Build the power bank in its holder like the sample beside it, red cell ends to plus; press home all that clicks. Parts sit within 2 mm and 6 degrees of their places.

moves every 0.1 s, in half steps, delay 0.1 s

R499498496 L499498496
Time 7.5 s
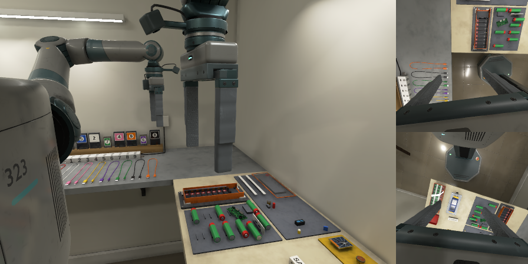C513 R501532338500600500464500593128e527441260 L456538455500600500536500407128e371472444

B502504505
B506513518
R498500500 B511527535
B516540551
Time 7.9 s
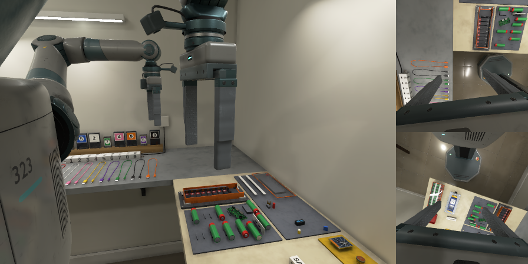C513 R500532345500600501460499592128e529441271 L449537460500600501540501408128e365472447

B519549563
L494504510 B521554569
B521554570
B519549564
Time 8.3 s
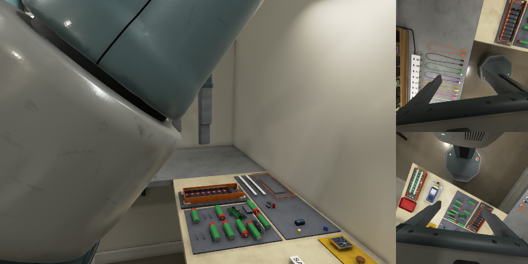C513 R488532385500600499443500583128e531441315 L416539488500600500557500418128e337472456

B515541554
B511529539
B506516522
hold
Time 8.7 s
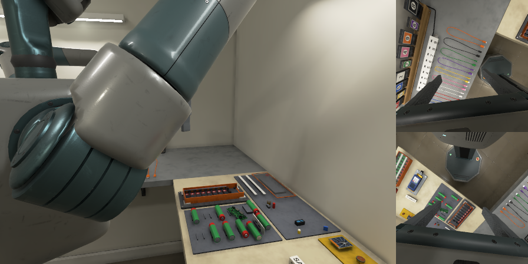C513 R476532406500600499434501575128e529441341 L392539500501600500566499425128e318472459

hold
hold
hold
hold
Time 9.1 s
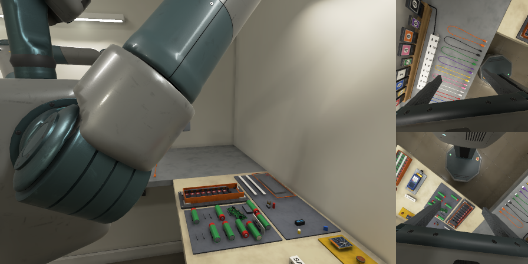C513 R477532405500600500434500575128e529441341 L394538499500600500566500425128e318472459

hold
hold
hold
hold
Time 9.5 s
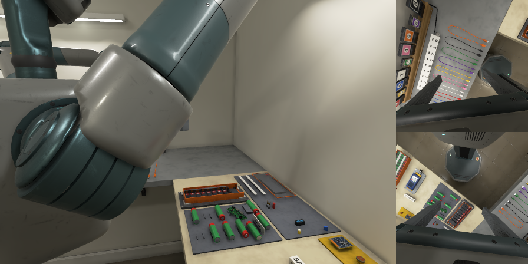C513 R477532405500600500434500575128e528441342 L393538499500600500566500425128e318472459

hold
hold
R500502498
R503512495500502500500
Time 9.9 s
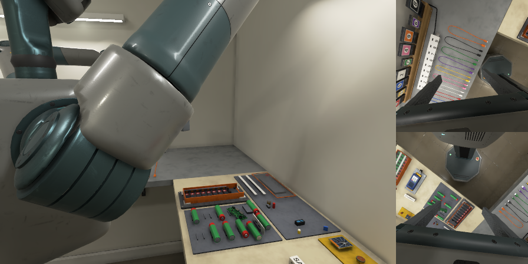C513 R477532405500600500434500575128e528441342 L393538499500600500566500425128e318472459

R507532494500506500500
R519568492500516500500e510516518
R527606492500524500460e512522526
R537632490500534500460e514528534
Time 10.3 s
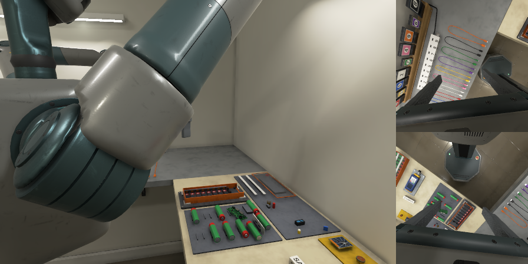C513 R479541405500600499439500579122e530443344 L393538499500600500566500425128e318472459

R542644488502538500460e514532542
R546648487502540500484e511534547
R546648485502540500500e508538554
R546648485500542500500e504544563
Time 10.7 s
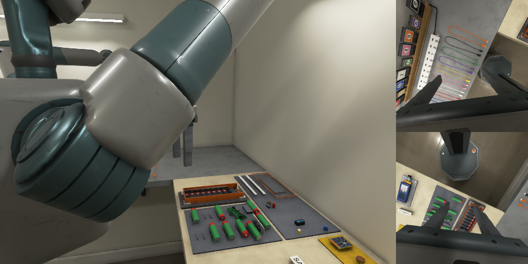C513 R486565404500600500458500591075e532449351 L393538499500600500566500425128e318472459

R544646486500540500500e502548569
R538646487502534500500e501558576
R530638489502526500500e522582571
R519610492502516500500e539590553
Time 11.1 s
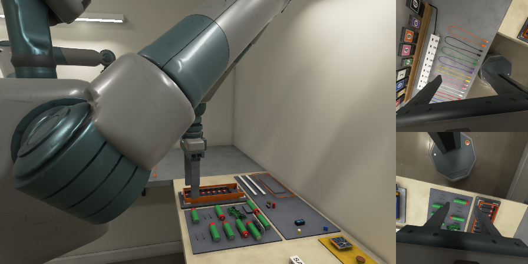C513 R493591402500600500478500598075e533458362 L393538499500600500566500425128e318472459

R509576494e546586532
R503542497e533556517
R502518498502502498500e516530509
R500504498
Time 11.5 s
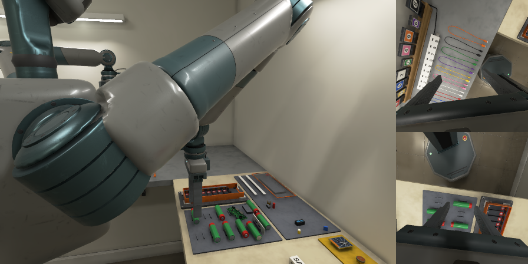C513 R494599402500600500480500598075e539468366 L394538499500600500566500425128e318472459

hold
R500498498500500500500
hold
hold
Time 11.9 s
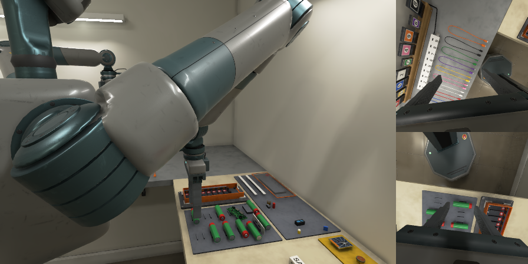C513 R494599402500600500481500598075e539469366 L393538499500600500566500425128e318472459

hold
R498510498e508516506
R496520499e516530509
R496526499e521542510
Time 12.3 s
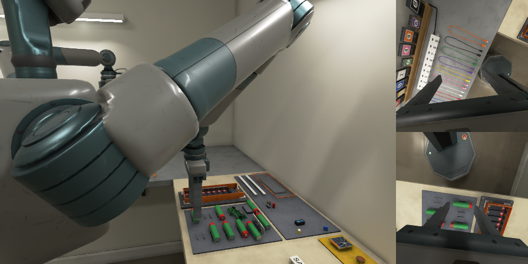C513 R494600402500600500481500598075e540471367 L393538499500600500566500425128e318472459

R498522500e522542507
R500514498e517530504
R502508498e509516502
hold
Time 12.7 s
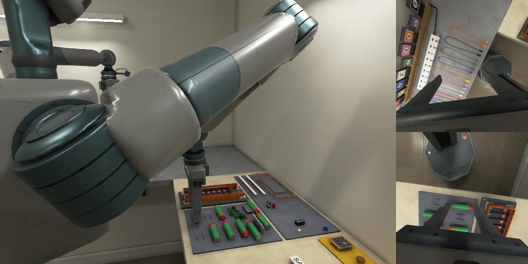C513 R494604402500600500481500598075e543476367 L394538499500600500566500425128e318472459

R500502498500498500460
R500498498500500500460
R500498498500500500460
R500498498500500500490
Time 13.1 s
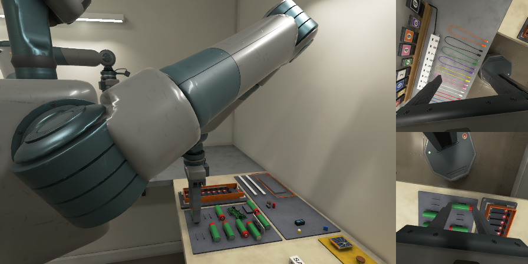C513 R494604402500600500480500598063e543476367 L393538499500600500566500425128e318472459

R499498496500500500490
R499498496500500500490
hold
hold
hold
R500500498
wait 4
R499498496
hold
hold
R499484496
R498468498
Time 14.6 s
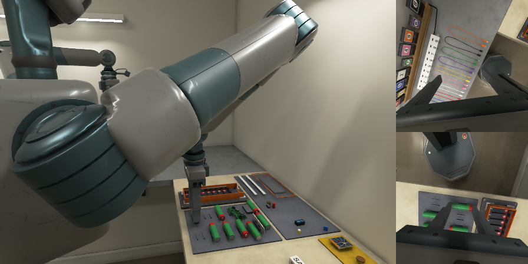C513 R494603402500600500480500598063e543476367 L393538499500600500566500425128e318472459

R494446512
R491434531
R484442563e478480511
R475462590e468500538
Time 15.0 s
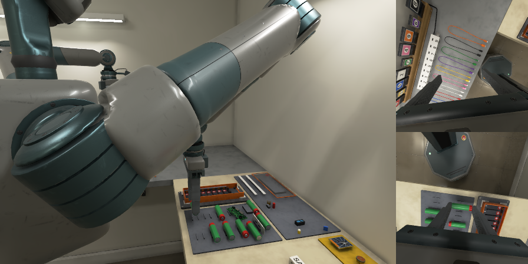C513 R492594408500600500481500598063e541471365 L393538499500600500566500425128e318472459

R470484610e461520562
R467496616e460532569
R470504603e465536563
R478508581e471534552
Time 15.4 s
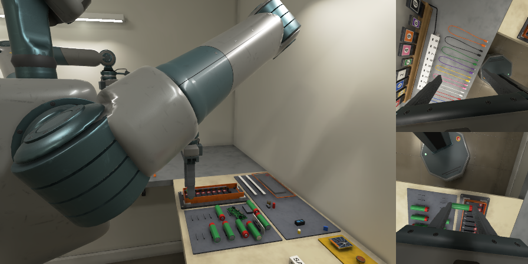C513 R488593424500600499480501598063e535475375 L393538499500600500566500425128e318472459

R486512548e481526535
R493510524
R497508507
hold
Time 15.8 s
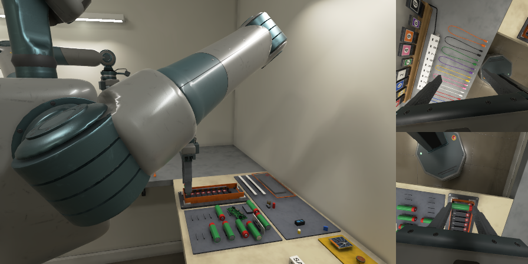C513 R486595431500600499480501598063e532478379 L393538499500600500566500425128e318472459

hold
hold
R500510500
R500520500502500500500
R500526500
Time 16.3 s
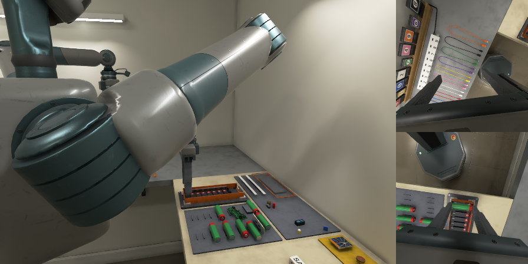C513 R486597431500600500480500598063e532479380 L393538499500600500566500425128e318472459

R502524498
R502516498
R499510496
hold
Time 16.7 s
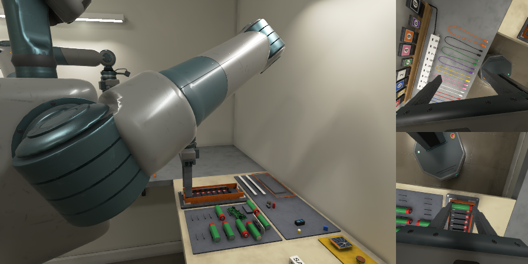C513 R486600431500600500480500598063e532481381 L393538499500600500566500425128e318472459

R500500498500500500510
R500498498500500500507
hold
R500494498
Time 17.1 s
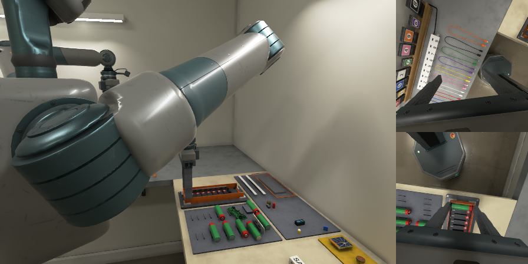C513 R486600431500600500480500598070e532481381 L393538499500600500566500425128e318472459

R502490498
R505488497
R510488498
hold
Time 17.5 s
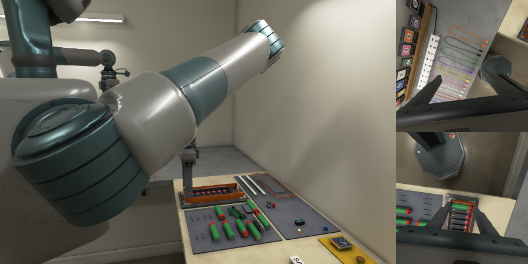C513 R487599431500600500480500598070e533481381 L393538499500600500566500425128e318472459

hold
R502498498
hold
R501498496500500500460
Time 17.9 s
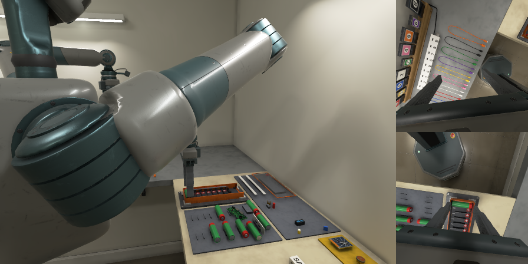C513 R487599432500600500480500598070e533481380 L393538499500600500566500425128e318472459

hold
hold
R500498498
R500502498
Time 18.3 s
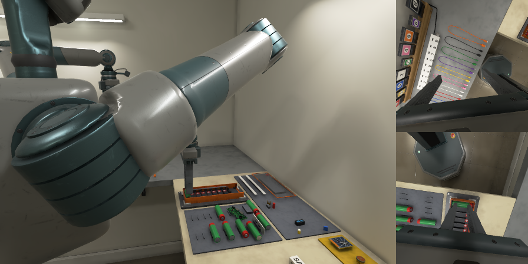C513 R487599431500600500480500598030e533481380 L393538499500600500566500425128e318472459

R500510498
R500516498
R500522498
R500520498
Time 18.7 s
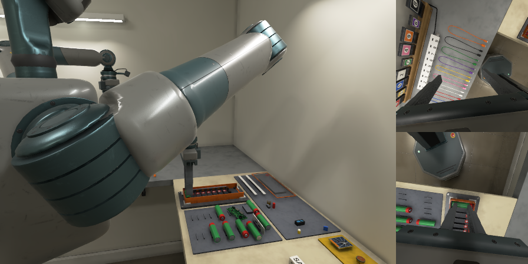C513 R487600431500600500481500598030e533482381 L393538499500600500566500425128e318472459

R500522498
hold
hold
hold
R499498496
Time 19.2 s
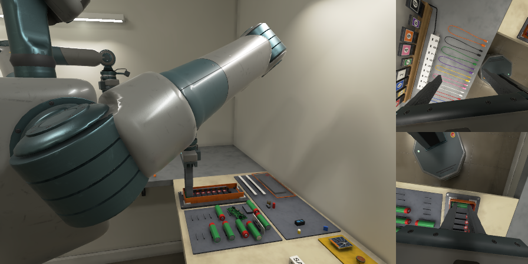C513 R487601431500600500481500598030e533483381 L393538499500600500566500425128e318472459

R503484493e500486492
R513460475e510466471
R530438452e526450445
R554444414e549448417
R576464382500500500540e567456397
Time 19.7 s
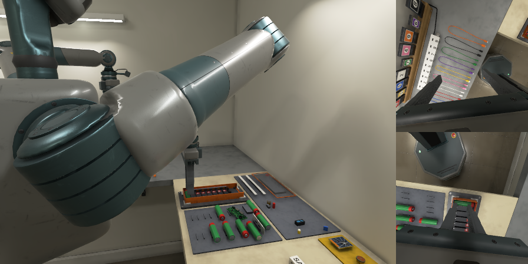C513 R490596428500600500480500598030e537476374 L393538500500600500566500425128e318472459

R589486361500500500540e577468380
R596496353500498500540
R595500351498498500515e599514350
R592504354e610550335
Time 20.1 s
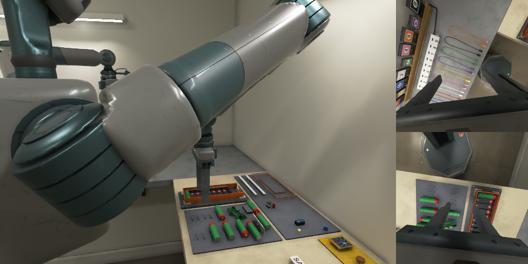C513 R504593407500600501480499598070e550472353 L394538499500600500566500425128e318472459

R580516373498500500500e601574350
R565530399e583586376
R541534435e552570424
R521528466
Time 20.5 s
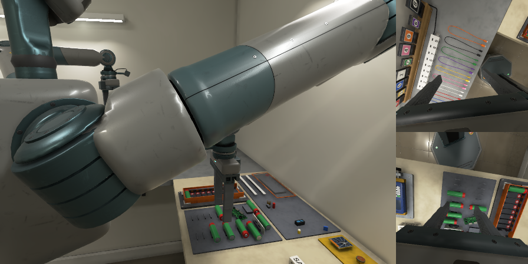C513 R517596387499600501480499598075e565484331 L394538499500600500566500425128e318472459

R507518486
hold
hold
hold
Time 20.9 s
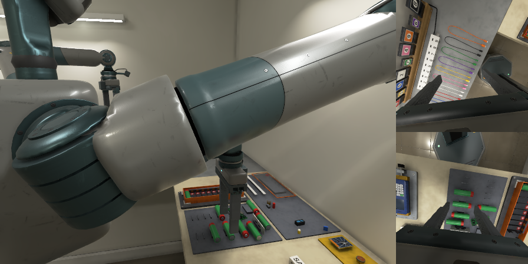C513 R519599385500600500480500598075e566487330 L393538499500600500566500425128e318473459

hold
R500510498
R500520498500502500500
R500526498
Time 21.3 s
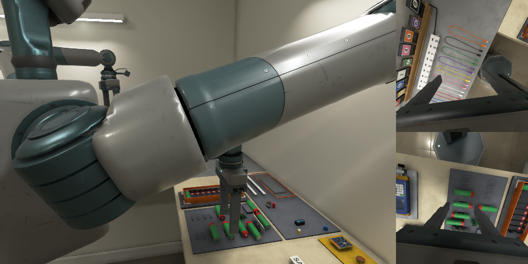C513 R519599385500600500480500598075e567488330 L393538499500600500566500425128e318473459

R500524498
R500518498
Re508524500
Re511528493
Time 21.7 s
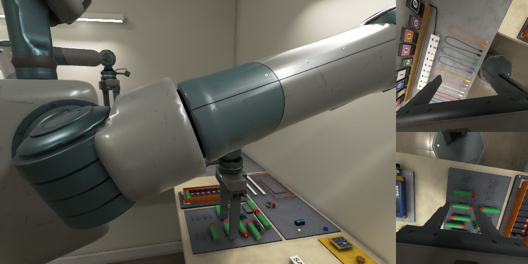C513 R519603385500600500481500598075e567491331 L393538499500600500566500425128e318472459

R500500498502500500460
R502500498500500500460e508522492
R502500498500500500460
R500500498500500500490
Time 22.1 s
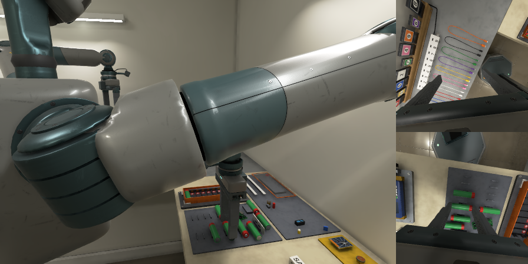C513 R519604385500600500481500598063e569494330 L393538499500600500566500425128e318472459

R500500498500500500490
R500500498502500500490
hold
hold
R502500498500500500500
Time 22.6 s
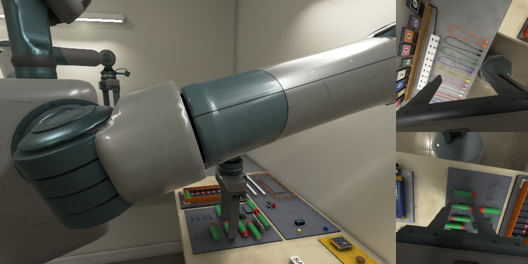C513 R519604385500600500481500598063e569495330 L393538499500600500566500425128e318472459

hold
hold
hold
R500486498
R498470502
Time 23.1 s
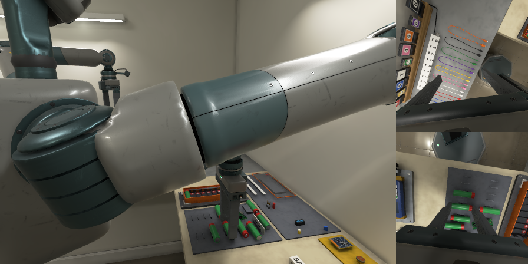C513 R519604385500600500481500598063e569495330 L393538499500600500566500425128e318472459

R488446517
R474432541
R454442576e463458580
R435462609e451472620
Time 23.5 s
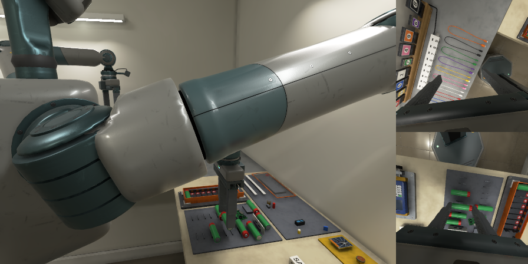C513 R515594392500600500481500598063e566489334 L393538499500600500566500425128e318472459

R422484635e438490650
R415494647e432506653
R414498651e425516648
R414500645e423522637
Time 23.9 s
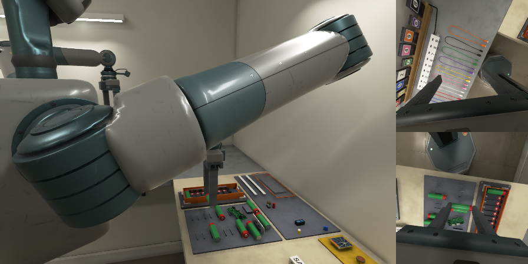C513 R501593416500600499481501598063e555488358 L393538500500600500566500425128e318472459

R426502624e431524612
R440508598e442524587
R462512560
R480512531
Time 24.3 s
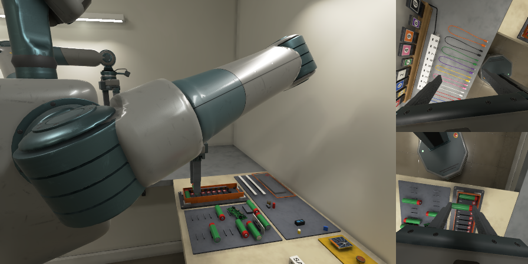C513 R492594431500600499481501598063e545491374 L393538499500600500566500425128e318472459

hold
hold
R502500498
hold
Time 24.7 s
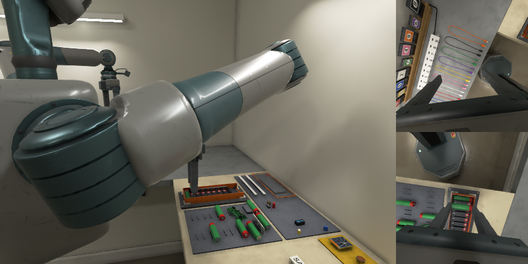C513 R491595432500600500481500598063e544492375 L393538499500600500566500425128e318472459

hold
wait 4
R500508498
R500520498
R500526498
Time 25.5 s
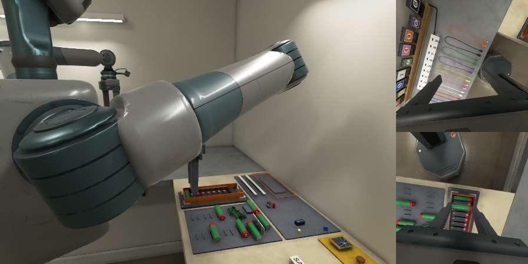C513 R491596432500600500481500598063e544493375 L393538499500600500566500425128e318472459

R500524498
R500516498
hold
hold
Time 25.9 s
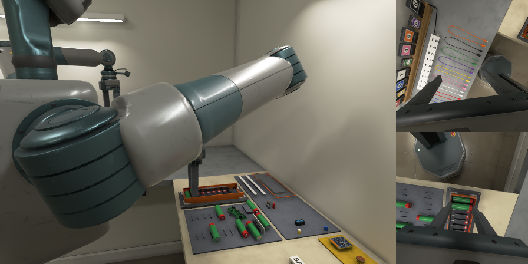C513 R491600432500600500481500598063e544495376 L393538499500600500566500425128e318472459

R499500496500500500510
R499500496500500500507
hold
hold
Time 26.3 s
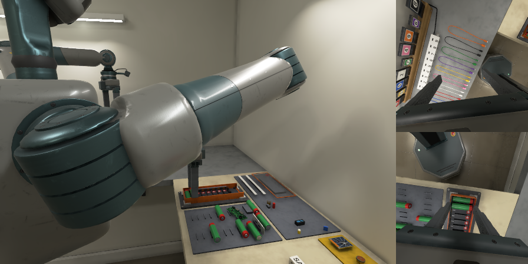C513 R491600432500600500481500598070e544495376 L393538499500600500566500425128e318472459

R500498498
R500494498
R500490498
R502488498
R502488498
hold
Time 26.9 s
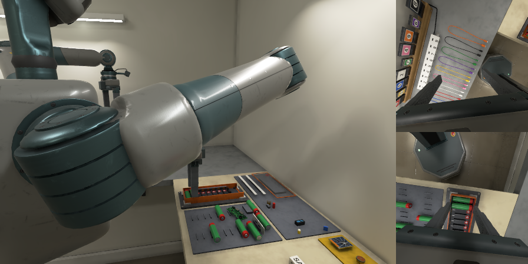C513 R491599432500600500481500598070e544495376 L393538499500600500566500425128e318472459

hold
hold
R499498496502498500460
hold
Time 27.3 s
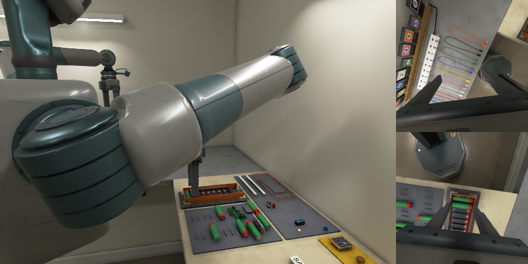C513 R491598432500600500481500598070e544495376 L393538499500600500566500425128e318472459

hold
R500498498500500500500
R500502498
R500508498
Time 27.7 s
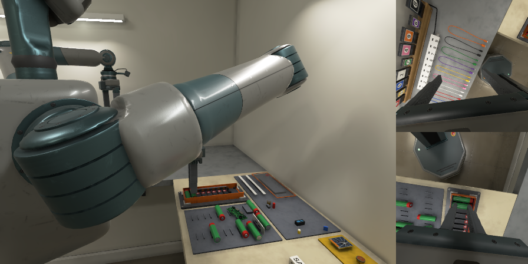C513 R491598432500600500480500598030e544494376 L393538499500600500566500425128e318472459

R500516498
R502522498
R502522498
R499520496
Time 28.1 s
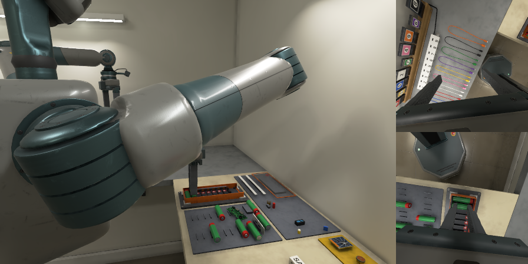C513 R491601432500600500480500598030e544496376 L393538499500600500566500425128e318472459

R499516496
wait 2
R501498496
R505482493
R517458478e511468475
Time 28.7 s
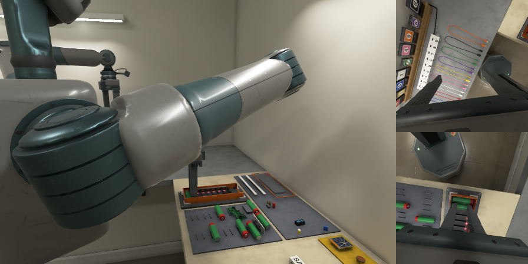C513 R491601432500600500480500598030e544496376 L393538499500600500566500425128e318472459

R536438459
R564444430
R587466404500500500540
R606486388500500500540e574484376
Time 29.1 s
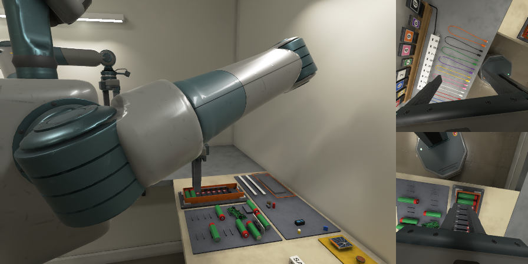C513 R498594426500600501480499598030e551490365 L393538499500600500566500425128e318472459

R612496380500500500537
R614498378
R613498376498498500500
R613500376e553506344
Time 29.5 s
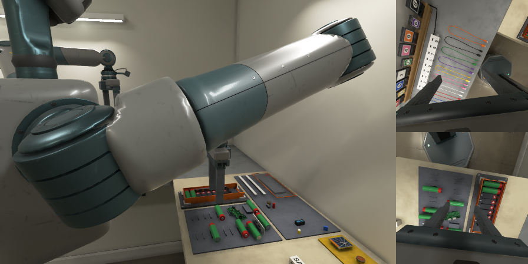C513 R518593405500600501480499598076e564489341 L394538499500600500566500425128e318472459

R610504380e543508347
R593518397
R574528419
R546534449
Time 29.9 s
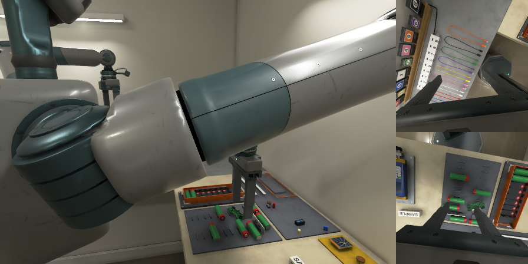C513 R533594389499600501479499598076e570492319 L393538499500600500566500425128e318472459

R524528472
hold
R501508496
hold
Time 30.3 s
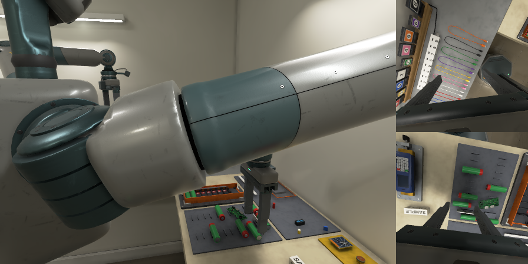C513 R538598385500600500479500598076e571494315 L393538499500600500566500425128e318472459

hold
hold
R500510498
R498520498502498500500
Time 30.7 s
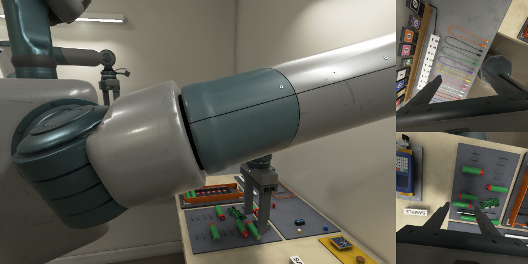C513 R538599385500600500479500598076e571495316 L393538499500600500566500425128e318472459

R498526498
R499524496
R499518496500498500500
hold
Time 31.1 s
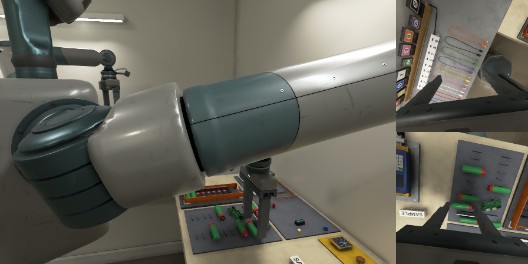C513 R537603385500600500478499597076e572497316 L393538499500600500566500425128e318472459

hold
R500500498500500498460
R500500498500500500460
R500500498500500500460
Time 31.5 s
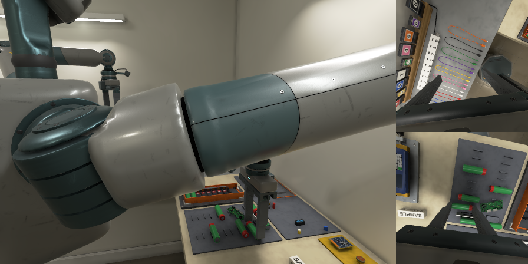C513 R537604385500600500478500597063e572498317 L393538499500600500566500425128e318472459

R500500498500500500490
R500500498500500500490
R500500498500500500490
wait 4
R500486498
R498470500e494476499
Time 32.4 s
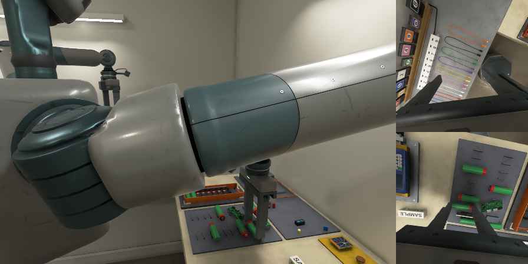C513 R537604385500600500478500597063e572498317 L393538499500600500566500425128e318472459

R487446513
R470432531
R446442562500502500500
R424462589e471472613
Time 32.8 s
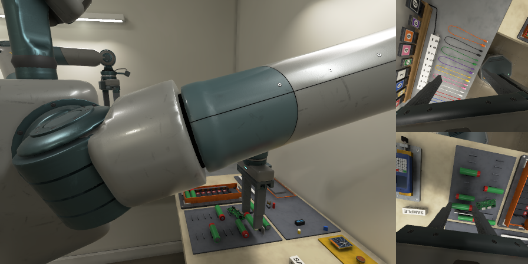C513 R534595389500600500478500598063e570491321 L393538499500600500566500425128e318473459

R408484611500502500500e461484644
R401494621e451492655
R397498622502502500500e445500652
R395498623e435502648
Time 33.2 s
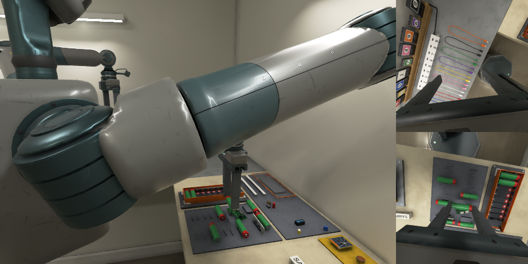C513 R516593410501600499479501598063e562489345 L393538500500600500566500425128e318472459

R396498620e430508641
R400498617502502502500e427514630
R413502602e433518610
R432508579
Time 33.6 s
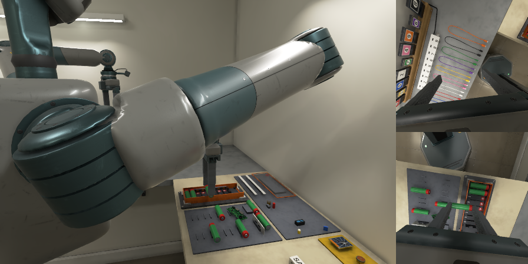C513 R501593429500600499480501598063e551490366 L393538499500600500566500425128e318472459

R458510549
R479512523
hold
R498504498
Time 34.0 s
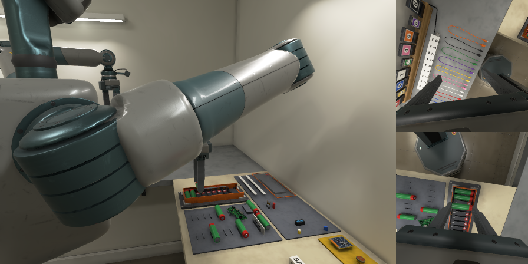C513 R497595433500600500480500598063e546492373 L394538499500600500566500425128e318472459

hold
hold
hold
R500510498
R500520498
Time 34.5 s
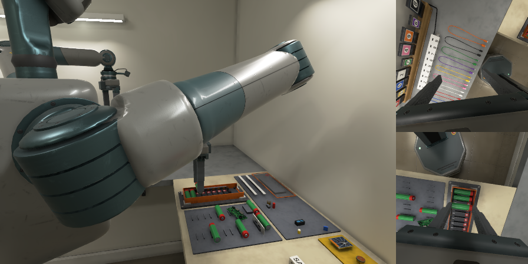C513 R497595433500600500480500598063e546493373 L393538499500600500566500425128e318472459

R500528498
R502524498
R500516498
R500508498
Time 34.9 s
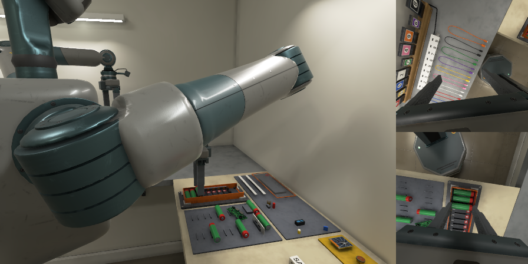C513 R497600433500600500480500598063e546496374 L393538499500600500566500425128e318472459

hold
R500500498500500500510
R499498496500500500507
hold
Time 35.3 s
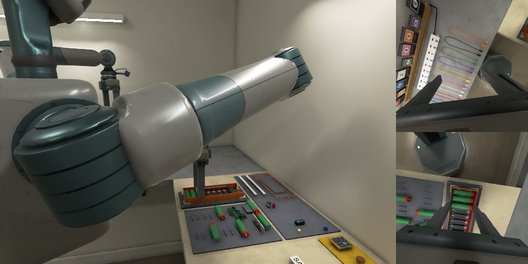C513 R497600434500600500480500598072e546496374 L393538499500600500566500425128e318472459

hold
hold
R500494498
R500490498
R500488498
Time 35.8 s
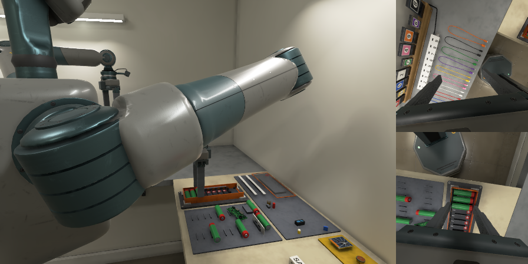C513 R497600433500600500480500598070e546496374 L393538499500600500566500425128e318472459

R500490498
hold
R499496496
R499498496500500500460
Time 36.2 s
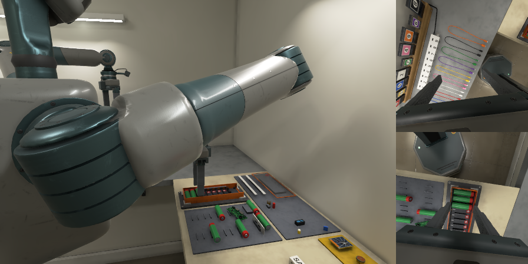C513 R497599434500600500480500598070e546495374 L393538499500600500566500425128e318472459

hold
hold
hold
hold
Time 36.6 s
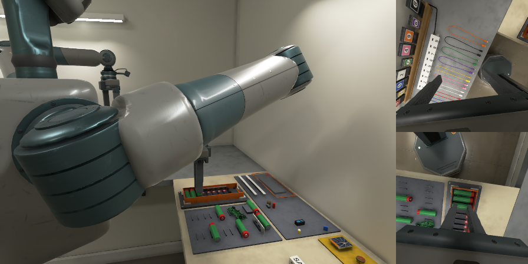C513 R497599433500600500480500598030e546495374 L393538499500600500566500425128e318472459

R502504498
R502512498
R500520498
R500522498
R499520496
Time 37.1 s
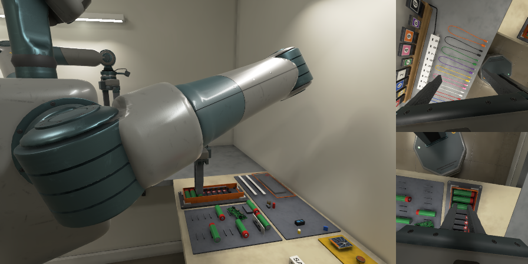C513 R497600433500600500480500598030e546496374 L393538499500600500566500425128e318472459

R500520498
R500516498
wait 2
R499498496
R500482492
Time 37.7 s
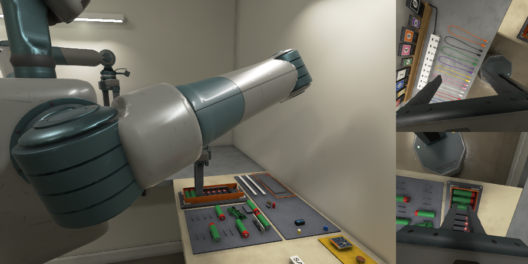C513 R497601433500600500480500598030e546497375 L393538499500600500566500425128e318472459

R504460472e507466478
R510438446
R520444407
R526464373500500500540
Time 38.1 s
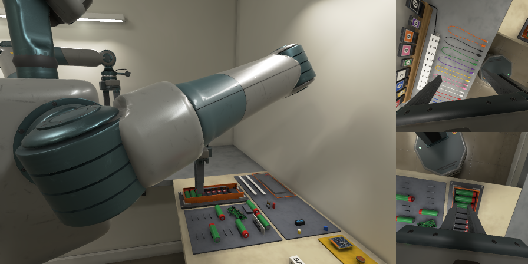C513 R498596429500600500480500598030e549491369 L393538500500600500566500425128e318472459

R532486351500500500540e554470397
R536496342500500500528e555478389
R535500338e551482384
R534504343e551492382
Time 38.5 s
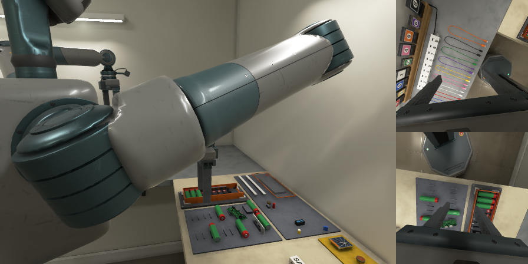C513 R503593406500600501480499598076e558486351 L394538499500600500566500425128e318472459

R528516362e543506400
R522528390
R513534429
R506530464
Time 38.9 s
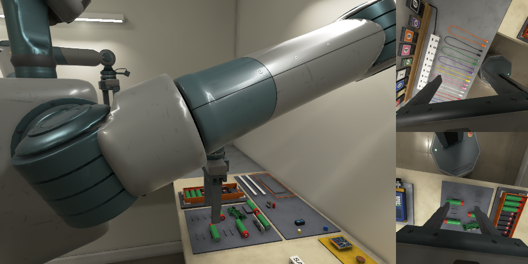C513 R508595385500600501480499598076e565488336 L393538499500600500566500425128e318472459

R503518485
hold
hold
hold
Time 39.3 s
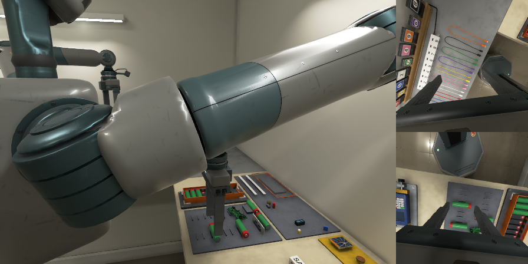C513 R508599383500600500480500598076e566490336 L393538499500600500566500425128e318472459

R499512496
R502522498
R502528498498500500500
R502524500
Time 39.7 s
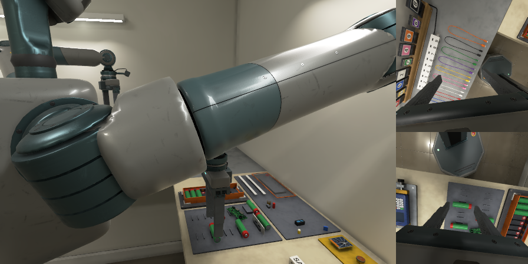C513 R508601382500600500480500598076e566492337 L393538499500600500566500425128e318472459

R500516498
hold
R499504496
R500500498502500500460
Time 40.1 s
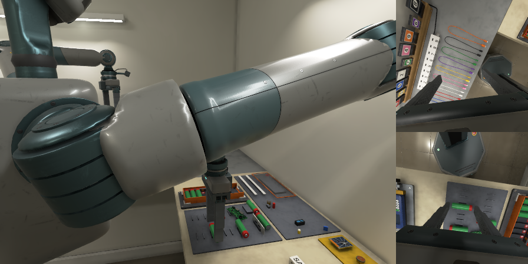C513 R508604383500600499480501598076e566494338 L393538499500600500566500425128e318472459

R500500498502500500460
R500500498500500500460
R500500498500500500490
R500500498500502500490
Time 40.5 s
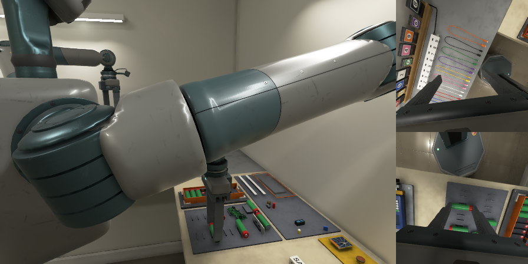C513 R508604383500600500480500598063e567494338 L393538499500600500566500425128e318472459

R500500498502500500490
hold
R500500498500500500500
hold
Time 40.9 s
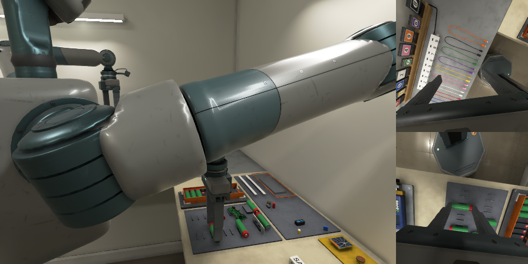C513 R508604383500600500480500598063e567494338 L393538499500600500566500425128e318472459

hold
hold
R500486498
R500470502e494472493
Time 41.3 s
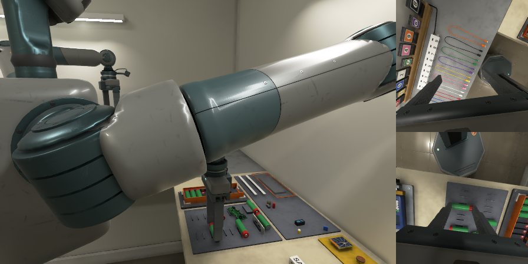C513 R508603383500600499481501598063e567494338 L393538499500600500566500425128e318472459

R498446519e485454499
R493432543e478446513
R488442583e470460548
R484462620e463480580
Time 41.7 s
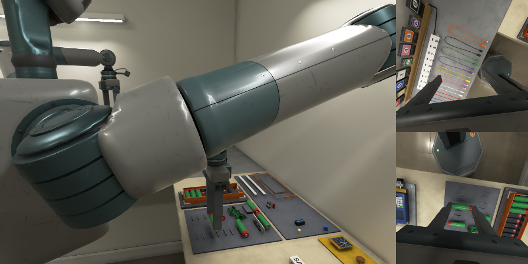C513 R508595388500600499481501598063e563487340 L393538499500600500566500425128e318472459

R482484648e455502607
R481494660e452516614
R480498663e446524615
R480500656e445528609
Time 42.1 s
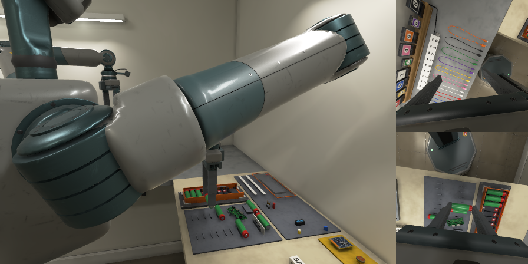C513 R505593413500600498481502598063e556488357 L393538500500600500566500425128e318472459

R482504635e450530594
R486508608e459530573
R491512568e474524547
R497512533
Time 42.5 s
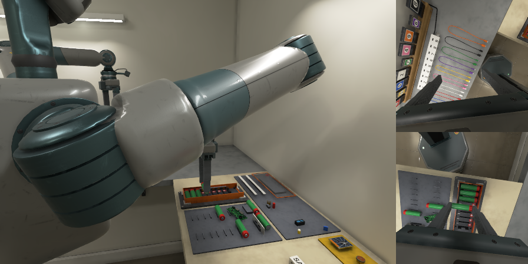C513 R502594434500600499481501598063e548492370 L393538499500600500566500425128e318472459

R500508510
hold
R500500498
hold
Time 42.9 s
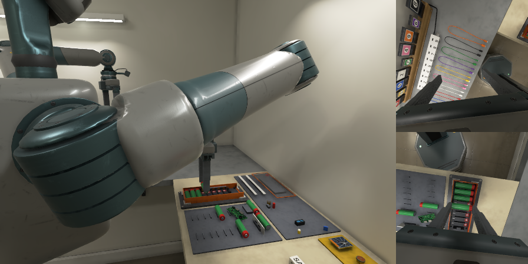C513 R502595434500600499481501598063e548493372 L393538499500600500566500425128e318472459

hold
hold
R500510498502498500500
R500520498
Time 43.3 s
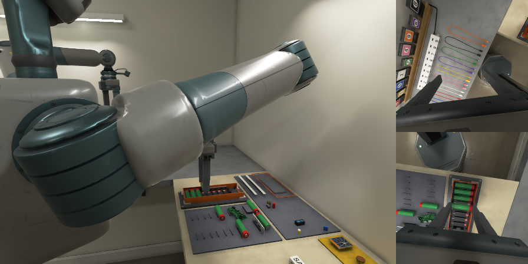C513 R502596435500600500480500598063e548493372 L393538499500600500566500425128e318472459

R500526498
R500524498
R502516498
hold
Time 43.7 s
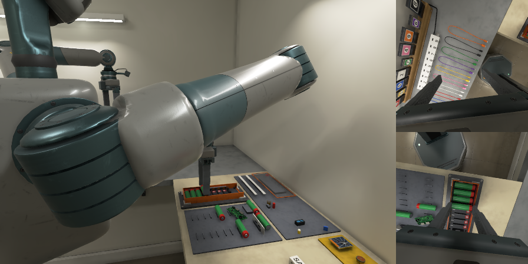C513 R502600435500600500480500598063e548496373 L393538499500600500566500425128e318472459

hold
R500500498500500500510
R500500498500500500507
hold
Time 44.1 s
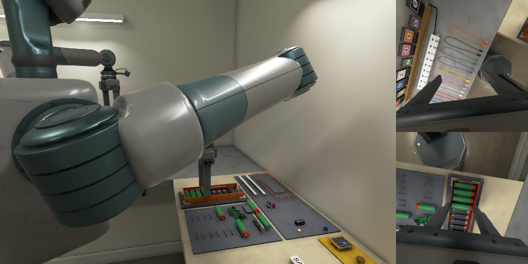C513 R502600435500600500480500598070e548496373 L393538499500600500566500425128e318472459

hold
R499496496
R499492496
R499488496
R500488498
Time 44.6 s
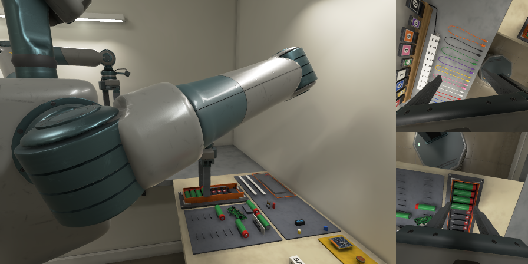C513 R502600435500600500480500598070e548496373 L393538499500600500566500425128e318472459

R500490498
hold
hold
hold
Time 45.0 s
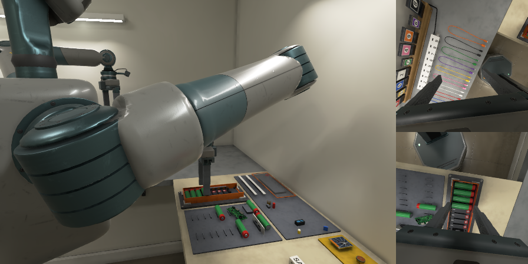C513 R502599435500600500480500598070e548495372 L393538499500600500566500425128e318472459

R501498496500500502460
hold
hold
R500498498
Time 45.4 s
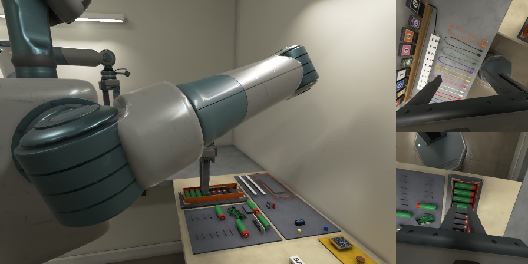C513 R502599434500600500480500598030e548496372 L393538499500600500566500425128e318472459

R500502498
R500508498
R500516498
R500522498
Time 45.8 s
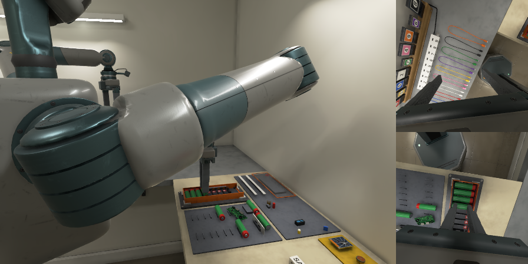C513 R502600435500600500480500598030e548496372 L393538499500600500566500425128e318472459

R500522498
R499522496
hold
hold
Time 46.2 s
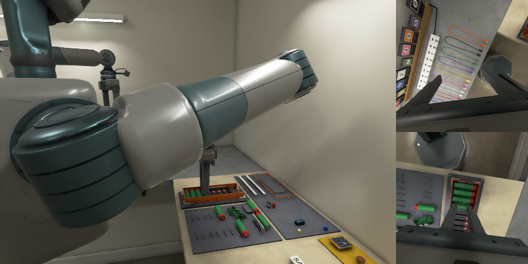C513 R502601435500600500480500598030e548498373 L393538499500600500566500425128e318472459

R499512496
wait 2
R499498496
R501484494
R507460478
R515438460e515452460
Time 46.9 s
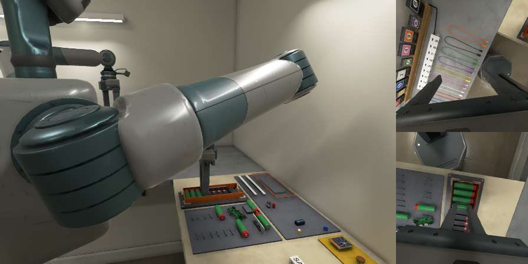C513 R502601434500600500480500598030e549497372 L394538499500600500566500425128e318472459

R527444430
R538464405500500500540
R544488389500500500540
R548500386500500500540
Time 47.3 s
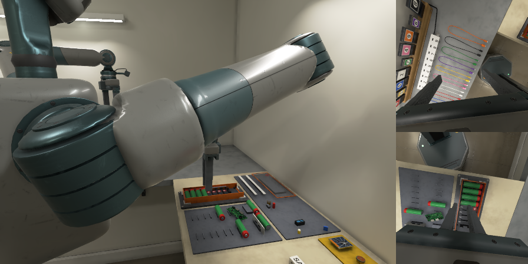C513 R507593424500600500480500598048e555490360 L393538499500600500566500425128e318472459

R540516398500500500512e541500421
R533528419e530506442
R519532447e518512469
R510528471e510518490
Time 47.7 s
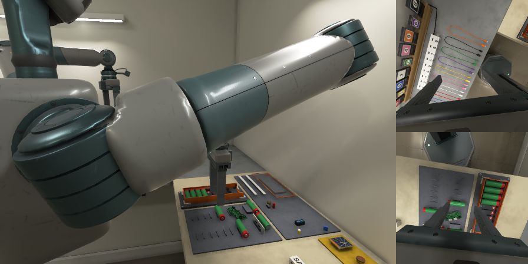C513 R513596408500600501480499598075e561490348 L394538499500600500566500425128e318472459

hold
hold
R501502496
hold
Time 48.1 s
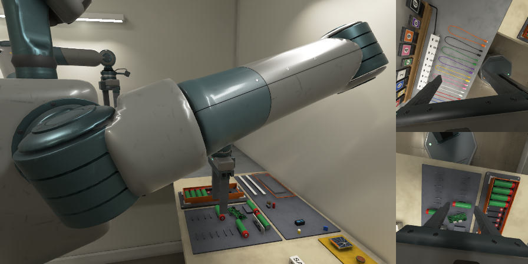C513 R514599406500600500480500598075e562491348 L393538499500600500566500425128e318472459

hold
R500510498
R502522498
R502528498498500500500
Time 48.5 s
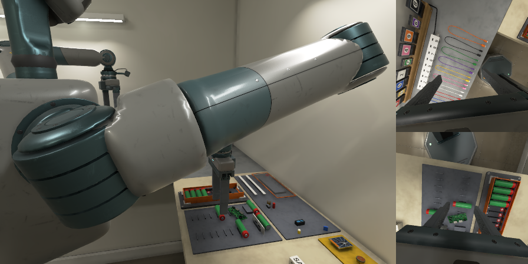C513 R514600406500600500480500598075e562492348 L393538499500600500566500425128e318472459

R502526498
R500516498
hold
R500502498
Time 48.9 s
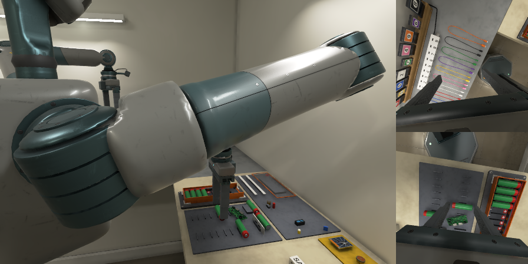C513 R514604406500600499480500598075e562495349 L393538499500600500566500425128e318472459

R500500498502500500460
R500500498502500500460
R500500498500500500460
R499500496500500500490
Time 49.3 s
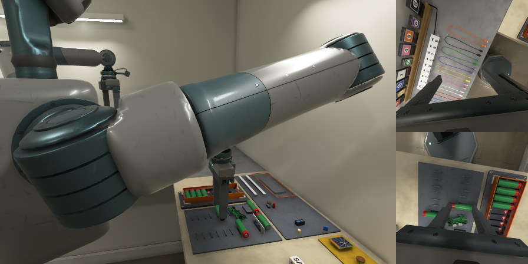C513 R514604406500600500480500598063e562495349 L393538499500600500566500425128e318472459

R500500498500500500490
R499500496500500500490
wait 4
R500486498
R500470498500504500500
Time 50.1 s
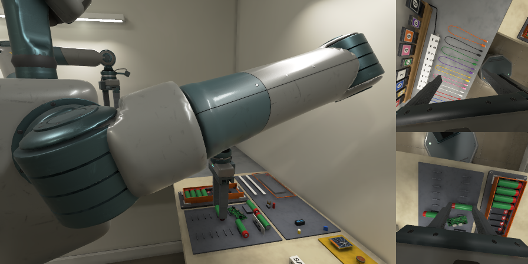C513 R514604406500600500480500598063e562495349 L393538499500600500566500425128e318472459

R499446504500518500500
R498432509500536500500e487454495
R494442520500566500500e481454506
R492462528500592500500e476464522
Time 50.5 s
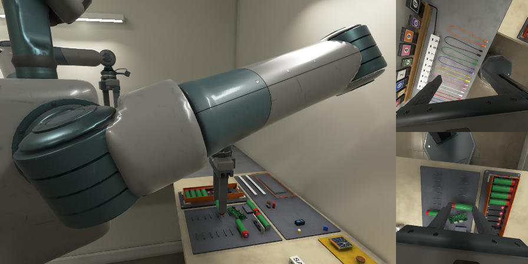C513 R514595408500600499496501600063e561489348 L393538499500600500566500425128e318472459

R492484535500612500500e475476532
R490494537502622500500
R490498539502624500500
R490498537502626500500
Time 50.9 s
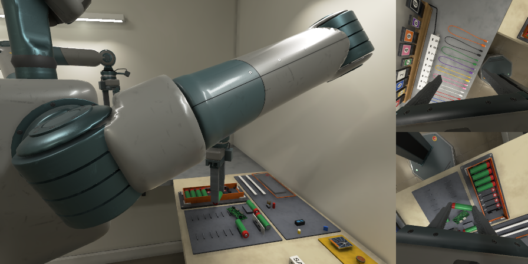C513 R513593413500600499550501587063e557485353 L393538499500600500566500425128e318472459

R490498539502626500500e469482542
R490498537502628500500e465478543
R490498539500628500500e461476544
R490498539500628500500
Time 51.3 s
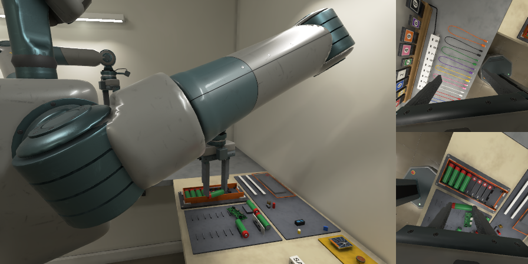C513 R511593420500600500597500526063e551482360 L393538499500600500566500425128e318472459

R490496539500628500500
R490498539502626500500
R490496537502626500500e454474541
R490498539502626500500
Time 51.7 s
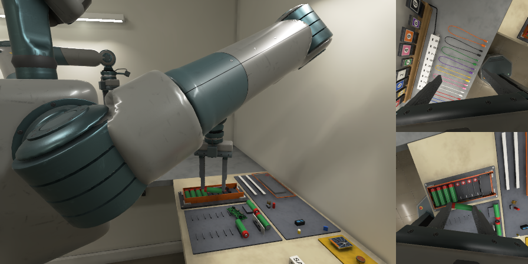C513 R509593427500600500590500456063e545478366 L393538499500600500566500425128e318472459

R490498537500626500500
R492498537500622500500
R493502532500606500500
R495508524502584500500
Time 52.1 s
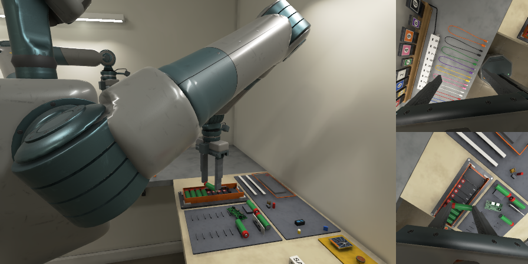C513 R508593433500600500543500410063e537474372 L393538499500600500566500425128e318472459

R495512513502552500500
R497512505502528500500
hold
hold
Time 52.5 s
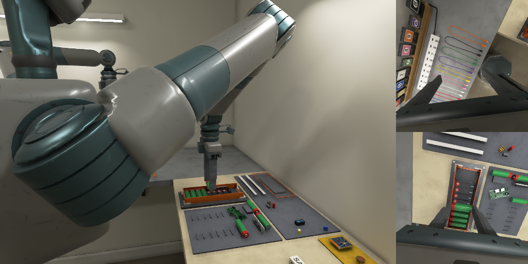C513 R507595436500600501521501402063e534474375 L393538499500600500566500425128e318472459

hold
hold
R502510498498500500500
R504520499e509528510
R504526499e515536511
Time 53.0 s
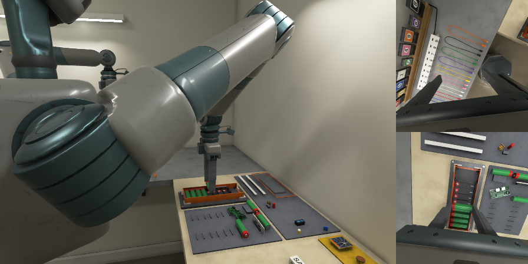C513 R507596436500600500520500402063e535475375 L393538499500600500566500425128e318472459

R502524500e518536506
R502516498e512526506
R501508496e505516505
R499502496e501508504
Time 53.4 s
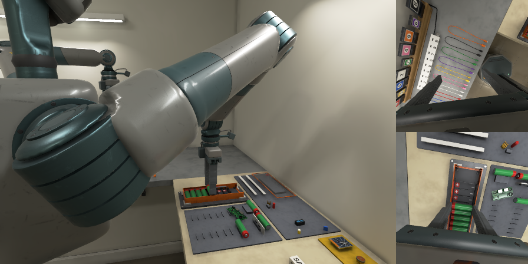C513 R508600436500600500520500402063e537479376 L394538499500600500566500425128e318472459

R499500496500502500510e501506504
R500500498500502500507e499506504
Re499506504
R500498498
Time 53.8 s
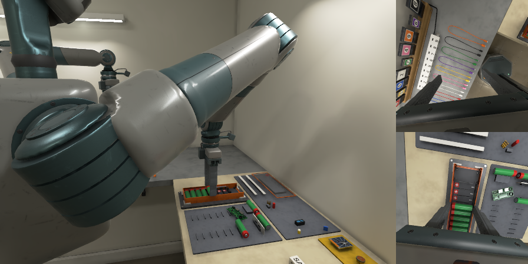C513 R508600436500600500520500402070e537479376 L393538499500600500566500425128e318472459

hold
R499494496
R499490496
R499488496
R500488498
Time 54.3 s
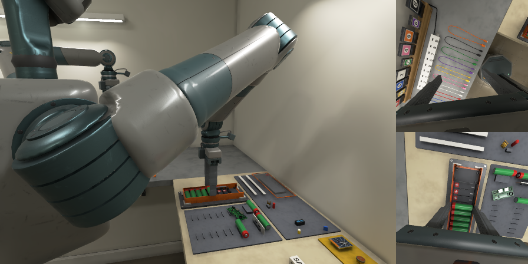C513 R508600436500600500519500402070e537479376 L393538499500600500566500425128e318472459

hold
hold
hold
R499498496500500500460
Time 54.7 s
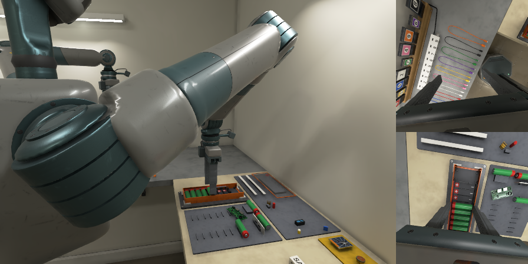C513 R508599436500600500519500402070e537478375 L393538499500600500566500425128e318472459

hold
hold
hold
R502500498
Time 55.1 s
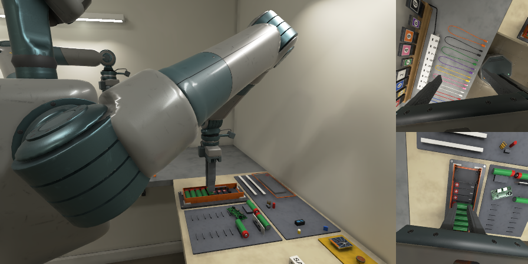C513 R508599436500600499519499402030e537478375 L393538499500600500566500425128e318472459

R502506498
R502512498
R500518498
R500522498
R500520498
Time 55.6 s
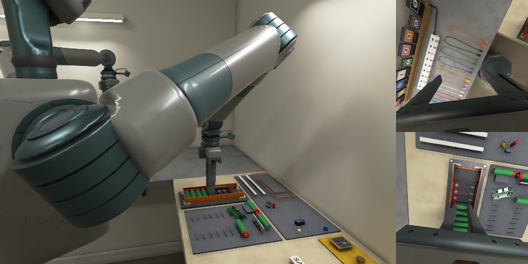C513 R508600436500600499519499402030e537479376 L393538499500600500566500425128e318472459

R500518498
hold
hold
R501498496
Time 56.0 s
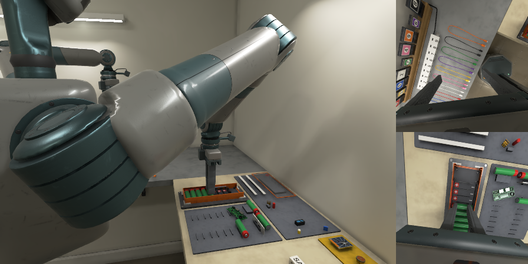C513 R508601436500600500519500402030e537480376 L393538499500600500566500425128e318472459

R502484491
R510460473
R521440448
R537444410e552464414
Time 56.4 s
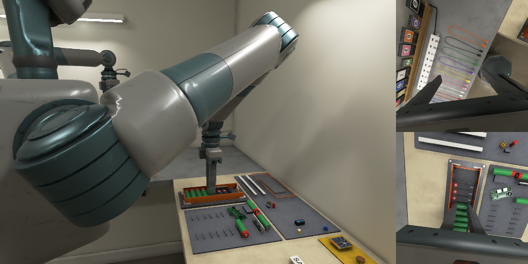C513 R510596432500600500519500402030e538476373 L393538500500600500566500425128e318472459

R550464378500500500540e579486390
R560486357500500500540e605518365
R566496348500500500534e604530353
R565500346e603546341
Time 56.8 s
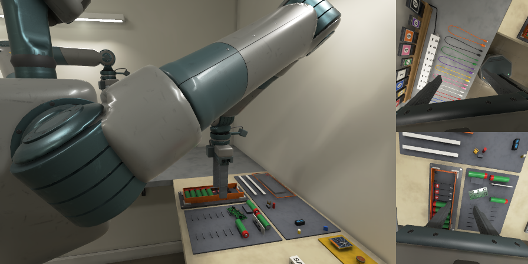C513 R518593413500600500519500402076e552475353 L394538499500600500566500425128e318472459

R562504348e596562335
R552516369e576566357
R542530396e559572388
R526534435e536558434
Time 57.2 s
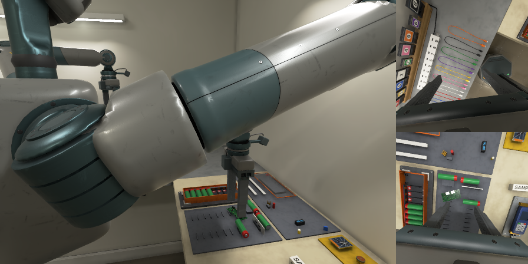C513 R527595391500600500519501402076e566485328 L393538499500600500566500425128e318473459

R512528464e525550466
R505518487
R501508494
hold
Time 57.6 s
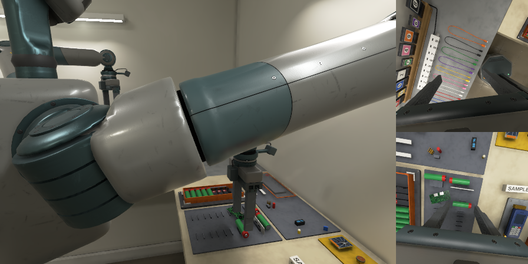C513 R529599387500600500519500402076e569491324 L393538499500600500566500425128e318472459

hold
hold
R500510498500498500500
R498520498
R498526498
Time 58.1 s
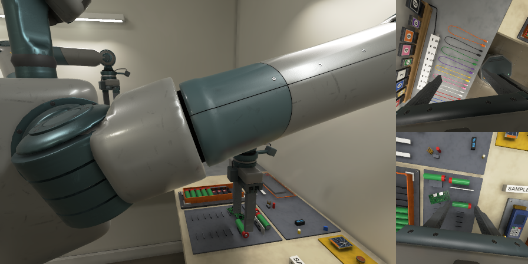C513 R529600387500600500520500402076e569492324 L393538499500600500566500425128e318472459

R500524498
R502516498
hold
R499504496
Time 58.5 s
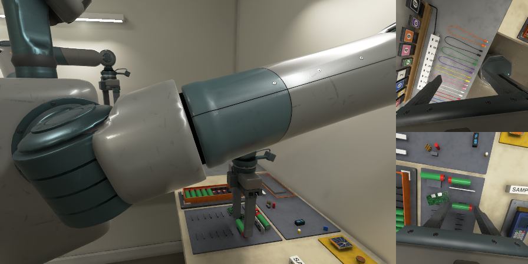C513 R529603387500600499520499402076e570494325 L393538499500600500566500425128e318472459

R499502496502500500460
R499500496502500500460
R500500498500500500460
R500500498500500500490
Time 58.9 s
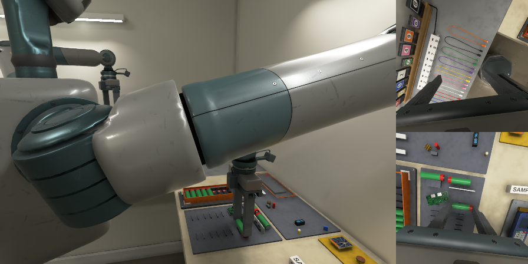C513 R529604387500600500520500402063e570495325 L393538499500600500566500425128e318472459

R500500498500500500490
R500500498500500500490
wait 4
R500486498
R500470500500498500500
R497446507500484500500
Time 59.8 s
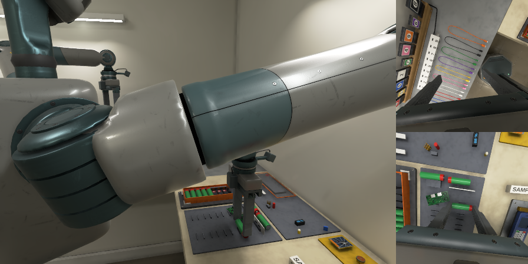C513 R529601387500600500521500402063e570494325 L394538499500600500566500425128e318472459

R493432516500466500500
R487442534500434500500e486470522
R483462549500408500500e486486544
R479484560500388500500e487500558
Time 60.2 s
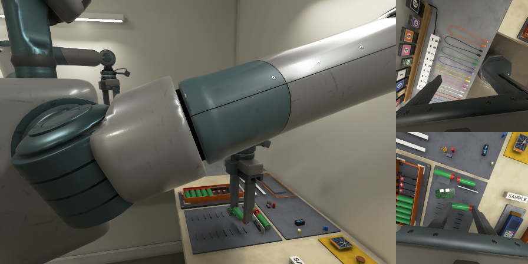C513 R527593393500600499554499416063e568489327 L393538499500600500566500425128e318472459

R478494567500378502500e488512564
R478498567500374502500e488516564
R478498567502372502500e488518562
R478498567502372500500
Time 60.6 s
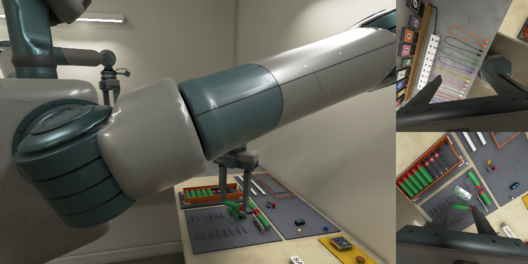C513 R524593402500600499593500462063e566491337 L393538499500600500566500425128e318472459

R477498569502372500500
R477498569502372500500
R477500569500372500500e481524562
R479498568500372502500e479522560
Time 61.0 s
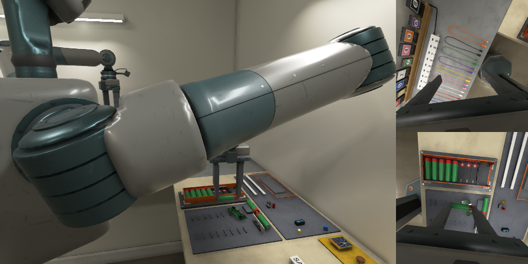C513 R520593414500600500595500532063e563494347 L393538499500600500566500425128e318472459

R478498567500372500500
R478498567502372502500
R476498567502372500500
R478500567502374500500
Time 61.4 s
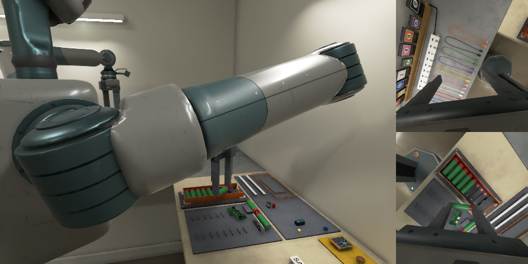C513 R517593425500600500551500586063e560499356 L393538499500600500566500425128e318472459

R478498567502378500500
R482504555500396500500e476526549
R485508542500418500500e478518540
R491512525500448500500e486518528
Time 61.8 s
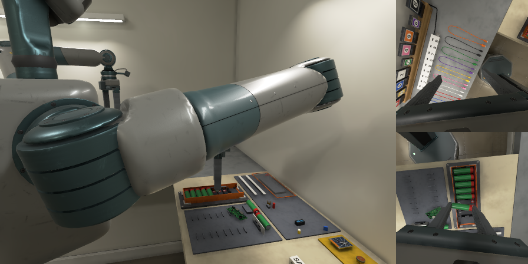C513 R514594435500600499492501600063e556503365 L393538499500600500566500425128e318472459

R496510511502472500500e493512514
R498506502
hold
hold
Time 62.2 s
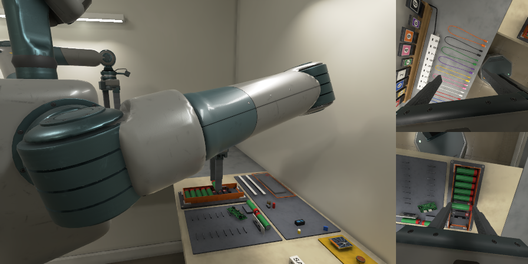C513 R513595437500600500480500598063e555504366 L393538499500600500566500425128e318472459

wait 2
R500510498
R500522498
R500528498
R500526498
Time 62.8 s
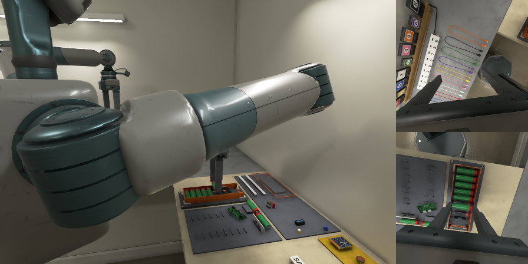C513 R513597437500600500480500598063e555506367 L393538499500600500566500425128e318472459

R500516498500500500500
hold
hold
R500500498500500500510
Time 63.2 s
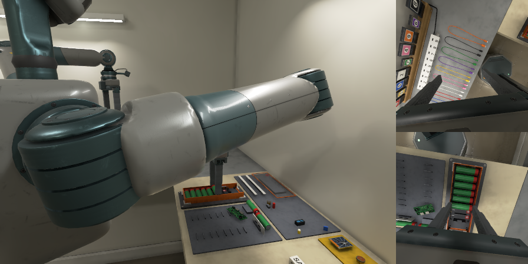C513 R513600437500600500480500598063e555507367 L393538499500600500566500425128e318472459

R500500498500500500507
hold
hold
hold
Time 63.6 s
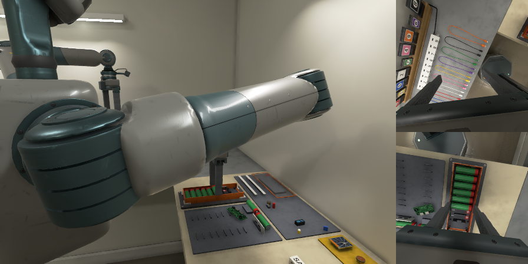C513 R513600437500600500480500598070e555507367 L393538499500600500566500425128e318472459

R501494496
R501490496
R501488496
R499488496
hold
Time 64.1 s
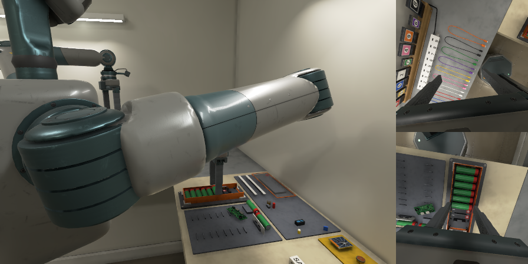C513 R513599437500600500480500598070e555507367 L393538499500600500566500425128e318472459

R500494498
hold
R500498498500500500460
hold
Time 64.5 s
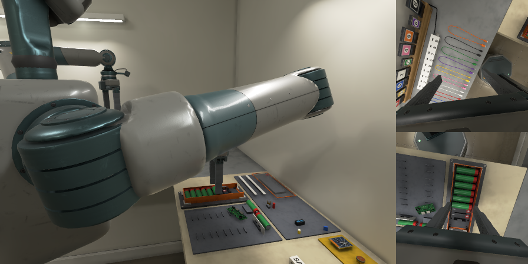C513 R513599437500600500480500598065e555506367 L393538499500600500566500425128e318472459

hold
hold
R500502498
R500508498
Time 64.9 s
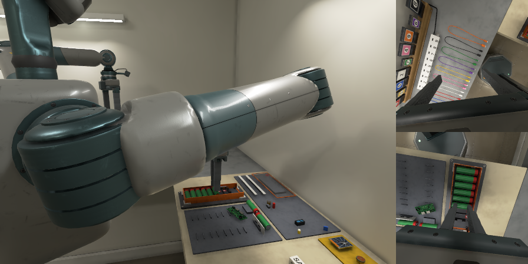C513 R513599437500600500480500598030e555507367 L393538499500600500566500425128e318472459

R500516498
R502522498
R501522496
R499522496
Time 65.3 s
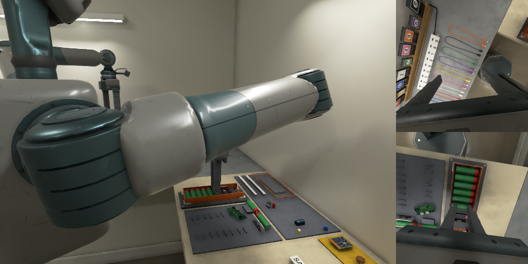C513 R513601437500600500480500598030e555508367 L393538499500600500566500425128e318472459

R499520496
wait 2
R499502496
R499492496
R499472496
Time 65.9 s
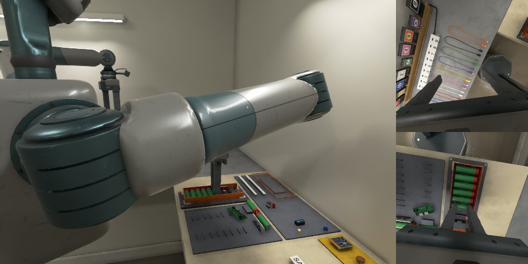C513 R513601437500600500480500598030e555508367 L393538499500600500566500425128e318473459

R499454496
R499446496
R499456496
R500472498
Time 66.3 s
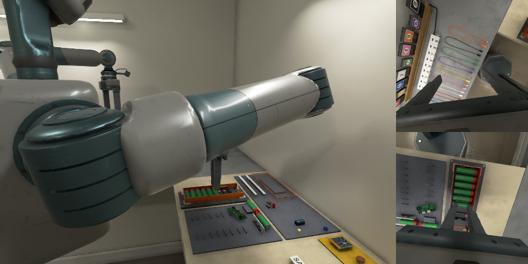C513 R513594437500600500480500598030e555504366 L393538499500600500566500425128e318472459

hold
R500494498
hold
hold
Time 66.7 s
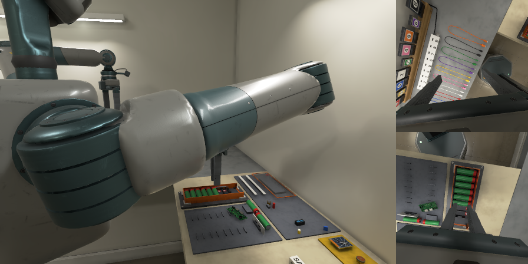C513 R513593437500600499480500598030e555504366 L393538499500600500566500425128e318472459

hold
B504502500
B513506500
R502500500 B522511501
B525513501
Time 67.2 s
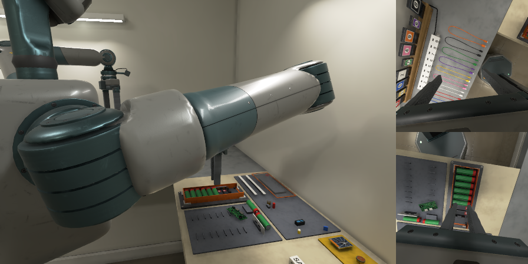C513 R514592439500600500480500598030e557504371 L394537501500600500566500425128e320472464

B518509501
hold
hold
hold
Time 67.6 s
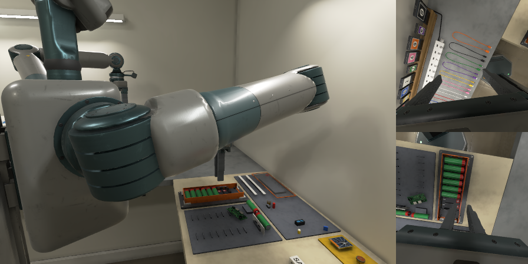C513 R517594448500600499480501598030e559503376 L398539510500600499566499425128e321472468

hold
hold
hold
hold
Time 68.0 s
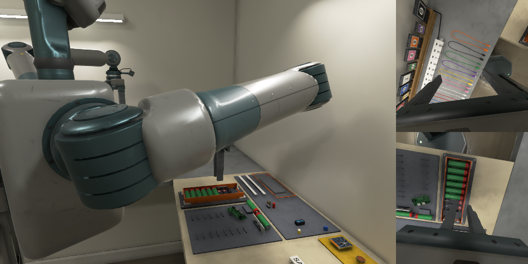C513 R517593447500600499480501598030e558504376 L397538509500600500566500425128e322473468

hold
hold
hold
hold
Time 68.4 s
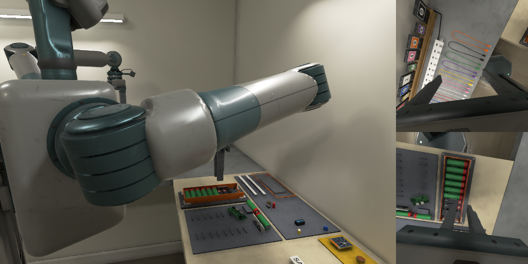C513 R517593446500600500480500598030e559504375 L397538508500600500566500425128e322472468

R502500498
R505498493500508500500
R511498483498518500500
R527496465494544499500
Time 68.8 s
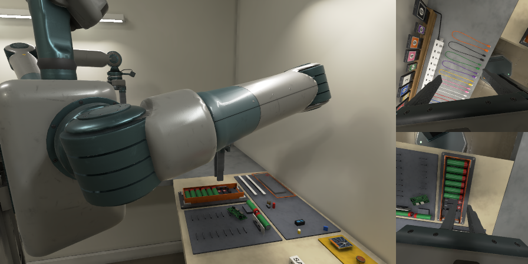C513 R517593446500600499482501598030e559503375 L397538509500600500566500425128e322472468

R543498445488572501500
R560498429484596502500
R567498417482612504500e536490434
R572498412483618506500e541490419
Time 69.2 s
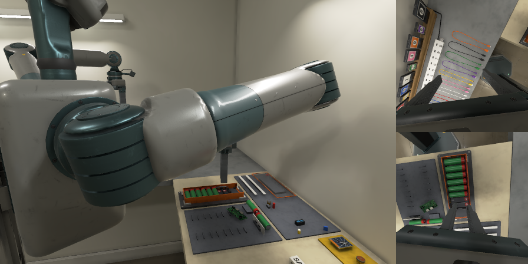C513 R524593438498600493521507598030e563502368 L397538508500600500566500425128e322472468

R574498409484622510500e544494406
R572500410487622513500e546502395
R570504412487618515500
R561518425491600512500
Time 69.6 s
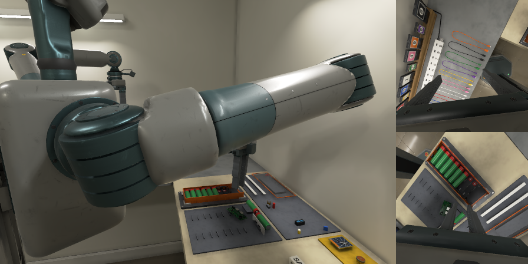C513 R536593424486599490576517562030e571501351 L397538508500600500566500425128e322473468

R548532440492580512500
R528534463495550507500
R514528480
R504518491500510500500
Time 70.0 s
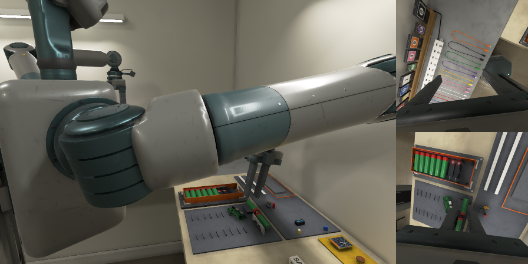C513 R543597415477597494594524524030e575505340 L397538508500600500566500425128e322473468

R501508496
hold
hold
R499514496
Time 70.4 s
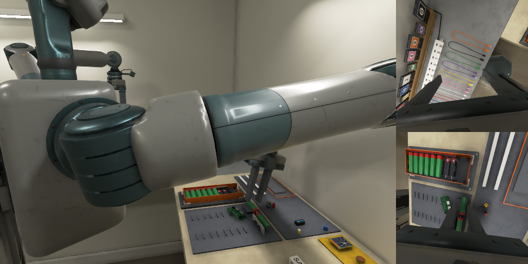C513 R544599415477597494595524522030e575506339 L397538508500600500566500425128e322473468

R499528496
R499536494
R499532496
R499522496
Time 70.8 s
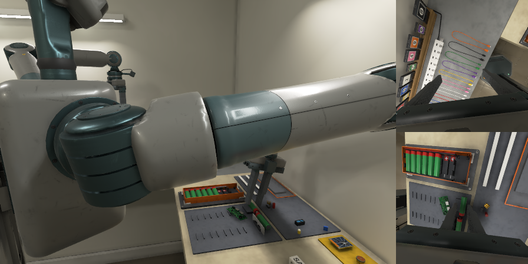C513 R544604414477597494595524522030e575509340 L397538508500600500566500425128e322473468

hold
hold
R500500498500502500470
hold
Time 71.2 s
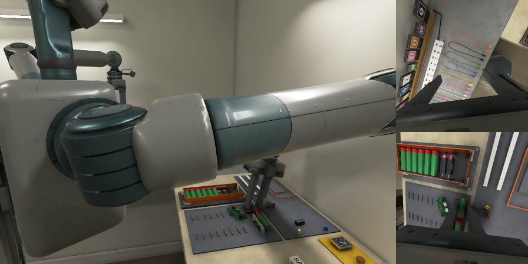C513 R543606414477597494595524522030e576510340 L397538508500600500566500425128e322473468

hold
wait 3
R500486498
R500468498500496500500
R496440501502482498500e493464506
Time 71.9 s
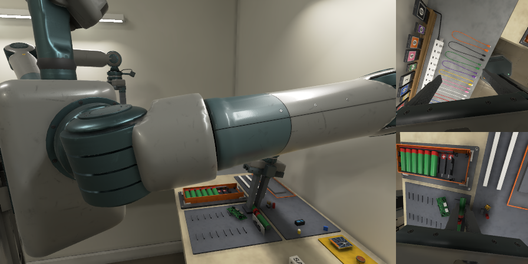C513 R543604415477597494595524521016e576509340 L397538508500600500566500425128e322473468

R489422507503464495500e488450517
R481432515504434491500
R472454523506408488500
R467478528509388488500
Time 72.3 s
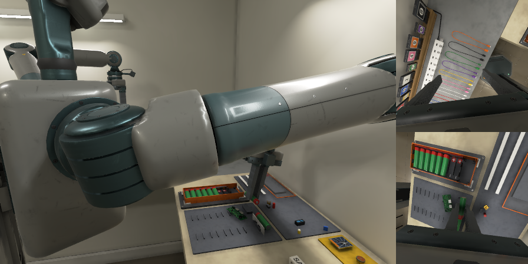C513 R542594416481598491588521542016e573502344 L397538508500600500566500425128e322473468

R468492530511380487500e479496562
R466496530514376489500e481494552
R465498528517376492500e485498540
R464496531519374496500
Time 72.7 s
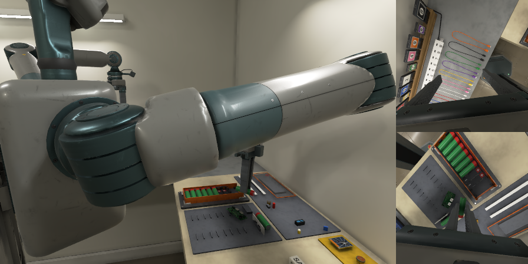C513 R536593421495599490544512589016e570501353 L397538509500600500566500425128e322473468

R464498531518374498500
R466498530519374502500
R466498532517374504500e502522508
R466498530518374508500e504524501
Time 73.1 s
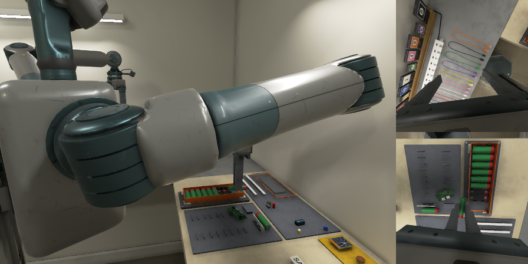C513 R531593426500600498476502597016e570504355 L397538508500600500566500425128e322473468

R464498531517374511500e503530505
R464498531515374513500e502532508
R466500530512374516500
R466500530510376516500
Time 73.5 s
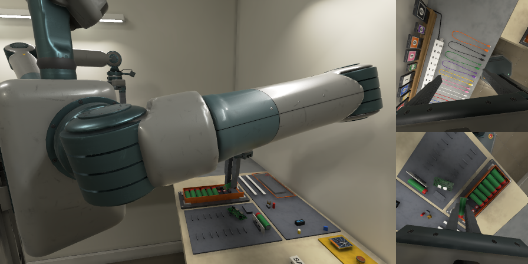C513 R524593432491599505415490551016e570508356 L397538508500600500566500425128e322473468

R466500530506380517500
R471508525504396516500
R475514518503418512500
R486520509502448508500
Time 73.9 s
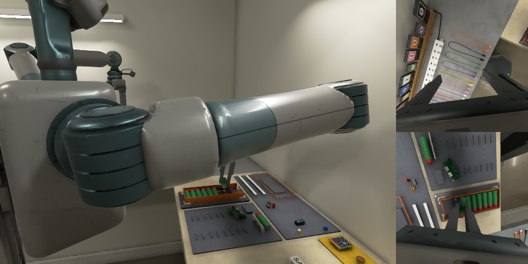C513 R520594437481598498402480493016e568515362 L397538508500600500566500425128e322473468

R493518504501472504500
R498512498
R500506498500496500500
hold
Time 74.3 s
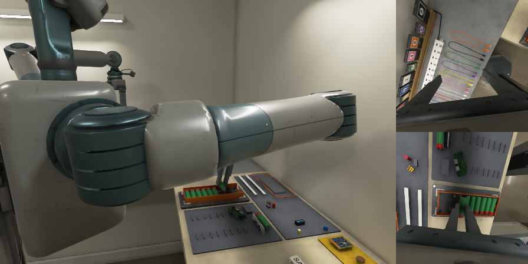C513 R519596438479598496404479481016e568518364 L397538508500600500566500425128e322473468

R500498498
hold
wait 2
R499510496
R499524496e497510507
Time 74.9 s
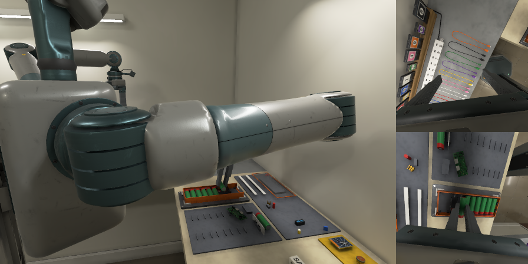C513 R518597438479598496404479481016e567518364 L397538508500600500566500425128e322473468

R499530496
R500528498
R500518498 L499498496
hold
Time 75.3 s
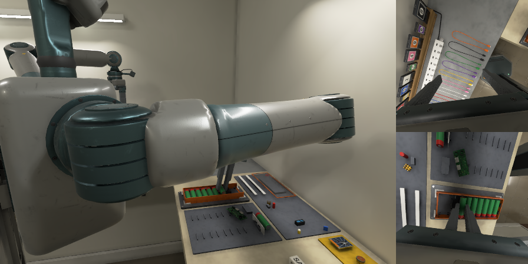C513 R518602438479598496404479481016e567520364 L397538508500600500566500425128e322472468

R499502496
R499500496502498500510
R499500496502498500505
R500498498
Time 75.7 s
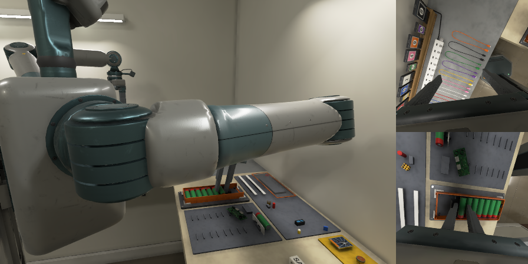C513 R518602438480598496404479480021e567521364 L397538508500600500566500425128e321472468

R500488498500500500500
R500480498499500496500
R502476498505500476500
R502478498509500459500
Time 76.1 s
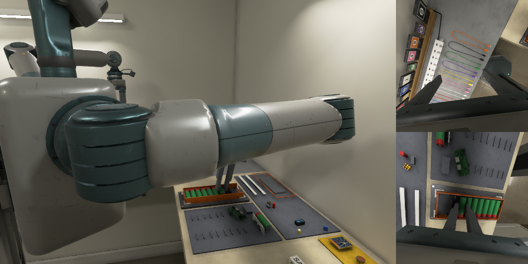C513 R519600438482598496404482481021e567519365 L397538508500600500566500425128e321472468

R500484498509500459500
R500490498506500474478
hold
hold
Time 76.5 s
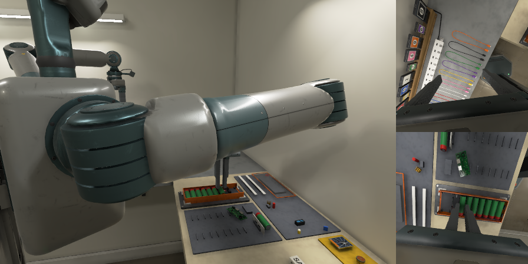C513 R518599438500600501402500480000e565512368 L397538508500600500566500425128e322472468

hold
R499500496
R497504497
R497512497
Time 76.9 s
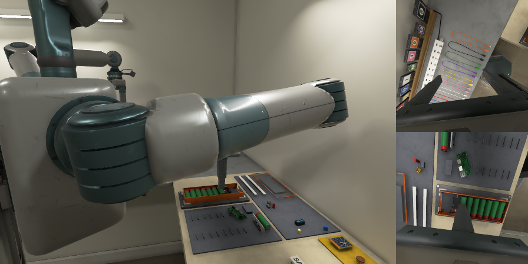C513 R519599438500600501402500480000e565512368 L397538508500600500566500425128e322472468

R500520498498500500500
R500522498
R500522498
R500522498
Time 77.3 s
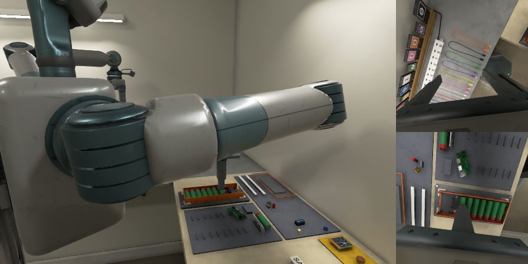C513 R518601438500600500402500480000e564514369 L397538508500600500566500425128e322472468

hold
hold
R502498498500502500500
R501482496500506500500
R504460491500520500500e500468492
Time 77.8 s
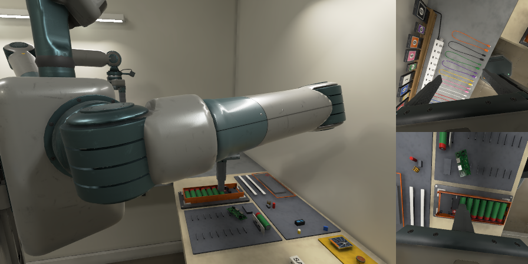C513 R519601438500600500402500481000e564514369 L397538508500600500566500425128e322472468

R506440482502538498500
R509446469501568496500
R511464460499594494516
R516484455497612495500
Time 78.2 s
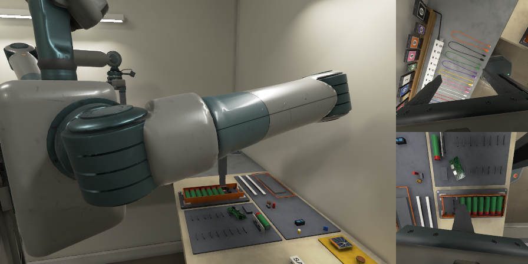C513 R520593434502600500401502511015e565507366 L397538508500600500566500425128e322473468

R520496454495620495500e508480480
R520498452495624495500e507478478
R518498453495624497500
R517498451495626497500
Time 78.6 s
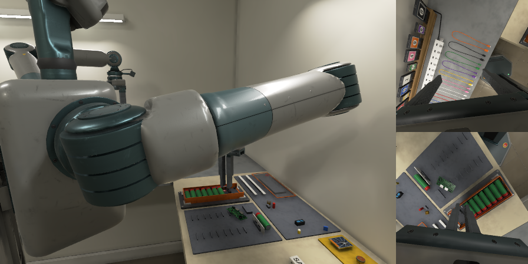C513 R523593427503600495430506571016e567504362 L397538508500600500566500425128e322473468

R517498451493626497500
R519500450492626500500e513490466
R520500452492624502500
R520498452492624502500
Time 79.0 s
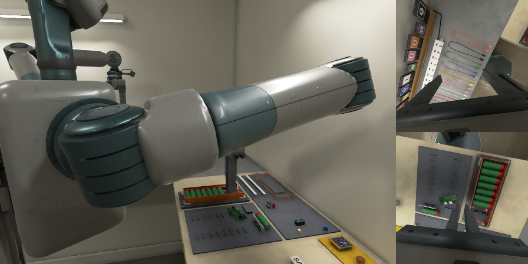C513 R526593420499600491492509599016e569502356 L397538508500600500566500425128e322473468

R518498453492624502500
R518500453495624503500e521496438
R516506455495620505500e520498436
R515520460497604505500
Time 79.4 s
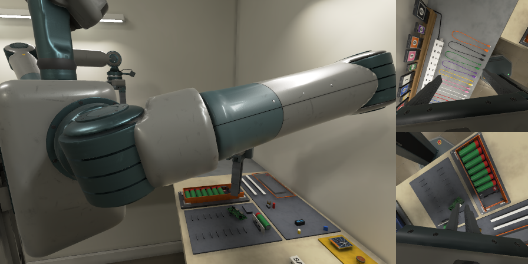C513 R529593412489599491563513577016e572501346 L397538508500600500566500425128e322473468

R511534469497582505500
R507538478498552502500
R503532487
R501518494
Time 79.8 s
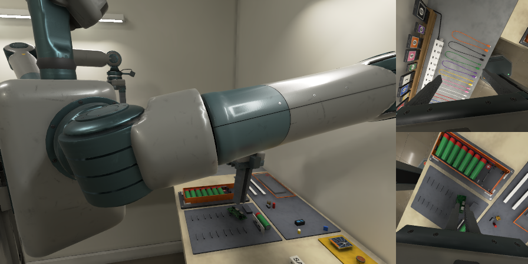C513 R531599409486599494582515556016e575504340 L397538508500600500566500425128e322473468

hold
hold
R500500498500500500500
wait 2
R500512498502502500500
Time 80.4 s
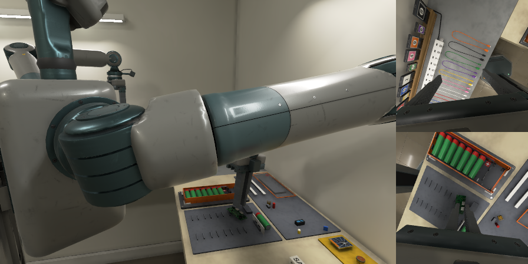C513 R531600409486599494582515555016e575505340 L397538508500600500566500425128e322472468

R499526496502502498500
R499532496
R501530496502502498500
R500518498
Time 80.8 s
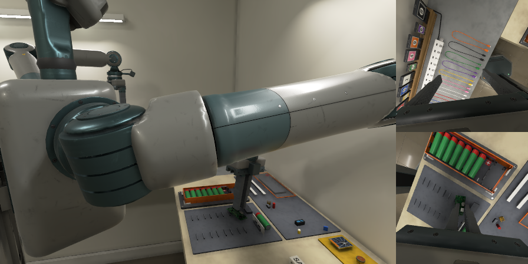C513 R531604409486599495583514554016e575507341 L397538508500600500566500425128e322472468

R500510498
R500504498
hold
hold
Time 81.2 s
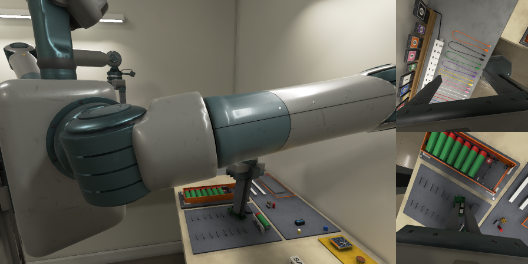C513 R531606409487599495583514554016e575508341 L397538508500600500566500425128e322472468

R500498498500500500484
hold
R500500498
hold
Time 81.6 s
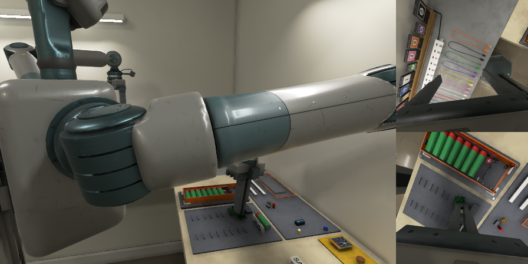C513 R531606409487599495583514554009e575508341 L397538508500600500566500425128e322472468

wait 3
R500486498
R500468502500502500500
R502440516502506498500e493460504
R504422536501514496500e486450520
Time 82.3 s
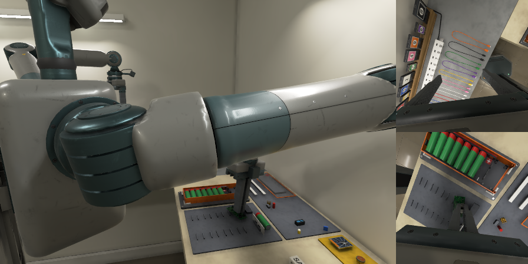C513 R531602410487599495584514553009e575506341 L397538508500600500566500425128e322473468

R508430570502524491500e477452550
R511454600503534487500e467466581
R514478624503540485500e460476602
R515494630504544483500
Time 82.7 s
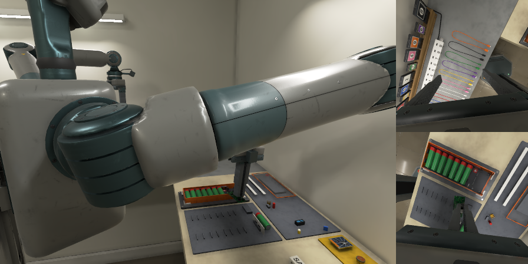C513 R532594421491600497591509541009e570499351 L397538508500600500566500425128e322473468

R514508614503538485500
R510522590503530487500
R508526554502520491500
R506524527
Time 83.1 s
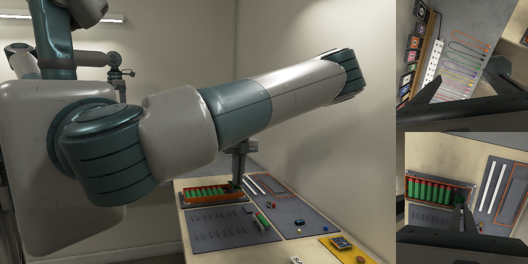C513 R534595439498600499597502522009e564500365 L397538509500600500566500425128e322472468

R502516508
hold
hold
hold
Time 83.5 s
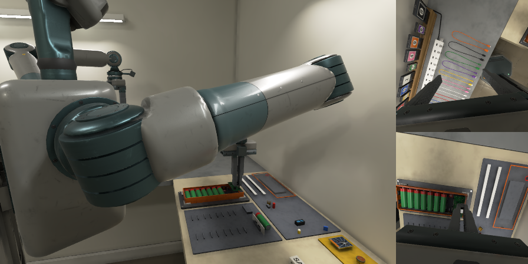C513 R534598441500600500598500519009e563501367 L397538508500600500566500425128e322472468

hold
R502510498
R502520498
R502528498502498500500
R500526498
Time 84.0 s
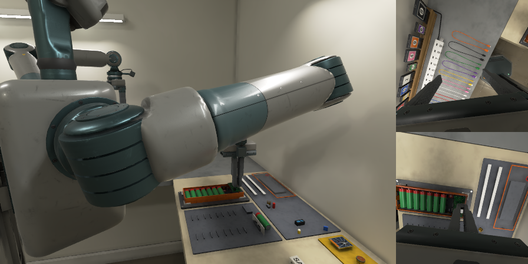C513 R534600441500600500598500519009e564502367 L397538508500600500566500425128e322472468

R500518498
R500512498
R500514498
R500520498
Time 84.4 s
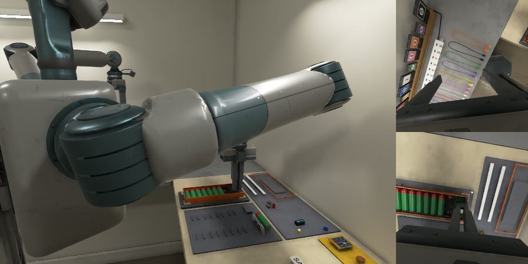C513 R534603442500600500598500520009e564504368 L397538508500600500566500425128e322472468

R500524498
R500528498
R500530498
R502528498
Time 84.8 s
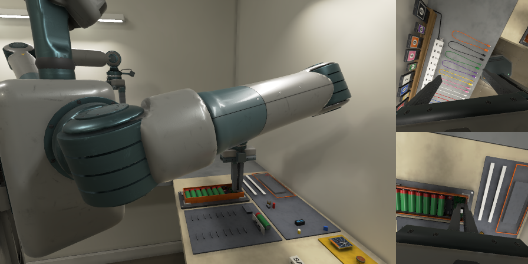C513 R534604442500600501598500520009e564505368 L396538508500600500566500425128e322472468

R502516498
R501504496
R501500496
hold
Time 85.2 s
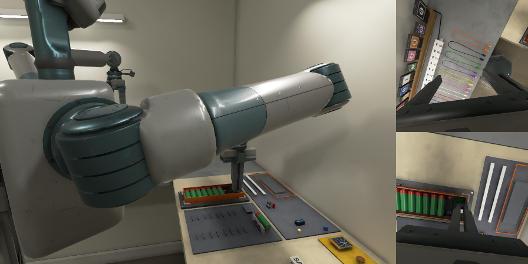C513 R534604442500600500598500520009e564505368 L397538508500600500566500425128e322473468

hold
R500502498
hold
hold
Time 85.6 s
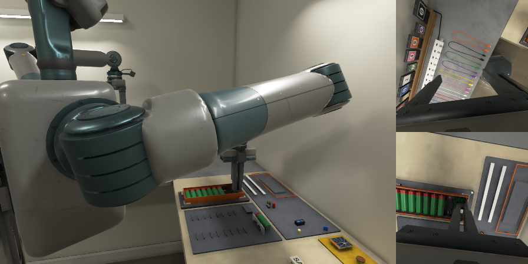C513 R534604442500600500598500520009e564505368 L397538508500600500566500425128e322472468

R500510498
R500520498
R500530498
R500538498
R500540498
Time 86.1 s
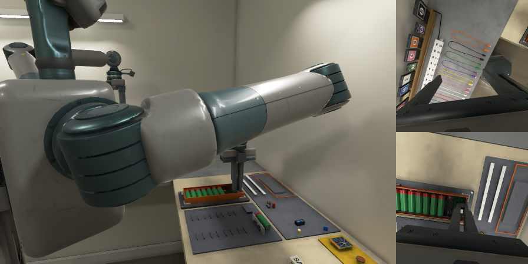C513 R534604442500600501598499520009e564505368 L396538508500600500566500425128e322472468

R499536496
R499520496
R499504496
R499500496e497492503
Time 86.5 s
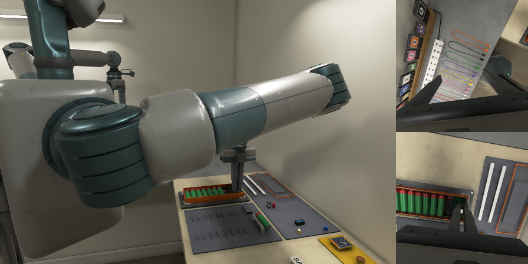C513 R534604442500600501598500520009e564505368 L397538508500600500566500425128e322473468

Re497496505
hold
hold
hold
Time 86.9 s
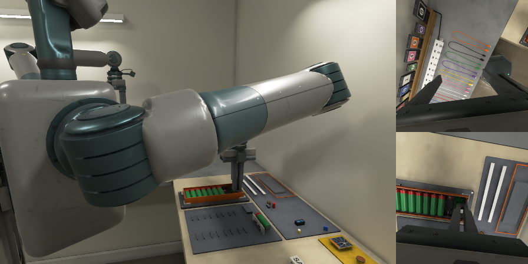C513 R534604442500600500598500520009e564504368 L397538508500600500566500425128e322472468

hold
R500498498
R500496498
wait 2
R500496498
hold
R500496498
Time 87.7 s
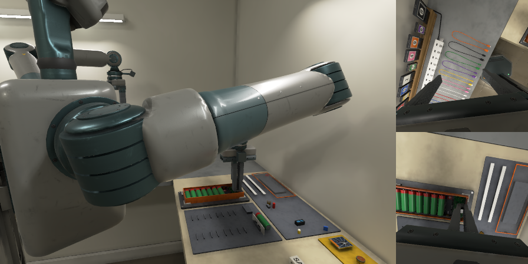C513 R534603442500600500598500520009e564504368 L397538508500600500566500425128e322472468

R500496498
hold
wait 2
R499494496
R499492496498502500500
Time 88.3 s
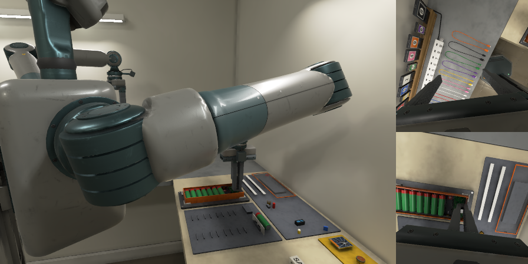C513 R534603442500600500598500520009e564504368 L397538508500600500566500425128e322472468

R499494496
R502500498
R502506498500500500500
R500508498
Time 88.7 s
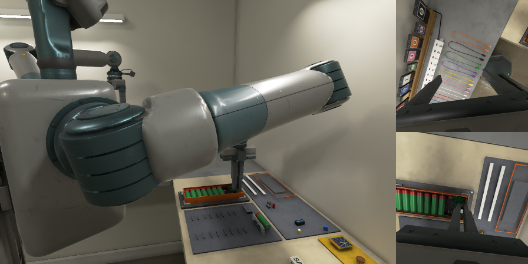C513 R534603442500600499598500519009e564504368 L397538508500600500566500425128e322472468

R499506496
R499504496
hold
hold
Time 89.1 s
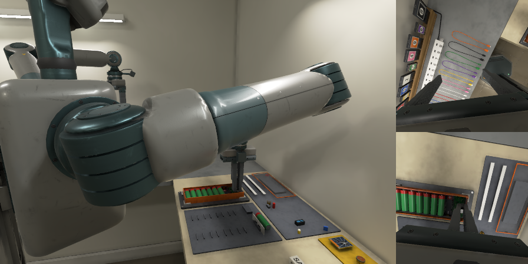C513 R534604442500600500598500519009e564504368 L397538508500600500566500425128e322472468

R500500498
hold
R497500497
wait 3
R495500497
hold
hold
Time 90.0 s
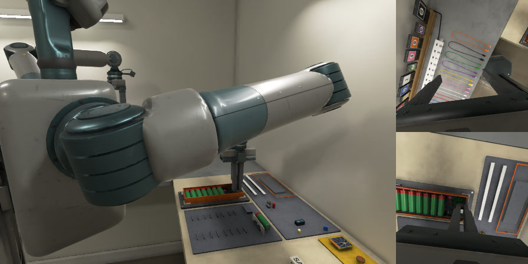C513 R534604441500600500598500520009e563504368 L397538508500600500566500425128e322472468

R495500497
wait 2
R498500498
R500500498500500500510
R502500498500500500505
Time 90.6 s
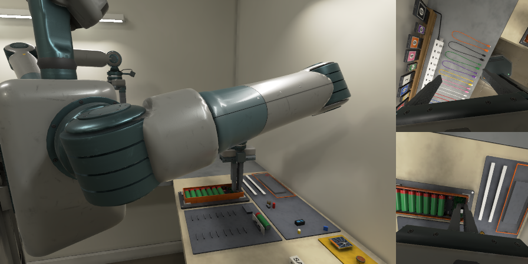C513 R534604442500600499598500520017e563504368 L397538508500600500566500425128e322472468

hold
hold
hold
R502502498
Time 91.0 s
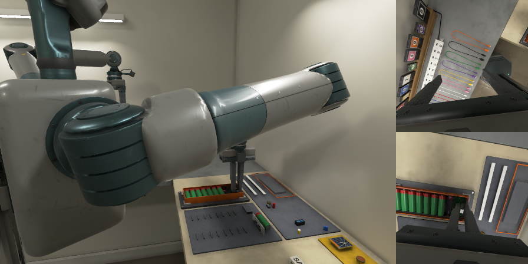C513 R534604442500600499598500520014e563504368 L397538508500600500566500425128e322472468

R502504498
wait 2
R500510498
R500516498
R500524498
R500530498
R502532498
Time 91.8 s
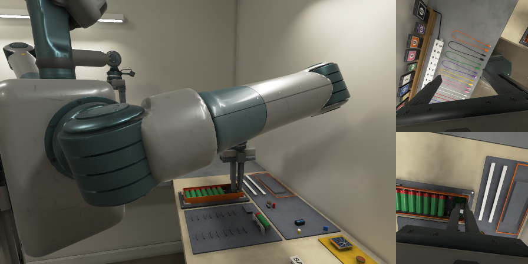C513 R534604442500600500598500520014e563505368 L396538508500600500566500425128e322472468

hold
hold
hold
R502516498
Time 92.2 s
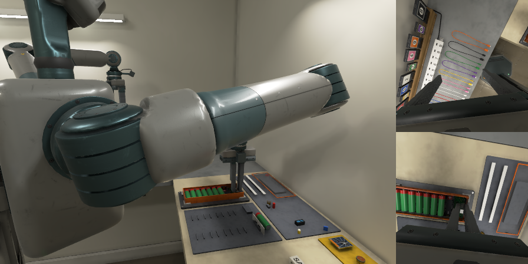C513 R534604441500600499598501520014e563506369 L396538508500600500566500425128e322472468

R502504498
R502502498
hold
hold
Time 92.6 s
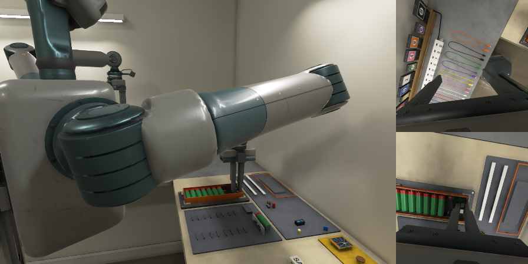C513 R534604441500600499598501520014e564505368 L397538508500600500566500425128e322472468

hold
hold
hold
R500490498
R503472495
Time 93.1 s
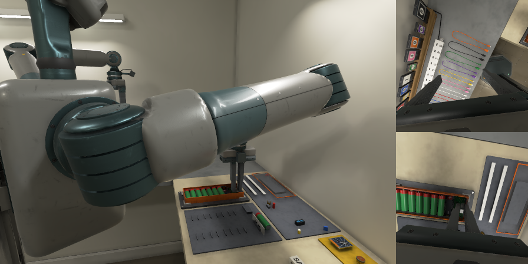C513 R534604441500600499598500520014e564505368 L397538508500600500566500425128e322472468

R511446485502500500500
R525426468e513454456
R549436437502498500500e526456426
R572458410500496500526
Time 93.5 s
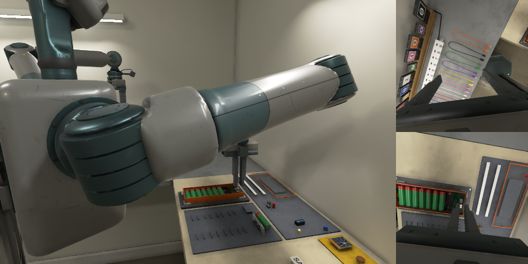C513 R537595438500600500598500520014e565499362 L397538508500600500566500425128e322472468

R593482388
R604494380500496500500
R607500375498496500500
R604500374498496500500e533510365
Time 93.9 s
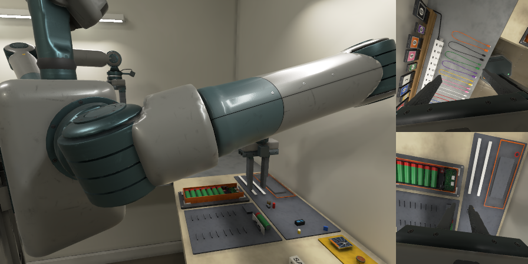C513 R555593417500600500597500522040e573498341 L397538508500600500566500425128e322472468

R602502374498496500500e525512367
R599508379500496500500e518512371
R587526396500496500500e513522394
R569540416
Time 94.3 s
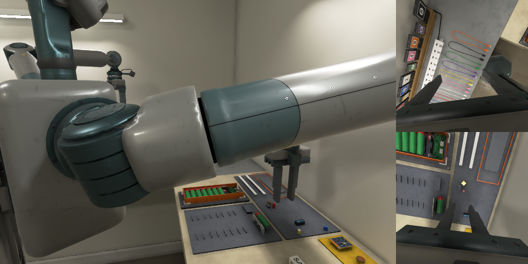C513 R571595399500600500597500525040e577500320 L397538508500600500566500425128e321473468

R543542447
R522534472
R508520488
R501508496
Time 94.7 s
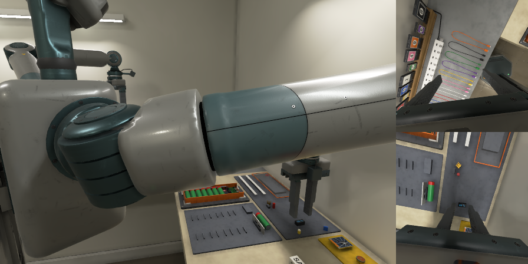C513 R575600395500600500597500525040e578504314 L397538508500600500566500425128e322473468

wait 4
R500500498
hold
hold
R498512500500498500500
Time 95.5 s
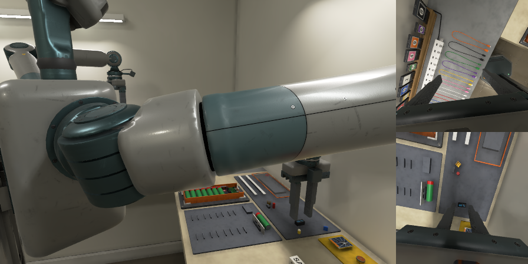C513 R575601394500600500597500525040e578504314 L397538508500600500566500425128e322473468

R498524500
R498530500500496500500
R500526500
R500516498
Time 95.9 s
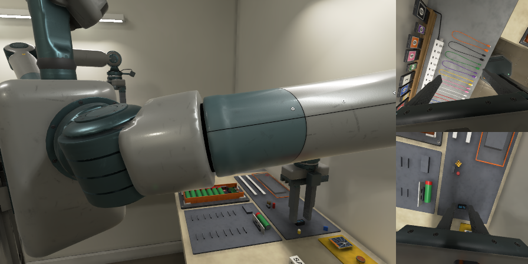C513 R575605395500600500596500527040e578506316 L397538508500600500566500425128e322473468

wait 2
R500500498
hold
R500500498502500500460
hold
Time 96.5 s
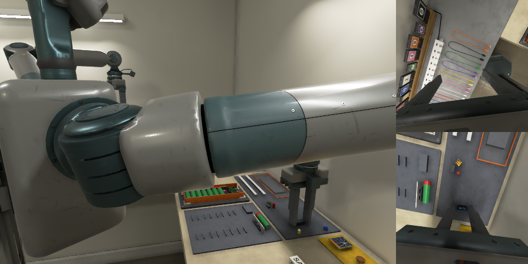C513 R575606395500600500596500527040e578507316 L397538508500600500566500425128e322473468

R500500498500502500500
hold
hold
hold
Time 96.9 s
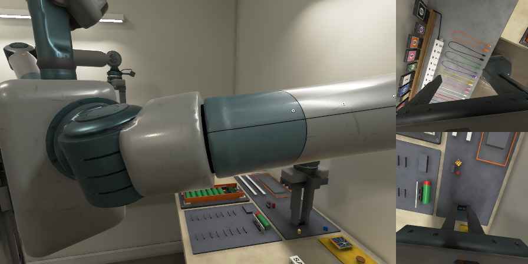C513 R575606395500600500597500526026e578507316 L397538508500600500566500425128e322473468

hold
hold
R500484498
R496468501502502500500
R485440514502516500500e494464508
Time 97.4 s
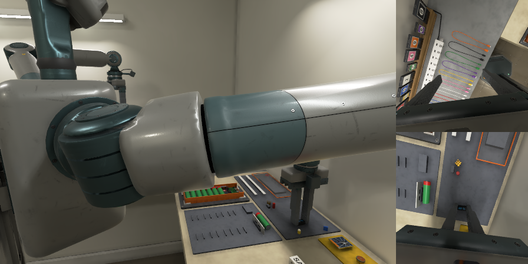C513 R575604395500600500597500526026e578506316 L397538508500600500566500425128e322473468

R466424530500534500500
R440430559500562500500
R414454583498588500500
R396478602498606500500e480466626
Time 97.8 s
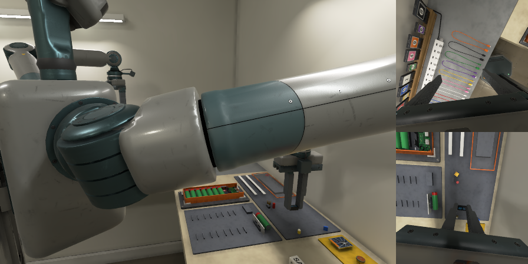C513 R565594405500600500600500491026e576499323 L397538508500600500566500425128e322473468

R388492612500616500500e471470642
R387496614502620500500e463472644
R385498615502622500500e455478644
R386498612502620500500e446480642
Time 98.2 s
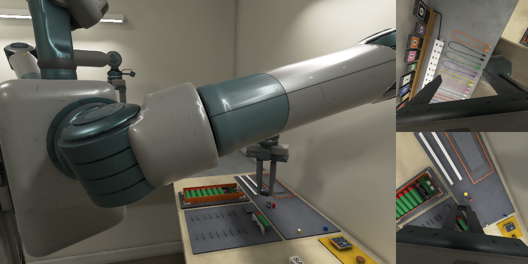C513 R547593423500600499573499432026e571494345 L397538508500600500566500425128e322472468

R390500609502616502500e441486637
R404510594502600502500e443490618
R424520573502580502500e454506595
R453526544502552500500e469512562
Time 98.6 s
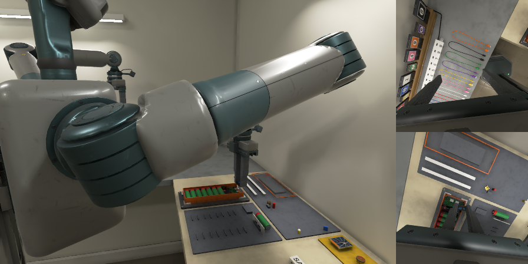C513 R533594437500600499532499405026e562492365 L397538509500600500566500425128e322472468

R476522520e485514534
R491514506
hold
hold
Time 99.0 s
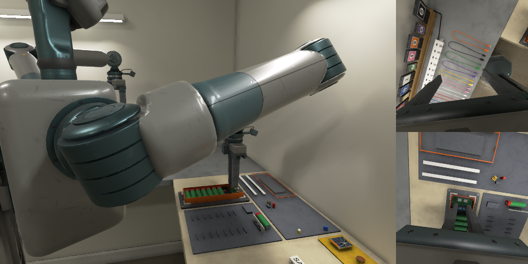C513 R530598440500600500520500402026e560493369 L397538508500600500566500425128e322472468

hold
hold
R500508498500502502500
R499518496
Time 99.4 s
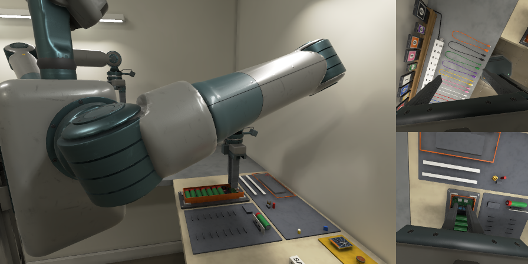C513 R530598440500600500520500402026e560493369 L397538508500600500566500425128e322472468

R499524496
R502522498
R500516498
R500510498
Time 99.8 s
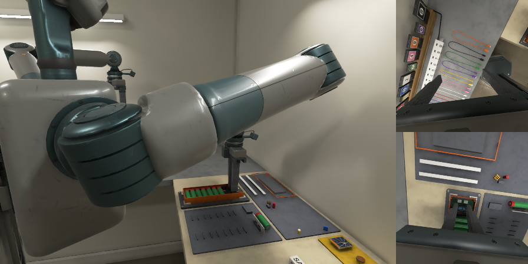C513 R530602440499600500519500402026e560496370 L397538508500600500566500425128e322472468

R499506496
R501504494
R501502496
R503500497
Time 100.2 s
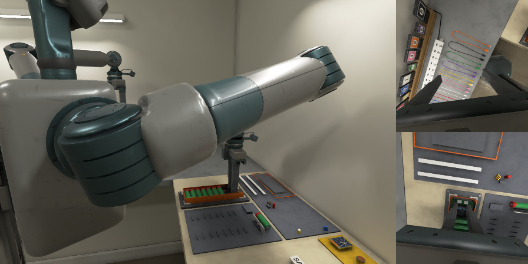C513 R530603440499600500519500402026e561497370 L397538508500600500566500425128e322472468

R502498500
hold
R500498500
R498498500
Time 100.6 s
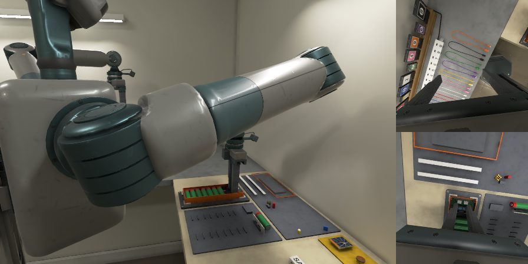C513 R530603440499600500519500402026e560497370 L397538508500600500566500425128e322472468

R496498499
hold
R497498497
hold
R499500496
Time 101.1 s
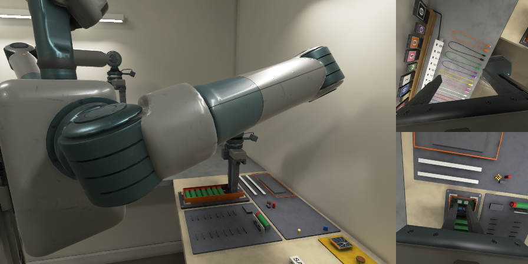C513 R530603440499600500519500402026e560497370 L397538508500600500566500425128e322472468

hold
R502510498
R502518498
R500528498
R500536498
R499538496
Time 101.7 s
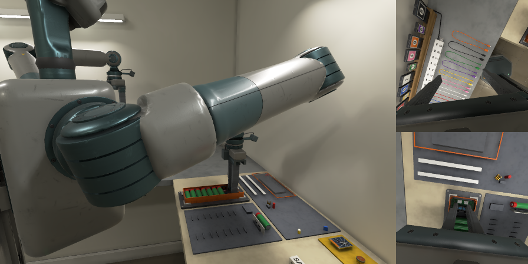C513 R530603440499600500519500402026e560497371 L396538508500600500566500425128e322472468

R499536496
R499518496
R499502496
R499498496
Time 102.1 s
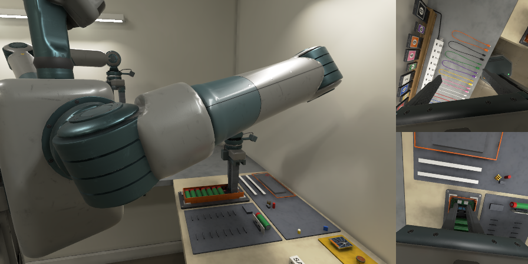C513 R530603440500600500519500402026e560497371 L396538508500600500566500425128e322473468

hold
hold
hold
hold
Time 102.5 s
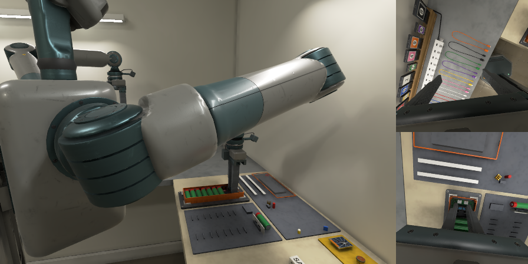C513 R530603440499600500519500402026e561497370 L397538508500600500566500425128e322472468

hold
hold
R500496498
hold
R500494498
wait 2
R500496498500500500510
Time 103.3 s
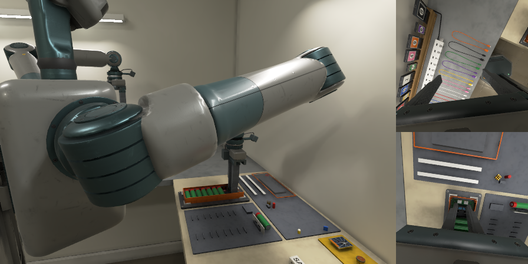C513 R530603440500600500519500402026e560497370 L397538508500600500566500425128e322472468

R500496498500500500505
hold
hold
R501492496
R501480496500498500500
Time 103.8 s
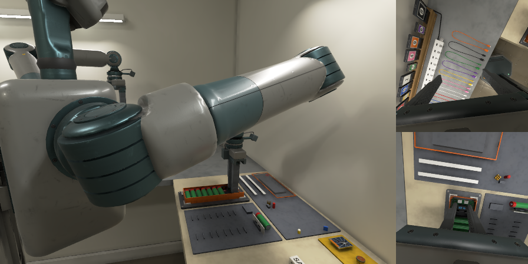C513 R530602440500600500519500402031e560497370 L397538508500600500566500425128e322472468

R508460492501490496500
R522444487503478487500
R544442476508460473500e497440468
R568460466516440462500e503438452
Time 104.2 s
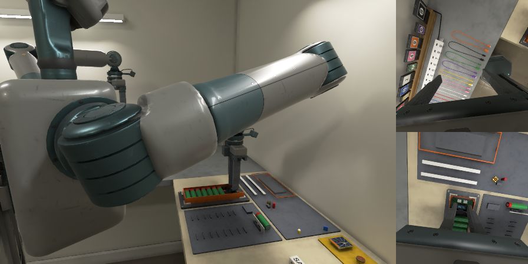C513 R532597439503600501526500403031e560491367 L397538508500600500566500425128e322472468

R585480458522424454492e518452428
R594492452530416452500e544488396
R598498451537412455500e568528357
R596500451542412458500e578554322
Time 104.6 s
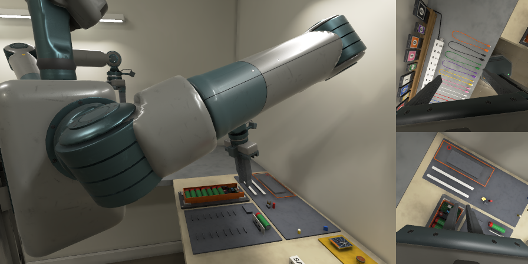C513 R548593432525594523567501426023e566486352 L397538508500600500566500425128e322472468

R585508458543420465500e574582311
R568520464539432473500e560610322
R548528475529452483500e543614357
R529528483518472490500e525594410
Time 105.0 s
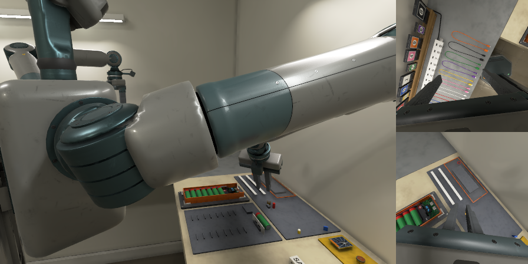C513 R559595427524583551590501456023e577501323 L397538508500600500566500425128e322473468

R514522491e512560454
Re505532485
R500504498
hold
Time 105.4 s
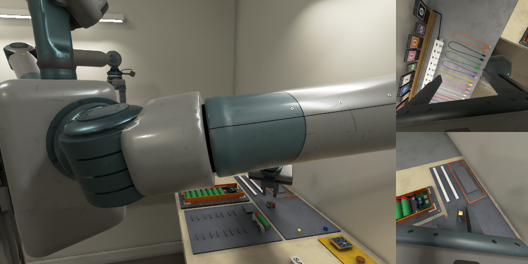C513 R562599426522579557593500463023e578508317 L397538508500600500566500425128e322472468

hold
hold
R500510498500496500500
R498522500500492500500e503528495
R498528498e503540495
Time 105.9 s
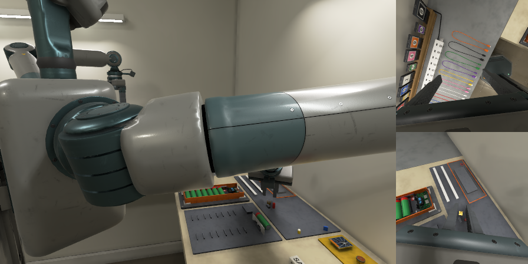C513 R561600426521579557594500465023e579510317 L397538508500600500566500425128e322472468

R500524498e504542491
R502516498
hold
R500504498
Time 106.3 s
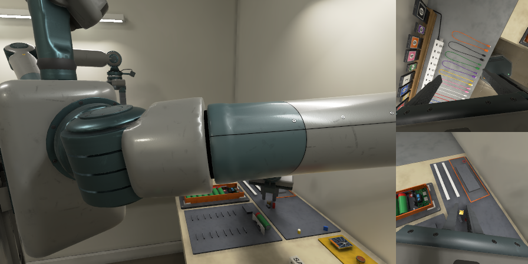C513 R562603426520579558594500467023e579515316 L397538508500600500566500425128e322473468

hold
hold
R500498498500498500495
hold
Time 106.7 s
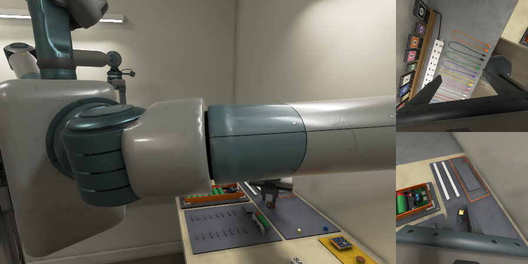C513 R561604426520579558594500467018e579515316 L397538508500600500566500425128e322473468

R500498498500500500495
hold
R500498498500500500496
hold
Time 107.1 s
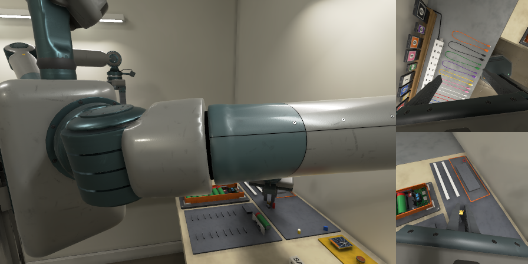C513 R562604426520579558594500467011e579515316 L397538508500600500566500425128e322473468

R500498498500500500497
hold
R500500498502500500497
hold
R499500496500500500497
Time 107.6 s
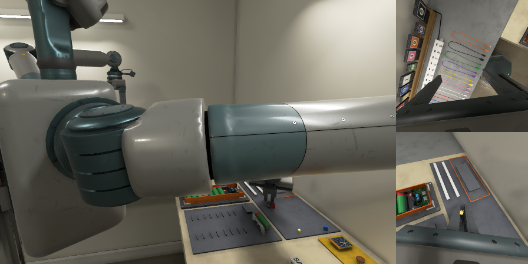C513 R562604426520579558594500467011e579516316 L397538508500600500566500425128e322473468

hold
hold
hold
R500484498
R496468501502498500500
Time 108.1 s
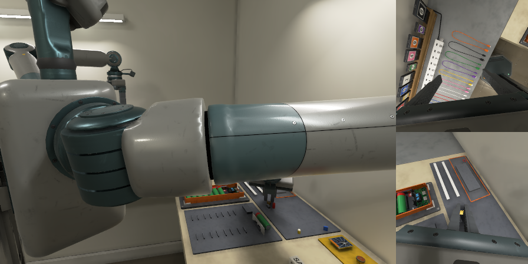C513 R561604426520579558594500467011e579515316 L397538508500600500566500425128e322473468

R482444512504492501500
R461430525509482502500e496458501
R425442550514466507500e496468519
R395462571519452510500e497486540
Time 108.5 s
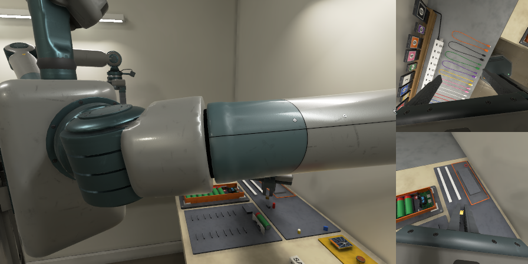C513 R556594430514577562597502475011e579510316 L397538508500600500566500425128e322473468

R374484586522442514500e497504560
R369494591524438515500e496506573
R383500580520444514500e495504575
R406504563517454512500e492502572
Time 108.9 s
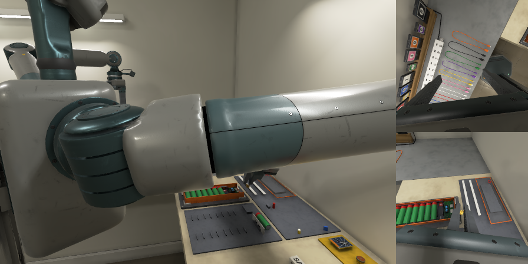C513 R539593442491571570599510503011e578510326 L397538508500600500566500425128e322473468

R439508539510472508500e495502548
R469510517507486505500
hold
R496502499502498502500
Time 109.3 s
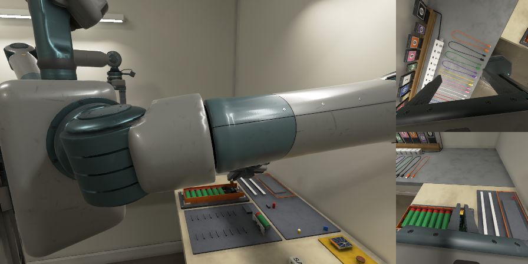C513 R529594449476566571597513520011e577511332 L397538508500600500566500425128e322473468

hold
hold
hold
hold
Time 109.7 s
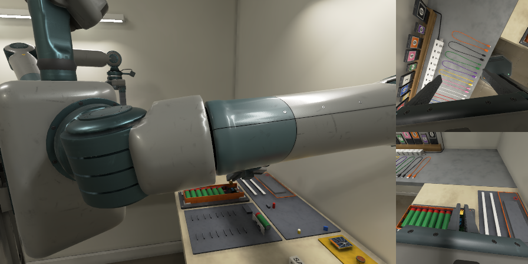C513 R529595449476565572597514520011e577512332 L397538508500600500566500425128e322473468

R498508498
R498520498
R498526498
R498526498
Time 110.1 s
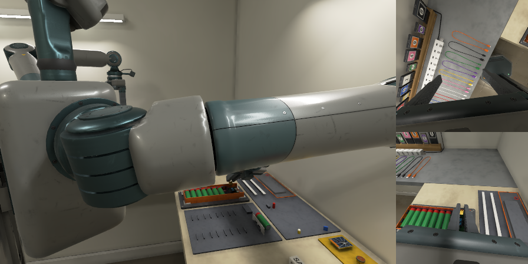C513 R528596449476565572597514520011e578514332 L397538508500600500566500425128e322473468

R500518498500498500500
hold
R500504498
R499502496
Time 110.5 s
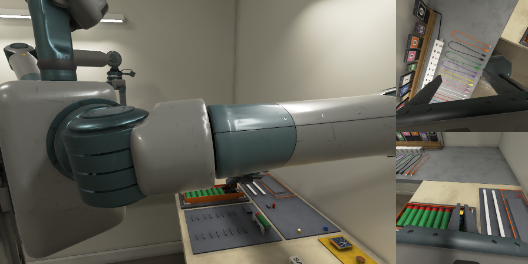C513 R528599449475565571597514521011e578516333 L397538508500600500566500425128e322473468

R501500496
R503500493
R505498495498502498500
R503500495497500495500
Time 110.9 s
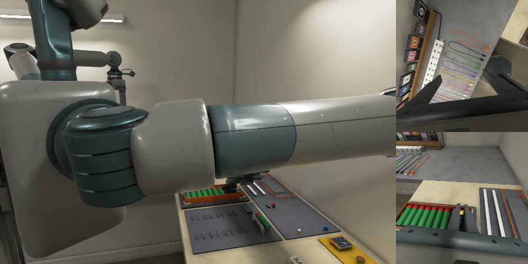C513 R529600449475566571597514521011e578516333 L397538508500600500566500425128e322473468

R502500498492500492500
R500500498491500490500
Re493472524
hold
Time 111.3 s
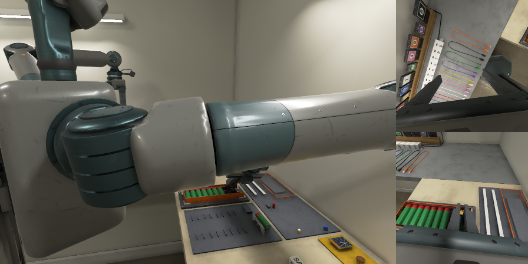C513 R529600449478569569597511520011e577513336 L397538508500600500566500425128e322473468

hold
hold
hold
R501500496500500500503
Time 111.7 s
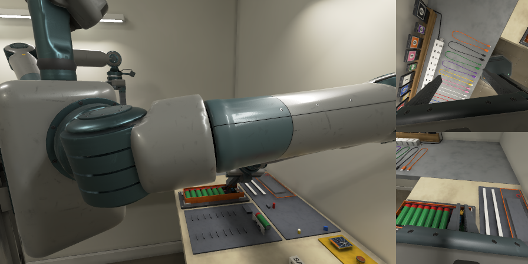C513 R529600449479570568597510520011e577512336 L397538508500600500566500425128e322473468

hold
R502496498
R500484498
R503472495
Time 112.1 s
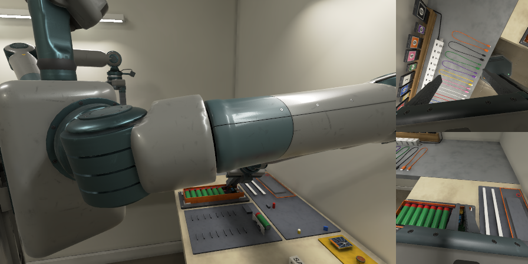C513 R529600449479570568597510520014e577511336 L397538508500600500566500425128e322473468

R514460480498506498500
R535456463498512498500
R561466437495520497500e505464431
R585480415493526495507
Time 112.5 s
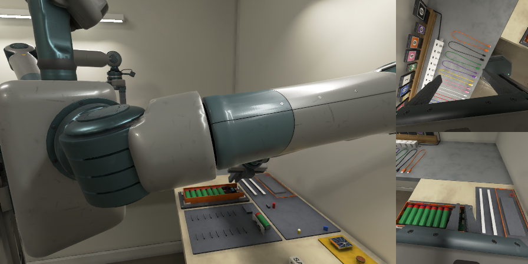C513 R534594445483571568598509515014e577506330 L397538508500600500566500425128e322473468

R600492397490530494500
R608498391488534494500e506512375
R610498389488534494500e501516377
R612498388489534496500e495526372
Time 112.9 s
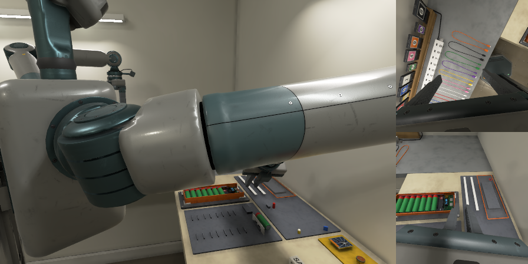C513 R550593429497575566600507497021e578506311 L397538508500600500566500425128e322473468

R612500388489534496500e489520381
R612500388489536496500e485516389
R612498388489536496500e480522396
R610498389489536496500
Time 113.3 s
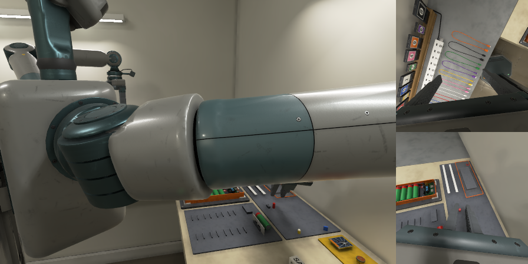C513 R571593409513579560597504475021e576509292 L397538508500600500566500425128e322473468

R610500391489534498500
R607506393489534498500
R592518407489530498500e481510445
R571530426492524500500e487510462
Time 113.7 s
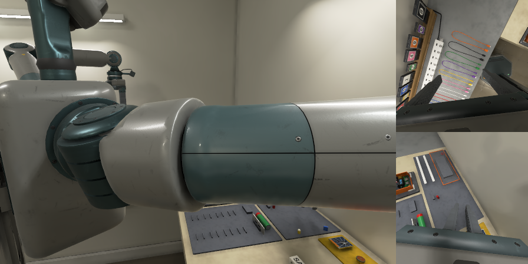C513 R586594394522582553591502460021e572512277 L397538508500600500566500425128e322473468

R545532453494514499500
R525528476
hold
hold
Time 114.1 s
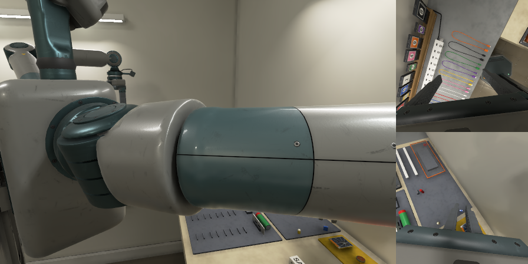C513 R592599389525583550589500454021e571513275 L397538508500600500566500425128e322473468

hold
hold
R496510501500494500500
R497522503500488500500
R497528503e503526505
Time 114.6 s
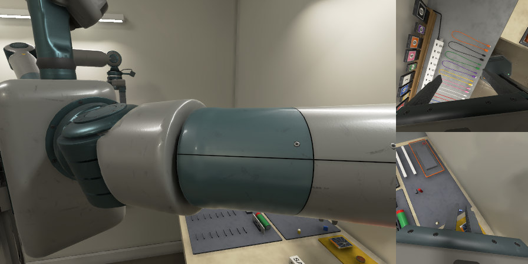C513 R592600389525583550589500455021e571514276 L397538508500600500566500425128e322473468

R497526503502492500500
R498516500
R500508498
hold
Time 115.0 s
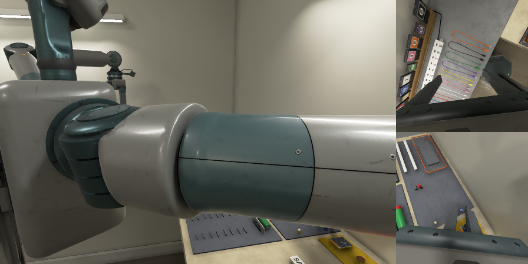C513 R592604389523583551591500459021e572517275 L397538508500600500566500425128e322473468

hold
hold
R500500498500500500497
hold
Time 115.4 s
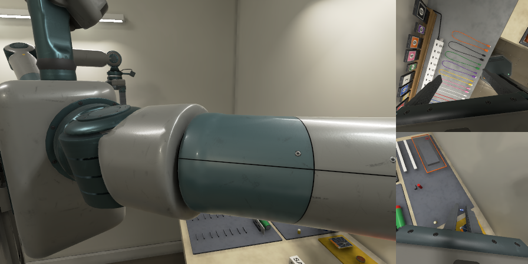C513 R592604389523583551591500459018e572518275 L397538508500600500566500425128e322473468

R498500498500500500497
hold
R498498500500500500497
hold
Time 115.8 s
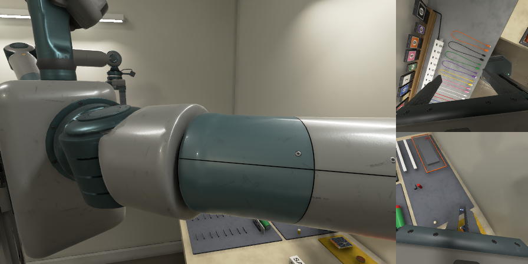C513 R592604389523583551591500459012e572518275 L397538508500600500566500425128e322473468

R500498500500500500497
R500498498
hold
R498492498
R496482499500500500497
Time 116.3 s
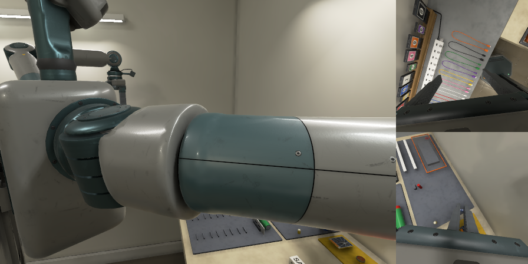C513 R592604389522583551591500459010e572517275 L397538508500600500566500425128e322473468

R488470501500500500507
R475464506
R461474509
R453498511
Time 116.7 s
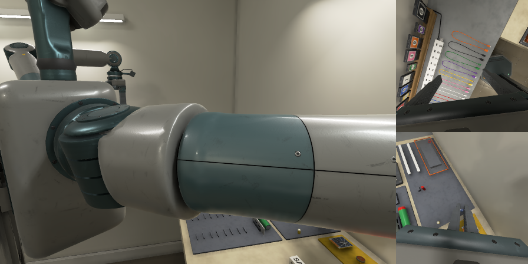C513 R588599390523583551591500459010e571516275 L397538508500600500566500425128e322473468

R461516509
R475524506
R486520503
R494516499
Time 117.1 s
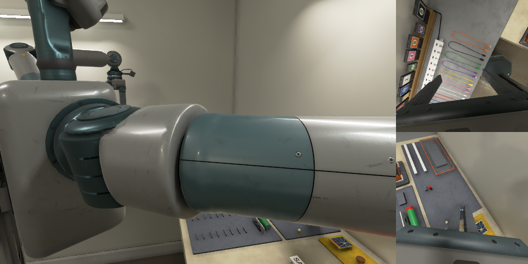C513 R584602392523583551591500459010e572518277 L397538508500600500566500425128e322473468

R498510498
R500506498
hold
hold
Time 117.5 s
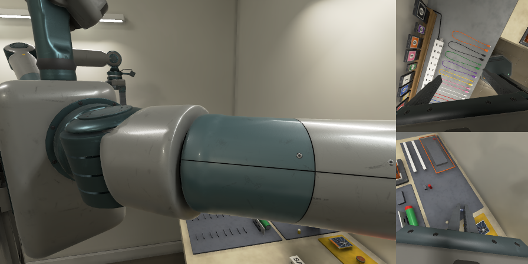C513 R584604392522583551591500459010e572519277 L397538508500600500566500425128e322473468

hold
hold
R498498498500500500510
R498498498500500500506
hold
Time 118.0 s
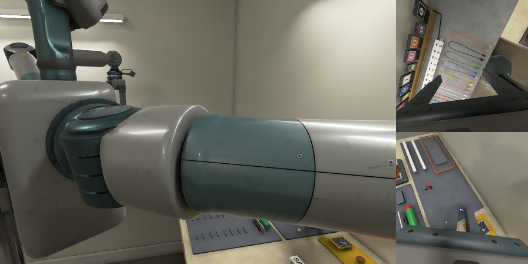C513 R584604392522583551591500459016e572519277 L397538508500600500566500425128e322473468

hold
R500492498
R500478498
R497458497498494500500e497474495
R495436497494486501500e495456497
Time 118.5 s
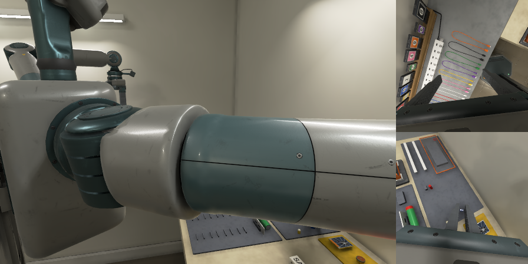C513 R584602392522583551592500460016e572518277 L397538508500600500566500425128e322473468

R493434495486468503500e497446505
R490452494479450505500e502452518
R488474492471432507504
R484490491464418504500e517476558
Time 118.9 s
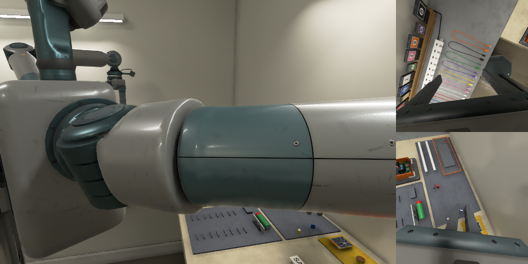C513 R582593391509588546598499481020e572510278 L397538508500600500566500425128e322473468

R481494490459406499500e523490573
R479496490455396494500e525488593
R479496490454388486500e525480607
R488498491454382480500e519466619
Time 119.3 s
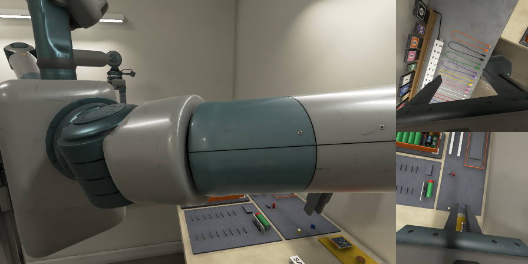C513 R580593389492598520590499543020e576507291 L397538508500600500566500425128e322473468

R498500490458380471500
R515512493464390469500
R532526497472410469500
R537536500483436477500
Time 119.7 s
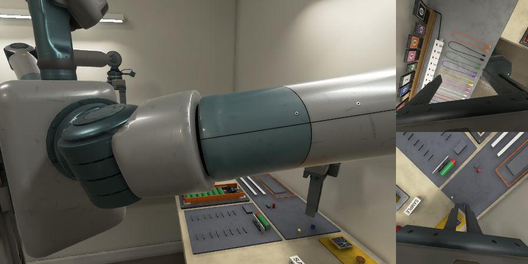C513 R581595389501600500555499583020e577503306 L397538508500600500566500425128e322473468

R529534500491462486500
R514524499
hold
hold
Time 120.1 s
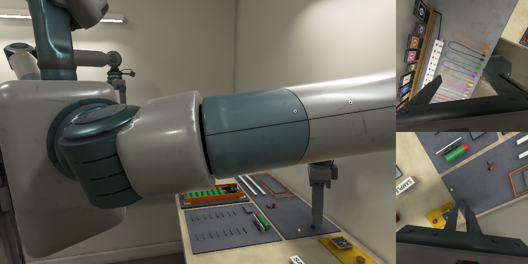C513 R585599389508600496540500591020e578505310 L397538508500600500566500425128e322473468

hold
hold
R500512498
R500522498500502500500
R500528498
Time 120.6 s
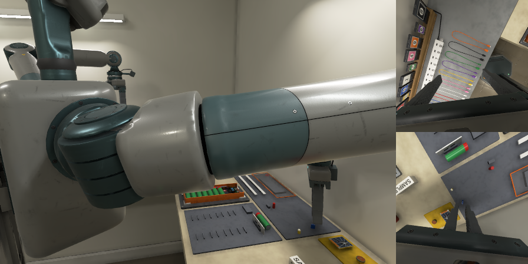C513 R585601389508600496541500591020e578506311 L397538508500600500566500425128e322473468

R500526500e502508510
hold
R500510498
hold
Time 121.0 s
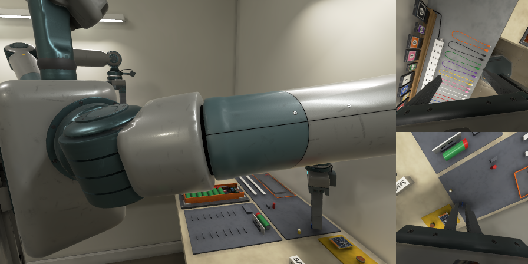C513 R585604389508600496541500591020e578507312 L397538508500600500566500425128e322473468

hold
hold
R500498498502500500480
hold
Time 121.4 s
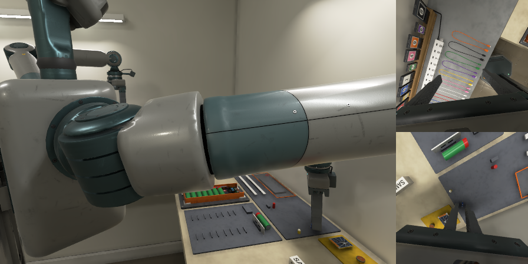C513 R585605389508600496541500591017e578507312 L397538508500600500566500425128e322473468

hold
hold
R498486498
R496468501500502500500
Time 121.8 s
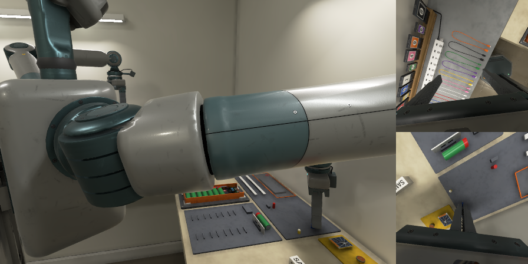C513 R585605389508600497541499591003e578507311 L397538508500600500566500425128e322473468

R485444514500508502500
R468428532500516502500
R442438560501530506500e493464561
R419458586504542507500
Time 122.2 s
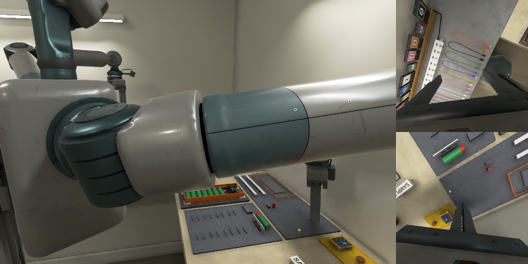C513 R582596392507600497546499589003e577502314 L397538508500600500566500425128e322473468

R403480606506552509500
R393492617508556508500
R389498618508558508500e484494617
R389498618510558508500e478494618
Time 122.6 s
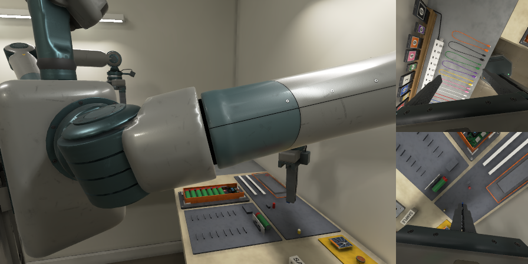C513 R567593409502600498569500573003e576500331 L397538508500600500566500425128e322473468

R389498618510558506500e472494619
R389500618510556506500e467496616
R391500617512556506500
R394500612512556506500
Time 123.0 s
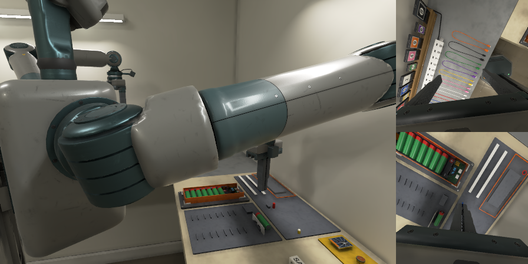C513 R549593428499600502588500547003e570499350 L397538508500600500566500425128e322473468

R409506597511548504500
R429514576509538502500
R455518545506524501500
R476518522
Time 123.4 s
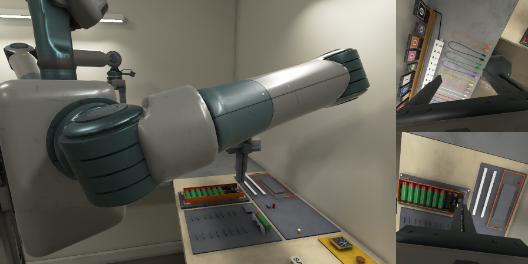C513 R534595444499600508598500522003e565500364 L397538508500600500566500425128e322473468

R491512506
hold
hold
hold
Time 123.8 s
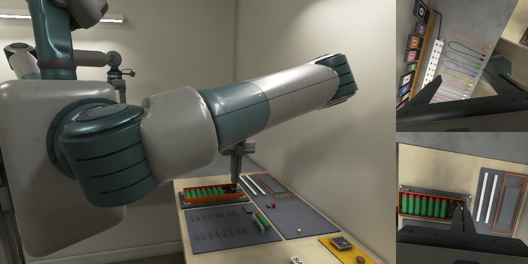C513 R533597445499600509598499520003e564501365 L397538508500600500566500425128e322473468

R500508498
R499516496
R499522496
R501520496500500502500
R499516496
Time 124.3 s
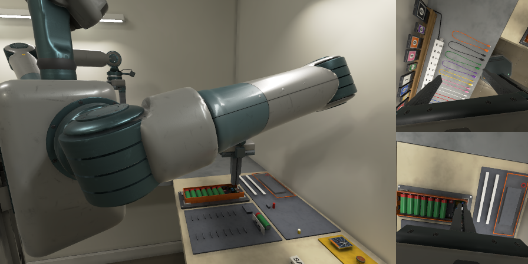C513 R533599445499600509598500520003e565502366 L397538508500600500566500425128e322473468

R502512498
R502506498
R504502499
R506500499
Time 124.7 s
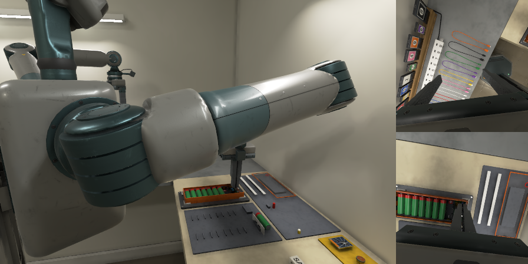C513 R533601445498600509598500520003e565504365 L397538508500600500566500425128e322473468

hold
R503500495
hold
R500498492495500497500
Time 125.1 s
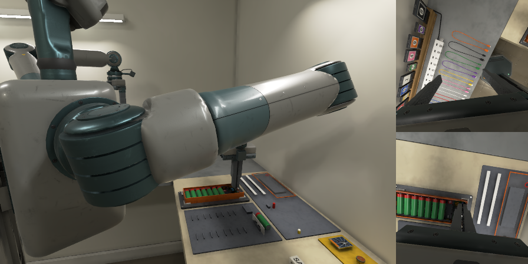C513 R533601445498600509598501520003e565504365 L397538508500600500566500425128e322473468

R500498492491500498500
R499500494483500496500
R500500498476500495500
R498500498476500495500e462494560
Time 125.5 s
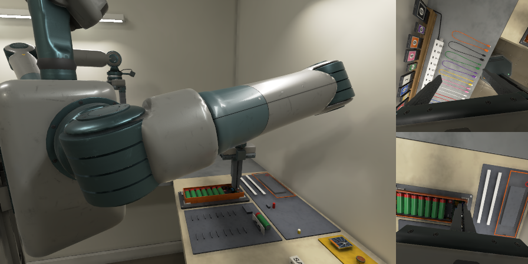C513 R533601445499600503598500520003e563504369 L397538508500600500566500425128e322473468

R498500500478500495500
hold
R500498498
hold
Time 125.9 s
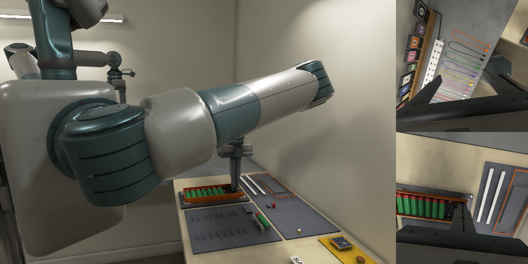C513 R533602445502600492598500520003e558503376 L397538508500600500566500425128e322473468

hold
hold
R500498498500500500510
R500498498500500500506
hold
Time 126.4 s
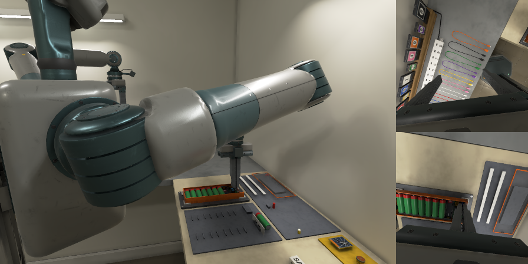C513 R533602445502600492598500520011e558503376 L397538508500600500566500425128e322473468

hold
hold
R499492496
R499486496
R500484498
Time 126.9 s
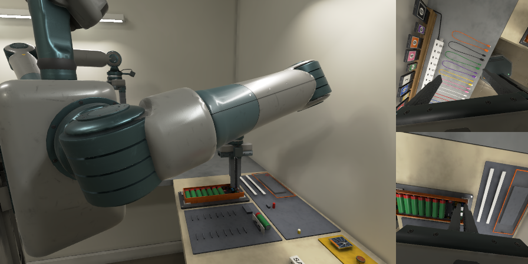C513 R533601445502600492598500520008e558502376 L397538508500600500566500425128e322473468

R500488498502500500500
R493496495509500502500
R485500495517500504500
R484502493517500504500
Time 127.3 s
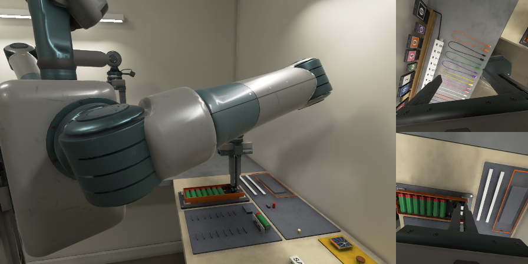C513 R533600445501600494598500520008e559501374 L397538508500600500566500425128e322473468

R489504496
R495514497
R498526498
R500532498
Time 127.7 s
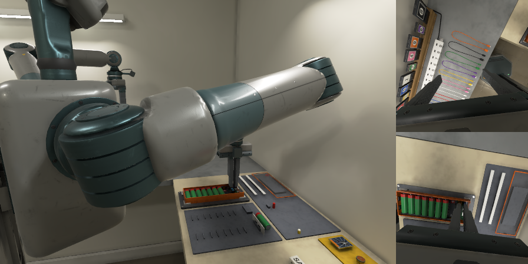C513 R531601445500600500598500520008e561502371 L397538508500600500566500425128e322473468

R500536498
hold
R500536498
hold
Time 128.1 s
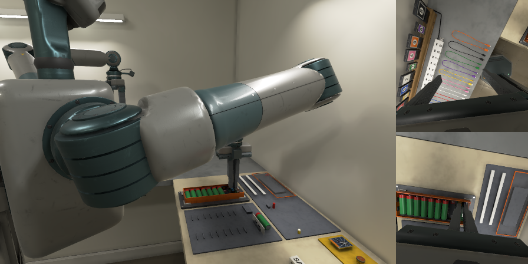C513 R531602445501600501598499520008e561503372 L396538508500600500566500425128e322473468

R499536496
hold
hold
R499520496
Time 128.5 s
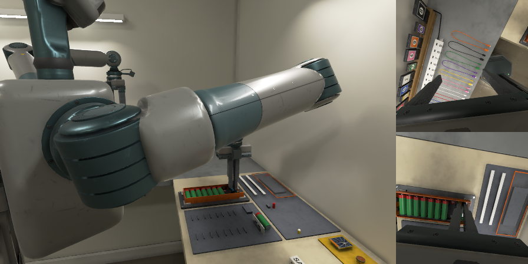C513 R531602445501600501598499520008e561503372 L396538508500600500566500425128e322473468

R499504496
R499502496
R499502496
hold
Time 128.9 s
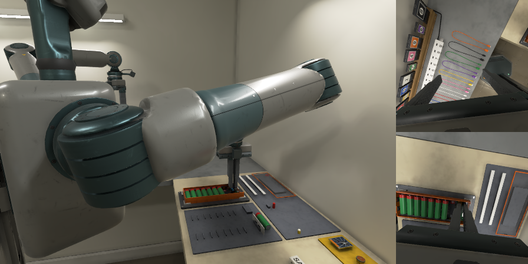C513 R531601445500600500598500520008e561502372 L397538509500600500566500425128e322473468

hold
hold
hold
R499490496500502500500
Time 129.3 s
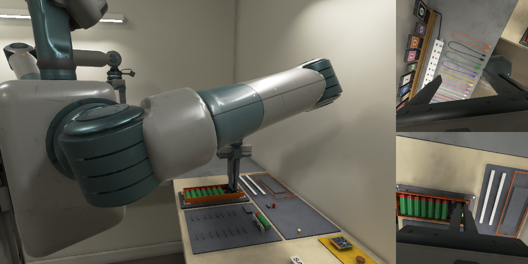C513 R531601445500600500598500520008e561502371 L397538508500600500566500425128e322473468

R502476489500508500500
R509456467500528500500
R519444438500552500540
R529452403500584500540
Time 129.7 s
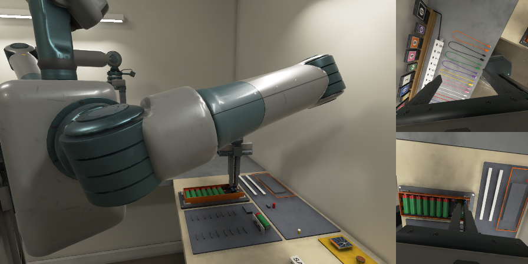C513 R532596441500600500600500508023e563498367 L397538509500600500566500425128e322473468

R537472375500608500540e536450395
R543490357500626500528e536454381
R545498348500632502500e534460371
R545500348498634502500
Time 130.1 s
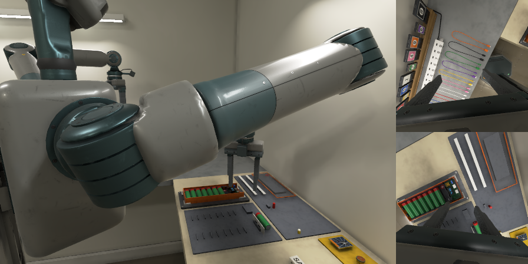C513 R539593421500600501585500447076e569490349 L397538508500600500566500425128e322473468

R544504352498632502500
R537516373498614500500e528514381
R528528397498590500500e526536406
R518532434498558500500
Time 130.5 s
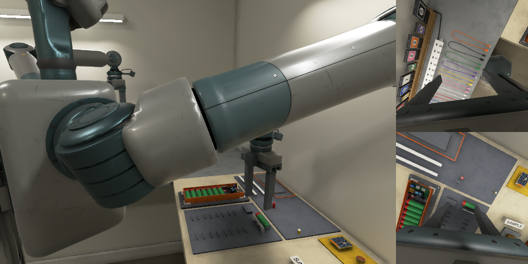C513 R545595400500600501535501406076e573490328 L397538508500600500566500425128e322473468

R510528465
hold
R501508496
R500502498
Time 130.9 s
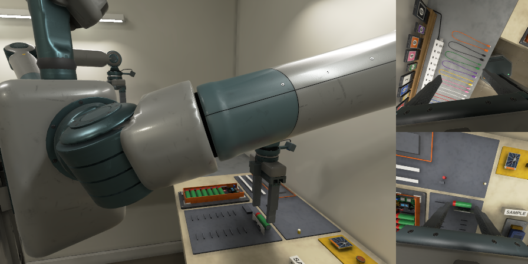C513 R547599396500600500522500402076e575493324 L397538508500600500566500425128e322473468

hold
hold
hold
R500510498
R500522498
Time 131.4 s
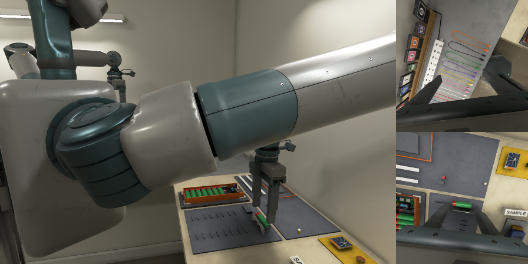C513 R547599396500600500522500402076e575494325 L397538508500600500566500425128e322473468

R500528498
R502526498
R499516496
R499508496502500498500
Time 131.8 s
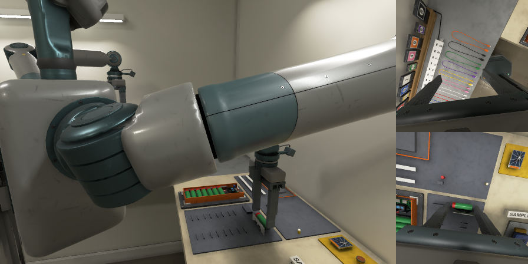C513 R547603396500600500522500402076e575496326 L397538508500600500566500425128e322473468

hold
R500500498502500500460
R500500498500502500460
R502500498500502500460
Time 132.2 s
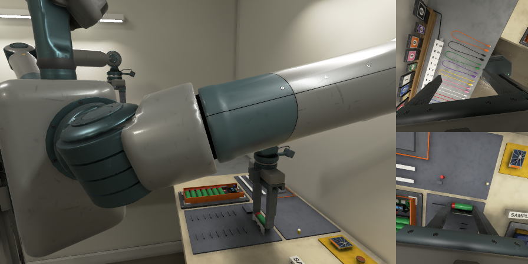C513 R547604395500600500522500402063e576497326 L397538508500600500566500425128e322473468

R500500498500500500490
R500500498500500500490
R500500498500500500490
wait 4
R500486498
R498470500
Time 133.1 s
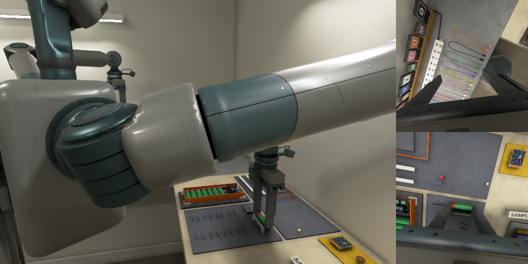C513 R547603396500600500521500402063e576496326 L397538508500600500566500425128e322473468

R491446514
R479432535e484458530
R463442570e478460573
R447464600e472474611
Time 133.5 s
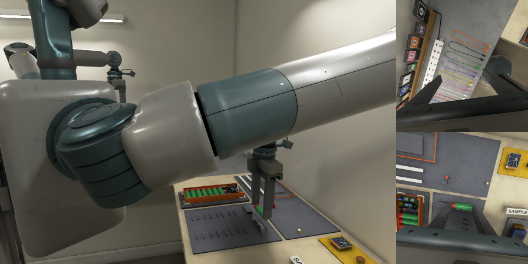C513 R543594402501600500521500402063e574491329 L397538508500600500566500425128e322473468

R434484624500502500500e466490637
R428494635e460502647
R427496638e453506644
R427498631e447510637
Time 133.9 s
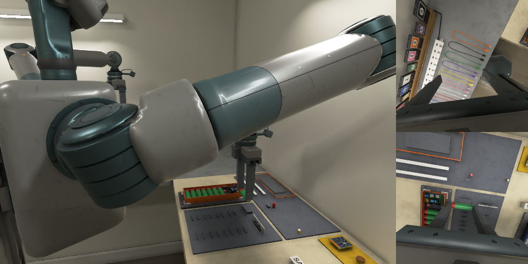C513 R532593424500600499520499402063e567490352 L397538509500600500566500425128e322473468

R438504613
R451508589
R470512556
R486512528502502500500
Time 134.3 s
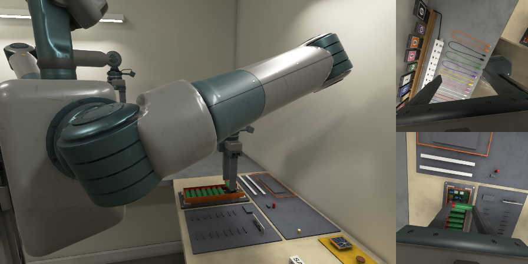C513 R524594438501600499520499402063e560492368 L397538508500600500566500425128e322472468

hold
hold
hold
hold
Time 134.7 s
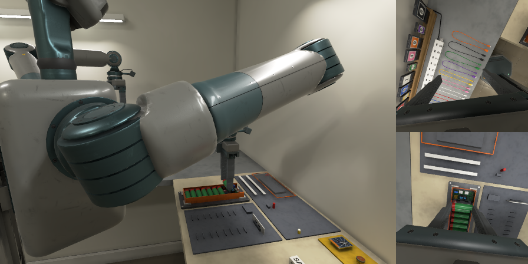C513 R524595439501600500519500402063e559493370 L397538508500600500566500425128e322472468

R497510497
R497522497
R497528497
R500524498502500502500
R500516498
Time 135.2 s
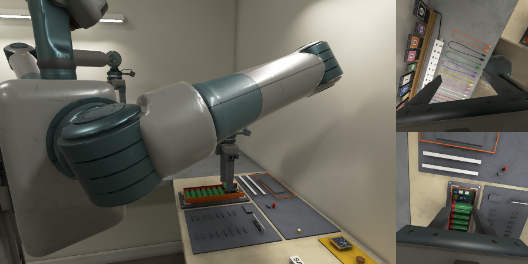C513 R524599439501600500519499402063e559495371 L397538508500600500566500425128e322473468

hold
hold
R500500498500500500510
R500498498500500500507
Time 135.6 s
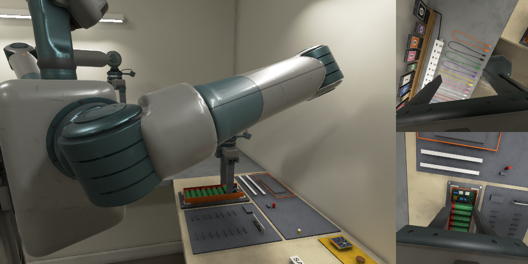C513 R524600439500600501519501402073e560496371 L397538508500600500566500425128e322473468

hold
R500494498
R499490496
R495488495
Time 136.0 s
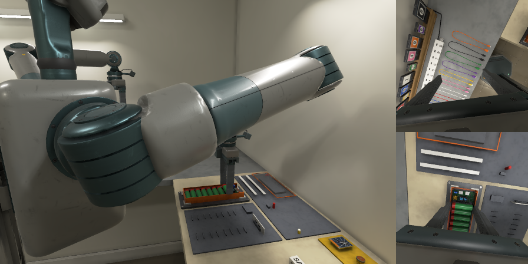C513 R524600439500600500519500402070e560496371 L397538508500600500566500425128e322473468

R493490495
R493492495
hold
hold
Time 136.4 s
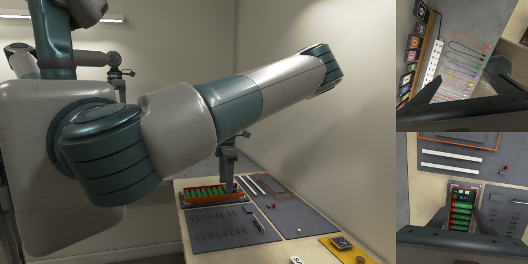C513 R523599439500600500519500402070e560495370 L397538508500600500566500425128e322473468

hold
R500498498500500500460
hold
hold
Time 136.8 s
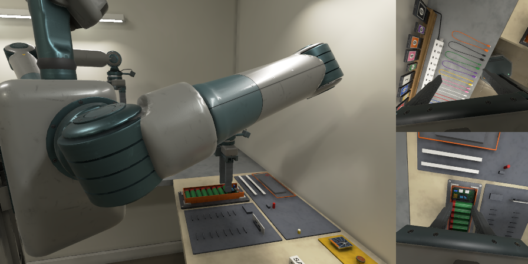C513 R523599439500600500519500402030e560495371 L397538508500600500566500425128e322473468

hold
R499502496
R499510496
R499516496
R500522498
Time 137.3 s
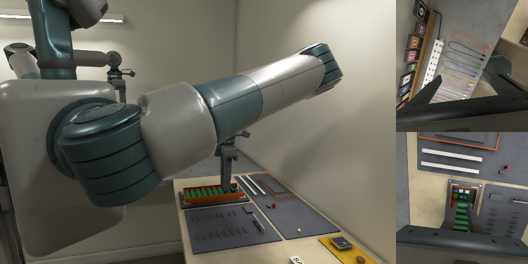C513 R523599439500600500519500402030e560496371 L397538508500600500566500425128e322473468

R500522498
R500522498
R500518498
hold
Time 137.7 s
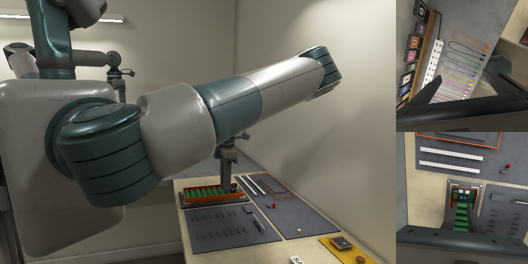C513 R523601439501600500519500402030e559497372 L397538508500600500566500425128e322472468

hold
R501500496
R505484493500496500500
R517460478501482496500
R535440457504464489500
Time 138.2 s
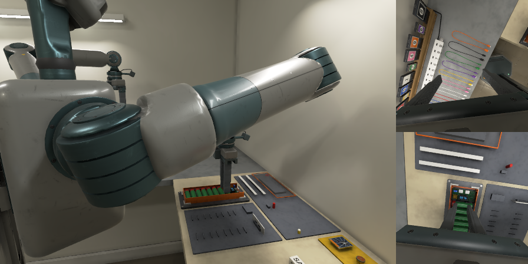C513 R523601438501600500520500402030e560496370 L397538509500600500566500425128e322473468

R565444424510436481500e532448408
R589464396515414474492e548458370
R609486375518398473500e561478328
R614496369522392472500e562494295
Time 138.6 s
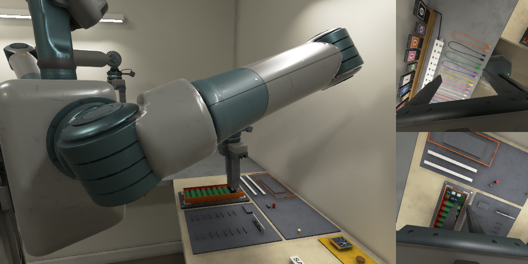C513 R533593427510599508553501415022e567488352 L397538508500600500566500425128e322473468

R610498372526394478500e552504271
R601498378529398481500e536520256
R588498392527410486500e518534266
R574500409524424490500e503542296
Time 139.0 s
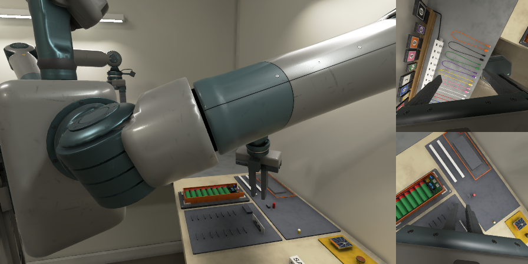C513 R553593405510594531594501465022e574490313 L397538508500600500566500425128e322473468

R565502424521434493500e490540330
R560502431519440496500e483550352
R557512436518444498500e482572358
R555524436518446498500e482594375
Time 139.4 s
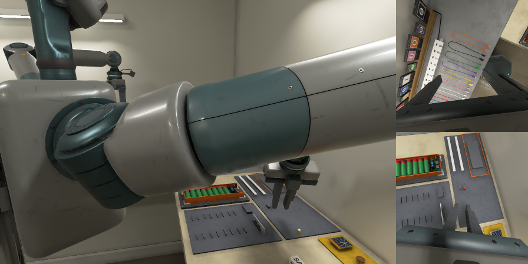C513 R562593395501590543600501496022e572498286 L397538508500600500566500425128e322473468

R545532447514456499500e485590407
R531530464510470500500e490566447
R514522482e496540474
hold
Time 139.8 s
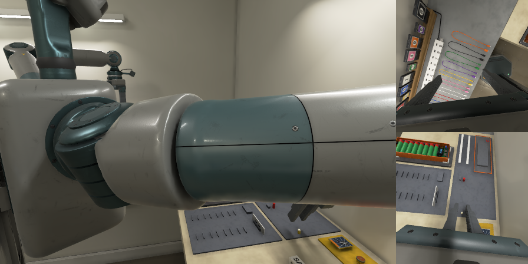C513 R569598387490587549598501518022e570510274 L397538508500600500566500425128e322473468

hold
hold
hold
hold
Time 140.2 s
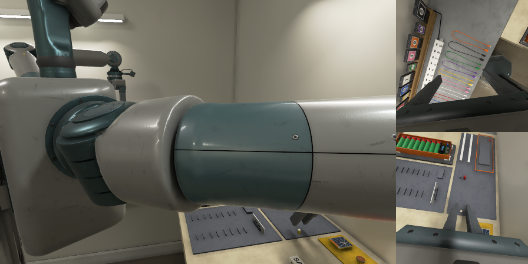C513 R570599387490587549598501520022e571511274 L397538508500600500566500425128e322472468

R498512498e502512500
R498524500e503524505
R498530498e503526505
R500526500
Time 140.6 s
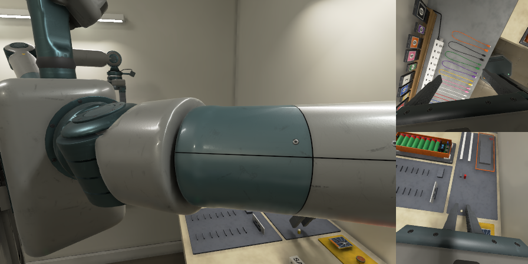C513 R570602387490587549598500520022e571514274 L397538508500600500566500425128e322473468

R500516498
R500510498502500498500
hold
hold
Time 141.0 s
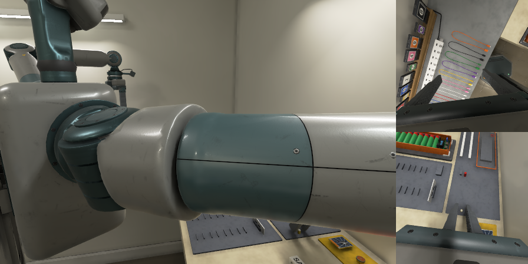C513 R570605387490587549598500520022e571515274 L397538508500600500566500425128e322473468

R498498498500500500500
R498498498500500500478
hold
hold
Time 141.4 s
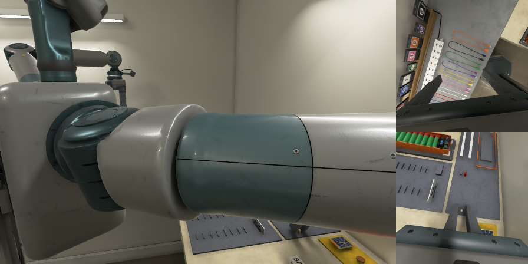C513 R570605387490587549598500520006e571515274 L397538508500600500566500425128e322473468

hold
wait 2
R500486500
R497468503
R487444515498500500500
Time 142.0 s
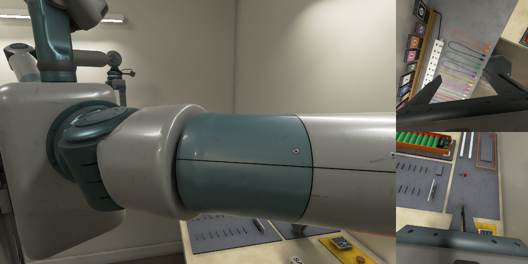C513 R570603387490587549598500520006e571515274 L397538508500600500566500425128e322473468

R473430535
R454440566494500499500
R435460593491500498500e533450618
R420482615489500498500e537452654
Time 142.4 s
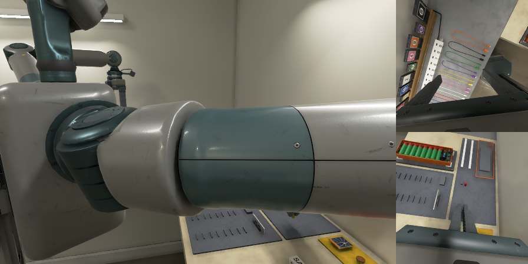C513 R564594395491588547598500520006e573509283 L397538508500600500566500425128e322473468

R412492625491500498500e531456671
R408496628491500498500e521462680
R408498626491500498500e509470683
R410498625491500498500e497474683
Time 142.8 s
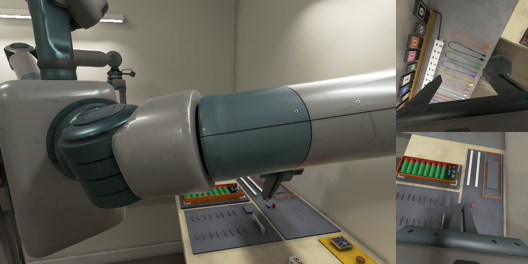C513 R548593418492591541598500520006e577502311 L397538508500600500566500425128e322473468

R413500621491500498500e487482675
R425506603493500497500e481488650
R441512581496500499500
R462516550
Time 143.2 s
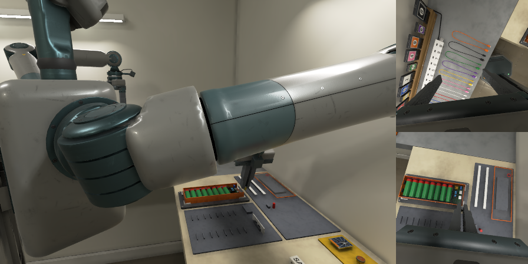C513 R537594434493593537598500520006e575500337 L397538509500600500566500425128e322473468

R481516523500500500500
R493510506500500500500
hold
hold
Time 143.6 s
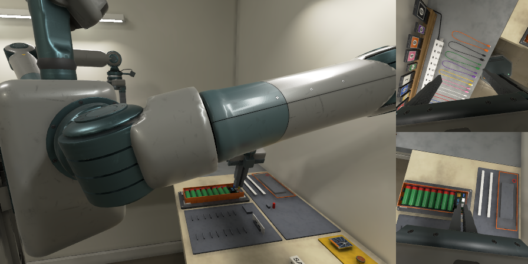C513 R534596437493593536598500520006e574501341 L397538508500600500566500425128e322473468

R500500498
hold
hold
hold
hold
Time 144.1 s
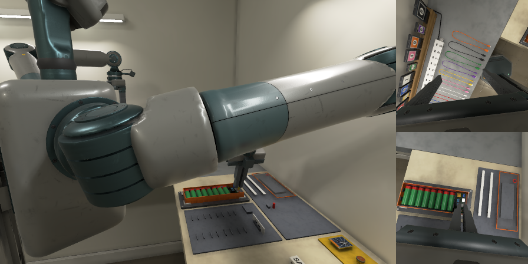C513 R534596437493593536598500520006e574501342 L397538508500600500566500425128e322473468

R501498496
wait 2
R500508498
R500518498
R500526498
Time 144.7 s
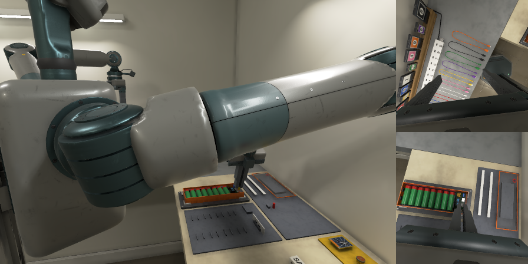C513 R535598437493593536598500520006e574502342 L397538508500600500566500425128e322473468

R500524498
R500518498
R502512498
hold
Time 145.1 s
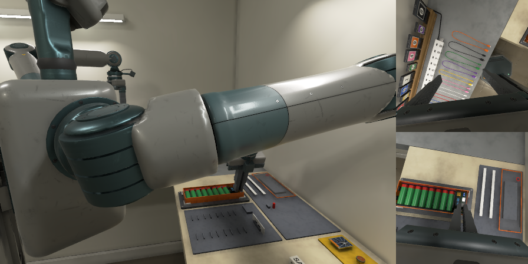C513 R535601437493593536598500520006e574504342 L397538508500600500566500425128e322473468

hold
R502500500
R500498500
R498498502502500502500
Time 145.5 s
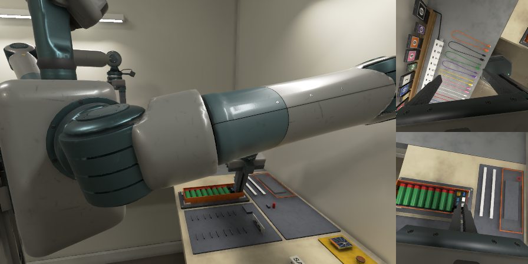C513 R535602437493593536598500520006e574505343 L397538508500600500566500425128e322473468

R498498500507500503500
R498498498515500503500
R499498496521500503500
R499500496522500505500
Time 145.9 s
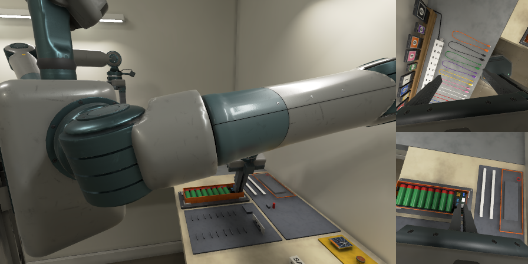C513 R535601437492591540598500520006e575507339 L397538508500600500566500425128e322473468

R501500494517500504500e511522460
hold
R499500496506500501500
R500498498
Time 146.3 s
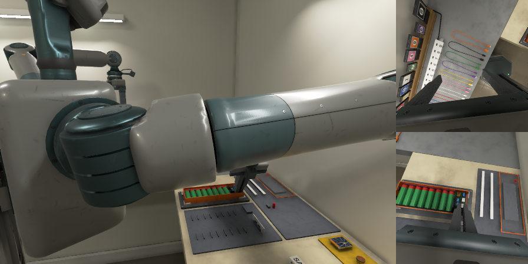C513 R535602437490587549598500520006e577510334 L397538508500600500566500425128e322473468

hold
hold
R500498498500500500510
R500498498500500500504
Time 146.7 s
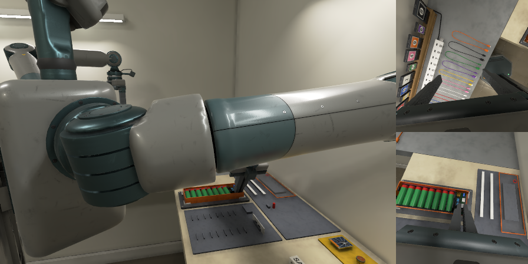C513 R535602437490587549598500520012e577510334 L397538508500600500566500425128e322473468

R500492498
R501478496
R510462490496500499500
R526448480487500497500
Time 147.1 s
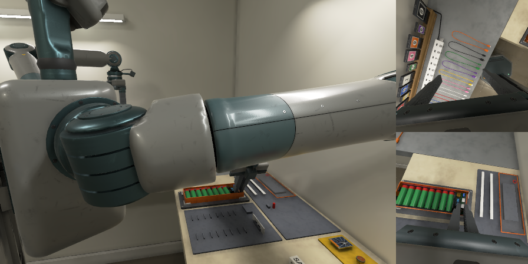C513 R535600437490587549598500520010e577508333 L397538508500600500566500425128e322473468

R551450462474500496500e488428494
R577464443459500493500e485430506
R598482426448500489512
R608496418440500489500
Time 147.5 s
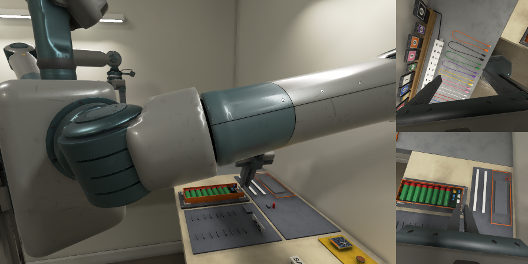C513 R544593431493593536598500519016e575498333 L397538508500600500566500425128e322473468

R603506419442498489500
R587522431451498491500
R562530449464500494500
R538532469
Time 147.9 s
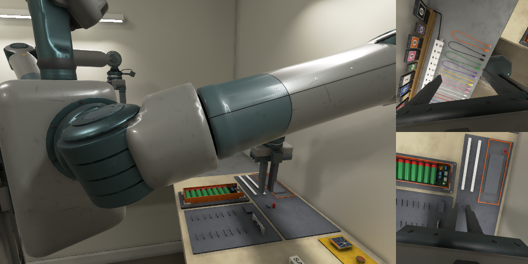C513 R559595420498600507598500520022e574496337 L397538508500600500566500425128e322473468

R517522484
R506512492
R501504496500500498500
hold
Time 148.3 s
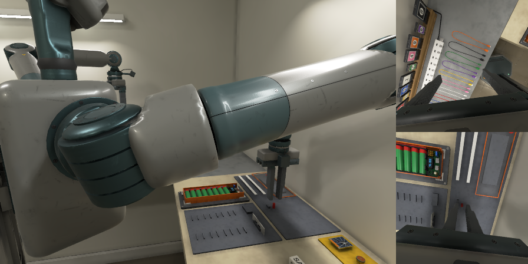C513 R563599417499600500598501520022e574498339 L397538508500600500566500425128e321473468

hold
hold
hold
R500510498
R500520498e499510515
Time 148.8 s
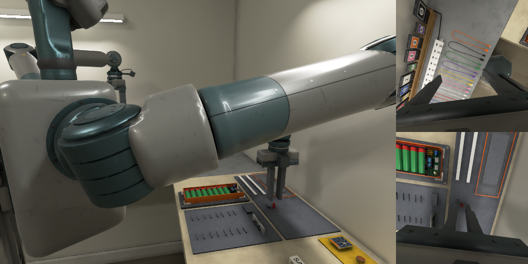C513 R563599417500600500598500520022e574498339 L397538508500600500566500425128e322473468

R500528498
R500524500
R500516498
R500508498
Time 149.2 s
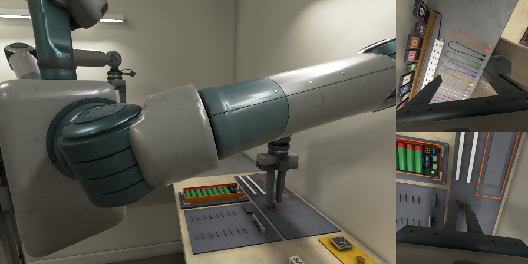C513 R563603417500600500598500520022e574499341 L397538508500600500566500425128e322473468

hold
hold
hold
R500500498500500500478
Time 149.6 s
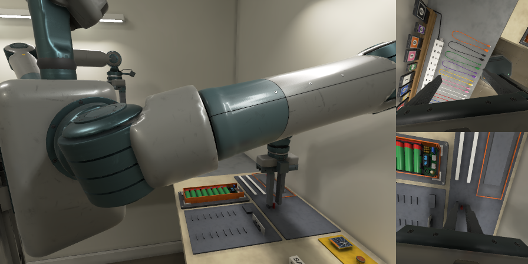C513 R563604417500600500598500520022e574500341 L397538508500600500566500425128e322473468

hold
hold
hold
R498486498
R496470499
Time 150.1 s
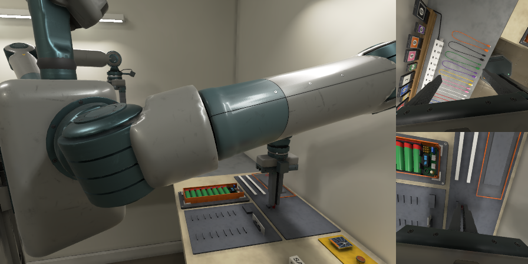C513 R563603417500600500598500520007e574500341 L397538508500600500566500425128e322473468

R481446508502500500500
R463432517506500501500
R428442537511500502500
R399464552515500503500e483474535
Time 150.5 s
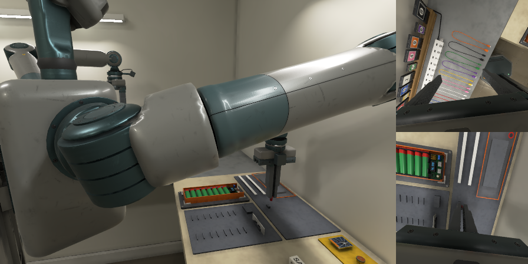C513 R556594421500600504598500520007e572495340 L397538508500600500566500425128e321473468

R377484565519500504500e480482554
R372494568520500506500e478486558
R386502559518498506500
R408506546515498505500
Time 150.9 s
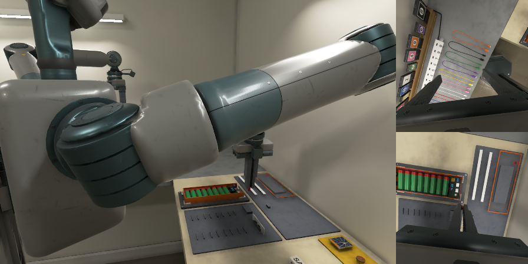C513 R537593432498599513598500520007e569492350 L397538508500600500566500425128e322473468

R441510528
R470510513
hold
hold
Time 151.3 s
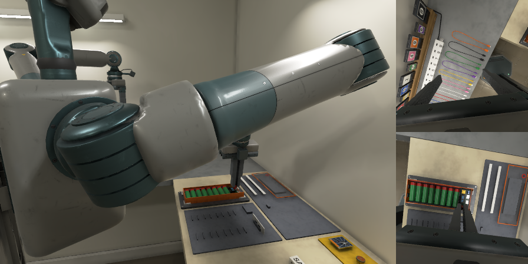C513 R531595434497599516598500520007e568493354 L397538508500600500566500425128e322473468

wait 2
R499508496502500500500
R497518497
R497524497
R498522498
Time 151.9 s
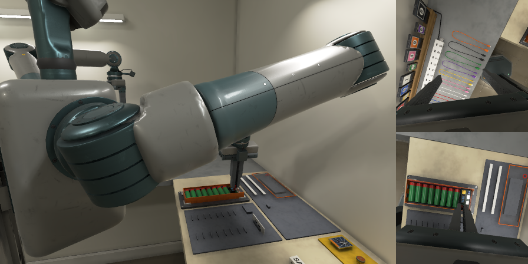C513 R531597434497598517598500520007e568494354 L397538508500600500566500425128e322473468

R500516498
R500512498
R502506498
R503502497
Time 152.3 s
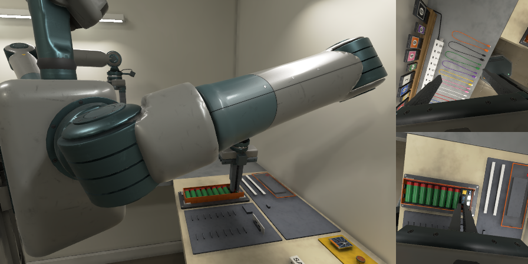C513 R531600434497598517598500520007e568496355 L397538508500600500566500425128e322473468

R505500497
R505500497500502500500
hold
R499500496
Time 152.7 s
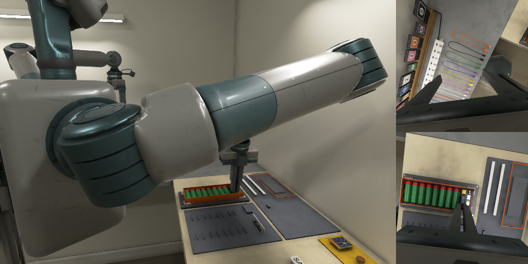C513 R531600434497598517598500520007e568496354 L397538508500600500566500425128e322473468

R499500494498500498500
R499500494493500497500
R499500496485500497500
R498500498477500497500
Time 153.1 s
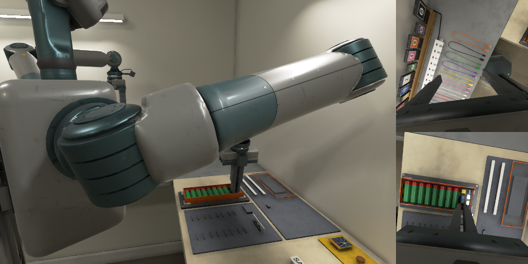C513 R531600434497599514598500519007e568496356 L397538508500600500566500425128e322473468

R498502500474500496500
R498502500478500495500
R498500500
hold
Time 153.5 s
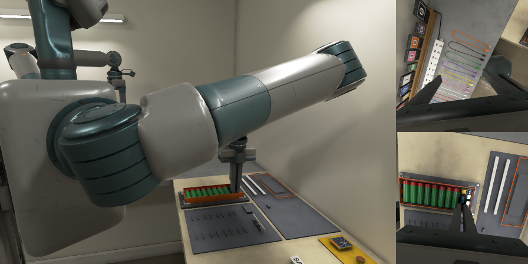C513 R531601434500600502598500519007e564495364 L397538508500600500566500425128e322473468

hold
hold
hold
hold
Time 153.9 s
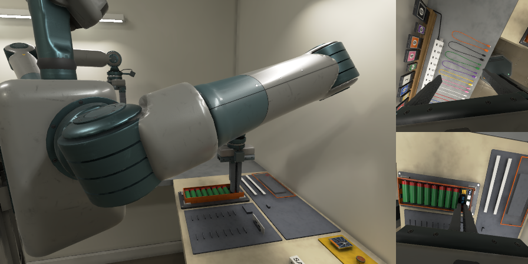C513 R531601435500600501598500519007e563495365 L397538508500600500566500425128e322473468

hold
hold
R498498498
hold
hold
R498498498500500500510
R498498498500500500505
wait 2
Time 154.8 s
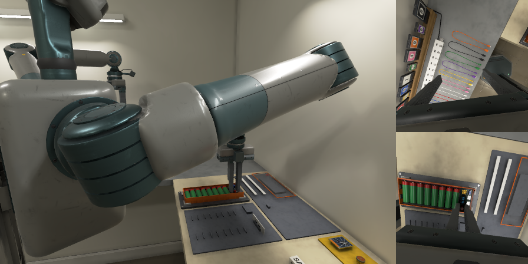C513 R531600435500600501598499519012e563495365 L397538508500600500566500425128e322473468

R501492496
R502480491
R507466470
R516454437e517464441
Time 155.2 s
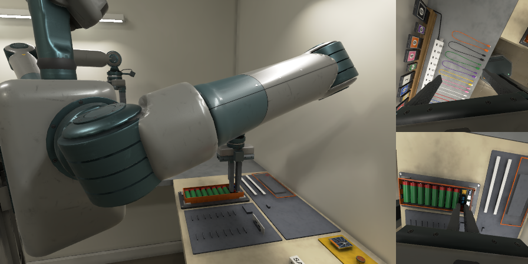C513 R531599434500600501598500519012e563494364 L397538508500600500566500425128e322473468

R526458398e528460407
R533470367e536468381
R537486346e540482362
R539496339e538494352
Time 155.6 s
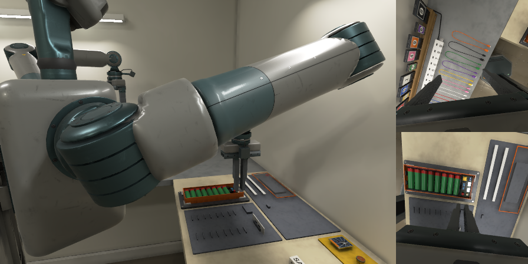C513 R535593419501600501598499519012e569488346 L397538508500600500566500425128e322473468

R536508350e531502359
R529524374e527522383
R520532409e524540415
R512532446e518546453
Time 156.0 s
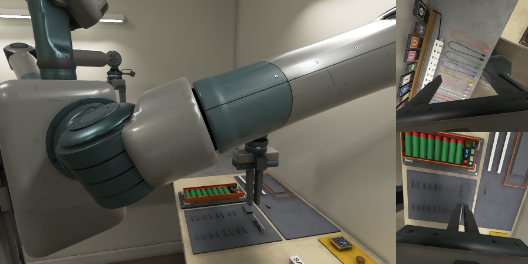C513 R541595396500600502598499519012e574490325 L397538508500600500566500425128e322473468

R506524474498500500500e514540478
hold
hold
hold
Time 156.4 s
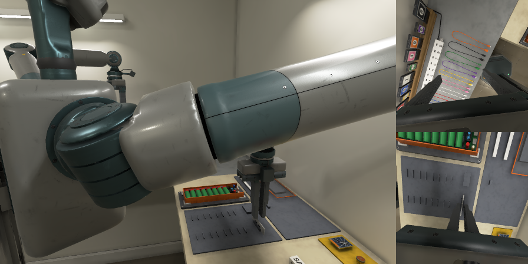C513 R542599392500600501598500520012e576495322 L397538508500600500566500425128e322473468

hold
R500510498
R502522498
R502528498
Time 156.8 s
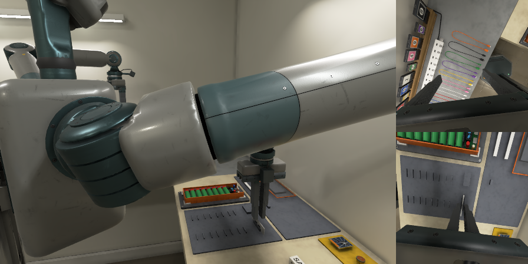C513 R542600392500600500598500519012e576496322 L397538508500600500566500425128e322473468

R502524498
R500516498
hold
hold
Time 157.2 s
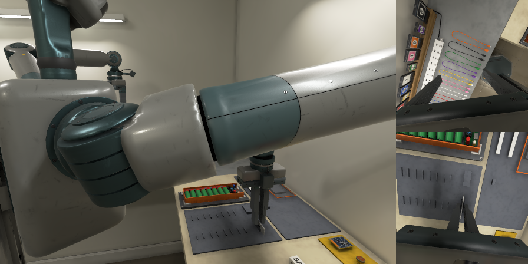C513 R542604392500600500598500519012e576498323 L397538508500600500566500425128e322473468

R500500498
hold
R502500498500500500488
hold
hold
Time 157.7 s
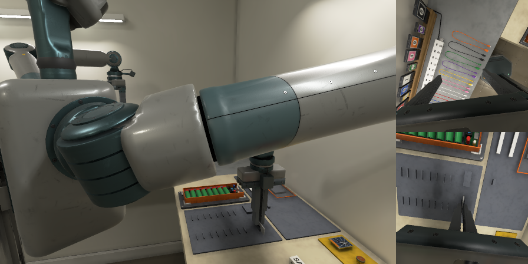C513 R542604392500600500598500519001e576498323 L397538508500600500566500425128e322473468

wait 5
R499500496
hold
hold
R499486496
R500470500
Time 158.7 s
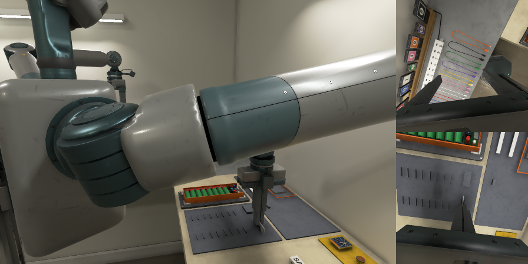C513 R542604392500600500598500519001e576498323 L397538508500600500566500425128e322473468

R498446519
R495434542
R492444582e482464572
R488464618e476478612
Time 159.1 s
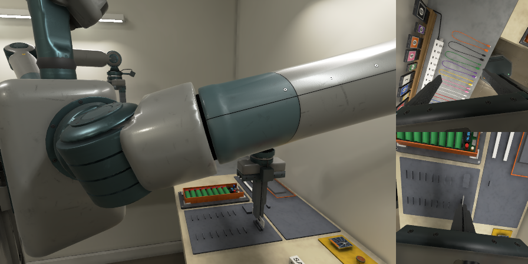C513 R542596395500600500598500519001e575493326 L397538508500600500566500425128e322473468

R484484643e472490636
R482494656
R483496658
R484498653
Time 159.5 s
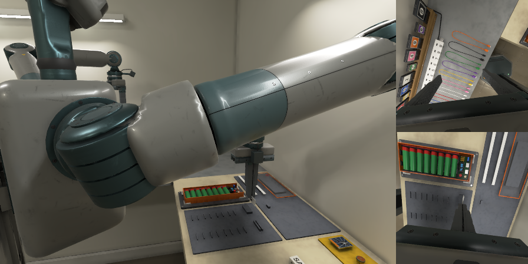C513 R539593421500600499598500519001e569493349 L397538509500600500566500425128e322473468

R485504631
R489508603
R494512563
R499512531
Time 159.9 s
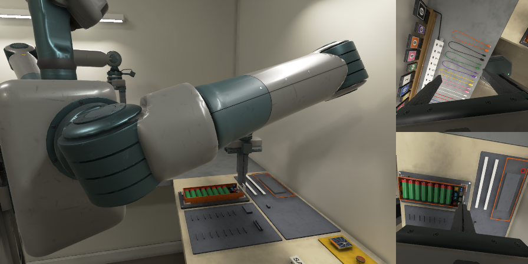C513 R537594440500600499598500520001e564497365 L397538508500600500566500425128e322473468

hold
R500504500
R500500498
hold
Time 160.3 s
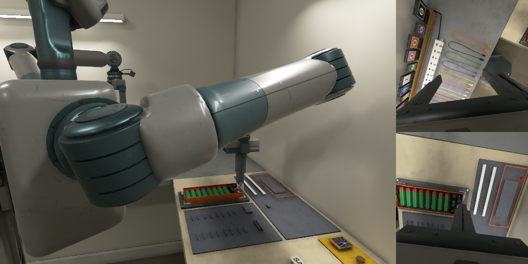C513 R537595442500600500598500519001e563498366 L397538508500600500566500425128e322473468

hold
R500502498
R498504498500498500500
R498506498
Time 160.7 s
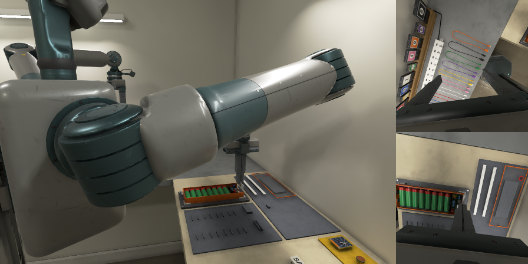C513 R537596442500600500598500520001e563498366 L397538508500600500566500425128e322473468

R498506498
hold
R499502496
hold
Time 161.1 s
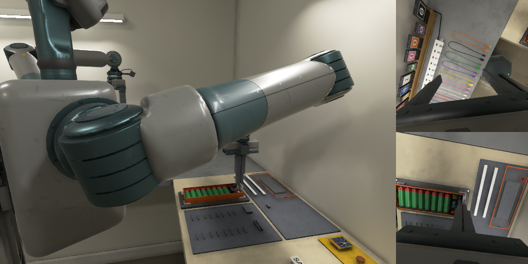C513 R537597442500600500598500520001e563499367 L397538508500600500566500425128e322473468

R501502494
R500502498
hold
R500500500
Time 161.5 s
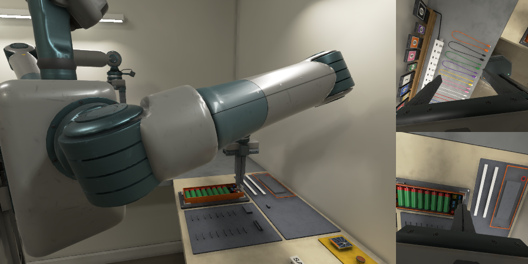C513 R537597442500600500598500520001e563499367 L397538508500600500566500425128e322473468

hold
R502500498
hold
R502502498
R502502498
R500502498
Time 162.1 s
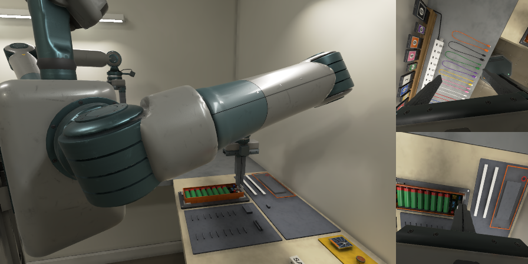C513 R537598442500600500598500520001e563499367 L397538508500600500566500425128e322473468

hold
R500500498
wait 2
R500506498
R500514498
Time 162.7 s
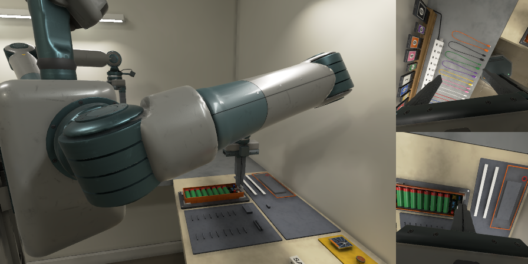C513 R537598442500600500598500520001e563500367 L397538508500600500566500425128e322473468

R500520498
R500520498e498512509
R500514498e497506507
R500510498
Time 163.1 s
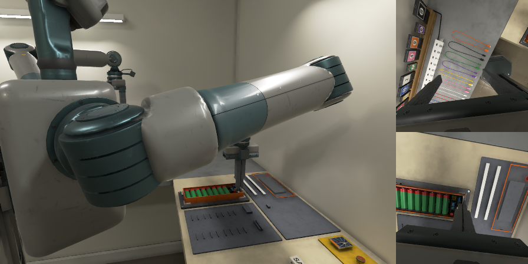C513 R537602442500600500598500520001e563501367 L397538508500600500566500425128e322473468

hold
hold
hold
R500498498500500500510
R500498498500500500507
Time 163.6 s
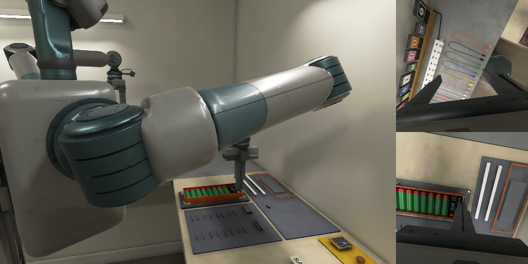C513 R537602442500600500598500520003e563501368 L397538508500600500566500425128e322473468

hold
hold
R501496496
R502486498
R504470501
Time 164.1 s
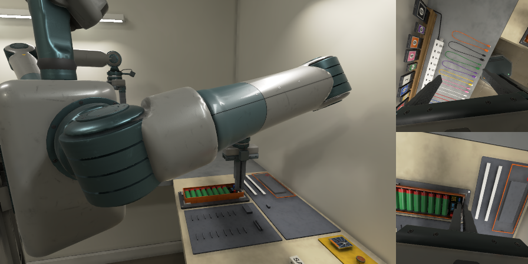C513 R537602442500600500598500520006e563501368 L397538508500600500566500425128e322473468

R511452514
R523442530500500500514
R539456553
R550480567
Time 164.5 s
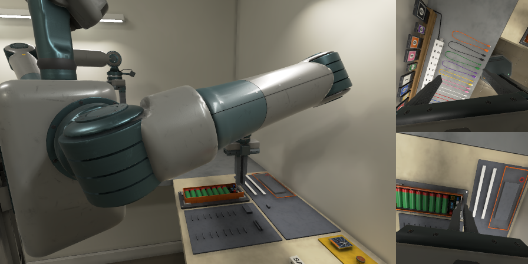C513 R539595445500600500598500520020e562499369 L397538508500600500566500425128e322473468

R551514568
R544534556
R529538536
R516532517
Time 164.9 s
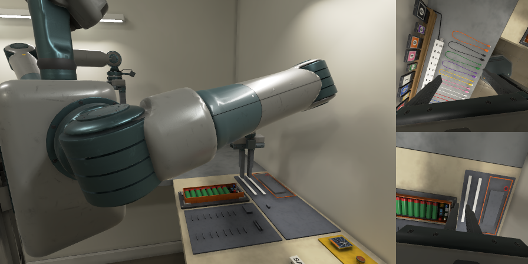C513 R547597456499600499598501520020e559505376 L397538509500600500566500425128e322473468

R505518505
hold
R500500498502502500500
hold
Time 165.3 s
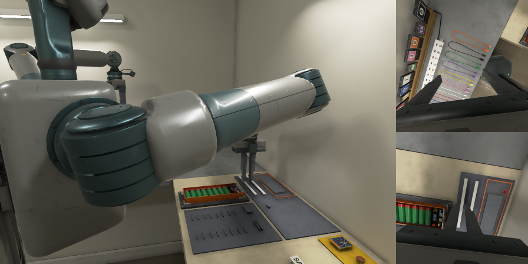C513 R548600457500600500598500520020e559507376 L397538508500600500566500425128e322473468

hold
hold
R499510496
R499520496
R499528496
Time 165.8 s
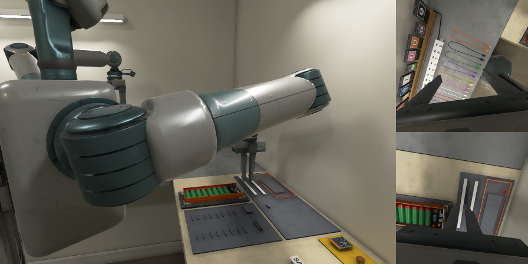C513 R548601457500600500598500520020e559508376 L397538508500600500566500425128e322473468

R500524498
R500516498
hold
R499502496
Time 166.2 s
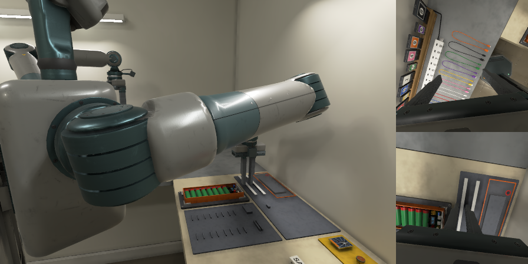C513 R548605457500600500598500520020e559510377 L397538508500600500566500425128e322473468

hold
hold
R500498498500500500480
hold
R500500498
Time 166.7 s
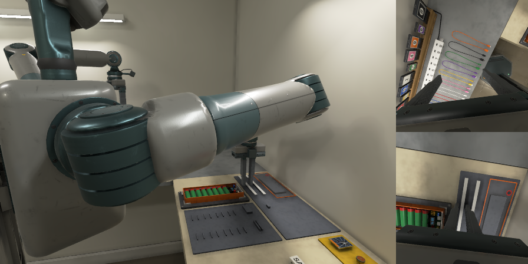C513 R548605457500600500598500520009e559510377 L397538508500600500566500425128e322473468

hold
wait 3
R497484497500502500500
R492468494500508500500e496474499
R472440486500530500500
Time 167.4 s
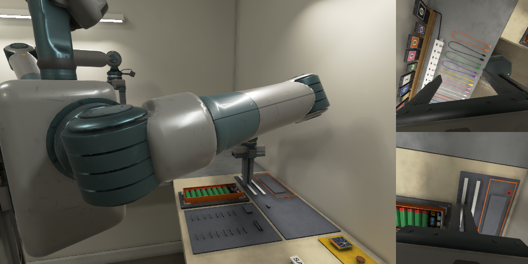C513 R547604457500600500598500519008e559509377 L397538508500600500566500425128e322473468

R447424475500556500500
R420434465500582500500e482412494
R404456456500598500500e476418501
R393480453500608500500e469426509
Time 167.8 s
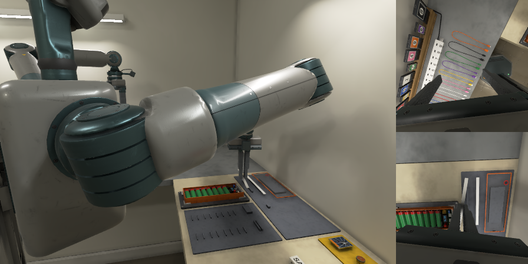C513 R539594454500600501599500488008e557495375 L397538508500600500566500425128e321473468

R390492451500614500500e464434514
R388496452500616502500e459438520
R388498452500616502500e450436526
R390502451500614502500
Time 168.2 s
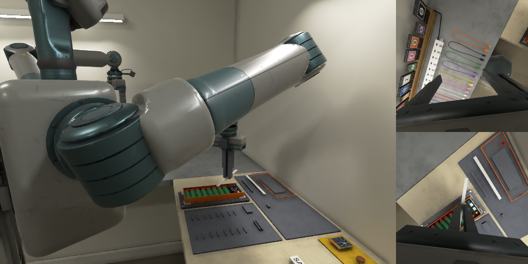C513 R522593446501600501574500433008e551484377 L397538508500600500566500425128e322473468

R404514456498602502500
R422526463498584502500
R449532475498556502500
R472526486
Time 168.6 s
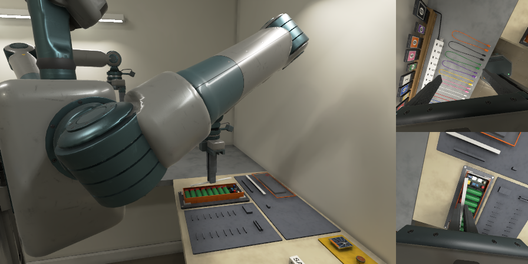C513 R507596440500600500528500404008e543478382 L397538508500600500566500425128e322473468

R490516492500512500500
R497506497
hold
hold
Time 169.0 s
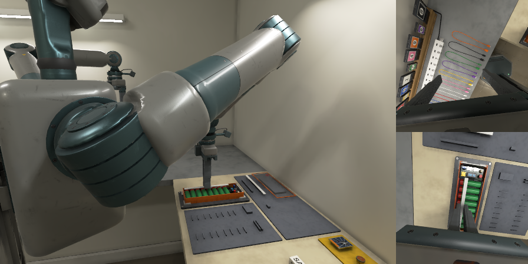C513 R505599439500600500520500402008e542478383 L397538508500600500566500425128e322473468

hold
hold
R502504498
R502508498
R502510498
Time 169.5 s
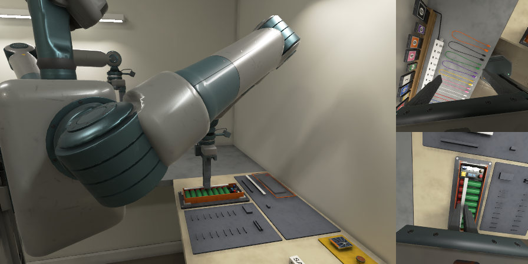C513 R505599439500600500520500402008e542479384 L397538508500600500566500425128e322473468

R502508498
R500506498
R500506498
R502512498
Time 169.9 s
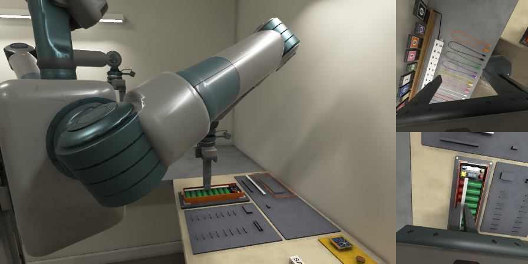C513 R505601439500600500520500402008e542479384 L397538508500600500566500425128e322473468

R502522498
R502530498
R502538498
R502538498
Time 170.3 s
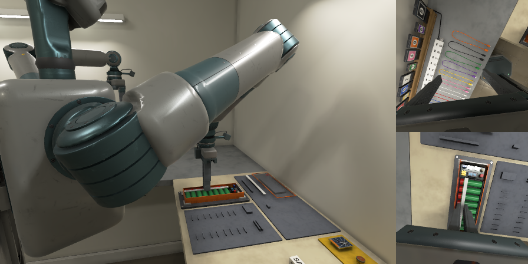C513 R504601439500600500520500402008e542480385 L396538508500600500566500425128e322472468

R502534498
R502518498
R502502498
R502498498
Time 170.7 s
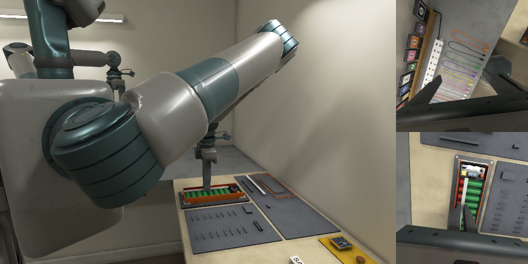C513 R504601439500600500520500402008e542481385 L397538508500600500566500425128e322473468

R502494498
hold
hold
hold
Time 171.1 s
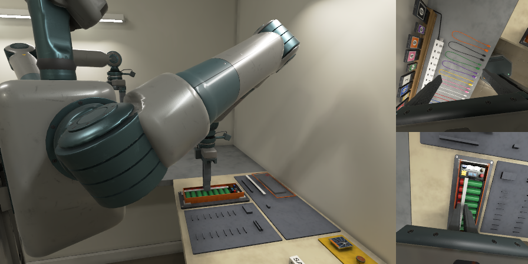C513 R504601439500600500520500402008e542480384 L397538508500600500566500425128e322473468

hold
R502496498
R502498498502500500510
R502498498502500500505
hold
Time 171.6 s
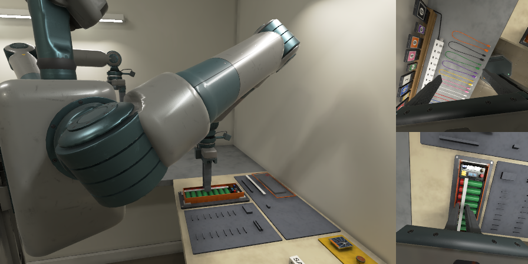C513 R505601439500600500520500402013e542480384 L397538508500600500566500425128e322472468

hold
R500496498
R502486500500496500500
R511472502500490500500
R535456510500470500500
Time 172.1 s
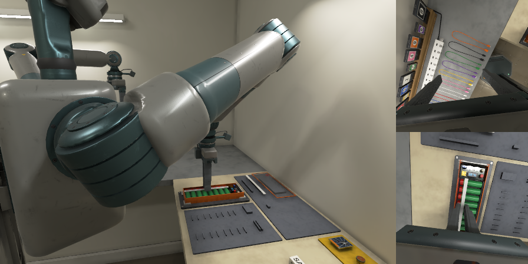C513 R505600439500600500521500402013e542479383 L397538508500600500566500425128e322473468

R564450520500446500506
R593460532500418500500e575568452
R616476539500398500500e595624450
R629492542500390500500e598662451
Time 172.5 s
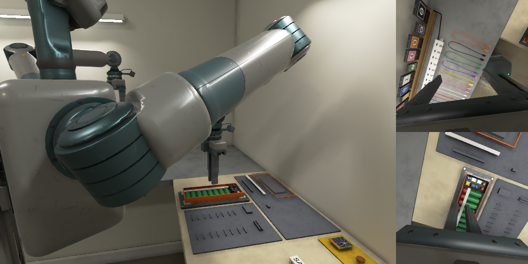C513 R515593443500600500550500413019e552486376 L397538508500600500566500425128e322473468

R633498541500390500500e575662462
R632502540500392500500e545624480
R626504539500394498500
R622506540502394498500
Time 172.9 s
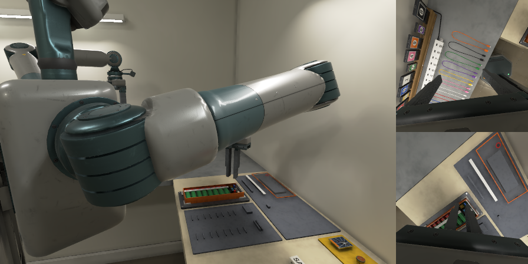C513 R538593451499600500593501464019e562508371 L397538508500600500566500425128e321473468

R611518538502402498500
R598534533502414500500
R571542523502438500500
R542536513502464500500
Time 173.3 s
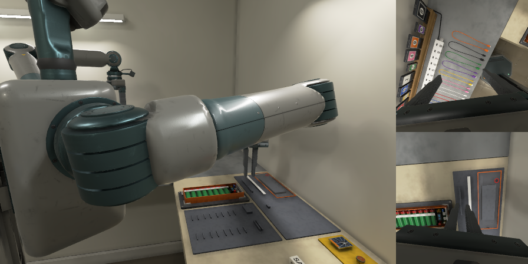C513 R555597457499600499599501512019e562515373 L397538508500600500566500425128e321473468

R515524505502484498500
hold
hold
hold
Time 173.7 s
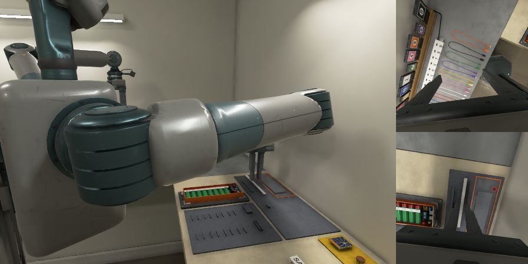C513 R557600458500600500598500520019e561517374 L397538508500600500566500425128e321473468

hold
R500510498
R500520498
R500526498
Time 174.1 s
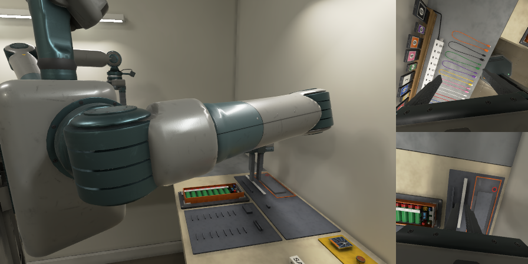C513 R557601458500600500598500519019e561518374 L397538508500600500566500425128e322473468

R500524498
R500516498
hold
hold
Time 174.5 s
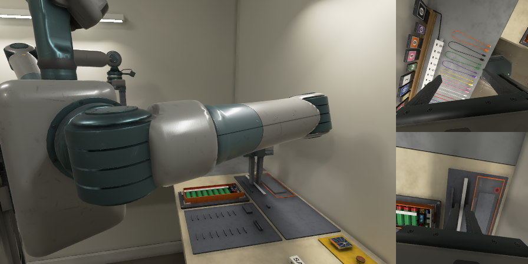C513 R557605458500600500598500519019e561520375 L397538508500600500566500425128e322473468

hold
hold
R499500496500500500480
hold
hold
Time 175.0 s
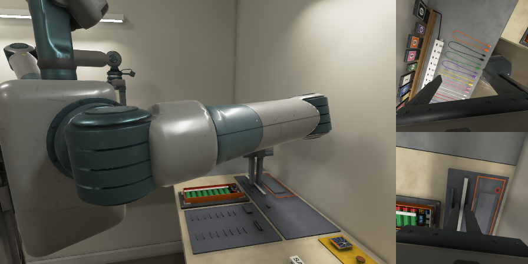C513 R557605458500600500598500519009e561520375 L397538508500600500566500425128e322473468

hold
R497486495500502500500
R490468492500508500500
R467440481500530500500
R439424467500554500500
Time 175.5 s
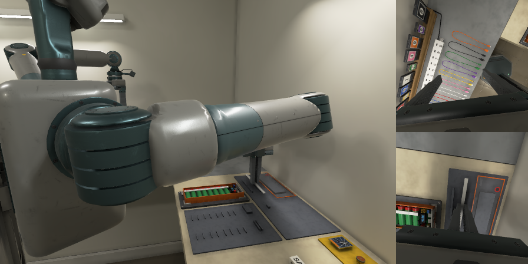C513 R555602458500600500599500515008e562518374 L397538508500600500566500425128e321473468

R411434451500578500500
R394456442500592500500e509448475
R387478438500600502500e502446483
R383492437500602502500e496444491
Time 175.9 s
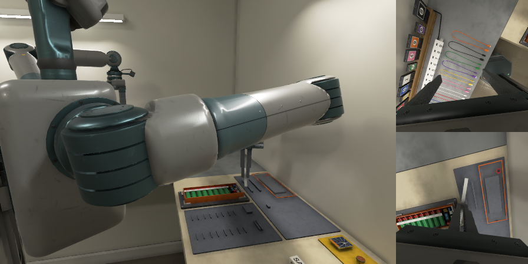C513 R538593449501600501593499462008e564508369 L397538508500600500566500425128e321473468

R383496437498604502500
R382500435498606502500
R381500435498606502500
R387506438500602502500
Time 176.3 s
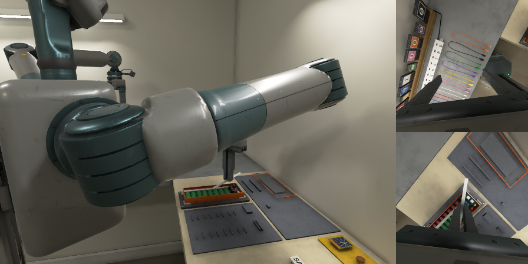C513 R521593440501600500562500422008e562501369 L397538508500600500566500425128e322473468

R399518443500590502500
R420528455500572502500
R450532470498546502500
R474526485
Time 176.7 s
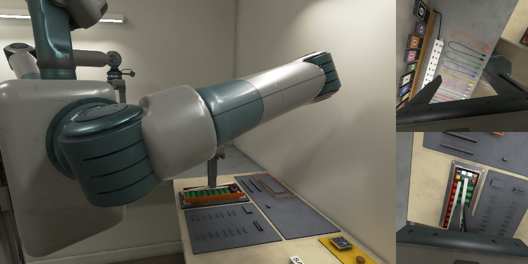C513 R507597432500600500524500403008e560499372 L397538508500600500566500425128e322473468

R490514494500510500500
hold
hold
R499498496500500500500
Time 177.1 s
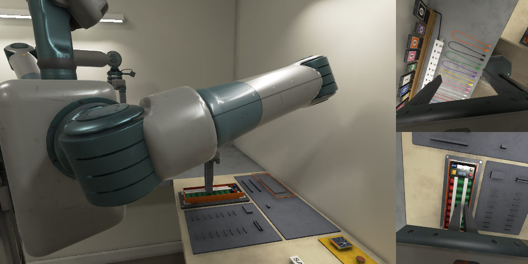C513 R506599432500600500519500402008e560500373 L397538508500600500566500425128e322473468

hold
hold
R502502498
R502506498
R502508498
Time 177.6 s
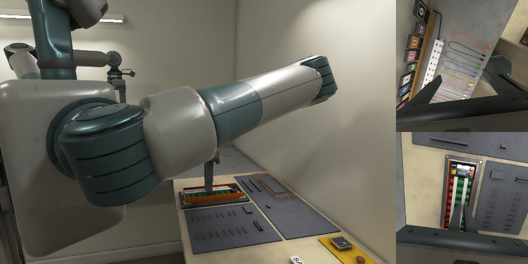C513 R506599432500600500520500402008e560500373 L397538508500600500566500425128e322473468

R502508498
R502506498
R500504498
R500510498
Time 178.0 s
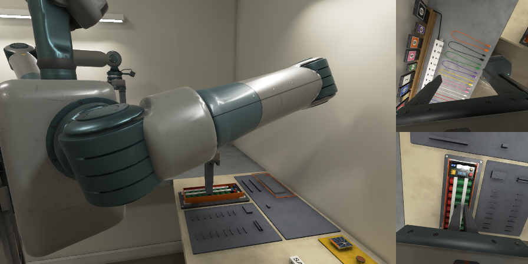C513 R506601432500600500520500402008e560501373 L397538508500600500566500425128e322473468

R502520498
R502528498e498516509
R502534498e496520511
R502538498e496518511
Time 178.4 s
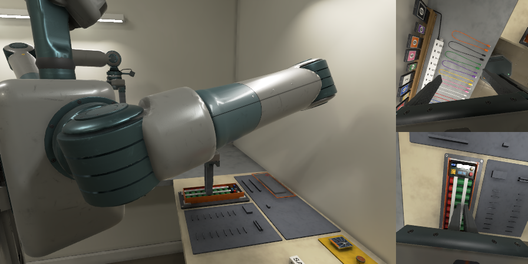C513 R506601432500600500520500402009e560502373 L396538508500600500566500425128e322472468

R502536498e496522511
R502522498
R502504498
R502498498
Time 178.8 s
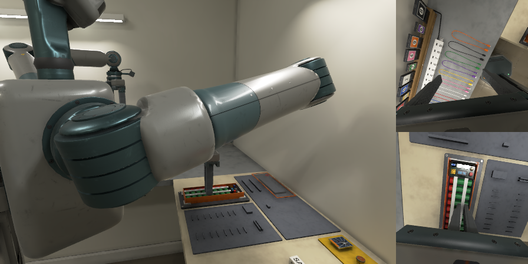C513 R506601432500600500520500402008e559502374 L397538508500600500566500425128e322473468

R502494498
hold
R502494498
hold
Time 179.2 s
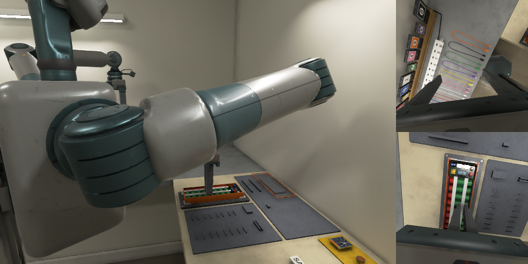C513 R506601432500600500520500402008e559501374 L397538508500600500566500425128e322473468

hold
R502496498
R502498498500500500510
R502498498500500500505
R502496498
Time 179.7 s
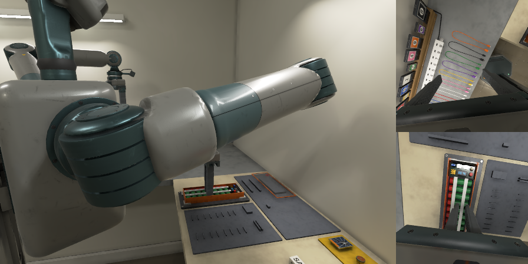C513 R506601432500600500520500402013e560501373 L397538508500600500566500425128e322473468

R502486498500498500500
R508472500500492500500
R531456511502476500500
R559450524502454500540
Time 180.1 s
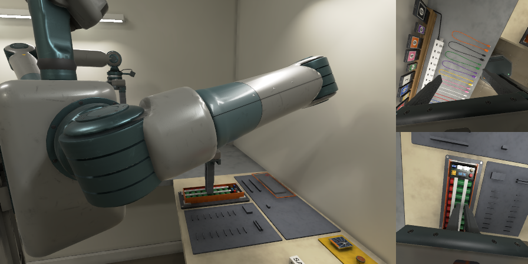C513 R509597433500600500526500404013e560500372 L397538508500600500566500425128e322473468

R588460535502430502540e529530465
R611476544502414502540e531550466
R626492547502404502540e528556471
R630498550504400501500
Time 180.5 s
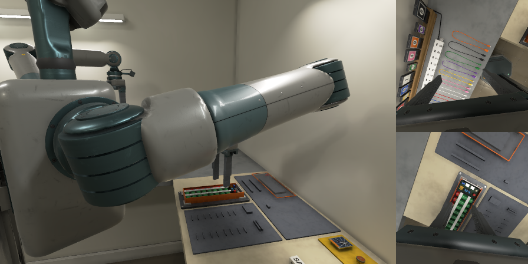C513 R526593440498600500567502426090e565505366 L397538508500600500566500425128e322473468

R629498551504400501500
R627498551502400502500
R627502551502400502500
R625510552502400502500
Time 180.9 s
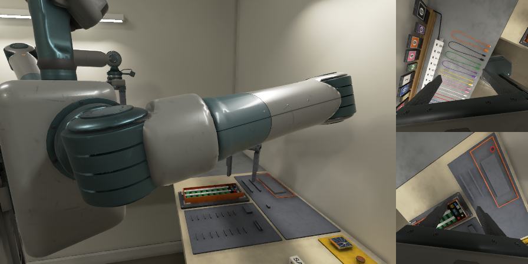C513 R547593449496600500596504472090e566511366 L397538508500600500566500425128e321473468

R617522547502406502500
R602540540502420502500
R577550530502440502500
R547546518502462500500
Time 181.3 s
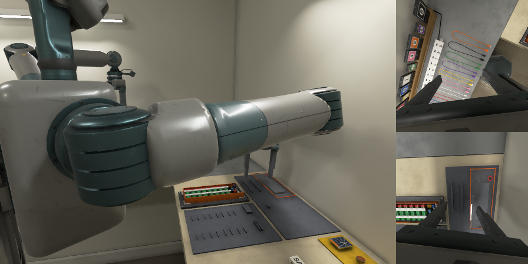C513 R561598455494600499599506511090e563518371 L397538508500600500566500425128e322473468

R522536507
R507524503
R502518500
R500514498
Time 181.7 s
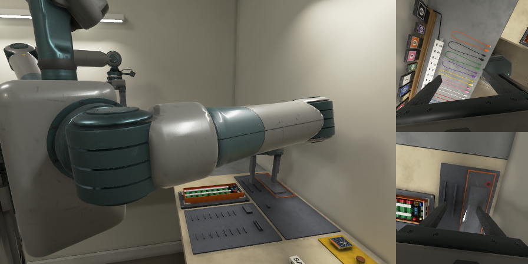C513 R564603457495600499598505520090e562522373 L397538508500600500566500425128e321473468

R500510498
R497504497
R493502495
R489502496
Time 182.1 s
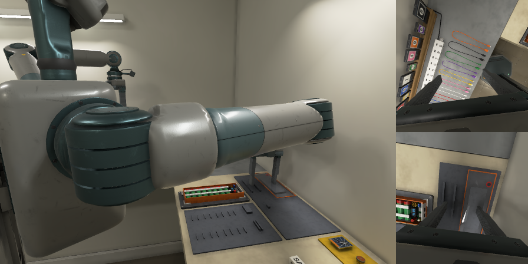C513 R564604457496600499598505520090e562522373 L397538508500600500566500425128e322473468

R485502495
R480502494
R480502492
R482500494
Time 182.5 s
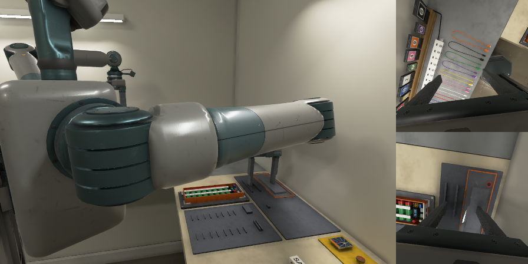C513 R562604456496600499598504520090e563522372 L397538508500600500566500425128e322473468

R484500493
hold
R489502496
hold
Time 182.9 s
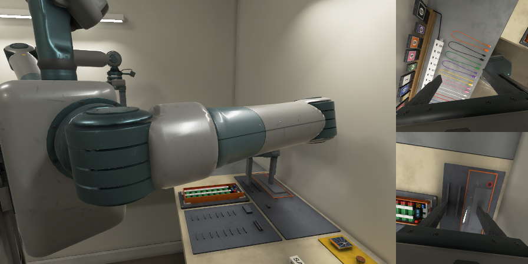C513 R561604456496600499598504519090e563522372 L397538508500600500566500425128e322473468

hold
hold
hold
R497490497
R503478497
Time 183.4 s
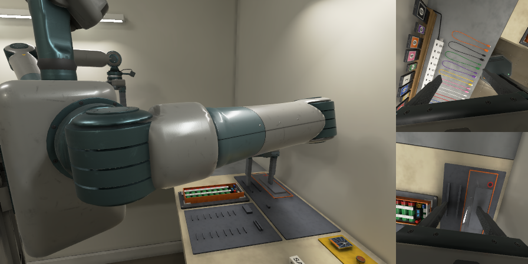C513 R560604456496600499598504519090e563522372 L397538508500600500566500425128e322473468

R523466503500500500500
R546460506501500496500
R559472509503500493500
R559490509502500491500
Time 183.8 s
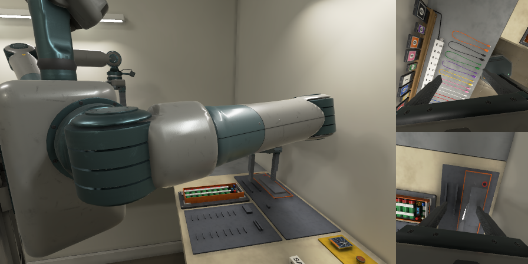C513 R566599457497600499598503520090e562520373 L397538508500600500566500425128e321473468

R545504506
R527508502
R512506499
hold
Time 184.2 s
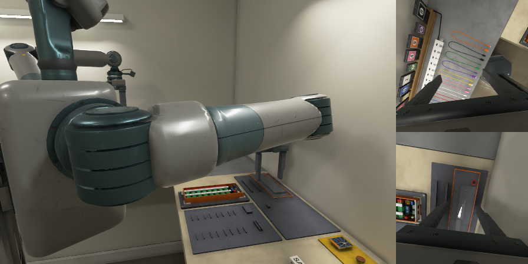C513 R572600458500600500598500520090e562520374 L397538508500600500566500425128e321473468

R500500498
hold
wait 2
R499510496
R499520496
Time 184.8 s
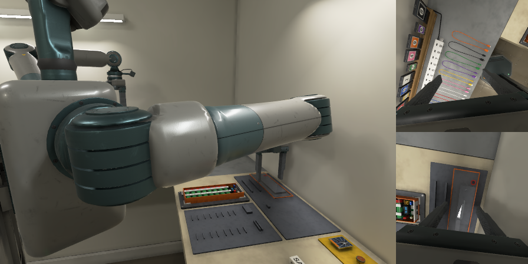C513 R572600458500600500598500520090e562521374 L397538508500600500566500425128e322473468

R499526496
R499524496
R500516498
hold
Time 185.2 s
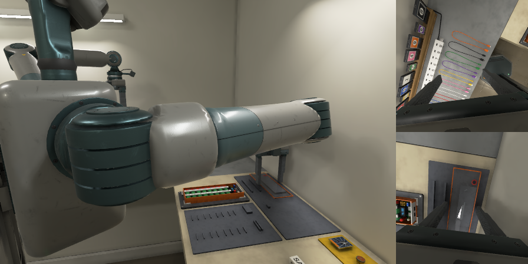C513 R572605458500600500598500520090e562523374 L397538508500600500566500425128e322473468

R500502498
hold
hold
R499498496500498500460
R499498496500500500460
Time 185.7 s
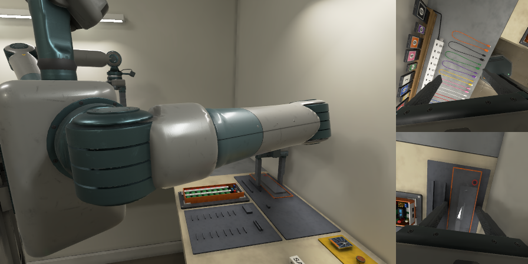C513 R572605458500600500598500520090e561523374 L397538508500600500566500425128e321473468

R499498496500500500460
R500498498500500500490
R500498498500500500490
R500498498500500500490
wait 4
R497484497502502500500
R490468494502506500500
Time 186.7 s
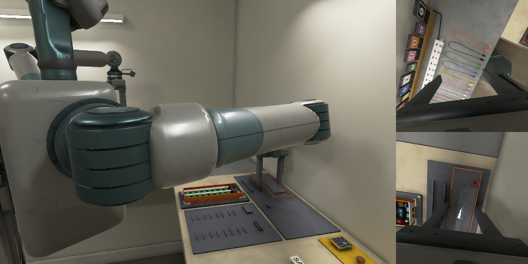C513 R572605458500600500598500520078e561523374 L397538508500600500566500425128e322473468

R466440485500524500500e507458486
R437422475500546500500e511440477
R406432464500568500500e513438475
R385454454500584500500
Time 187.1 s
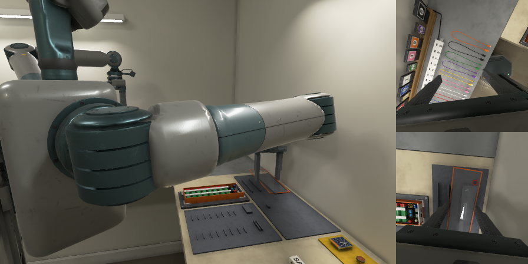C513 R566597456501600501600499505078e564515370 L397538508500600500566500425128e321473468

R372480451498592502500
R367492448498598502500
R363498449498600502500
R361498448498602502500
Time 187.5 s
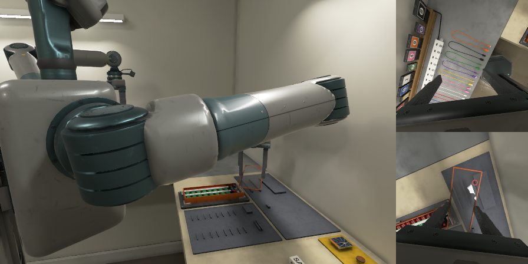C513 R546593449501600500590499456078e565509367 L397538508500600500566500425128e322473468

R359498448500602502500
R359500448500602502500
R368506450500596502500e480476527
R388516458498582502500e479486532
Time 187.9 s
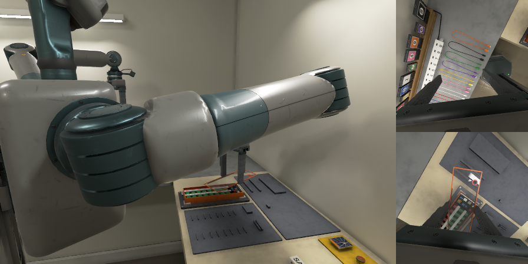C513 R521593440501600501546500411078e563504369 L397538508500600500566500425128e322473468

R417524468498560502500
R450526481498536502500
R477520489
hold
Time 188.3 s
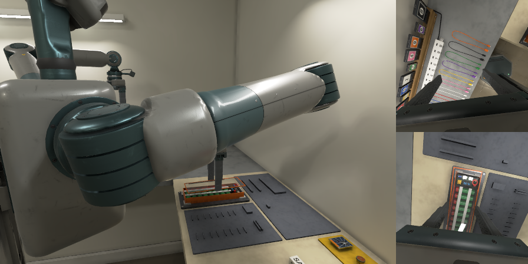C513 R511596436500600500522500402078e561504372 L397538508500600500566500425128e322473468

R497504497
hold
hold
hold
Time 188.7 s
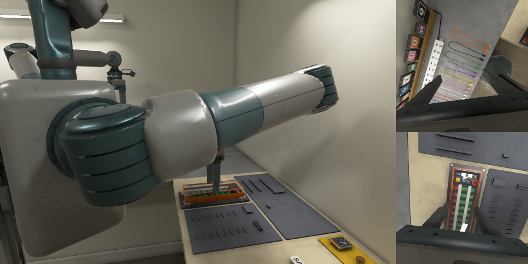C513 R510598436500600500520500402078e561505373 L397538508500600500566500425128e322473468

R500504498
R502510498502502500500
R499512496
R499512496
R499508496
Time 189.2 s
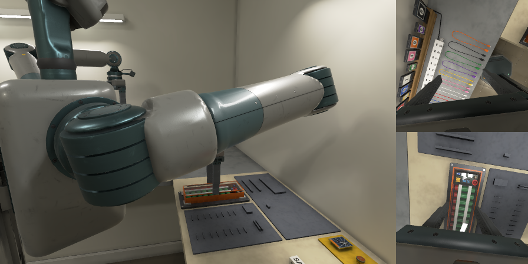C513 R510599436500600500520500402078e561506373 L397538508500600500566500425128e322473468

hold
R502502498
hold
hold
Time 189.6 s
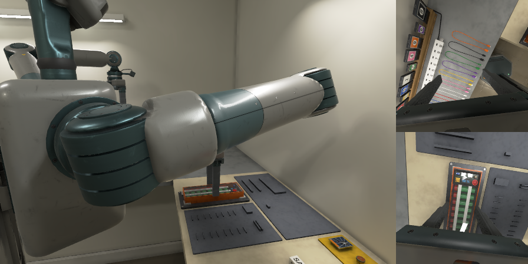C513 R510600436500600500520500402078e561506373 L397538508500600500566500425128e322473468

R500502498500500500510
R500502498500500500508
hold
R500498498
R500494498
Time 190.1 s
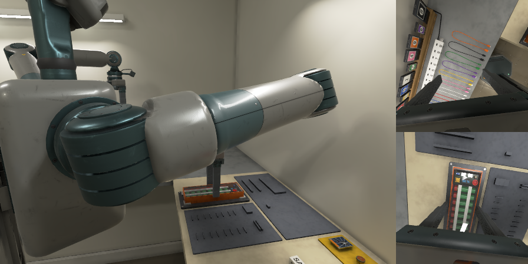C513 R510601436500600500520500402086e561507373 L397538508500600500566500425128e322473468

R499488496
R499484496
R501484496
R502488498
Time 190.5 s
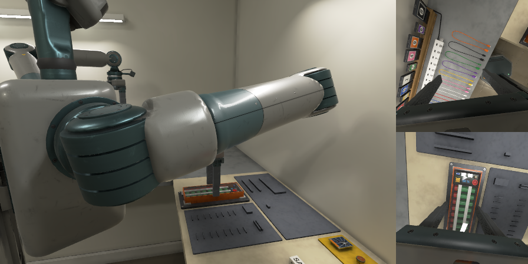C513 R510599436500600500520500402086e561506373 L397538508500600500566500425128e322473468

hold
hold
hold
R500498498500500500463
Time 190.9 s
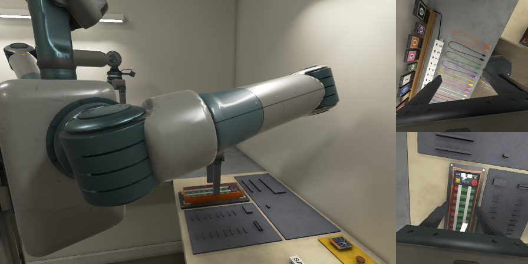C513 R510598436500600500520500402086e561505372 L397538508500600500566500425128e322473468

hold
hold
hold
R499502496
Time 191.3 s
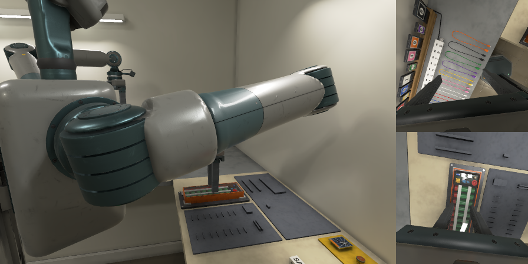C513 R510598436500600500520500402049e561505372 L397538508500600500566500425128e322473468

R499506496
R499514496
R500522498
R500528498
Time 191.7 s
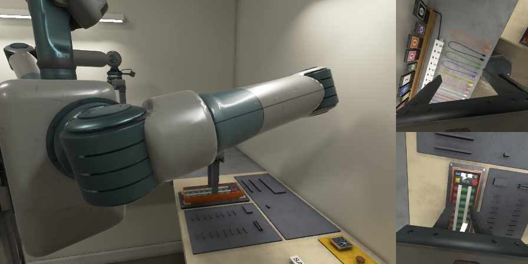C513 R510600436500600500520500402049e561506373 L397538508500600500566500425128e322473468

R500534498
R500540498
R502538498500500500500
hold
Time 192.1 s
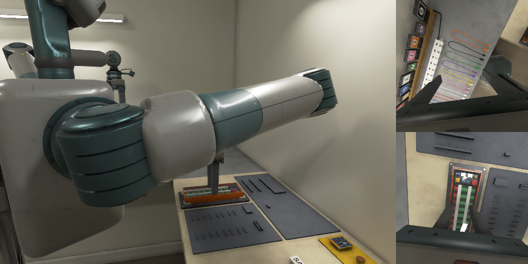C513 R510600436500600500520500402049e561507373 L396538508500600500566500425128e322473468

hold
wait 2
R502520498
R502506498
R502502498
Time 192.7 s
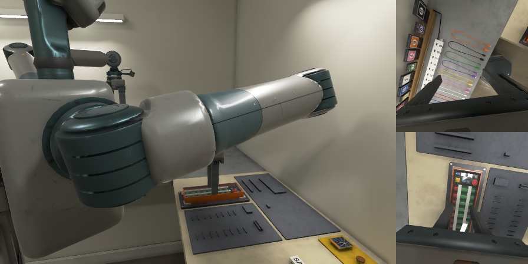C513 R510600436500600500520500402049e561507373 L397538508500600500566500425128e322473468

hold
hold
hold
hold
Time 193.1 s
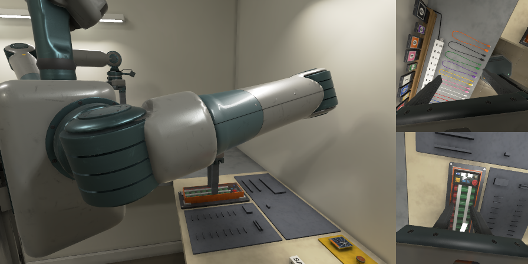C513 R510600436500600500520500402049e561507373 L397538508500600500566500425128e322473468

hold
R500496498
R502486498
R501466494
R501444487e501460485
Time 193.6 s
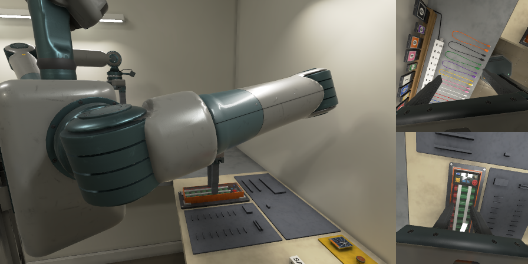C513 R510598436500600500520500402049e561506372 L397538508500600500566500425128e322473468

R504420474
R507404459
R511396442
R513398431
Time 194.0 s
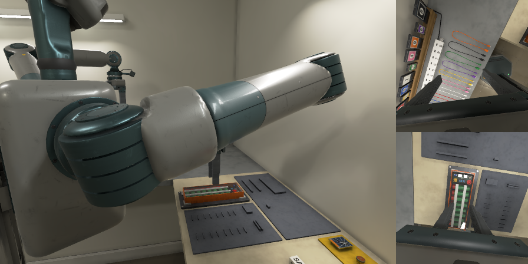C513 R511585431500600501520500402049e563496366 L397538508500600500566500425128e322473468

R513414429
R510430436
R507452451
R505468468
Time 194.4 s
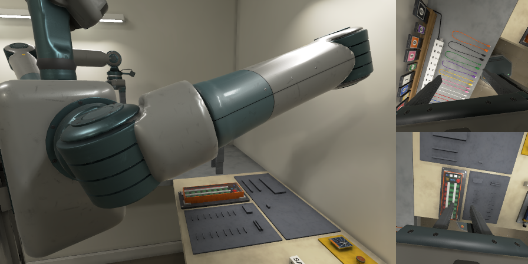C513 R513572421500600501520501402049e565489355 L397538508500600500566500425128e322473468

R504484481
hold
hold
hold
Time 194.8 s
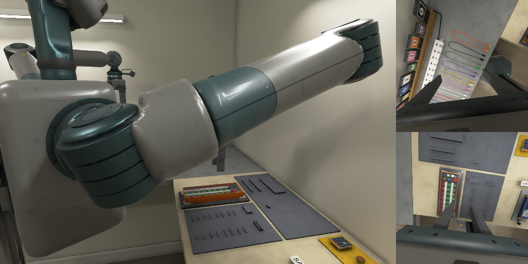C513 R514570419500600500520500402049e566488353 L397538508500600500566500425128e322473468

hold
hold
hold
hold
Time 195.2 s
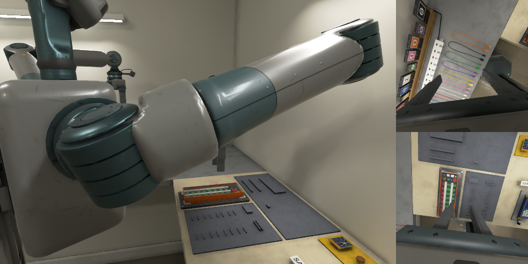C513 R514570419500600500520500402049e566488353 L397538508500600500566500425128e322473468

hold
hold
hold
hold
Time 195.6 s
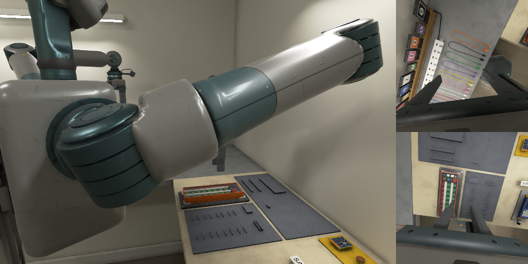C513 R514570419500600500520500402049e566488353 L397538508500600500566500425128e322473468

done
